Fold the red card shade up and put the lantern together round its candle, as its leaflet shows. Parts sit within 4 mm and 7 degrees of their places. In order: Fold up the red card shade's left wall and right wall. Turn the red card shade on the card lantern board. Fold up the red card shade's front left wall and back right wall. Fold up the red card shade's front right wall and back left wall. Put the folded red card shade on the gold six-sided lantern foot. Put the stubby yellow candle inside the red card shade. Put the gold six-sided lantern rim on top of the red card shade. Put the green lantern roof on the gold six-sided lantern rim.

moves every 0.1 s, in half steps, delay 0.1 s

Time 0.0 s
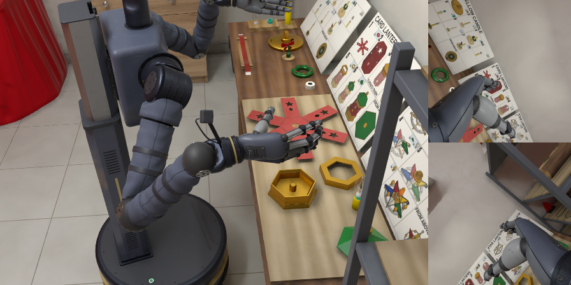C539 R532653445564494577576491436096t515488623i521606624m504606625r487607622l472604602e436722443 L538650598566492425427469439096t515512623i521394624m504394625r487393622l472396602e467716653

hold
B495500500
B483500502
B467500503
B454500505
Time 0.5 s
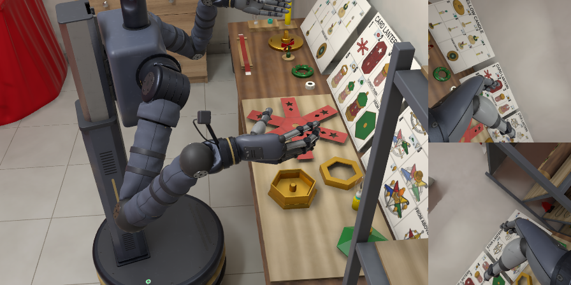C539 R527653444563495577577492436096t515488623i521606624m504606625r487607622l472604602e429722441 L532651597566492425427468439096t515512623i521394624m504394625r487393622l472396602e460716651

B446500505
B446500506
B453500505
B465500504
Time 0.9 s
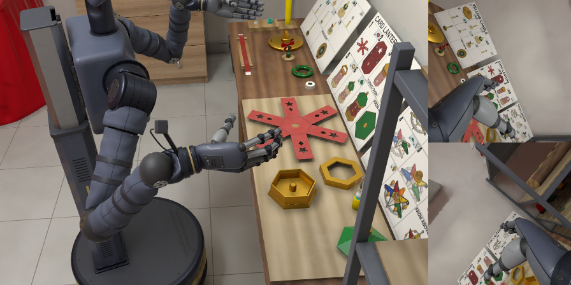C539 R506653438562494578578491437096t515488623i521606624m504606625r487607622l472604602e410722434 L509650590567491426428469438096t515512623i521394624m504394625r487393622l472396602e438716645

B480500502
B494500496
B502500483
B505500466
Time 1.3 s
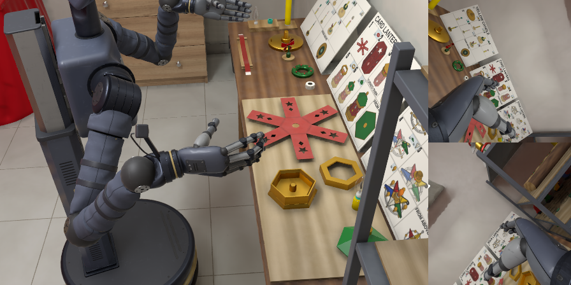C539 R501653436563494578577491437096t515488623i521606624m504606625r487607622l472604602e406722432 L505650589567491426428469438096t515512623i521394624m504394625r487393622l472396602e433716643

R498500496 B505500451
L499498494 B506500439
B507499431
R500500500 B508499428
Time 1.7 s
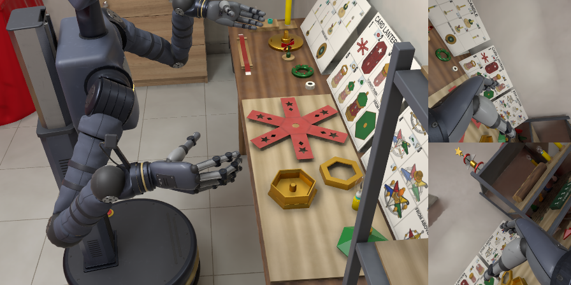C539 R484653418575494565565491424096t515488623i521606624m504606625r487607622l472604602e389722432 L515650568553492415418469452096t515512623i521394624m504394625r487393622l472396602e455716634

B507499430
B507500436
B506500446
B504500458
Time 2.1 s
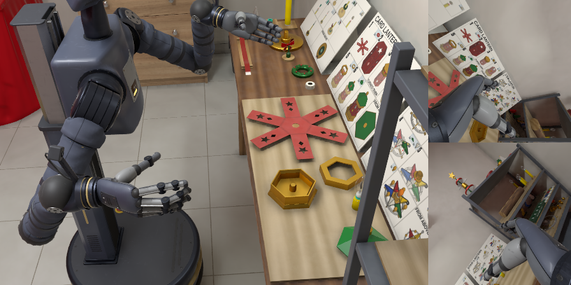C539 R463653404586494550549492413096t515488623i521606624m504606625r487607622l472604602e373722435 L522650544536492407410469469096t515512623i521394624m504394625r487393622l472396602e475716621

R503500502 B502500473
L498500503
R502498504
L499500504
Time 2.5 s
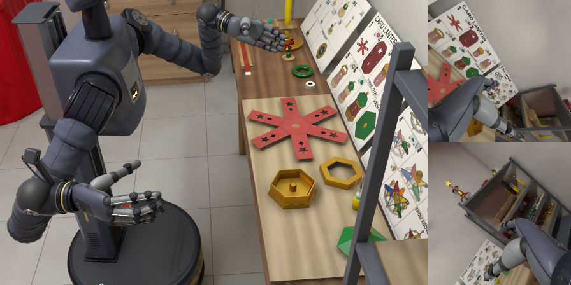C539 R457653401589494546545492411096t515488623i521606624m504606625r487607622l472604602e368722436 L523650538531492405409469473096t515512623i521394624m504394625r487393622l472396602e479716617

R502500501
hold
hold
hold
hold
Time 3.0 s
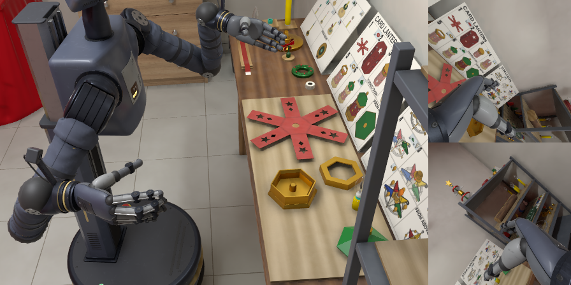C539 R458653401589494546545491411096t515488623i521606624m504606625r487607622l472604602e368722436 L523650539531492405409469473096t515512623i521394624m504394625r487393622l472396602e479716618

hold
Li501500500r500511501l500502501
Li502500500m501500500r500542494l502524507
Li502500500m502500500r502563467l506554496
Lr503551448l507561468
Lr502523457l505538455
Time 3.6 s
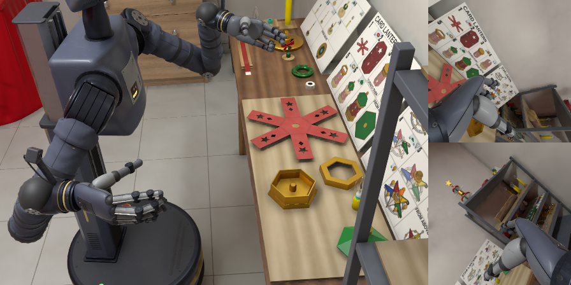C539 R458653401589494546545491411096t515488623i521606624m504606625r487607622l472604602e368722436 L523650539531492405409469473096t515512623i523395624m505394625r488450602l476438605e479716618

Ll501511465
Ll500500486
Lr500500498l500499494
Lr500500498
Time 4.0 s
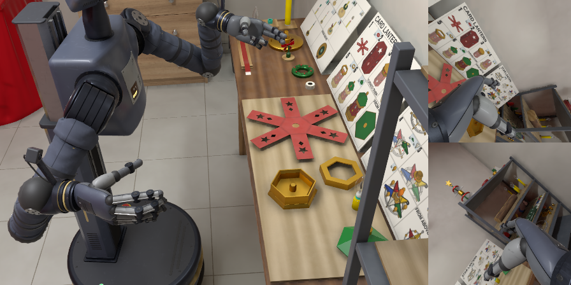C539 R458653401589494546545492411096t515488623i521606624m504606625r487607622l472604602e368722436 L523650539531492405409469473096t515512623i523394624m506394625r490461570l478462562e479716618

Ri501500500r500489501l500498501 Lr500500498
Ri502500500m501500500r500458494l502476507 Lr500500498
Ri502500500m502500500r502437467l506446496
Rr503450448l507439468 Lr500500498
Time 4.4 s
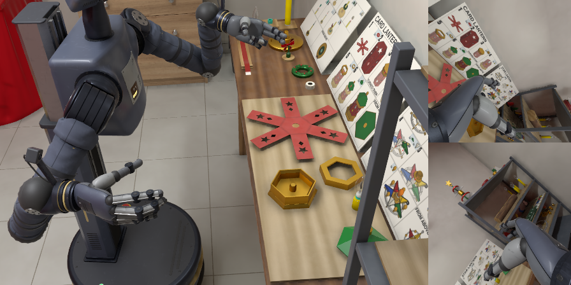C539 R458653401589494546545492411096t515488623i523605624m505606625r488562613l474576609e368722436 L523650539531492405409469473096t515512623i523394624m506394625r490461568l478461560e479716618

Rr502477457l505462455 Lr500499499
Rl501489465 Lr500499499
Rl500500486
Rt500501500i501498501m500499500r500501495l500501494 Lt500499500i501502501m500501500
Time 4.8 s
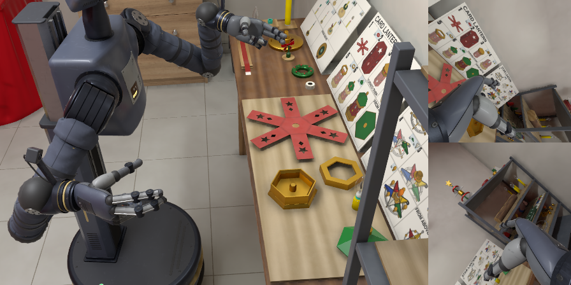C539 R458653401589494546545492411096t515488623i523606624m506606625r490539570l478538563e368722436 L523650539531492405409469473096t515512623i523394624m506394625r490460566l478461560e479716618

R511504509496498502500t500509501i500488501m500491500 L503506507506500499500t500491501i500512501m500509500
R527512525491496503500t500511501i500486501m500488500 L509514516513500499500t500488501i500514501m500512500
R546522543484494506500t500515501i500489500m500488500 L515524527521498497500t500486501i500511500m500512500
R564530560477494509500t500513500i500490499m500488500 L519534537527498496500t500489500i500510499m500512500
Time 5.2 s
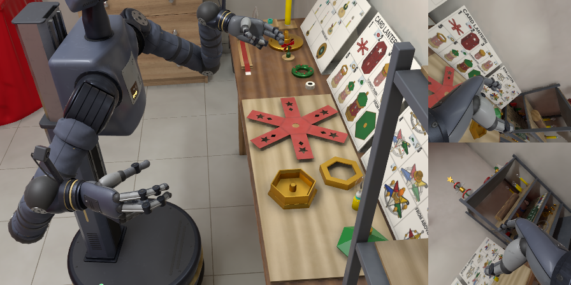C539 R463656406588499548548487413079t515500624i523592626m506595625r490540566l478539560e369722436 L525653542532499405409473470078t515500624i523408626m506405625r490460566l478461560e478715622

R571536570474492509500t500513500i500489500m500488500 L519538539529500496500t500489500i500511500m500512500
R575538572473492511500t500507500i500495500m501489500 L522538539531500497500t500487500i500512500m501512500
R575538572473492511500t500505500i500495500m501495500 L522538539532498495500t500487500i500512500m501512500
R576536573473490511500t500503500i500498500m500499500 L522540539532498495500t500489500i500505500m500511500
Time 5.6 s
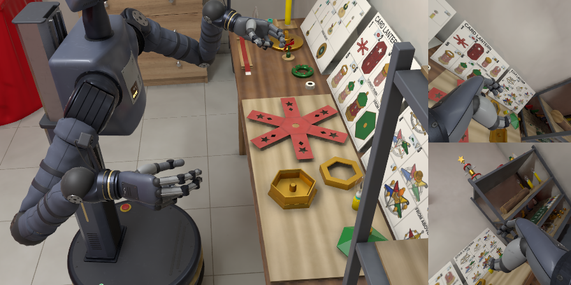C539 R477663419585514552553476419057t515511624i523583625m506582625r490540566l478539560e371722434 L529661549532517407408482465053t515487624i523421625m506419625r490460566l478461560e474713631

R576536573473490511500t501513499i500493500m500496499r500500498l501500498 L522540539532498495500t500498500i500505500m500505500
R576538573473492511500t500503500i500498500m500497500r500500499l501500499 L522540539532498495500t500498500i500503500m500504500
R576538573473492511500t500511499i500494500m500493499r500500498l500500498 L522540539532498495500t500501500i500501500m500501500
R576538570473492511500t499494500i500503500m500501500r500500501l500500501 L522540539532498495500t501491499i500504500m500505499r500500498l501500498
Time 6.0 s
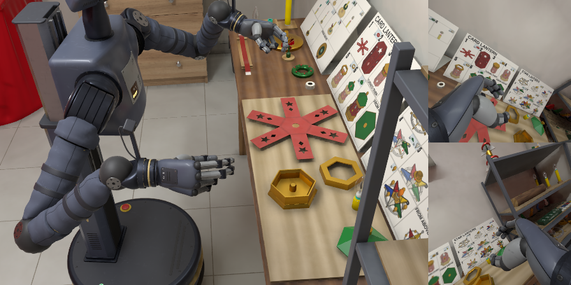C539 R493672434579530553561466429045t515519624i523578625m506579625r490540565l479539559e377719426 L534670558535537414408494461039t515481624i523427625m507427625r490460566l478461560e470709640

R576538570472492513500 L522538539531498497500t500497500i500501500m500501500r501500500l501500500
R577536571472492513500 L522538536531498497500t500493499i500504499m500504499r500500499l500500499
R577536571473492511500i500501500 L522540536532498495500t499502500i500499500m500499500r500500501l500500501e484478528
R576538573473492511500 L520540538532500495500
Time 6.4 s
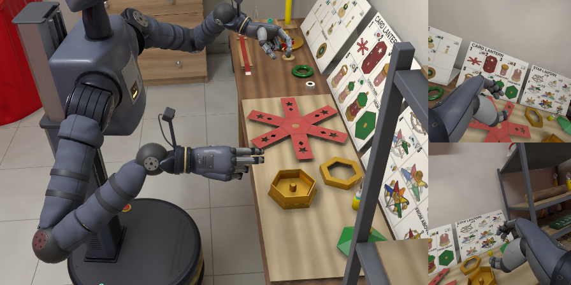C539 R510681450572547550569458441051t515514624i523580625m506580625r490540566l479539560e393714415 L539680566537555425409507460030t515475624i523430625m506430625r490460565l479461559e466706646

R576538573473492511500 L520540538532500495500
R574536569473492511500 L522540536531498497500
R575536567473492511500 L523540534531498497500
R579538570473492511500 L522538536532498495500
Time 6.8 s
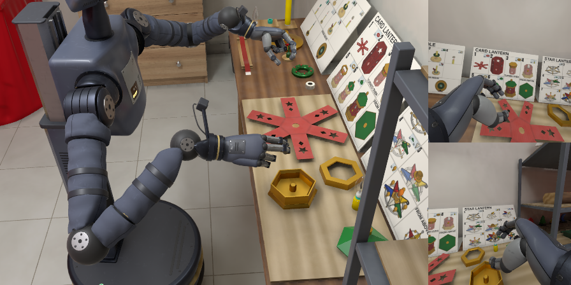C539 R525689464565562544576454454052t514513624i523580625m506580625r490540566l479539560e416708409 L543689574540569440409519462034t515478624i523428625m506429625r490460566l479461560e462702651

R578538574473490511500 L522542536532498495500
R577540576473490511500 L522546536532498495500
R574544573476492510500 L520552535531498497500
R568550567476492510500 L518558534529498496500
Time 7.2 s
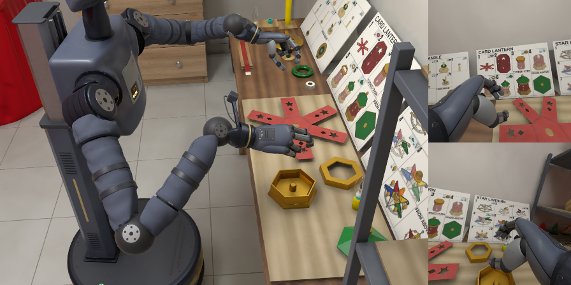C539 R543700481556576534583453470052t515513624i523580625m506580625r490540566l479539560e445714422 L549700584543581461411532468034t515478624i523428625m506429625r490460566l479461560e460701654

R561556560479492510500 L519562532528498495500
R553560550483494508500 L517564528525500495500
R548564544486496507500 L513568523523500498500e486508503
R544570542487496506500 L510570521520498499500e487512501
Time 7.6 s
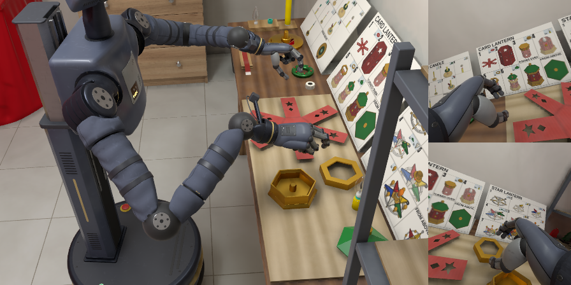C539 R555713492549584525587455481052t515513624i523580625m506580625r490540566l479539560e456716433 L553714591546586477412540474034t515478624i523428625m506429625r490460566l479461560e456703655

R538564537488496504500 L509562518517498497500e488516497
R529552529491496503500 L508550513511500498500e491516496
R517530518493498503500 L504530508507500497500e495508497
R506514509 L501514503
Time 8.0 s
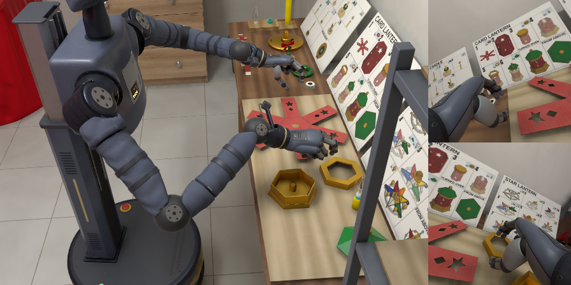C539 R561724498546587520589456486052t515513624i523580625m506580625r490540566l479539560e460718439 L555725594548587485413544478034t515478624i523428625m506429625r490460566l479461560e454706654

R502502501
hold
hold
hold
R498514503 L498514499
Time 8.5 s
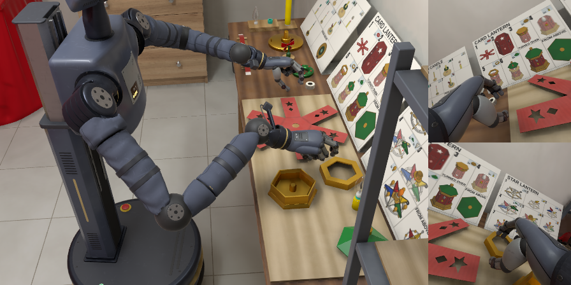C539 R561724498546587519589456486052t515513624i523580625m506580625r490540566l479539560e460718440 L555725594548586485413544478034t515478624i523428625m506429625r490460566l479461560e454706654

R497530508 L497528498
R499534509 L498534496
R499526509 L499528494
R499516516 L500516486
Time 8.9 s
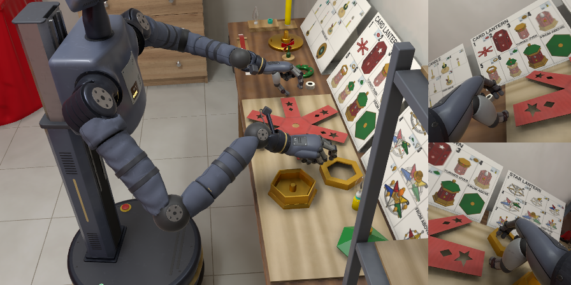C539 R561730500546587519589456486052t515513624i523580625m506580625r490540566l479539560e459721441 L554731593548586485413544478034t515478624i523428625m506429625r490460566l479461560e453709653

R497506522 L502506479
R499498516 L502498482
R500492507t501499501 L501494491t501501501
R501482503 L499482497t501502501
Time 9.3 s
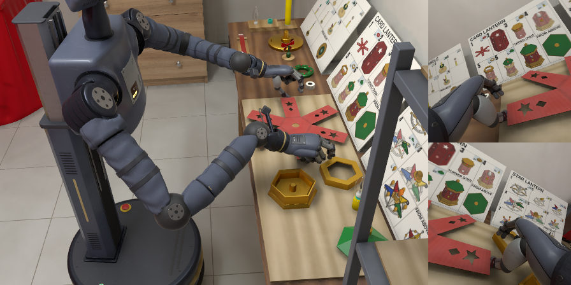C539 R561730503546587519589456486052t514514624i523580625m506580625r490540566l479539560e459722443 L554732590548587485413544478034t514478624i523428625m506429625r490460566l479461560e454711651

R499472504t502499501 L499472497500500500500t502501501
R500460507e517482497 L500460493
R499452512500498500500t503499500 L501452488
R500442522502496501500t504499500 L503442478499502502500t503501500
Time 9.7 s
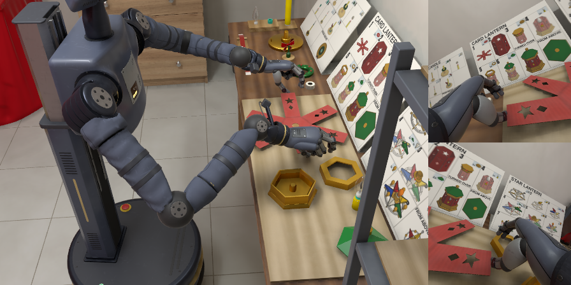C539 R561723504546587520589456487052t513513625i523580625m506580625r490540566l479539560e463719443 L554724589548587485413544478035t513478625i523428625m506429625r490460566l479461560e457708651

R499436533503494502500 L503436466496506502500
R498438547503490502500t504499500 L504438455496510502500t504501500e542482485
R499446555504486505500 L505444446495514504500
R499458562504484505500 L507458440495516504500
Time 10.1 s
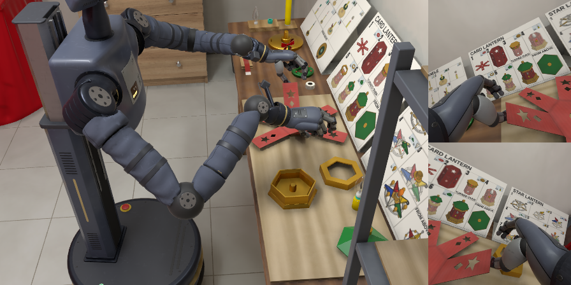C539 R561710513542587525591458492052t517513625i523580625m506580625r490540566l479539560e470714448 L555711580545587480411542483035t517479625i523428625m506429625r490460566l479461560e465705647

R500470565507484504500t499500500 L507472435492516504500t501500499
R497484565512486503500 L506484434486512503500t499500499
R496492563522490500500t498501500e505506528 L506492437480506501500t498500500
R494500556529496496500 L504500445473498497500t498500500
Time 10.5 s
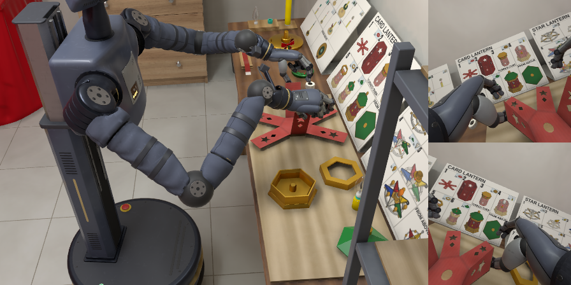C539 R560706526538586534592461498052t516513625i523580625m506580625r490540566l479539560e474712453 L556707567541586470409539487035t517479624i523428625m506429625r490460566l479461560e471706642

R493506546534502492500 L500506454468490493500
R493512536537504491500 L498512463464486493500
R494514527536506493500 L500514471466486494500
R494510516522508496500e474532517 L504510483479494495500
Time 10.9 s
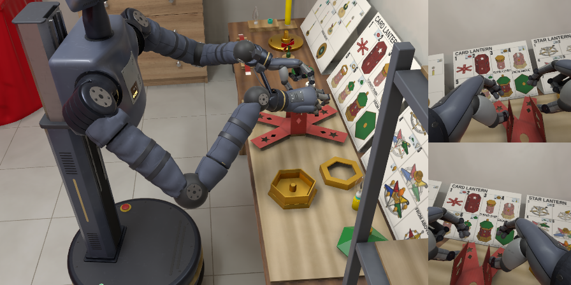C539 R559707536542573554590458487051t515514625i523580625m506580625r490540566l479539560e470719459 L556708557546576454411537472035t515479624i523428625m506429625r490460566l479461560e470714634

R491504506507510497500e490512508 L508506491491504499500
R486498500499518497500e498504506 L519500496496514502500
R479496498497526501500e502502511 L530496498496524502500
R473492501497534501500e505500521 L538494497495530504500
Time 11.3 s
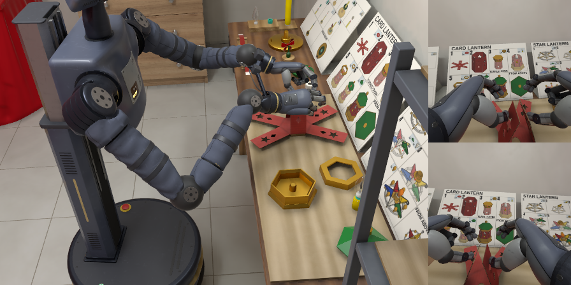C539 R557707537551569552586457473051t515514625i523580625m506580625r490540566l479539560e467724462 L560709555542572444409535476035t515479624i523428625m506429625r490460566l479461560e470715634

R468490505496536499500e503506536 L543492493493530503500
R466490508496534499500e498512549 L544490489493530503500
R464492510497530501500e497510551 L543492486495526504500
R458492501494518501500 L544490496502512501500
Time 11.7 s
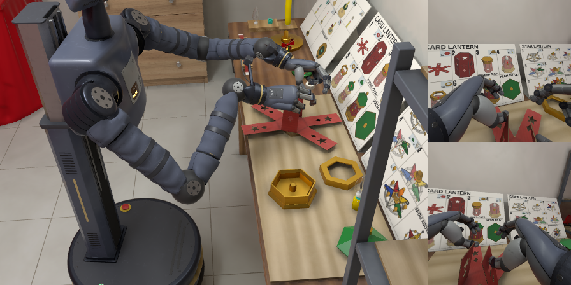C539 R550705538562569537577456454051t515514625i523580625m506580625r490540566l479539560e467725471 L569707552527570434405531495035t515479624i523428625m506429625r490460566l479461560e476707635

R447494489491504503500 L547492510508500498500
R430494475486498507500 L559490520518492495500e531472482
R422492465482496509500 L569490530523486494500e537466477
R446496440478494512500 L558492546526484493500
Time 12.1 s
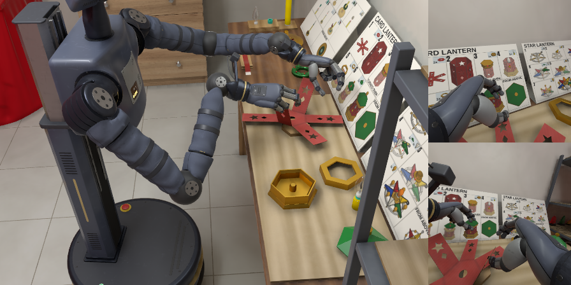C539 R536704533560575529578455457051t515514625i523580625m506580625r490540566l479539560e464727468 L581705556531576443406534495035t515479624i523428625m506429625r490460566l479461560e483701631

R481502417478494512500 L537496566526484493500
R511510404482494509500 L509500583525486495500
R530520405483494508500 L485506591522488496500
R549536417486496507500 L463520584519490496500
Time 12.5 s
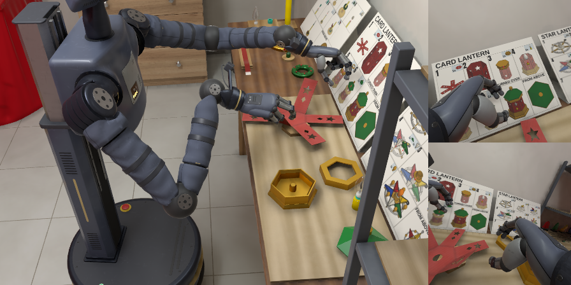C539 R536706514553582521583455467051t515514625i523580625m506580625r490540566l479539560e461726453 L585706573539583461408539492035t515479624i523428625m506429625r490460566l479461560e481698636

R560552432487498506500 L450532575517490497500
R566562445489498505500 L438546560514492497500
R565560454491498503500 L433552546511494498500
R552548465493498503500 L431554538508496498500e437508547
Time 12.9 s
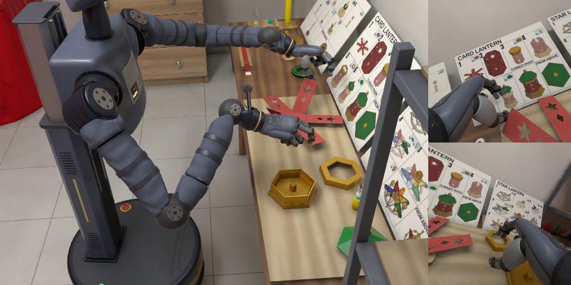C539 R549718501549586514585456472051t515514625i523580625m506580625r490540566l479539560e458724445 L573715587544586473410543491035t515478624i523428625m506429625r490460566l479461560e468701648

R538534475494498501500 L434550533508496498500e440502542
R521518487 L447540525507496500500
L463528519
L482516509502498501500
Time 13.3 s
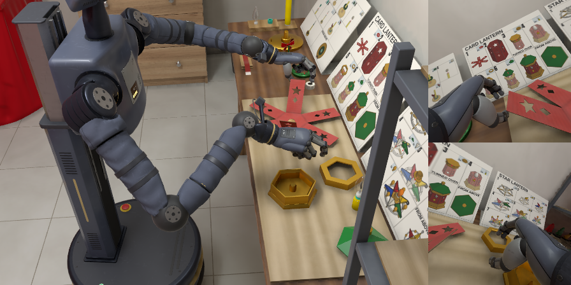C539 R554723497548587513586456474051t515514625i523580625m506580625r490540566l479539560e458723443 L562723593545587478411544490035t515479624i523428625m506429625r490460566l479461560e458701655

hold
L500500500
hold
R499500502t500504500i500496500m500496501
R497496505499492497500t500512500i500488500m500489501
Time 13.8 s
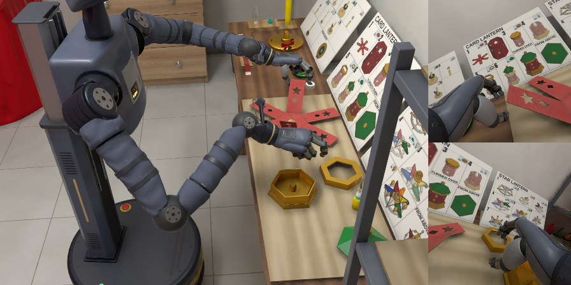C539 R554723498548587513586456474051t515514625i523580625m506580625r490540566l479539560e457723443 L561724594545587478411544490035t515479624i523428625m506429625r490460566l479461560e457701655

R493494507501482496500i500488500m500488500
R490490508500474493500t500505499i500498500m500497499
R489488509499468490500t501515496i499493498m500493497r500500498l500500498
R488486511501466488500t500502500i500498500m500498500r500500499l501500500
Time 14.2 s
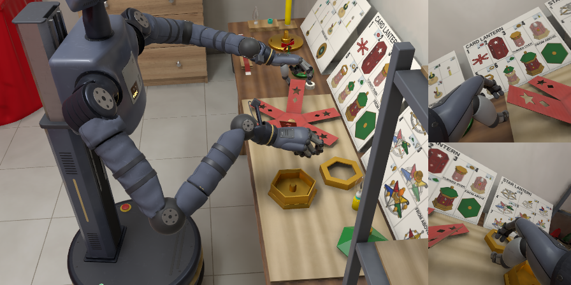C539 R553722499549585518587453484030t515524625i523569626m506569625r490540566l479539560e456722440 L561724594545587478411544490035t515479624i523428625m506429625r490460566l479461560e457701655

R487486513501464488500t501511498i500492499m500493499r500500498l500500499e485474451
R487486513501464488500t500495502i501501501m500501502r500500501l500500501e489468452
R488486511501464488500m500501501
R489486512502464489500
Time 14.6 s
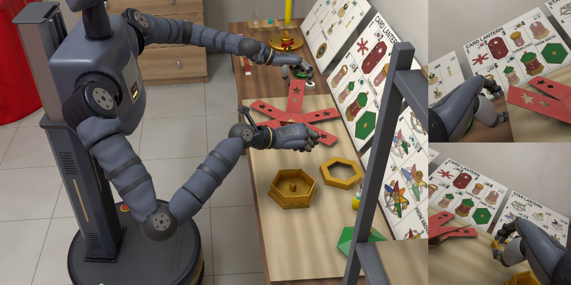C539 R550719503550581530584446506017t516533623i523564625m507565624r490540565l478539559e452717430 L561724594545587478411544490035t515479624i523428625m506429625r490460566l479461560e457701655

R488488514501464491500m500501500
R488486514499464490500
R489486512501464488500
R489486512501464488500
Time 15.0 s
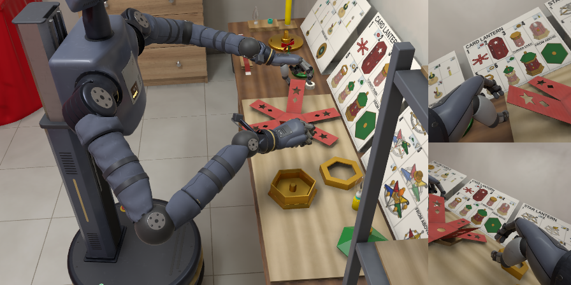C539 R547715507546577545573439530026t515527625i524567626m507567625r490540566l478539560e452705420 L561724594545587478411544490035t515479624i523428625m506429625r490460566l479461560e457701655

R488486514501466488500
R489488512500474493500
R494492506501482496500
R496494507502486497500
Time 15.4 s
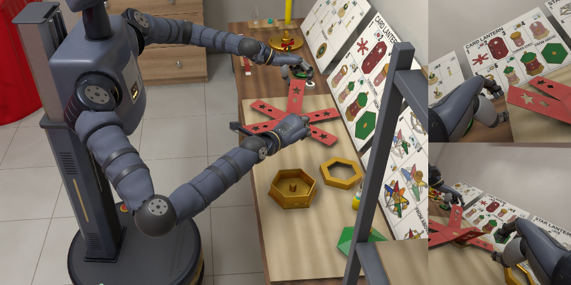C539 R545713510540574554561434545026t515527625i524567626m507567625r490540566l478539560e457689414 L561724594545587479411544490035t515479624i523428625m506429625r490460566l479461560e457701655

R494496516502486497500
R496496509499488497500e538384508
R498492499499484494500e535380519
R497490498498476492500e535390531
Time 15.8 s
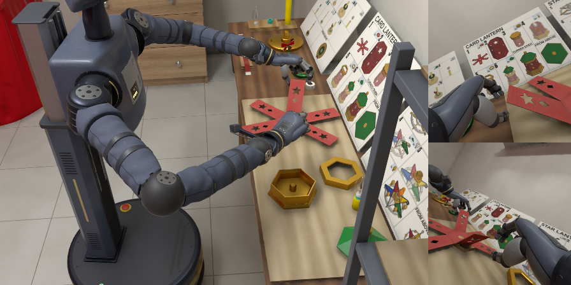C539 R544712511537572558554432549026t515527625i524567626m507567625r490540566l478539560e464667416 L561724594545587479411544490035t515479624i523428625m506429625r490460566l479461560e457701655

R490488508498468489500
R488488514498464489500
R489490517498464492500e527470532 L500498500
R489490517498464492500e524488528
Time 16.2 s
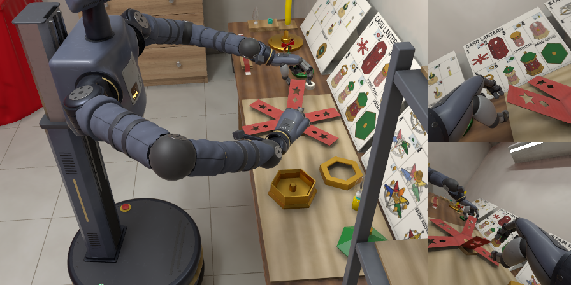C539 R543709513530570565538429559026t515527625i524567626m507567625r490540566l478539560e469655421 L561724594545587478411544490035t515479624i523428625m506429625r490460566l479461560e457702655

R491496518498468492500e524504526
R495506521500476493500e524512526
R500514524501486496500e520520521
R504518527e514532512
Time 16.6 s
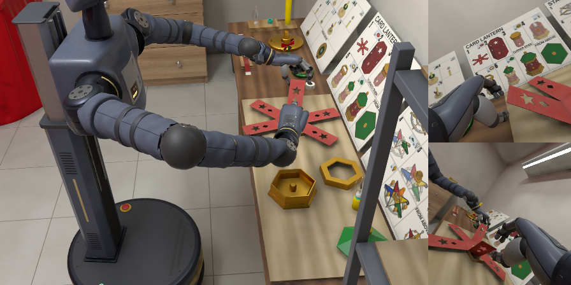C539 R540709517518569570518428566026t515527625i524567626m507567625r490540566l478539560e475656428 L561724594545587479411544490035t515479624i523428625m506429625r490460566l479461560e457701655

R505522525e512532511
R506522523e513528513
R505518518e509518511
hold
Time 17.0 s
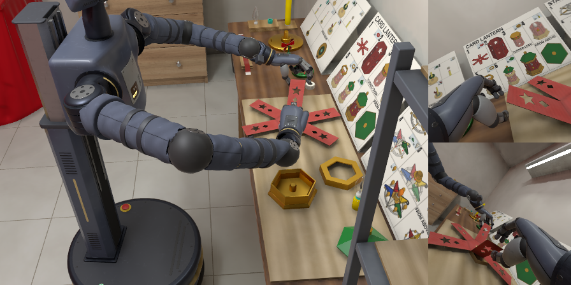C539 R541713522518569570517427567026t515527625i524567626m507567625r490540566l478539560e477661430 L561724593545587479411544490035t515479624i523428625m506429625r490460566l479461560e457701655

hold
hold
hold
R494500501t500506500i500495500m500496500
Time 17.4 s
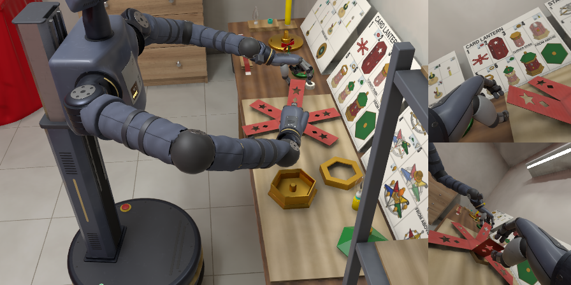C539 R542714523518569570517427567026t515527625i524567626m507567625r490540566l478539560e477661430 L561724593545587478411544490035t515479624i523428625m506429625r490460566l479461560e457701655

R491498503m500495500
R492498502t500506500i500494500m500495500
Rt500506500i500494500m500495500
Rt500505500i500494500m500495500
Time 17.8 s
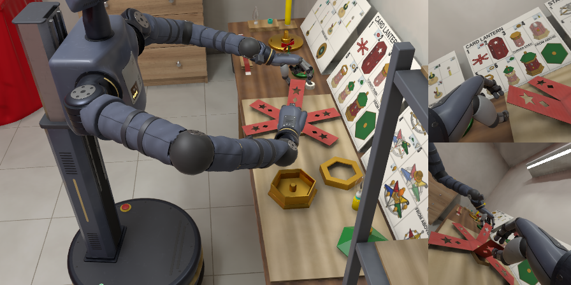C539 R540714523518569570517427567014t515533625i524561626m507562625r490540566l478539560e477661429 L561724594545587478411544490035t515479624i523428625m506429625r490460566l479461560e457701655

Rt500505500i500494500m500495500
Rt500506500i500494500m500495500
Rt499506500i500494500m500495500
Rm500494500
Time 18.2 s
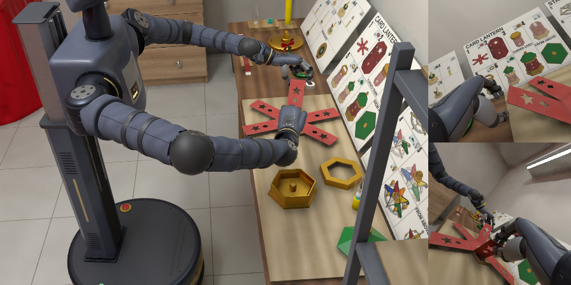C539 R540714523518569570517427567001t515539625i524554626m507556626r490540566l478539560e477661429 L561724594545587479411544490035t515479624i523428625m506429625r490460566l479461560e457701655

Rt500507498i499496499m500498499
R497498501497502501500t502518493i497492496m499494496r500500498l501500498
R493494500497506501500t504527487i496488494m499490493r500500497
R488492499500512500500t504529485i496486493m499487492l501500497
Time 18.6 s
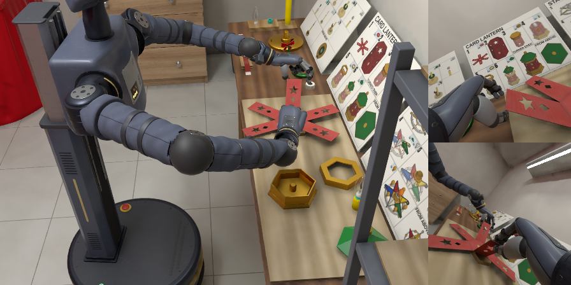C539 R540714524518569570518428567000t515541625i524552626m507554626r490540566l479539559e477661429 L561724594545587479411544490035t515479624i523428625m506429625r490460566l479461560e457701655

R484494502503516499500t504527486i497485493r500500497
R480496501500522500500t504527487i497484493m497487493r500500497l501500497
R478496504500526500500
R477496506500526500500i495486494r500500497l500500498
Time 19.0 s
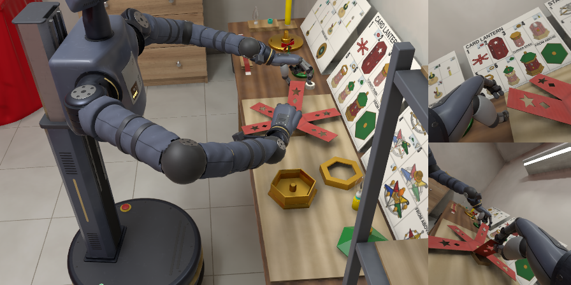C539 R537712524528569566527428564000t515542624i525552625m506554625r490540561l479539555e470667421 L561724594545587478411544490035t515479624i523428625m506429625r490460566l479461560e457701655

R476498508500524500500l500500498
R475498512500522500500
R478500512500518500500r500501498l500501498
R485500504500518500500e448634513
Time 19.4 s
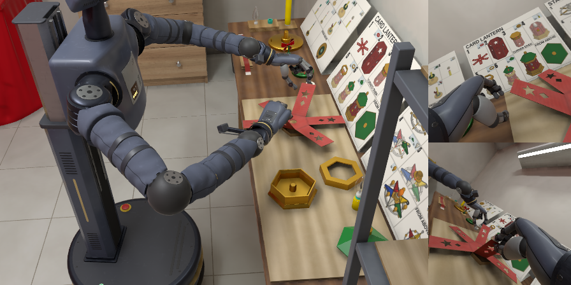C539 R532712526538570561538428558000t514542624i524552626m504554625r490540559l479539553e460689417 L561724594545587478411544490035t515479624i523428625m506429625r490460566l479461560e457701655

R488500504501518498500
R487502506501520498500r500501499l500501499
R482500512501528498500
R479500517500534500500
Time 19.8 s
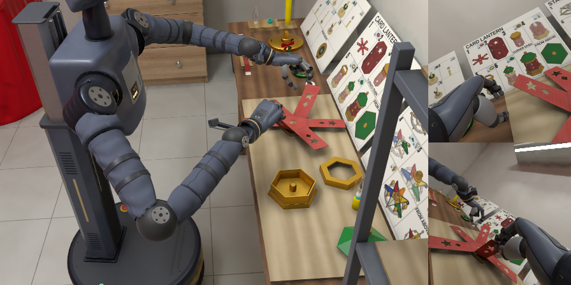C539 R530712527545569556544428554000t514542624i524552626m504554625r490541557l478540552e453707422 L561724594545587478411544490035t515479624i523428625m506429625r490460566l479461560e457701655

R481500518500536500500i496485493r499501499l500501499
R484498520500534500500
R486502522500532500500
R486502522501528498500
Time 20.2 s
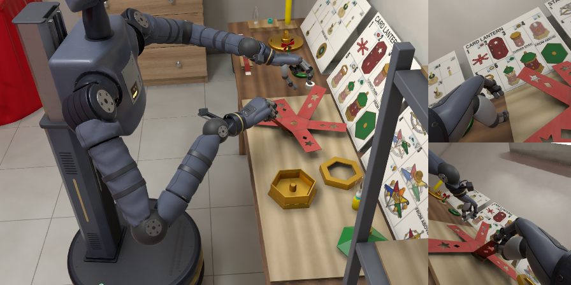C539 R526712530557570543556428541000t514542624i528550625m504554625r490542556l478542551e444729438 L561724594545587478411544490035t515479624i523428625m506429625r490460566l479461560e457701655

R489504519499522497500
R492504516498518499500t506529486r500501500
R495506511500512500500
R496504507500508500500i492486493
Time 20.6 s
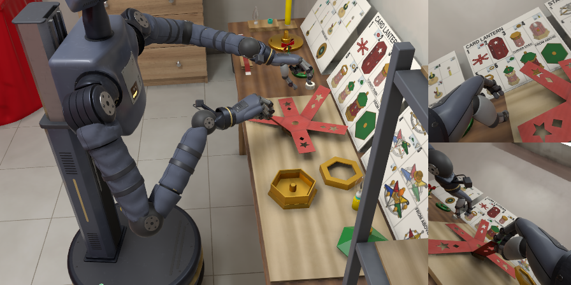C539 R524713533565569531562428530000t514542624i528550625m504554625r490542556l478542551e438740455 L561724594545587479411544490035t515479624i523428625m506429625r490460566l479461560e457701655

R499504502
hold
R502502501
Rt509528486i499485493
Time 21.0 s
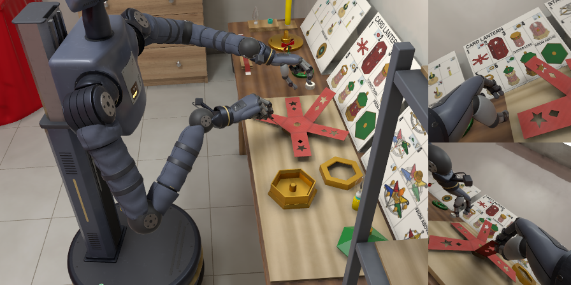C539 R524714533566569530563428529000t512542624i521552625m503554625r490543556l478542551e437740456 L561724594545587478411544490035t515479624i523428625m506429625r490460566l479461560e457701655

hold
hold
R500504500t505518493i499491496m501491496
R500508500t500503499i499498499m500498499
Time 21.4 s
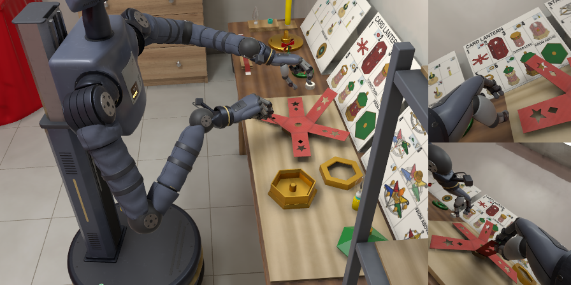C539 R524714534566569530563428529000t513542624i522552625m504554625r490543556l478542551e437741456 L561724594545587478411544490035t515479624i523428625m506429625r490460566l479461560e457701655

Rt499499500i499501500m500501500
Rt500498500i499502500m500503500
Rt500497500i499503500m499504500
R498498499t501493500i500507500m500506500r500499501l500499501
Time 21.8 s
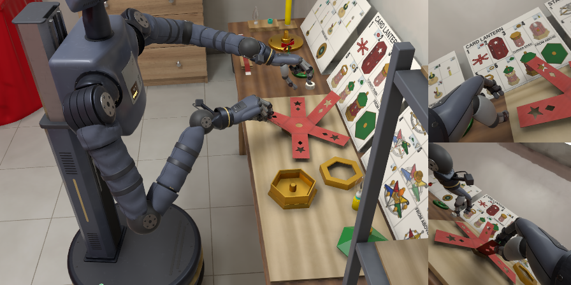C539 R524715534566569530563428529001t512539624i521555626m503556625r490543556l478542551e436741456 L561724594545587478411544490035t515479624i523428625m506429625r490460566l479461560e457701655

R487488494t502485500i500515500m501515501r500498504
R477476487t502479500i501519500m502519501l500499504
R480470477502502501500t501480500i502517500m502519500r500499507l501497505
R493472467504506505500t501487500i502512500m502510500l501499506
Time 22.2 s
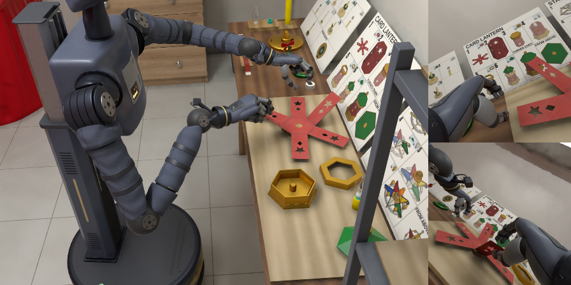C539 R521712532566569530563428529035t514522625i522572626m504573626r490541560l478540553e436740455 L561724594545587478411544490035t515479624i523428625m506429625r490460566l479461560e457701655

R518480452505514511500r500500504
R542490437507520514500m501501500r500500502l500501503
R554494428508524517500r500500502
R559496424508524517500
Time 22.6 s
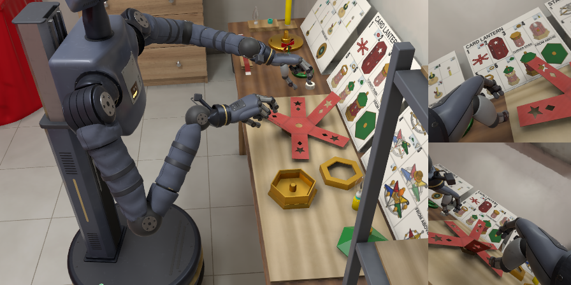C539 R525708522564572527570431520052t515513625i523580626m506580626r490541565l478540558e438739453 L561724594545587478411544490035t515479624i523428625m506429625r490460566l479461560e457701655

R563498424508524517500l501499501
R565506428509526518500
R568522442508528520500
R571538459507526519500
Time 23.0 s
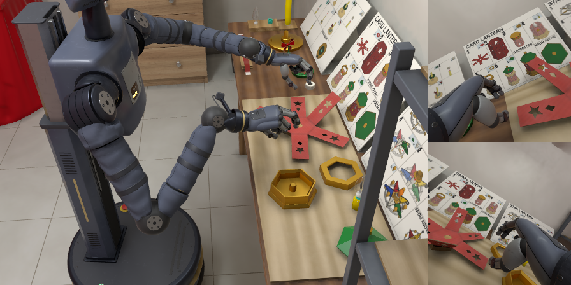C539 R539709504557580520582442500053t515513625i523580626m506580626r490540566l479539560e446736453 L561724594545587479411544490035t515479624i523428625m506429625r490460566l479461560e457701655

R571550473508524517500
R566554481507524514500e525496531
R551544489505518511500e521494526
R534530492504512508500
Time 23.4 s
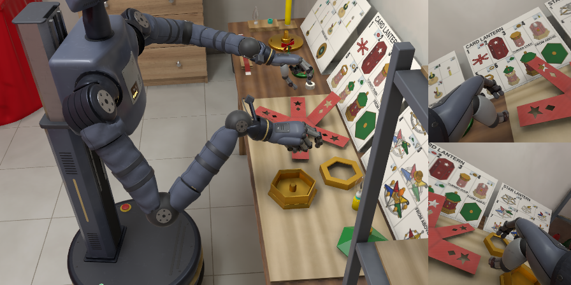C539 R552719499550585516586452484053t515513625i523580626m506580626r490540566l479539560e451735458 L561724594545587479411544490035t515479624i523428625m506429625r490460566l479461560e457701655

R518514495502508504500
hold
hold
hold
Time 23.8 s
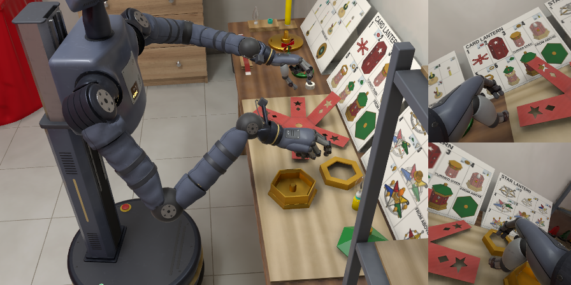C539 R557723498548587515587456477053t515513625i523580626m506580626r490540566l479539560e453734461 L561724594545587478411544490035t515479624i523428625m506429625r490460566l479461560e457701655

R493522503500506500500e490504493 L504520498501502498500
R487540506500510500500e483508489 L509538497
R488542507500508500500e483508493 L506540494
R496528509e490506501 L503528492
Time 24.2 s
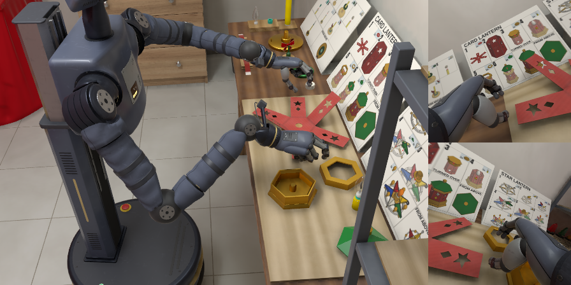C539 R555728498548587513586456474053t515513625i523580626m506580626r490540566l479539560e450736460 L562729593545587478411544491035t515479624i523428625m506429625r490460566l479461560e457704654

R500516514e501500503 L498516484
R503504521e509496501 L497506479
R503498517e512492496 L500498483
R502492508e511490491 L500492493
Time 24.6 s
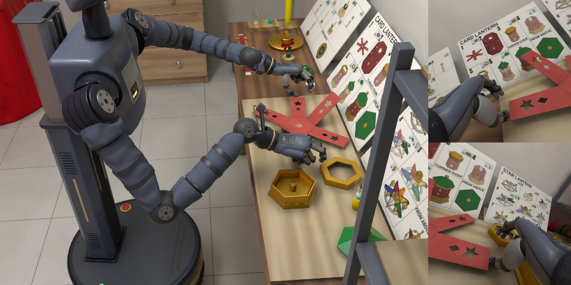C539 R555731501548587513586456473052t515514624i523580626m506580626r490540566l479539560e450735460 L562732590545586478411545491034t515478624i523428625m506429625r490460566l479461560e458706652

R501482503e513490492 L499482497t501501501
R499472502 L498472496
R498462506t502499500 L498460492t502500501
R501452513t503499500 L499452487
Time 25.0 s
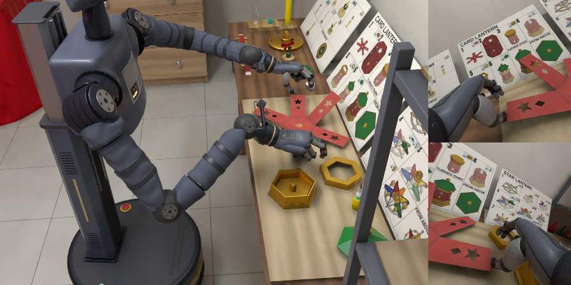C539 R555727502548587512586456473052t513514624i523580626m506580626r490540566l479539560e453734459 L562728589545586478411544491035t513478624i523428625m506429625r490460566l479461560e459705652

R504442522502496501500e539476507 L500442478499504502500t503500500
R505436532502494501500e551460496 L500436468498508503500
R505436547503490502500t504499500e555454496 L498438456497510505500t504501500
R506444555505486503500e555450501 L496446445495512504500
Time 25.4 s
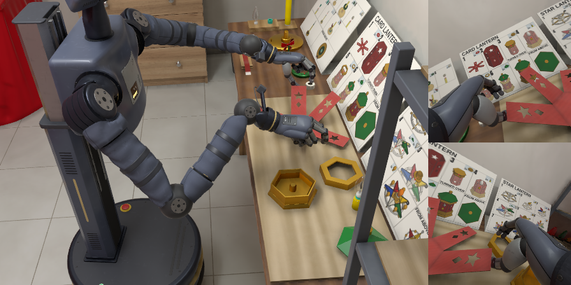C539 R556714508548587515587456476052t515513624i523580626m506580626r490540566l479539560e464726459 L562715584543587476410543494034t515478625i523428625m506429625r490460566l479461560e465700651

R508460563506484506500e549454506 L496458437495516504500
R508472563507484504500e543456505 L497470436494516506500
R507484565513486502500t499500500e528470505 L497484436487512506500t499500500
R506492562521490497500t498501500e515482503 L495494436481508504500
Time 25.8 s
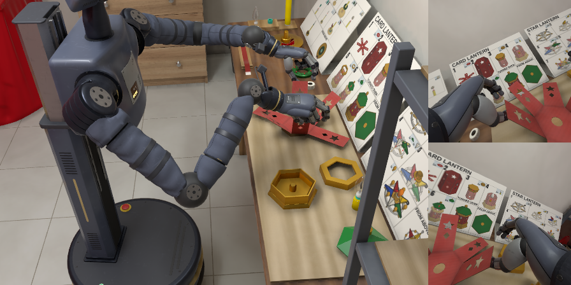C539 R557706521543587524590460484053t517513624i523580626m506580626r490540566l479539560e472717460 L560707570537587468408539502035t517478625i523428625m506429625r490460566l479461560e472700645

R504498555530496491500e501500503 L494500445473498501500t498500500
R502504544533502486500e488514499 L494506455467488499500
R498512535536504486500e475530505 L494512462463484497500
R498514528533504486500e468538515 L496514471466486497500
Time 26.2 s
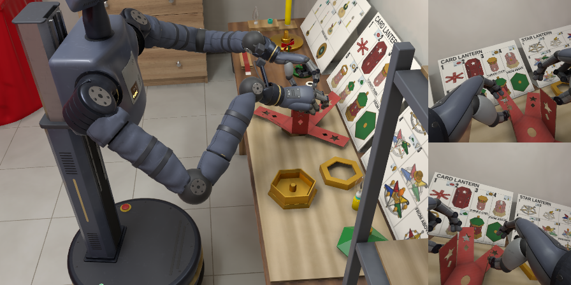C539 R559706533548577542588458477052t515514624i523580626m506580626r490540566l479539560e471719461 L559707558537579451408538490035t515478625i523428625m506429625r490460566l479461560e471708639

R495512518520506492500 L500510483478494500500
R492504509508508496500 L506504492492502502500
R485498504501512498500 L512500496496508502500
R478496500497516501500 L519498496496512502500
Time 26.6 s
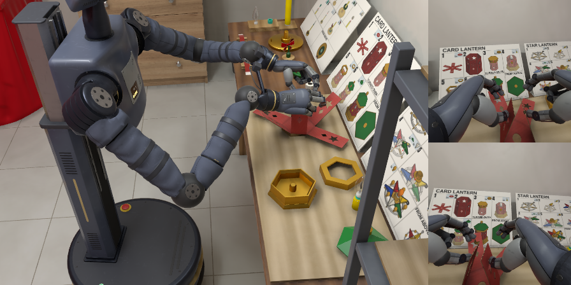C539 R558707537554568549584457467052t515514624i523580626m506580626r490540566l479539560e467724465 L560709555539572442408536483035t515478625i523428625m506429625r490460566l479461560e470711637

R470492502497520501500 L527494496495516504500
R465490505497522501500 L529490493494518506500
R463490509497520501500 L530490491493516503500
R463492509496518499500 L533492491496514502500
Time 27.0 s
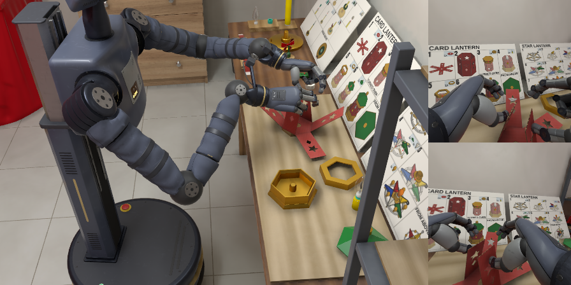C539 R551706537561569540579456456052t515514624i523580626m506580626r490540566l479539560e465727472 L565707553529571436406532493035t515478625i523428625m506429625r490460566l479461560e474706637

R457492500494510501500e497504512 L537492498502506501500
R448494487491502503500e495504489 L544492510508498498500
R433492474486498507500e493504478 L559492520517490497500
R424492466481494511500 L569490530523486494500
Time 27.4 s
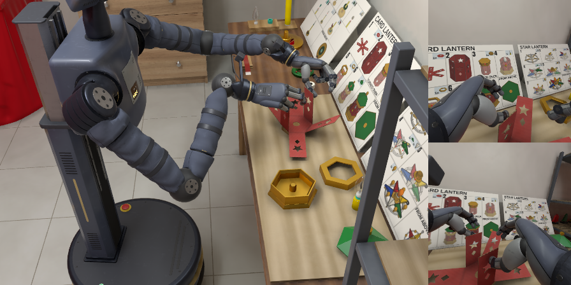C539 R541704536562572532576455454052t515514624i523580626m506580626r490540566l479539560e464728471 L574706554528572437406533496035t515478625i523428625m506429625r490460566l479461560e480702634

R446496440479494510500 L557492548526484493500e523470491
R480502415479494510500 L537496566528484495500
R511510401482494509500e481496427 L510502582525486495500
R530520405483496508500e479494428 L486506589522488496500
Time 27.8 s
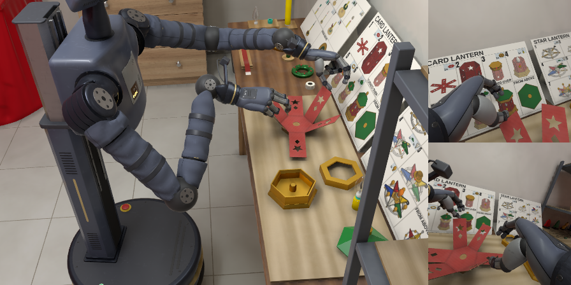C539 R532704522555580524581455463052t515514624i523580626m506580626r490540566l479539560e461728459 L585705565537581455408538493035t515478625i523428625m506429625r490460566l479461560e482697635

R547538419486496507500 L462520585519488496500
R561552435487496506500 L450530575517490497500
R566560445489498505500 L439546558514492497500
R565560454491498503500 L433552546511494498500
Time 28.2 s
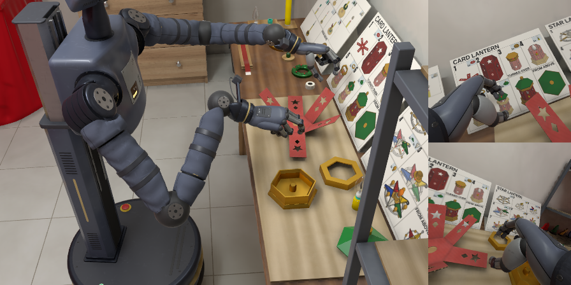C539 R541711506551584517584455470052t515514624i523580626m506580626r490540566l479539560e457727449 L578709582542585468409541491035t515478625i523428625m506429625r490460566l479461560e474697644

R552550465493498503500 L431554538508496498500
R537534477494500501500 L436550534508496498500
R519516489497500501500 L447540525507496500500
R507506497 L463528519504498501500
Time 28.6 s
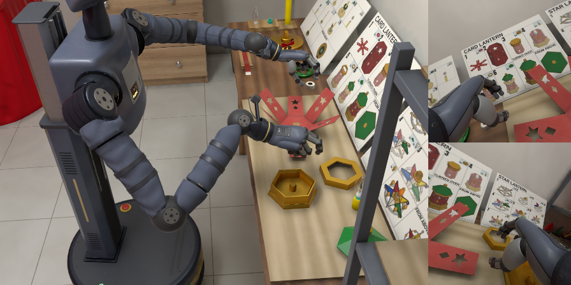C539 R552722498548587513586456474052t515514624i523580626m506580626r490540566l479539560e456726445 L563721592545586477411544490035t515478625i523428625m506429625r490460566l479461560e459700655

R501500498 L482514509
hold
hold
L500500500
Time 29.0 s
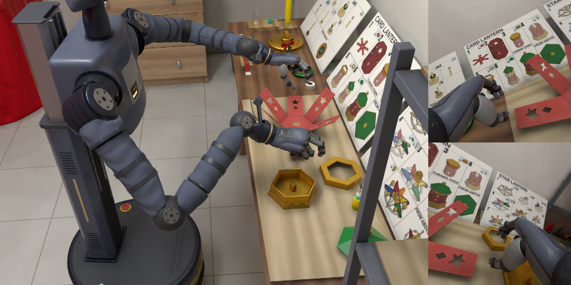C539 R553723498548587513586456474052t515514624i523580626m506580626r490540566l479539560e456726445 L560724594545587478411544490035t515478625i523428625m506429625r490460566l479461560e456700657

R499504502 L500504500
R501520510 L503520507e499498502
R504538519e495510511 L505538511
R503540517500502500500e495510511 L506538506
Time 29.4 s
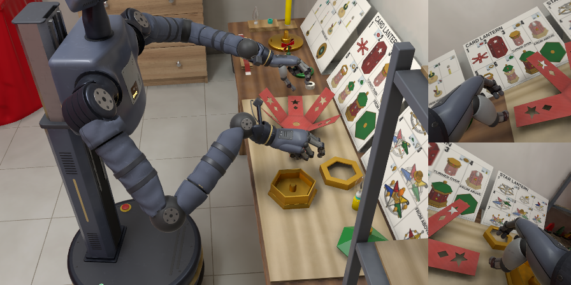C539 R553727500548587513586456474052t515514624i523580626m506580626r490540566l479539560e455727446 L560728595545587478411544490035t515478625i523428625m506429625r490460566l479461560e456700657

R501530513 L501530496
R500516514 L498516484501500498500
R501504520 L497504479
R500498517t500499500 L500498483
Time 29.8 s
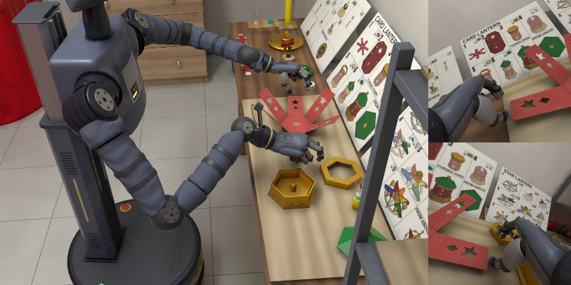C539 R553731502548587513586456473051t515514624i523580626m506580626r490540566l479539560e455728448 L560732593545586478411544491034t514477624i523428625m506429625r490460566l479461560e456702656

R502492508 L501492491
R501482503 L501482496t501501500
R501472503 L498472496t502501500
R500462507t502499501 L499462494
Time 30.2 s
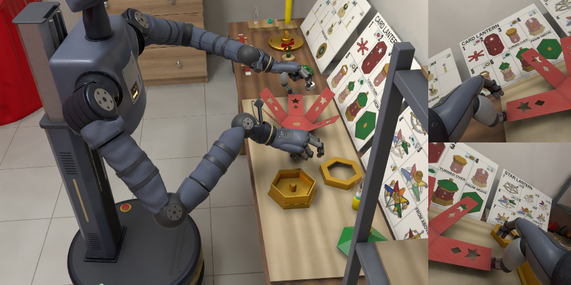C539 R554727504548587512586456473052t513514624i523580626m506580626r490540566l479539560e457728450 L560728591545587479411544491034t514478624i523428625m506429625r490460566l479461560e457702655

R501452513t503499501 L499452487
R502440523502496501500t503499500 L500442478499504502500t503501500
R503436531502492501500t504499500e539472517 L498436467498508503500
R506438545503490502500e542470523 L497438455497510505500
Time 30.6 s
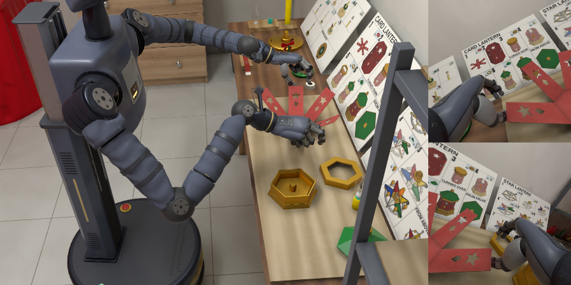C539 R554716508548587514587456475052t514514624i523580626m506580626r490540566l479539560e463724453 L560717587544587476410543493035t515478624i523428625m506429625r490460566l479461560e461699654

R508446556505488503500 L498446446497512505500
R508458563507484504500 L498458438495516504500
R507472565507484504500 L497472436492516504500
R507484565513486502500t499500500e525478517 L496484435488512504500t499500500
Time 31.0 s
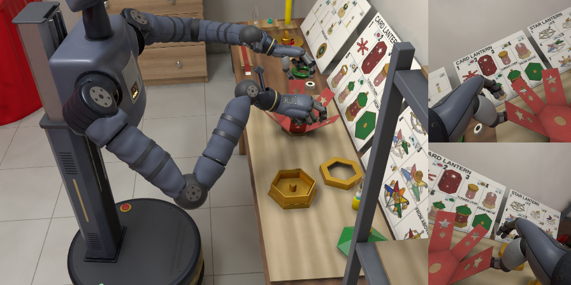C539 R555707520544587522590459482053t517513625i523580626m506580626r490540566l479539560e470720458 L559708576539587470409540500035t516479624i523428625m506429625r490460566l479461560e467697651

R506492562521488497500e517482504 L496492437481506504500
R504500551527496492500e502496497 L494500445473498501500
R500506546533502486500e488516504 L494506455467490499500
R499512538536504486500 L493512464465486498500
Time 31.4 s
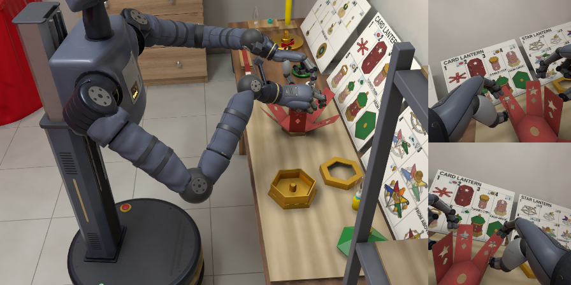C539 R557706534547579540588459479053t516513625i523580626m506580626r490540566l479539560e472718461 L557707562537581454408538493035t515479624i523428625m506429625r490460566l479461560e470703644

R499514531532502488500 L496514471465484498500e484548477
R502510523512492496500 L496514481474488499500
R505504518491480503500 L497508491483492500500
R507498512478474507500 L499508502487494501500
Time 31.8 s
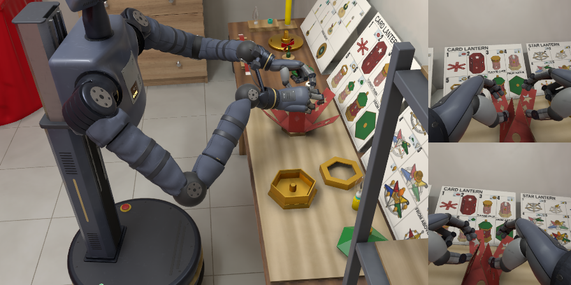C539 R557707540548572550588458477053t515513625i523580626m506580626r490540566l479539560e469722463 L557709557541571443409536479035t515479624i523428625m506429625r490460566l479461560e468710641

R506496509476474508500 L501508506489494502500
R504496508476472508500 L500508507489494502500
R504496508476472508500 L500508507489494502500
R502496508476472508500 L498510506489494502500
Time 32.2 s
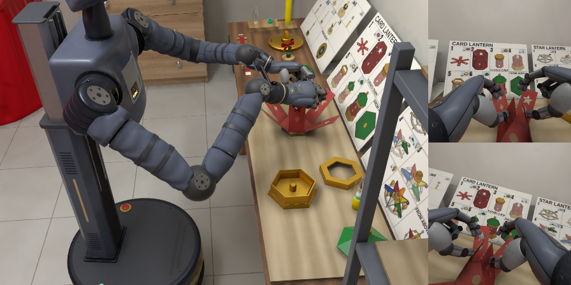C539 R558708542532584544592462506053t515513625i523580626m506580626r490540566l479539560e477710459 L557711558543566438410532471035t515479624i523428625m506429625r490460566l479461560e465714640

R502496508477472506500 L498510506489494502500
R500498507481470504500 L498512506489494502500
R498498506484468502500 L501510506489494502500
R498498506487466498500 L499512504489494502500
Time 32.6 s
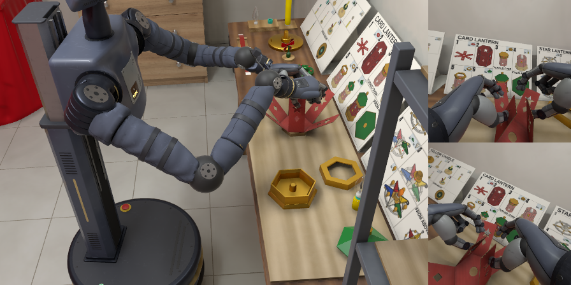C539 R558708543521591536589467531053t515513625i523580626m506580626r490540566l479539560e482702457 L557713559545562435411527465035t515479624i523428625m506429625r490460566l479461560e462717639

R497496508488464497500e514466490 L498512503490496501500
R496498509487466498500 L499512502494498501500
R496498509487466498500 L502510501t500499500
R496498509488466499500 L500510500
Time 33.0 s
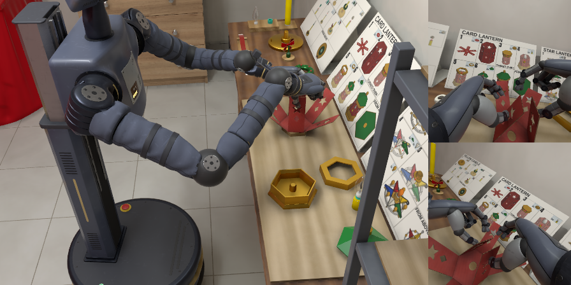C539 R557707545513594531577470556053t515513625i523580626m506580626r490540566l479539560e484695456 L557715560545559433411525462035t515478624i523428625m506429625r490460566l479461560e461719638

R496498509488464497500 L499510502
R493500510487464498500
R493500510487466498500 Lt500501500
R493502510487466498500 L500500500
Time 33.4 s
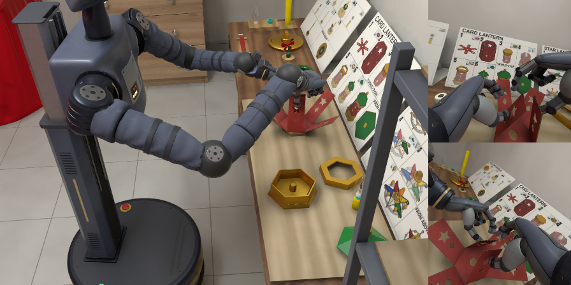C539 R556707546508596526562475574053t515513625i523580626m506580626r490540566l479539560e486692459 L557716560545559433411525462034t515478624i523428625m506429625r490460566l479461560e460720638

R492502509487466498500
R491502506487466498500
R491500506488464497500
R491500506489464498500 L500500500
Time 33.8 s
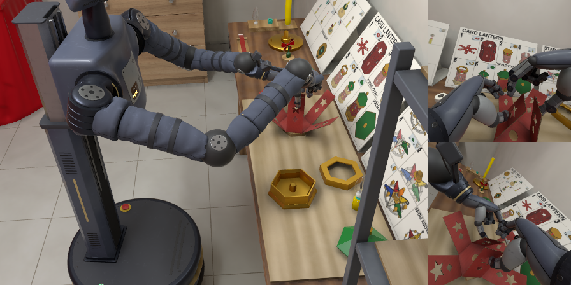C539 R554708548503599517538483591053t515513625i523580626m506580626r490540566l479539560e489687466 L557716560545559433411525462035t515478624i523428625m506429625r490460566l479461560e460720638

R491502503489464498500
R491502503489464498500 L500502500
R492502502491468499500
R493500503494480498500
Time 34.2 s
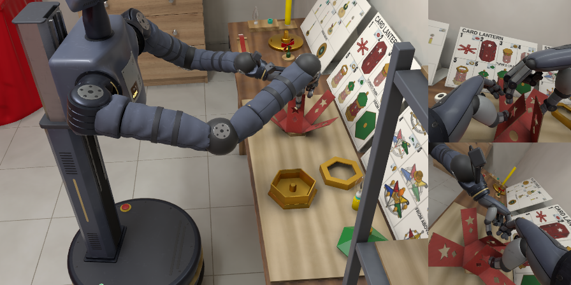C539 R552708549501599510513490599053t515513625i523580626m506580626r490540566l479539560e491683472 L557717560545559433411525462035t515478624i523428625m506429625r490460566l479461560e460720638

R497500501497492501500
hold
hold
Rt500504500i500496500m500495500 L501494520
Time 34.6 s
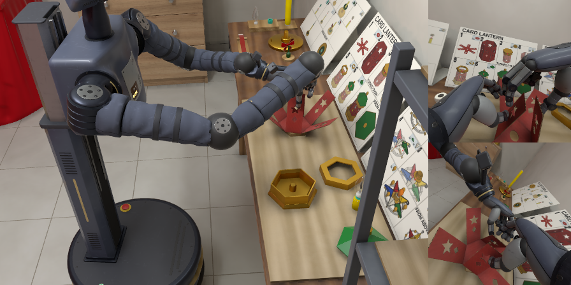C539 R551709548500600509509491599053t515513625i523580626m506580626r490540566l479539560e492682474 L557717560545559433411525462035t515478624i523428625m506429625r490460566l479461560e460720638

Rt500505500i500495500 L503488543e490474537
Ri500495500m500495500 L503484557e486466546
Rt499505500i500494500m500495500 L503476557e485464543
Rt499505500i500494500m500495500 L498462549e488460540
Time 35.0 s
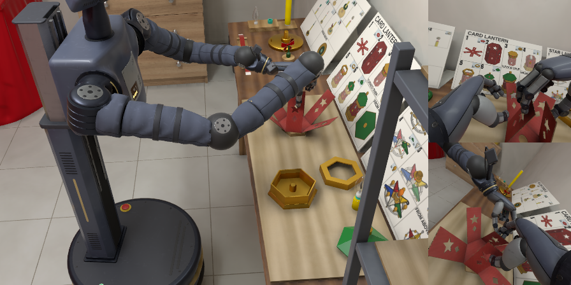C539 R551709549500600509510491599042t515517625i523575626m506574626r490540566l479539560e492682474 L558713570545559433411525462035t515478624i523428625m506429625r490460566l479461560e457714647

Ri500494500m500495500 L492446538e493458536
Rt500505500i500493500m500495500 L487438527e499460531
Rt500505500i500493500m500495500 L482434517e502464526
Rt500506500i500493500m500495500 L474440502501502498500e501468520
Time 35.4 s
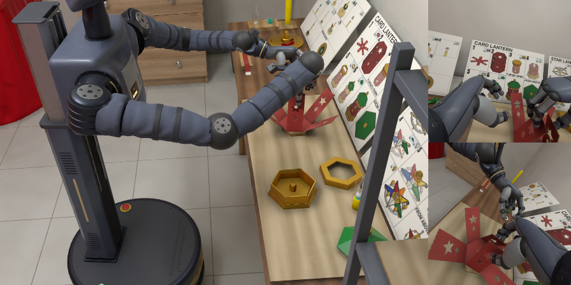C539 R551709549500600509510491599031t515522625i523568626m506568626r490540566l479539560e491682474 L556703577546559433411525461035t515478624i523428625m506429625r490460566l479461560e456707652

Rt500506500i500493500m500494500 L469448489502506497500
Rt500506500i500493500m500494500 L467460478502508497500
Rt500506499i500493499m500494499 L465472469501508496500
Rt500506499i500492499m500494499 L464484464502510494500
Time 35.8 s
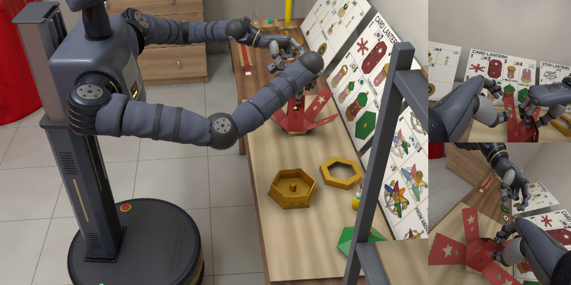C539 R551708549500600509510491599016t515529625i523559626m506561626r490540566l479539560e492682474 L549693574544559432410527465035t515478624i523428625m506429625r490460566l479461560e457702655

Rt500506500i500493500m500495500 L465490462503510495500
Ri500494500m500496500 L465492459503510495500
Rt500499500i500499499m500498500 L466492458502510494500
Rt501507498i499495498m500498499r500500499l500500499 L471494457502510494500
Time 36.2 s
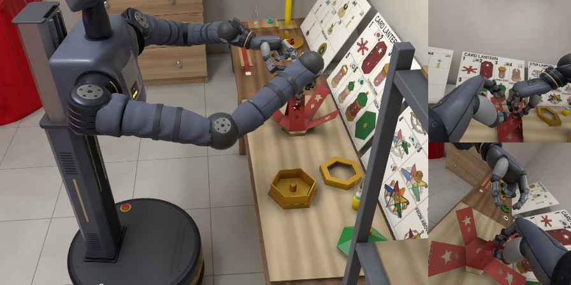C539 R551708549501600509510491599008t514532625i524553626m506556625r490540566l479539560e492682474 L540690564542558430409532473035t515478624i523428625m506429625r490460566l479461560e457704654

R499498497t502514495i498493497m500496497r500500497l500500497 L477496456502512497500
R498482489500502500500t502519493i498491496m499493496l501500497 L482496459502510497500
R497462479500506500500t502517494r500500497 L487496465501508496500
R496450471500508500500t502517494i497490496m499492496r500500497l501501497 L492498468502508494500
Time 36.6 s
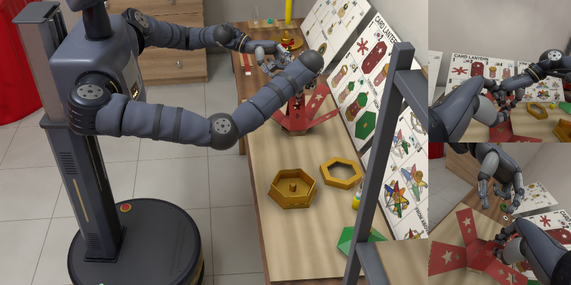C539 R551706547501600509511491599004t515535624i524553626m506556625r490540564l479539557e492682473 L536689557539558428409535479035t515478624i523428625m506429625r490460566l479461560e460706651

R492450461500510500500t502516495m500492497e497480455 L494498469503508495500
R491462441500518500500r500500497l500500498 L498498470502508497500
R490476421500526500500i498489496r500500497l500500498 L500500468501508496500
R488490407500532500500 L501500467501508496500e517504485
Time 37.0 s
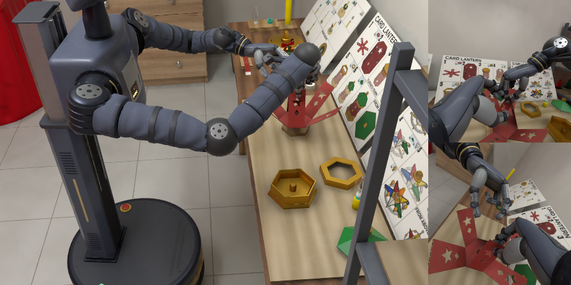C539 R549697535502600509524491597004t514535624i524553626m507555625r490540560l479539554e490679458 L535689549536557426409539486035t515478624i523428625m506429625r490460566l479461560e464708646

R484498398500534500500r500501497l500501498 L501500467502508497500
R484502395499536502500 L501500469502508497500
R484500395499536502500 L501500469502508497500
R485500396500536500500t503517494i497491496r500501499l500501499 L501498469501506496500
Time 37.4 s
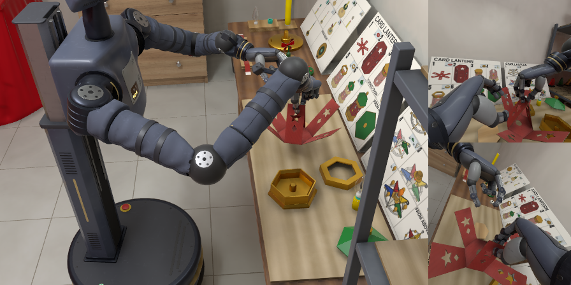C539 R546696515504600508546491589004t514534624i525552626m507555625r490541557l479540552e483682443 L536689543533558425409541491035t515478624i523428625m506429625r490460566l479461560e467709644

R485500396500536500500e445498417 L502498472501506496500
R484502395499536502500e443494423 L500500483
R484500395499536502500m499493496r499501499l500501499 L499500494
R486500399500536500500
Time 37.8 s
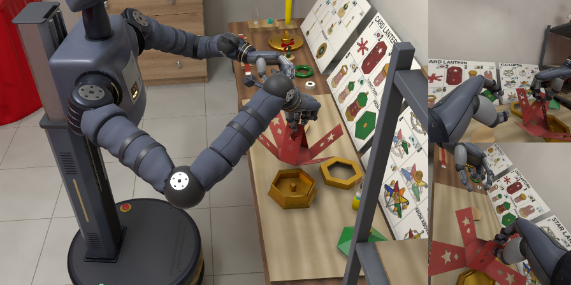C539 R543697493506600506568491573004t515535624i524552626m507555625r490542557l478541551e471683426 L536689539532557425410543495035t515478624i523428625m506429625r490460566l479461560e469710640

R487500405500534500500
R488500425500526500500
R492500447499518502500
R496500473499510502500
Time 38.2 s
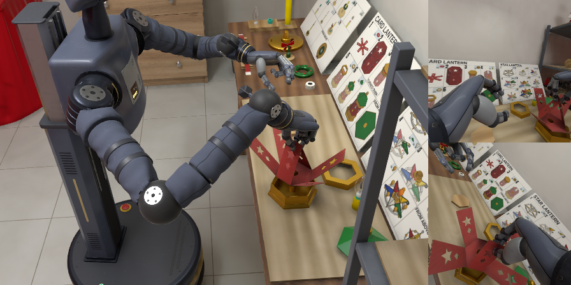C539 R540697475508600505582491556004t515535624i524552626m506555625r490542556l478542551e459683414 L535689538532557425410543494035t515478624i523428625m506429625r490460566l479461560e469710640

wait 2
R500500500
hold
R499502497501504498500
R496502495504510498500
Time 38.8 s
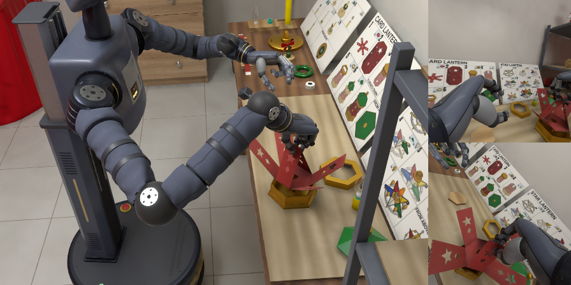C539 R539697472507600505584491554004t515535624i524552626m506555625r490542556l478542551e458682413 L536689539532557425410543494035t515478624i523428625m506429625r490460566l479461560e469710640

R494504494504512498500
R496504495505514496500
R497508493505512496500
R497512493504510498500
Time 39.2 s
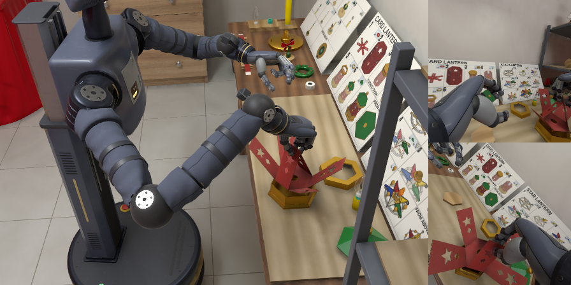C539 R539697472510599507588488547004t515535624i524552626m506555625r490542556l478542551e455683411 L536689539532557425410543494035t515478624i523428625m506429625r490460566l479461560e469710640

R498520496503506499500
R498528499
R500528500
R500522500
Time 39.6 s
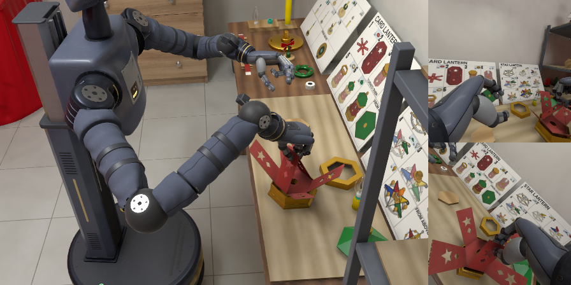C539 R538702471511599509590486542004t515535624i524552626m506555625r490542556l478542551e452685410 L536689539532557425410543494035t515478624i523428625m506429625r490460566l479461560e469710640

R500522500
R499524502
R500532500499500502500
R500536500
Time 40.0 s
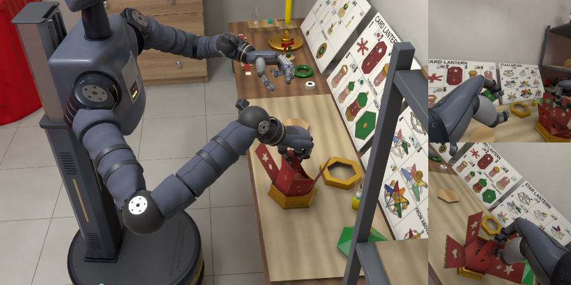C539 R538704471512599509590485542004t515535624i524553626m506555625r490542556l478542551e451686410 L535689539532557424410543494035t515478624i523428625m506429625r490460566l479461560e469710640

R503516499
hold
hold
hold
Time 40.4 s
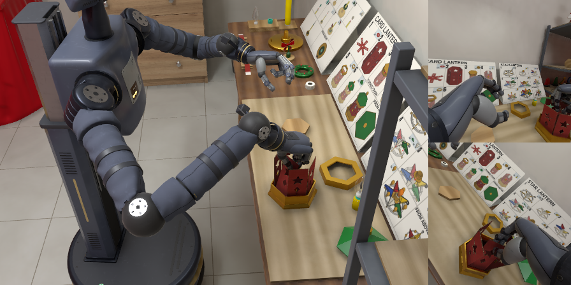C539 R538708471511599508590486542004t515535624i524553626m506555625r490542556l478542551e451687410 L535689539532557425410543494035t515478624i523428625m506429625r490460566l479461560e469710640

Rt502513496i498492497m500494497
Rt501504499i499497499m500498499
Rt500499500i500501500m500501500
Rt500498500i500502500m500502500
Rt500497500i500503500m500504500
R500502500t500496500i500504500m500504500
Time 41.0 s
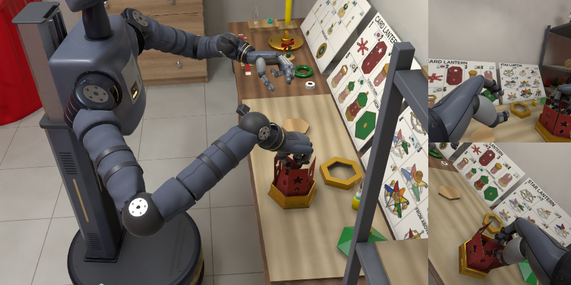C539 R538709471511599508590487542009t515532624i525555626m507558625r490542556l478542551e451687410 L535689539532557425410543494035t515478624i523428625m506429625r490460566l479461560e469710640

Rt500488499i500520500m500512500r500500503l500498503
Rt500481500i499519500m500519501r500499504l500499503
Rt500479500i499522499m500520500r500498507l501498506
Ri499514499m500515500r500500504l501499503
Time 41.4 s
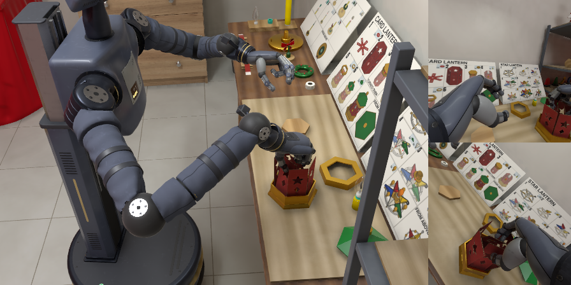C539 R538709471511599508590487542047t515514624i524576626m507576625r490541560l478540554e451687410 L536689539532557425410543494035t515478624i523428625m506429625r490460566l479461560e469710640

Rr500500504l501498503
Rl501499503
Rr500500502
Rr500500502
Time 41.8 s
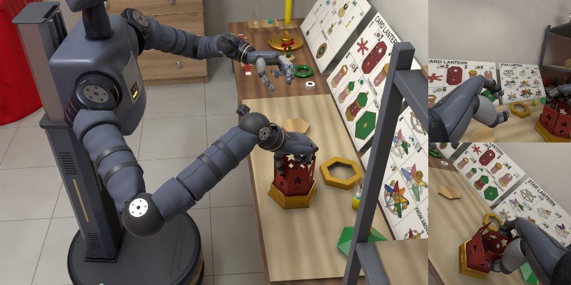C539 R538709471511599508590487542062t515507624i524584625m507584625r490541565l479539559e451687410 L536689539532557425410543494035t515478624i523428625m506429625r490460566l479461560e469710640

R500498500l500500501
R500486500r500499501
R500474500
R500466500
R503462499
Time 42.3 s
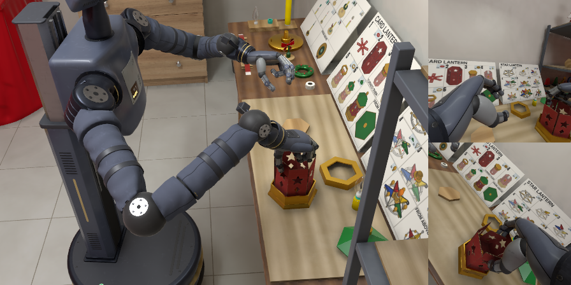C539 R539705471511599508590486542062t515507624i524584625m507584625r490540566l479539559e452686410 L536689539532557425410543494035t515478624i523428625m506429625r490460566l479461560e469710640

R517458497
R537458488500496500500
R567472480498494499500t500501500
R591490472498492499500t500502500
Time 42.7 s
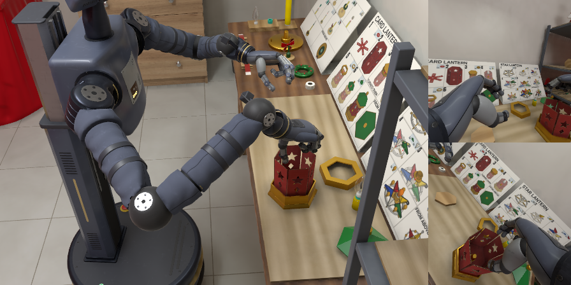C539 R544697469511599508589486544062t515507624i524584625m507584625r490540566l479539559e458683414 L535689539532557425410543494035t515478624i523428625m506429625r490460566l479461560e469710640

R602504470498490499500
R605510469499490497500t500502500e559486552
R602516470499490497500e560480557
R597520471498492496500
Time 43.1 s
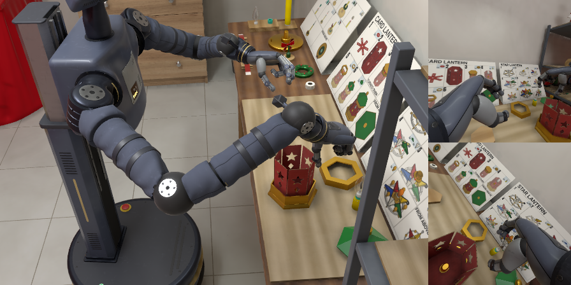C539 R565698462511599508586486550060t515509624i524584625m507584625r490540566l479539559e471680425 L536689539532557425410543494035t515478624i523428625m506429625r490460566l479461560e469710640

R576520476498494496500
R554516484497496498500
R528510490
hold
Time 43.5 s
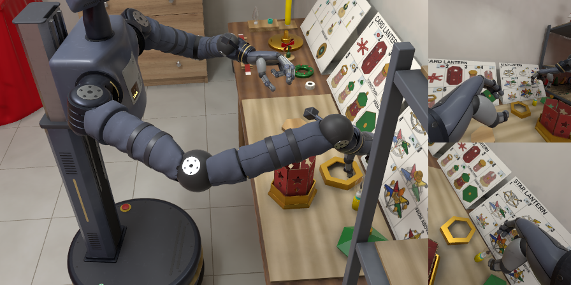C539 R580701458511599508583487554060t515509624i524584625m507584625r490540566l479539559e480677435 L536689539532557425410543494035t515478624i523428625m506429625r490460566l479461560e469710640

hold
hold
R500520500t500505500i500495500m500496500
R499540502m500495500
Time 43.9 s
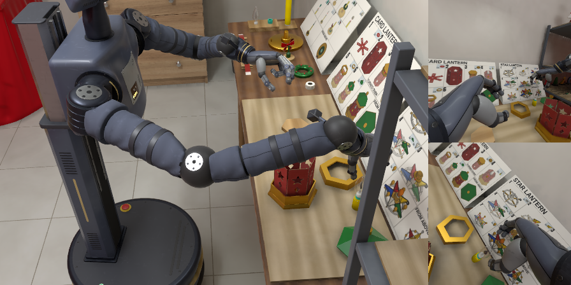C539 R580702457512599507583486554060t515509624i524584625m507584625r490540566l479539559e480677435 L536689539532557425410543494035t515478624i523428625m506429625r490460566l479461560e469710640

R500548500t500505500i500495500m500495500
R500544500t500504500i500495500m500495500
R500540500t500504500i500495500m500495500
R499534502t500504500i500495500m500495500
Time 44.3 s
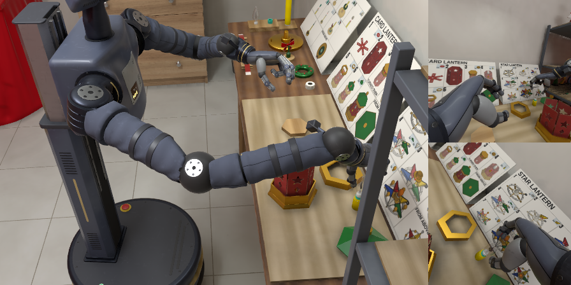C539 R580712458511599507583486554047t515515624i524577625m507577625r490540566l479539559e479683435 L536689539532557425410543494035t515478624i523428625m506429625r490460566l479461560e469710640

R500522500t500504500i500495500m500495500
R500508500t500504500i500496500m500495500 L500500500
Rt500504500i500496500m500495500
Rt500504500i500496500m500495500
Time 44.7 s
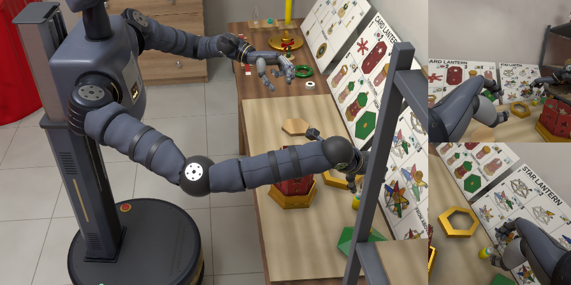C539 R580715458512599507583486554036t515520624i524571625m507571625r490540566l479539559e478684435 L536689539532557425410543494035t515478624i523428625m506429625r490460566l479461560e469710640

Rt500504500i500496500m500495500
Rt500504500i500496500m500495500
Rt500504500i500496500m500495500
Rt500504500i500496500m500495500
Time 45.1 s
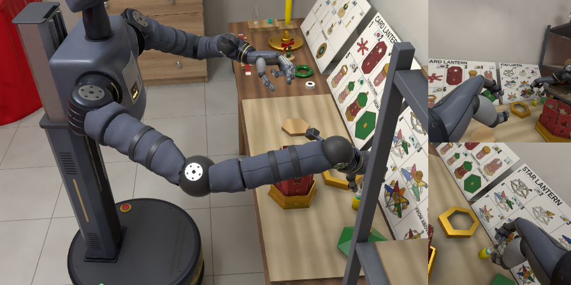C539 R580715458512599507583486554027t515524624i524566625m507565625r490540566l479539559e478684435 L536689539532557425410543494035t515478624i523428625m506429625r490460566l479461560e469710640

Rt500499500i500496500m500501500
R500498500i500498500
R500484500t500509498i499497499m499495498r500500499
R497468501t501519496i499495498m499491497r500500497l501501498
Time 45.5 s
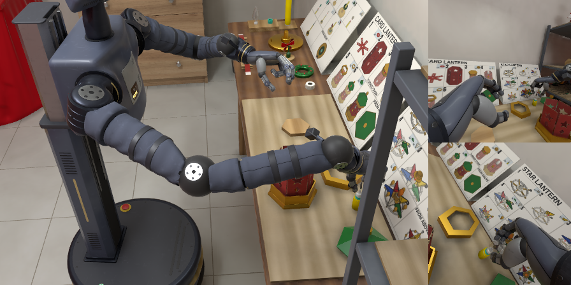C539 R580715458511599507583486554026t515523625i524563625m507565625r490540566l479539559e479683435 L536689539532557425410543494035t515478624i523428625m506429625r490460566l479461560e469710640

R494452501501496498500t501513497m500493498
R491444503500492500500t501513497i499495498m500492497r500500497l501501497
R487428506500486500500r500500497
R480414508500482500500t500513497l500500498
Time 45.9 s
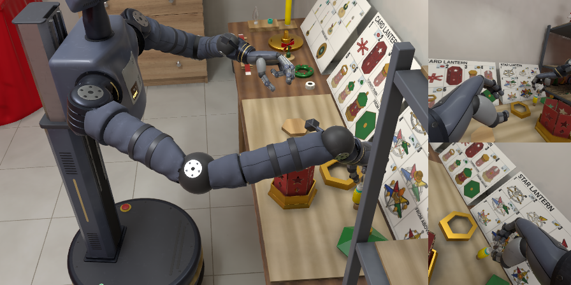C539 R579706458512599508582486556020t516527624i523562625m506563625r490540563l479540557e479680435 L536689539532557425410543494035t515478624i523428625m506429625r490460566l479461560e469710640

R477404509502482501500r500500497l500500498e506446499
R474404509500480500500l500500498
R462414513500478500500
R446432519500476500500t500513496r500501497l500501498
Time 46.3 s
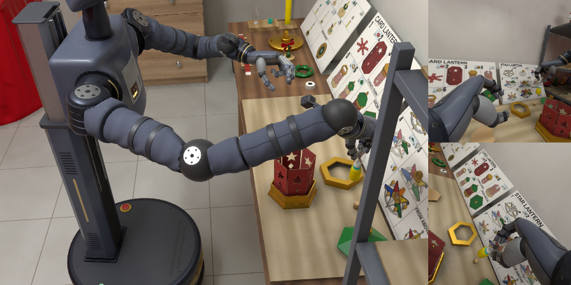C539 R574685460511599509572486568020t516527624i523562624m506563625r490540560l479540554e480668434 L536689539532557425410543494035t515478624i523428625m506429625r490460566l479461560e469710640

R435458521502478501500t500514496m500492497l500501498
R426482525501478503500t500516495i500494498m500491496
R422498527501480503500t500518494i499493498m499489496r500501499l500501498
R421502529500480500500t500519494
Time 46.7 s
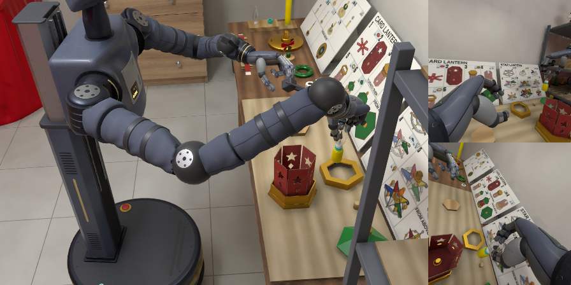C539 R560677465509599511560486579020t516528624i524562624m507563625r490541557l478541552e475671427 L536689539532557425410543494035t515478624i523428625m506429625r490460566l479461560e469710640

R421506529500480500500i499493498m499489495r500501499
R424506526502480501500r500501499e468522469
R437506523501484503500e473514475
R453504516501490503500e481510482
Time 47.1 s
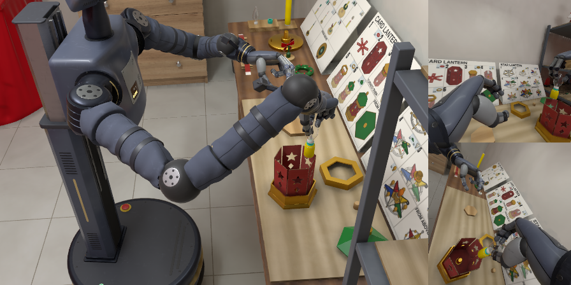C539 R544678471508599512548486587019t516528624i524561624m506563625r490542556l478542551e468676421 L536689539532557424410543494035t515478624i523428625m506429625r490460566l479461560e469710640

R474504509502494501500e491508492
Rt500516496i499495499m500490496e497504498
Rt499512497i499497499m500492497
hold
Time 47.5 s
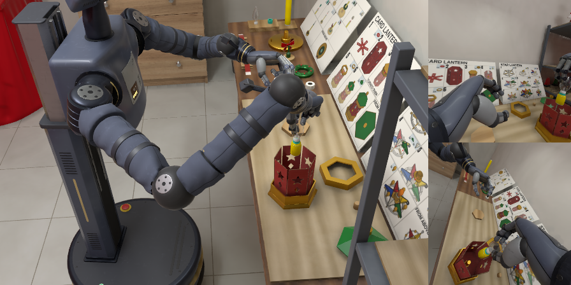C539 R539678473507599513545486588019t516528624i524561624m506563625r490543556l478542551e467677419 L536689539532557425410543494035t515478624i523428625m506429625r490460566l479461560e469710640

R500502500499500502500t499513496
R502514501
R503530499497500501500
R501550498
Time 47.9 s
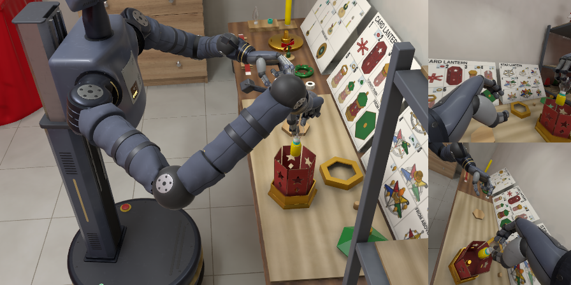C539 R539680473506599512545487588020t515528624i523561624m506563625r490543556l478542551e467678419 L536689539532557425410543494035t515478624i523428625m506429625r490460566l479461560e469710640

R501560498
R500564500
R500562500
R500564500
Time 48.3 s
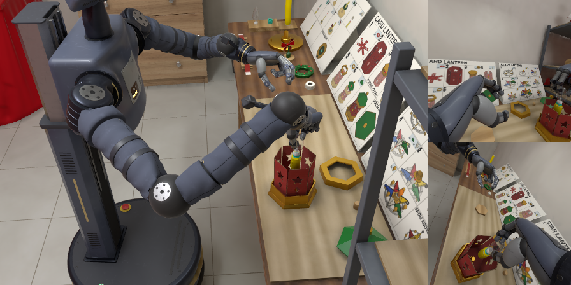C539 R539693473506599511545487588020t515528624i523561624m506563625r490543556l478542551e463685418 L536689539532557425410543494035t515478624i523428625m506429625r490460566l479461560e469710640

R500562500
R500552500
R500540500e489512495
R498532499
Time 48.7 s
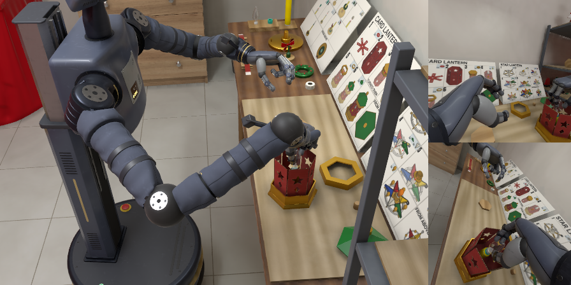C539 R539704473506599511545487588020t515528624i523561624m506563625r490543556l478542551e461689418 L536689539532557425410543494035t515478624i523428625m506429625r490460566l479461560e469710640

R499524502
R499522502
R500522500
R500514500
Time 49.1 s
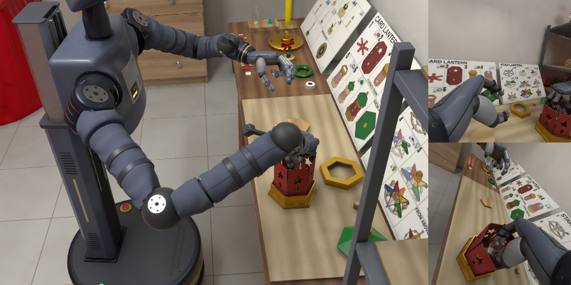C539 R539711473506599511545487588020t515528624i523561624m506563625r490543556l478542551e459691417 L536689539532557425410543494035t515478624i523428625m506429625r490460566l479461560e469710640

Rt500514496m500490496
Rt500516496i499495499
Rt500518495i499494499m500488495
Rt500514496i499495499m500491496
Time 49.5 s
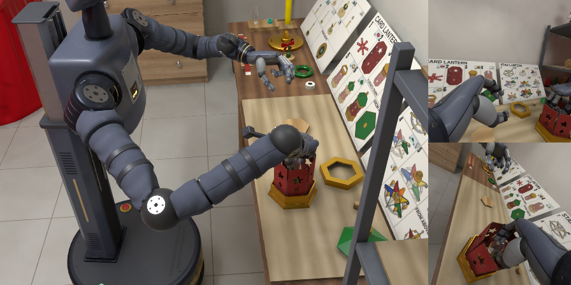C539 R539711473506599511545487588020t515528624i524561625m506564625r490543556l478542551e459692417 L535689539532557425410543494035t515478624i523428625m506429625r490460566l479461560e469710640

Rt500505499i500498499m500497499
Rt500499500i500501500m500501500
Rt500498500i500503500m500502500
Rt500497500i500504500m500503500
Rt500496500i500504500m500504500
Rt500494500i500506500m500507500r500500503l500499504
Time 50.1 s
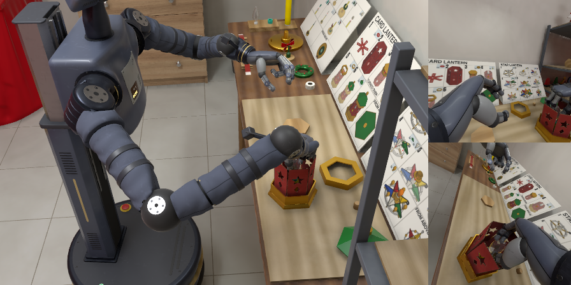C539 R539712473506599511545487588027t515524624i524566625m506567625r490543556l478542551e459692417 L536689539532557425410543494035t515478624i523428625m506429625r490460566l479461560e469710640

Rt500496500i500506500m500505500r500499504l500499503
Rt500499501r500498507l501498506
Ri500502501r500499504l500500503
R500496500r500500504l500500503
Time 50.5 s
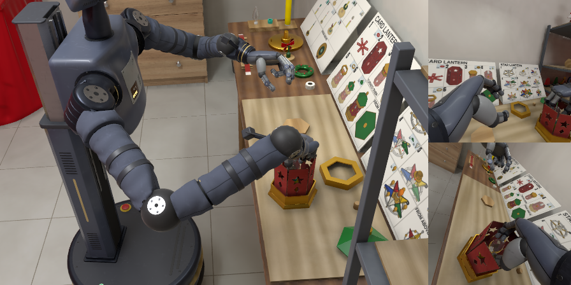C539 R539712473506599511545487588035t515521624i524571625m506572625r490541562l478540556e459692417 L536689539532557425410543494035t515478624i523428625m506429625r490460566l479461560e469710640

R500482500i500501500m500501500r500500502l500500502
R500462500r500500502
R500444500r500500502
R502434501498502499500l501500501
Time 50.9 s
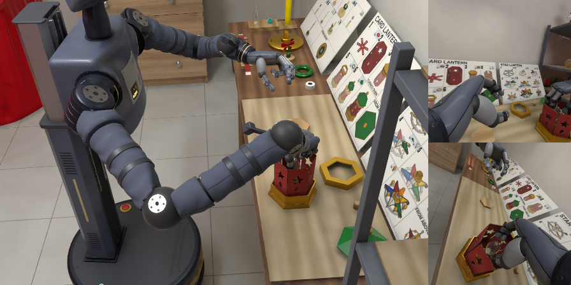C539 R539707473506599511545487588036t515521625i524572625m506573625r490541564l478540558e460690417 L536689539532557425410543494035t515478624i523428625m506429625r490460566l479461560e469710640

R513432506499510502500r500499501
R526440515498520503500
R539464521498530503500l500499501
R547488524498536503500
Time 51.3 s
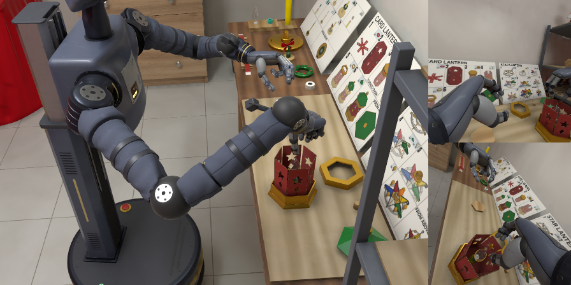C539 R544693475506599509557489582036t515521625i524573625m506573625r490540566l479539559e466683421 L536689539532557425410543494035t515478624i523428625m506429625r490460566l479461560e469710640

R549500523499538502500
R548500525499538502500
R548498525499538502500
R550500526496538502500
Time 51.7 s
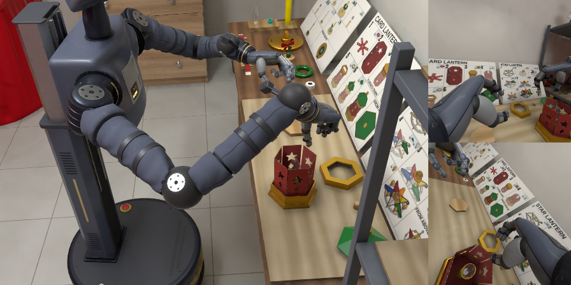C539 R555693480505600507577491563036t515521625i524573625m506573625r490540566l479539560e472681426 L536689539532557425410543494035t515478624i523428625m506429625r490460566l479461560e469710640

R550504526496538502500
R550510526496538502500e527486535
R549524523499540502500e527488535
R549540523499538502500e525502541
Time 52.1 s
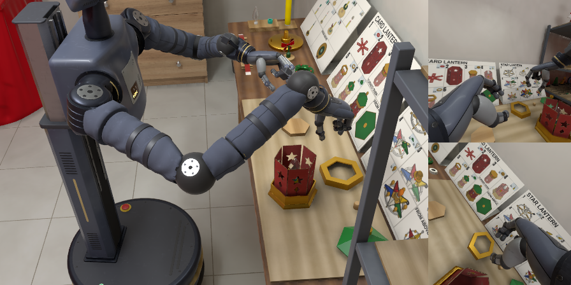C539 R566695485504600503592495539036t515521625i524573625m506573625r490540566l479539560e479678434 L536689539532557425410543494035t515478624i523428625m506429625r490460566l479461560e469710640

R543566522497534501500e519520539
R535590519497528501500
R529602515499522502500
R523600513499518502500
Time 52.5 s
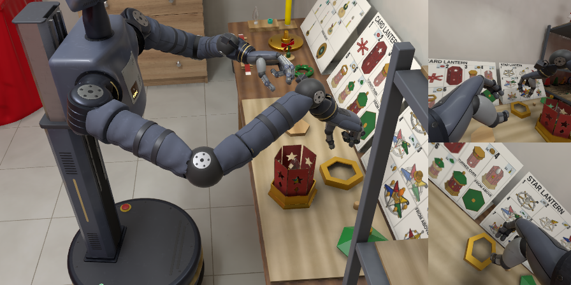C539 R573710489504600501598496520036t515521625i524573625m506573625r490540566l479539560e482682440 L536689539532557425410543494035t515478624i523428625m506429625r490460566l479461560e469710640

R518582509497514501500
R512558508498510499500
R507528504500506500500
hold
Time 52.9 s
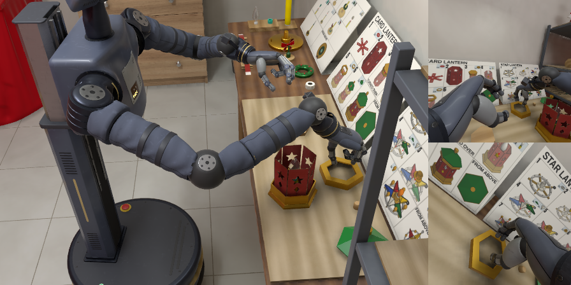C539 R577725491503600500599497510036t515521625i524573625m506573625r490540566l479539560e483689447 L536689539532557425410543494035t515478624i523428625m506429625r490460566l479461560e469710640

R498500499
R498500499
hold
hold
Rt500498500i500503501
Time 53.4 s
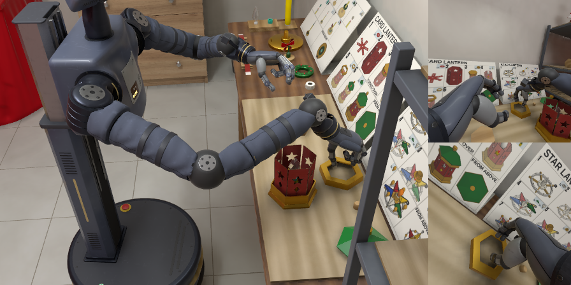C539 R577725491503600500599497510036t515521625i524573625m506573625r490540566l479539560e483689446 L536689539532557425410543494035t515478624i523428625m506429625r490460566l479461560e469710640

Rt500485501i500518499m500510500r499500506l500500501
Rt500464497i499538493m500530497r498509529l501500515
Rt500452486i498546485m499546489r496544547l497521541
Rt500459481i497538483m498541486r496578535l490561539
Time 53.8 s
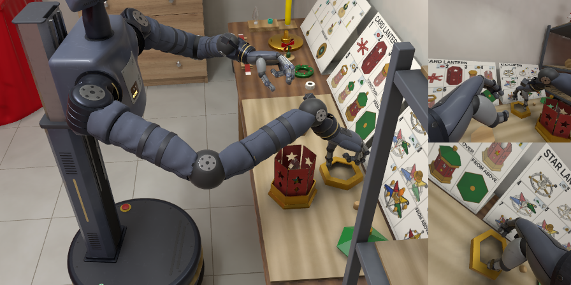C539 R577725491503600500599497510096t515488623i523609619m506602623r488550597l479539579e483689446 L536689539532557425410543494035t515478624i523428625m506429625r490460566l479461560e469710640

Rt499476484r498579509l490585506
Rt500491492m499513492r502544494l493564484
Rt500497497m499507495r502515493l500525484
Rr501507495l501507492
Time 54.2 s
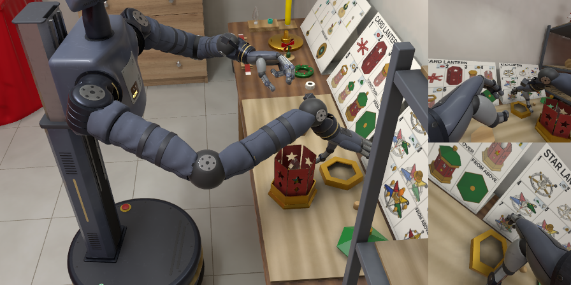C539 R577725491503600500599497510096t515464607i521629607m504629609r487625608l469622587e483689446 L536689539532557425410543494035t515478624i523428625m506429625r490460566l479461560e469710640

R500510500t500506506i500492507m500491508r500494506l503490509
R500530500t500512509i500488510m500488510r500491508
R500542500t500512509i500488510m500488510r500489509l502490509
R500540500t500509506i500487509m500487508r500488508l501490508
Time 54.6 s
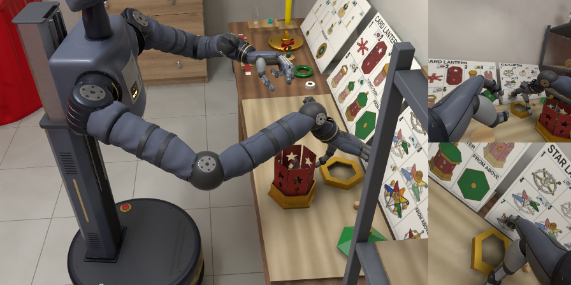C539 R577730491503600501599497510096t515474615i521619616m504619618r488618615l472612596e482692447 L536689539532557425410543494035t515478624i523428625m506429625r490460566l479461560e469710640

R499530502t500505503i500486508m500487507r500488507l500489508
R499514502t500503502i500485507m500487505r500487505l500490507
Rt500503502i500492503m500490502r500494502l500496503
Rt500506503i500496501m500496500r500496500l500498501
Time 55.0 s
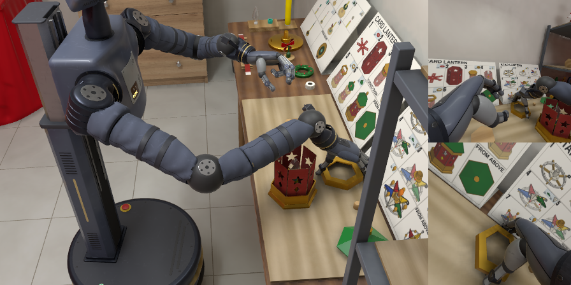C539 R577734491503600500599497510096t515480619i521604625m504603625r488604622l472601604e482694447 L536689539532557425410543494035t515478624i523428625m506429625r490460566l479461560e469710640

Rt500504502i500499500m500499500r500494500l500497502
Rt500505501i500497501m500499501
Rt500510502i500493502m500496501
Rt500512503i500491503r500497501
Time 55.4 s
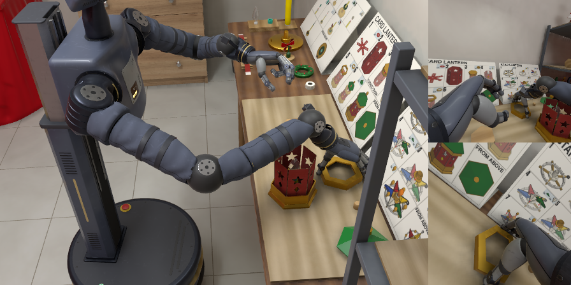C539 R577734491503600501599497510096t515482620i521603625m504601626r488601621l472598606e482694447 L536689539532557425410543494035t515478624i523428625m506429625r490460566l479461560e469710640

Rt500512503i500489502m500493500l500499501
Rt499514503i500488502l500498501
Rt498513503
Rt497513502
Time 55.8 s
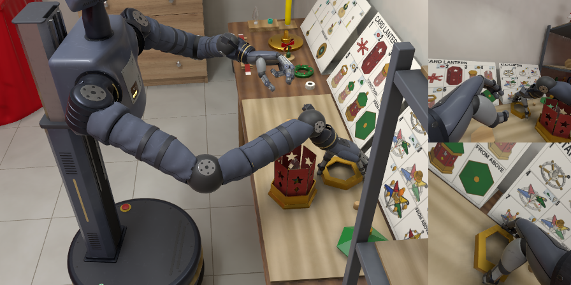C539 R577734491503600500599497510096t517483621i521602625m504602625r488601621l472596607e482693447 L536689539532557425410543494035t515478624i523428625m506429625r490460566l479461560e469710640

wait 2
R500492500t496512502m500492500
R500474500
R500454500501498498500e505474489
R497438498501494498500e504468483
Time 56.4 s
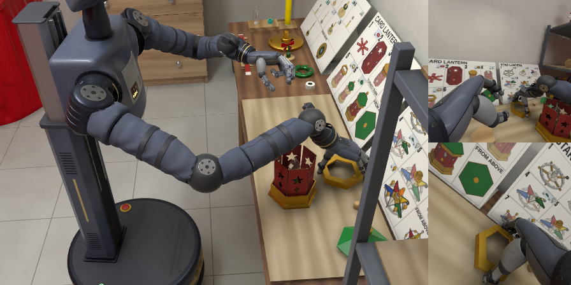C539 R577731491503600501599497510096t516484621i521602625m504602625r487602621l472596607e482691446 L536689539532557425410543494035t515478624i523428625m506429625r490460566l479461560e469710640

R492422494500488500500
R487404494500482500500t496511502r501496501
R483394493500480500500
R476392489500478500500
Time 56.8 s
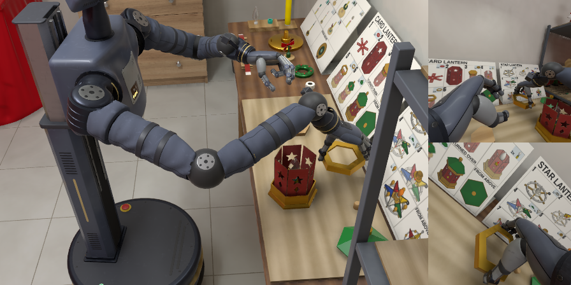C539 R575716490503600501598497518096t515484621i521602625m504602625r488602621l472596607e483685444 L536689539532557425410543494035t515478624i523428625m506429625r490460566l479461560e469710640

R459410482500476500500
R439442473500476500500
R424472466499478502500
R417494461501480503500
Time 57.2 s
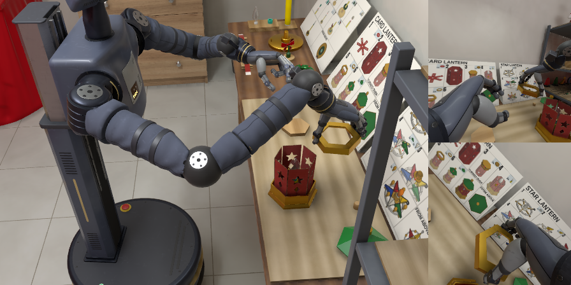C539 R565697486504600501593496537096t515484621i521602625m504602625r488602622l472596607e478680433 L536689539532557424410543494035t515478624i523428625m506429625r490460566l479461560e469710640

R415502462502480501500e443512430
R415508462501480503500e438508432
R424506466501482503500t497510502m501491501r500496501
R439506473501486503500
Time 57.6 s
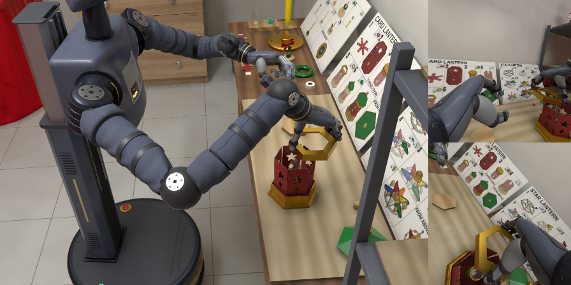C539 R549697479503600501588496548096t515484621i521602625m504602625r488602622l472596607e468681422 L536689539532557424410543494035t515478624i523428625m506429625r490460566l479461560e469710640

R459506482502490501500
hold
R496502499499500502500
hold
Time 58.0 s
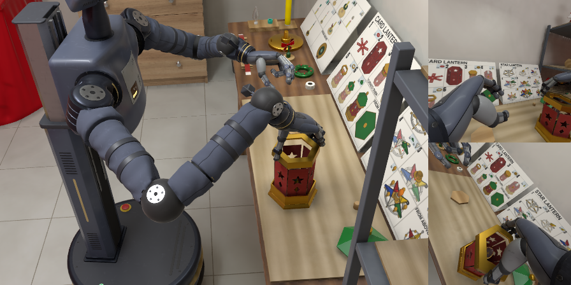C539 R540698475503600502584496555096t514483621i521602625m505602625r488602622l472596607e461682415 L536689539532557425410543494035t515478624i523428625m506429625r490460566l479461560e469710640

hold
R500504500496500499500t498509502m500491501
R502508501492502497500
R501512503494502498500
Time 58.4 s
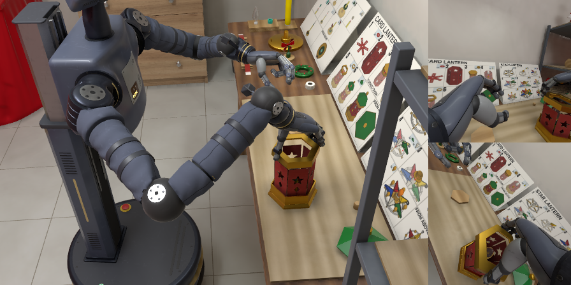C539 R540698475503600500584497554096t514483621i521602625m505602625r488602622l472596607e461682416 L536689539532557425410543494035t515478624i523428625m506429625r490460566l479461560e469710640

R499514502
R500516500
R501516498
R501516498
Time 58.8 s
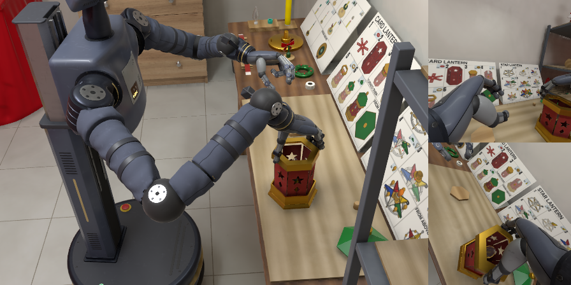C539 R540701475503600498584498554096t514483621i521602625m505601625r488602622l472596607e461683416 L536689539532557425410543494035t515478624i523428625m506429625r490460566l479461560e469710640

R501514498
R499514497
R499514497t499509502m499491501
hold
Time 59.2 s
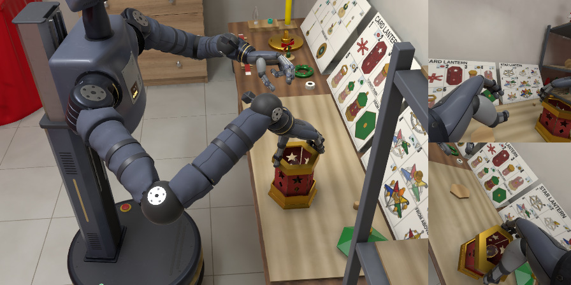C539 R540704475503600498584498554096t514483621i521602625m505601625r488602622l472596607e460685416 L536689539532557425410543494035t515478624i523428625m506429625r490460566l479461560e469710640

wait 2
R501504498t499506501i500492502m500494500r500498500
Rt500502501i500497501m500498501r500499500
R500504500t500499500i500501500m500501500r500501500l500501500
Rt500498499i500502500m500502500r500502500l500502499
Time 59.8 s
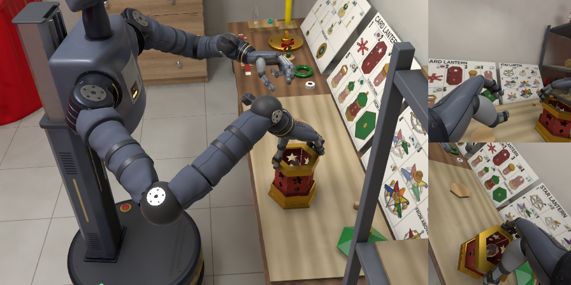C539 R540705475504600498584498554096t515481620i521602625m504602626r488602622l472596607e460685415 L536689539532557425410543494035t515478624i523428625m506429625r490460566l479461560e469710640

Rt500498498i500503499m500504500r500502500l500503498
Rt500497497i500503499m500505499r500505499l500504498
Rt500492495i500516490m500515492r500514494l500515491
Rt500492494i500513492r500512494l500518487
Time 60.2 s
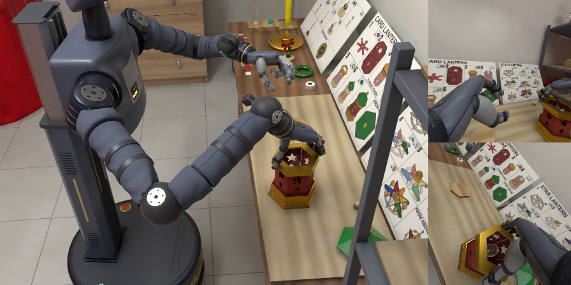C539 R540706474503600498584498554096t515476617i521609622m504609624r488609620l472603603e460685415 L536689539532557425410543494035t515478624i523428625m506429625r490460566l479461560e469710640

Rt500497497i500511492m500511493r500508495
Rt500501500i500504497r500506496
R500498500l499503497
R500486500l499503497
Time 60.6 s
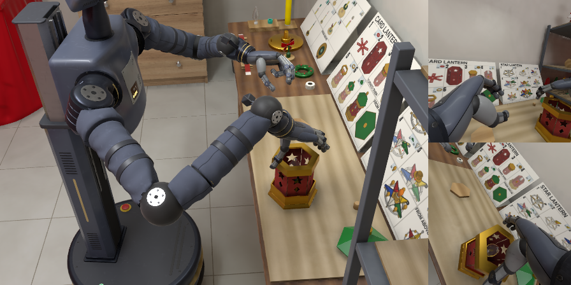C539 R540706474503600498584498554096t515474615i521620615m504620617r488620614l472614595e460685415 L536689539532557425410543494035t515478624i523428625m506429625r490460566l479461560e469710640

R500472500
R500456500
R499444502
R500444500
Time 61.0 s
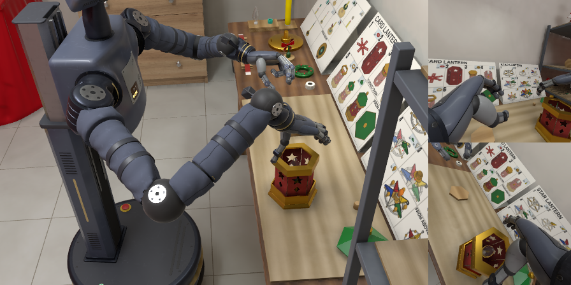C539 R540697474504600498584498554096t515474615i521620615m504620617r488620613l472614595e462682416 L536689539532557425410543494035t515478624i523428625m506429625r490460566l479461560e469710640

R500452500
R500470500
hold
hold
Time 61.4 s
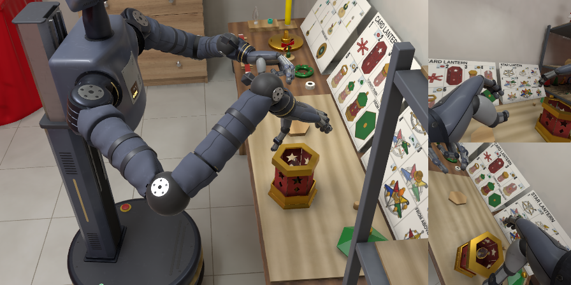C539 R540690474503600498584498554096t515474615i521620615m504620617r488621613l472614595e464679417 L536689539532557425410543494035t515478624i523428625m506429625r490460566l479461560e469710640

hold
Ri500499501
Rt500503503i501496504m501498502r500492503l499502499
Rt502507505i502490507m501493504r500457503l501481510
Rt500511507i502489507m502489507r501427479l504444506
Rt501511506i502490506m502489507r502434453l507428479
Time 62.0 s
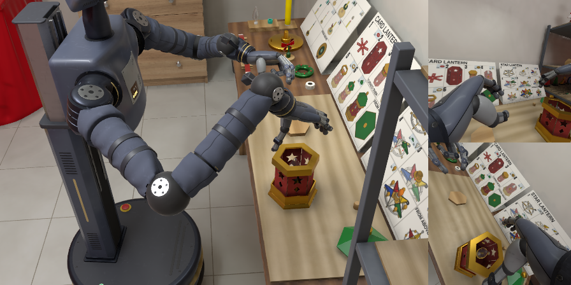C539 R540690474503600498584498554096t515476617i522616619m504618619r488606617l472611598e464679417 L536689539532557425410543494035t515478624i523428625m506429625r490460566l479461560e469710640

Ri501494503l505449456
Rt500504502l503481464
Rm500498500r501499491l500498482
Rt499501500r501500495l501500494
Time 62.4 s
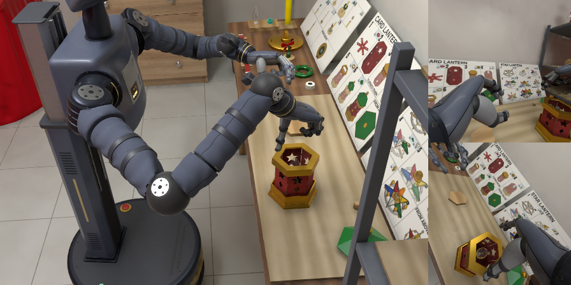C539 R540691474503600498584498554096t516487623i524606624m506607625r490540571l478539564e464679417 L536689539532557425410543494035t515478624i523428625m506429625r490460566l479461560e469710640

R503500492503504499500t499508502i500492501m500491500
R509500482508510498500t499515502i500488501m500488500
R517500468514516500500t500514501i500487500m500488500l500500499
R523500455522520500500i500489500m500488500
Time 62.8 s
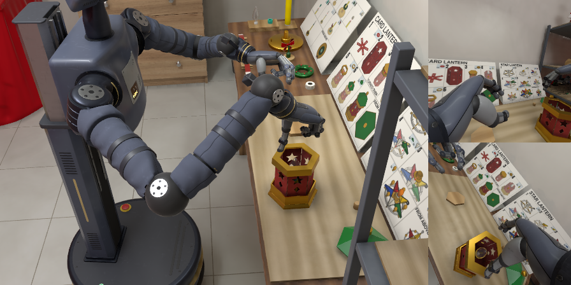C539 R541690472504600502587496549084t515497625i524596625m506597625r490540567l479539560e462680416 L536689539532557425410543494035t515478624i523428625m506429625r490460566l479461560e469710640

R525500449524524500500i500489500m500488500
R526500447524526500500i500494500m500495500
R526502447524528500500t500502498i500495500m500495500
R526504450524526500500t500501500i500499500m500499500
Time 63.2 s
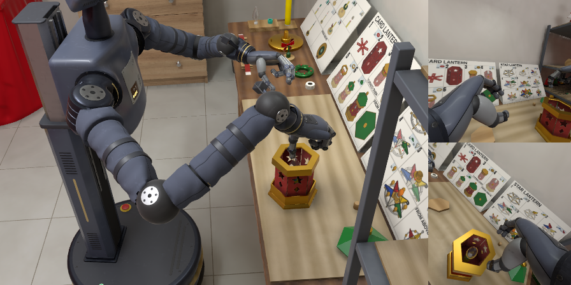C539 R547690462506598518594489532066t515504625i524584625m506585625r490540566l479539560e457682413 L536689539532557425410543494035t515478624i523428625m506429625r490460566l479461560e469710640

R526508450524526500500t500504500i500496500m500495500r500500499
R526510450526526498500i500499500m500498500e476508486
R526512447526528498500t500504500m500499500
R525516449524528500500t500501500
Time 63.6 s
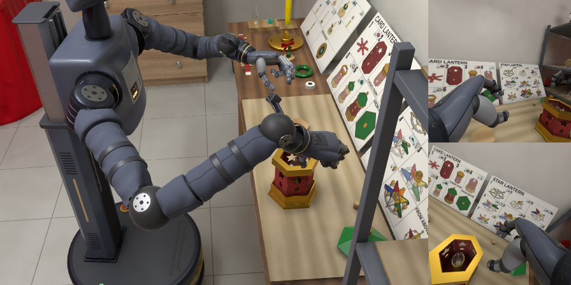C539 R553692452512593535598484510059t515508625i524581625m506582625r490540566l479539559e453684410 L536689539532557425410543494035t515478624i523428625m506429625r490460566l479461560e469710640

R523520451524526500500t500507500i500497500m500497500l500500499
R525524449523526498500t500502500i500501500m500501500l500501500
R525526449523526498500t500504500i500499500m500498500
R526526450524526500500t500499500i500502500m500502500l500500501
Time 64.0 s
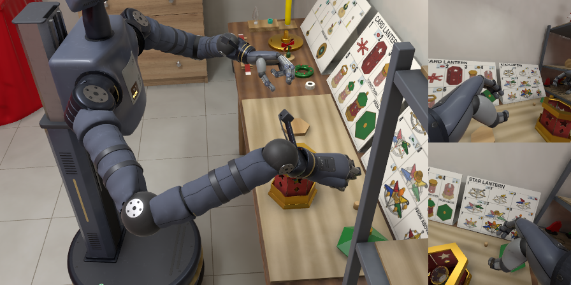C539 R558696441520586547598483488054t515512625i524581625m506581625r490540566l479539559e450687409 L536689539532557425410543494035t515478624i523428625m506429625r490460566l479461560e469710640

R525528452524526500500
R525530452526528498500
R525528452526528498500
R523528451524526500500
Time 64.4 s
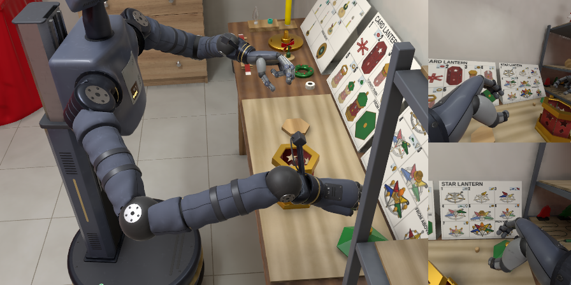C539 R563701432530577557594486469056t515512625i524582625m506582625r490540566l478539560e448690410 L536689539532557425410543494035t515478624i523428625m506429625r490460566l479461560e469710640

R523528451524526500500
R524528453523526498500
R522526460520524499500
R517520468517518500500
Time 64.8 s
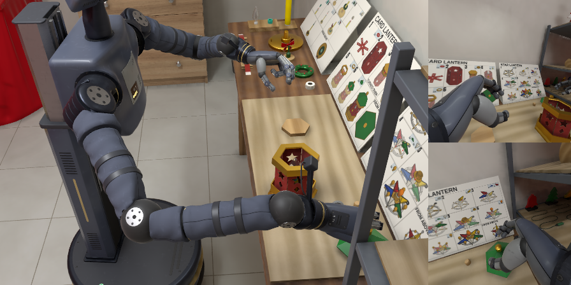C539 R569707421543564563585494448056t515511625i524582625m506582625r490540566l478539560e449695412 L536689539532557425410543494035t515478624i523428625m506429625r490460566l479461560e469710640

R509510480510512499500
R503504492
hold
hold
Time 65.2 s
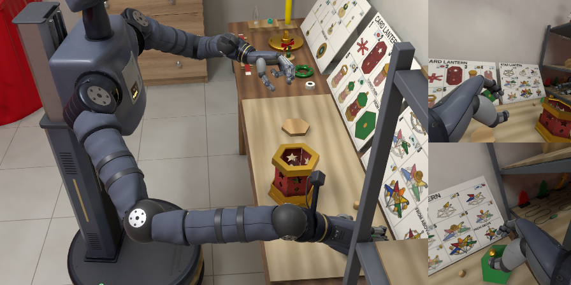C539 R571709417548560564581497442056t515511625i524582625m506582625r490540566l478539560e450695412 L536689539532557425410543494035t515478624i523428625m506429625r490460566l479461560e469710640

R506514509t500505500i500495500m500495500
R512528515
R512534518i500495500m500495500
R510532517t499504500i500495500m500495500
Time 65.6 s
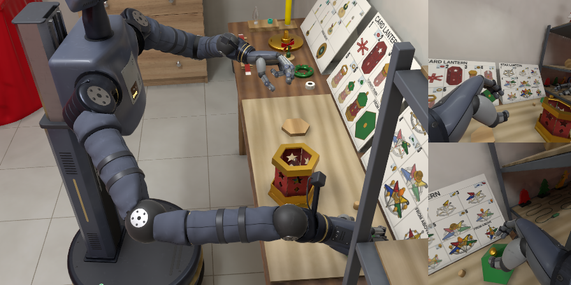C539 R573713419548560564581497442048t516515625i524578625m506578625r490540566l478539560e451697414 L536689539532557425410543494035t515478624i523428625m506429625r490460566l479461560e469710640

R510530517t499504500i500495500m500495500
R512526515t500504500i500495500m500495500
R510524514t500505500i500495500m500495500
R508522513t500505500i500495500m500495500
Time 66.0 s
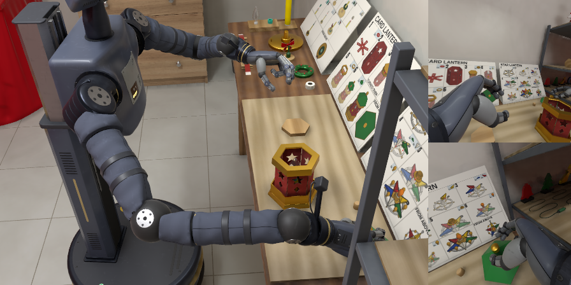C539 R575719423548560564581497442038t515520625i524572625m506572625r490540566l478539560e453700417 L536689539532557425410543494035t515478624i523428625m506429625r490460566l479461560e469710640

R504514508t500505500i500495500m500495500e503500502
Rt500505500i500495500m500495500
Rt500505500i500495500m500495500
Rt500505500i500495500m500495500
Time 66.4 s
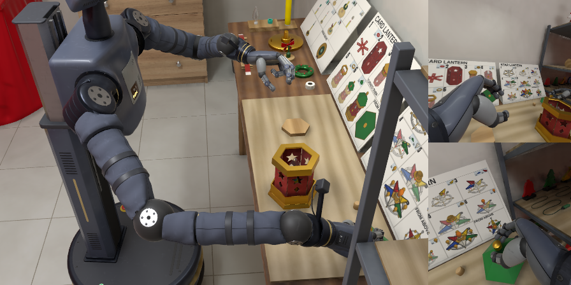C539 R576722424548560564581497442025t515526625i524566625m506566625r490540566l478539560e453700417 L536689539532557425410543494035t515478624i523428625m506429625r490460566l479461560e469710640

Rt500506500i500495500m500495500
Rt500505500i500494500m500495500
Rt500503499i500498499m500499499
R500496500t501509497i499496498m500497498r500501499l501500499
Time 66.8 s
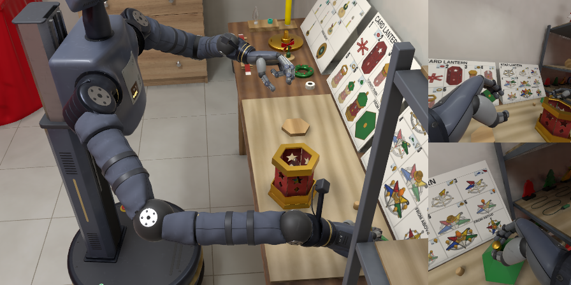C539 R576722424548560564581497442018t515529625i524562626m506562626r490540566l478539560e453700417 L536689539532557425410543494035t515478624i523428625m506429625r490460566l479461560e469710640

R500484500t501514495i499494497m500495497r500500497l501500497
R499466502t501516495i499493498m500493497
R493452507t501514496r500500497l501500497
R487446515t502514496r500500497l501500497
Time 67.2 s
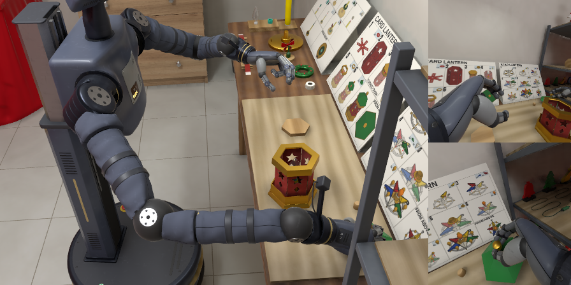C539 R576717424548560564581497442016t515531624i524562625m507562625r491540563l479539557e453698416 L536689539532557425410543494035t515478624i523428625m506429625r490460566l479461560e469710640

R479432524i498493498
R472418534r499500497l500500498
R469410539r499500497l500500498
R468410541
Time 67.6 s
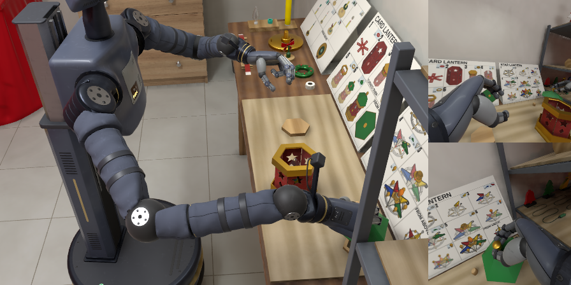C539 R572704429548560563581497441016t515531624i524562625m507562625r491540560l479539555e450694412 L536689539532557425410543494035t515478624i523428625m506429625r490460566l479461560e469710640

R465418544r500501498l500501498
R461428551502500501500
R454452558e481478482
R450472563e477488484
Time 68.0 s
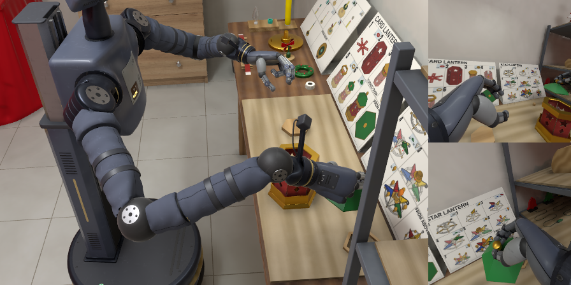C539 R565687439548560563581497441016t515531624i523562625m507562625r490540557l479540552e447690409 L536689539532557425410543494035t515478624i523428625m506429625r490460566l479461560e469710640

R447490565r500502499l500501499
R447500568500500500500
R447504568
R448504566
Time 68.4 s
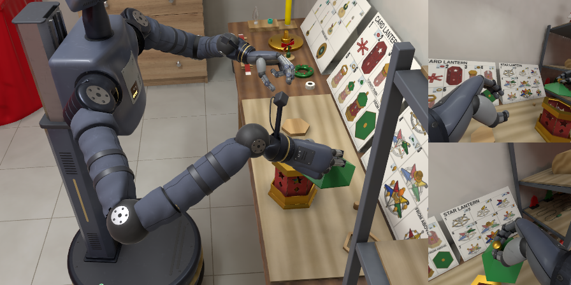C539 R552684454549560563580497440016t515531624i523562625m507562625r490542556l478541551e442689406 L536689539532557425410543494035t515478624i523428625m506429625r490460566l479461560e469710640

R447504565
R449504565
R459504554
R469502539
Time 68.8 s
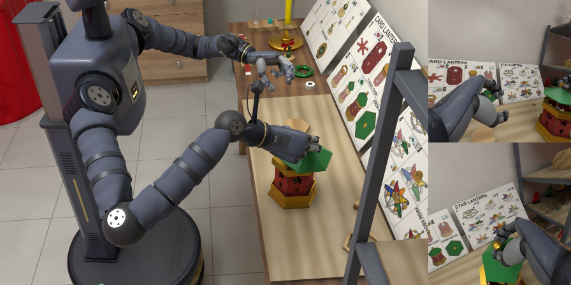C539 R542684468549560563580497440016t515531624i523562625m507562625r490542556l478541551e441691406 L536689539532557425410543494035t515478624i523428625m506429625r490460566l479461560e469710640

R484502520
hold
R499500502
hold
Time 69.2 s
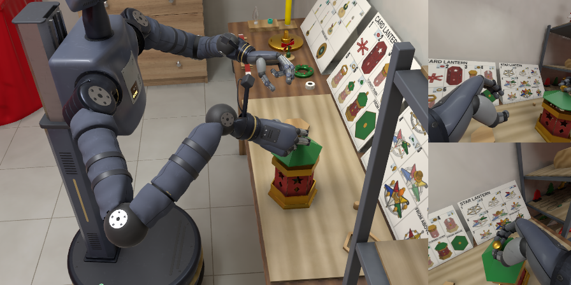C539 R539685472549560563580497441016t515531624i523562625m507562625r490542556l478541551e441691406 L536689539532557425410543494035t515478624i523428625m506429625r490460566l479461560e469710640

hold
R499504502499504504500
R501508503498508506500
R501512503499508504500
R499514502499504502500
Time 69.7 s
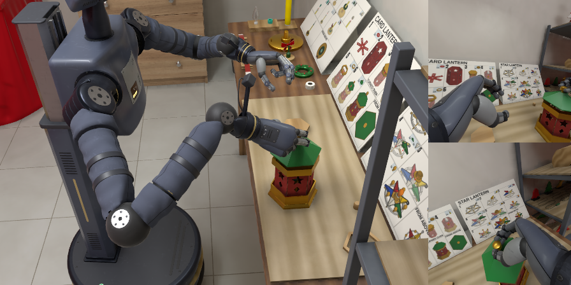C539 R539686472549562561578499438016t515531624i523562625m507562625r490542556l478541551e443692408 L536689539532557425410543494035t515478624i523428625m506429625r490460566l479461560e469710640

R500516500
R500516500
R500510500
hold
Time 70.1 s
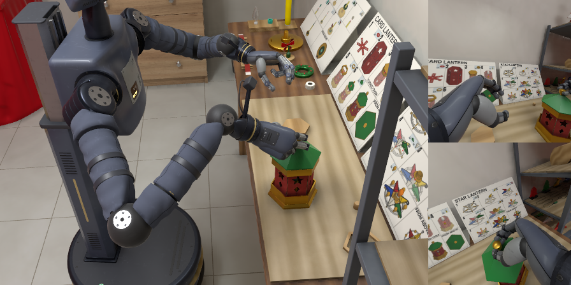C539 R539689472550562561578499437016t515531624i523562625m507562625r490542556l478541551e442693408 L536689539532557425410543494035t515478624i523428625m506429625r490460566l479461560e469710640

hold
R500500500t501507499i500496499m500496499
Rt501500500i500499500m500499500
Rt500499500i500502500m500502500
Rt500498500i499503500m500503500
Rt500497500i500504500m500504500
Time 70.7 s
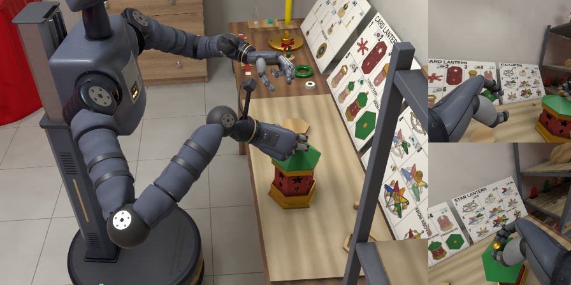C539 R539689472550562561578499437019t515529625i524563626m507563625r490542556l478541551e442693408 L536689539532557425410543494035t515478624i523428625m506429625r490460566l479461560e469710640

Rt500492500i500508500m500508500r500499502l500499501
Rt500486500i500514500m500514500r500497503l501497503
Rt500489500r500499506l500498505
Rr500499504
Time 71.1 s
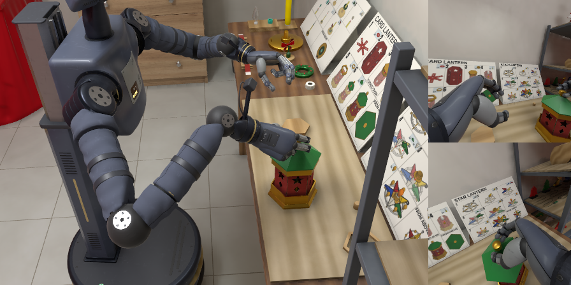C539 R539690472550562561578499437041t515518625i523575626m507575625r490540559l479539553e442693408 L536689539532557425410543494035t515478624i523428625m506429625r490460566l479461560e469710640

Rr500500503l501500503
Rr500500502l501500502
Rr500500502
R495494497r500500502l500500502
R489482488r500500502
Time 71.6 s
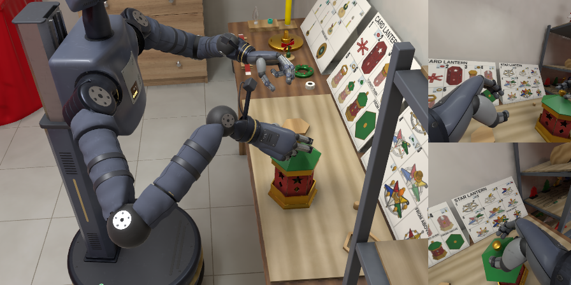C539 R539689472549562561578499437049t515514625i523579626m507579625r490540564l479539558e442693407 L536689539532557425410543494035t515478624i523428625m506429625r490460566l479461560e469710640

R486472481
R487468479r500500502l500500501e483472482
R491462474e485468483
R494450469e491474489
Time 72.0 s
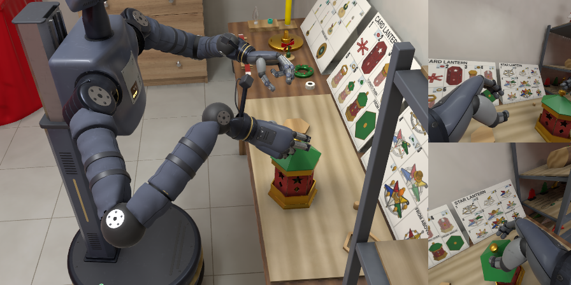C539 R536685469550562561578499437050t515514625i523579626m507579625r491540565l479539559e439689405 L536689539532557425410543494035t515478624i523428625m506429625r490460566l479461560e469710640

R497440464e494474491
R500436461
R499442466
R499454473
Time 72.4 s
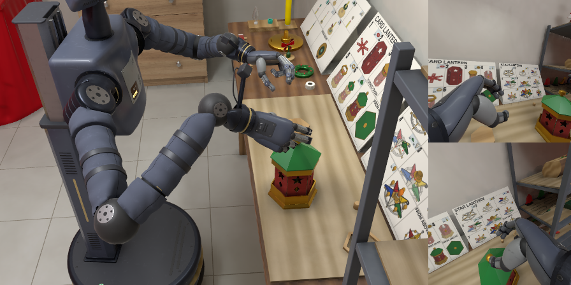C539 R535673462550562561578499437050t515514625i523579626m507579625r491540566l479539560e438683403 L536689539532557425410543494035t515478624i523428625m506429625r490460566l479461560e469710640

R500472483
R500486493
hold
hold
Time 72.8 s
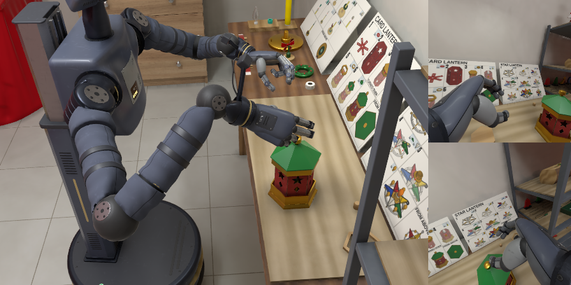C539 R535666458549562561578499437050t515514625i523579626m507579625r491540566l479539560e438681403 L536689539532557425410543494035t515478624i523428625m506429625r490460566l479461560e469710640

hold
hold
hold
hold
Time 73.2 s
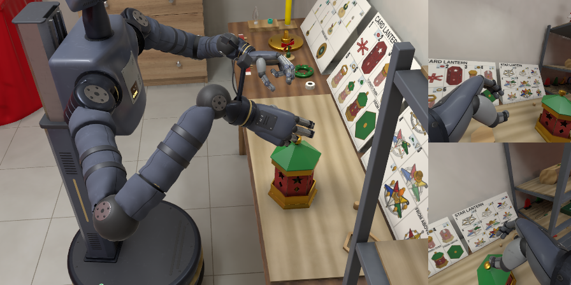C539 R535666458550562561578499437050t515514625i523579626m507579625r491540566l479539560e438681403 L536689539532557425410543494035t515478624i523428625m506429625r490460566l479461560e469710640

hold
hold
hold
hold
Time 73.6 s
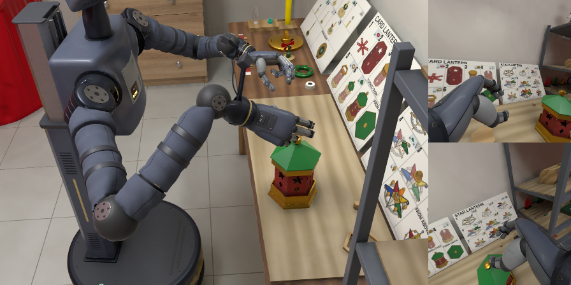C539 R535666458550562561578499437050t515514625i523579626m507579625r491540566l479539560e438681403 L536689539532557425410543494035t515478624i523428625m506429625r490460566l479461560e469710640

done
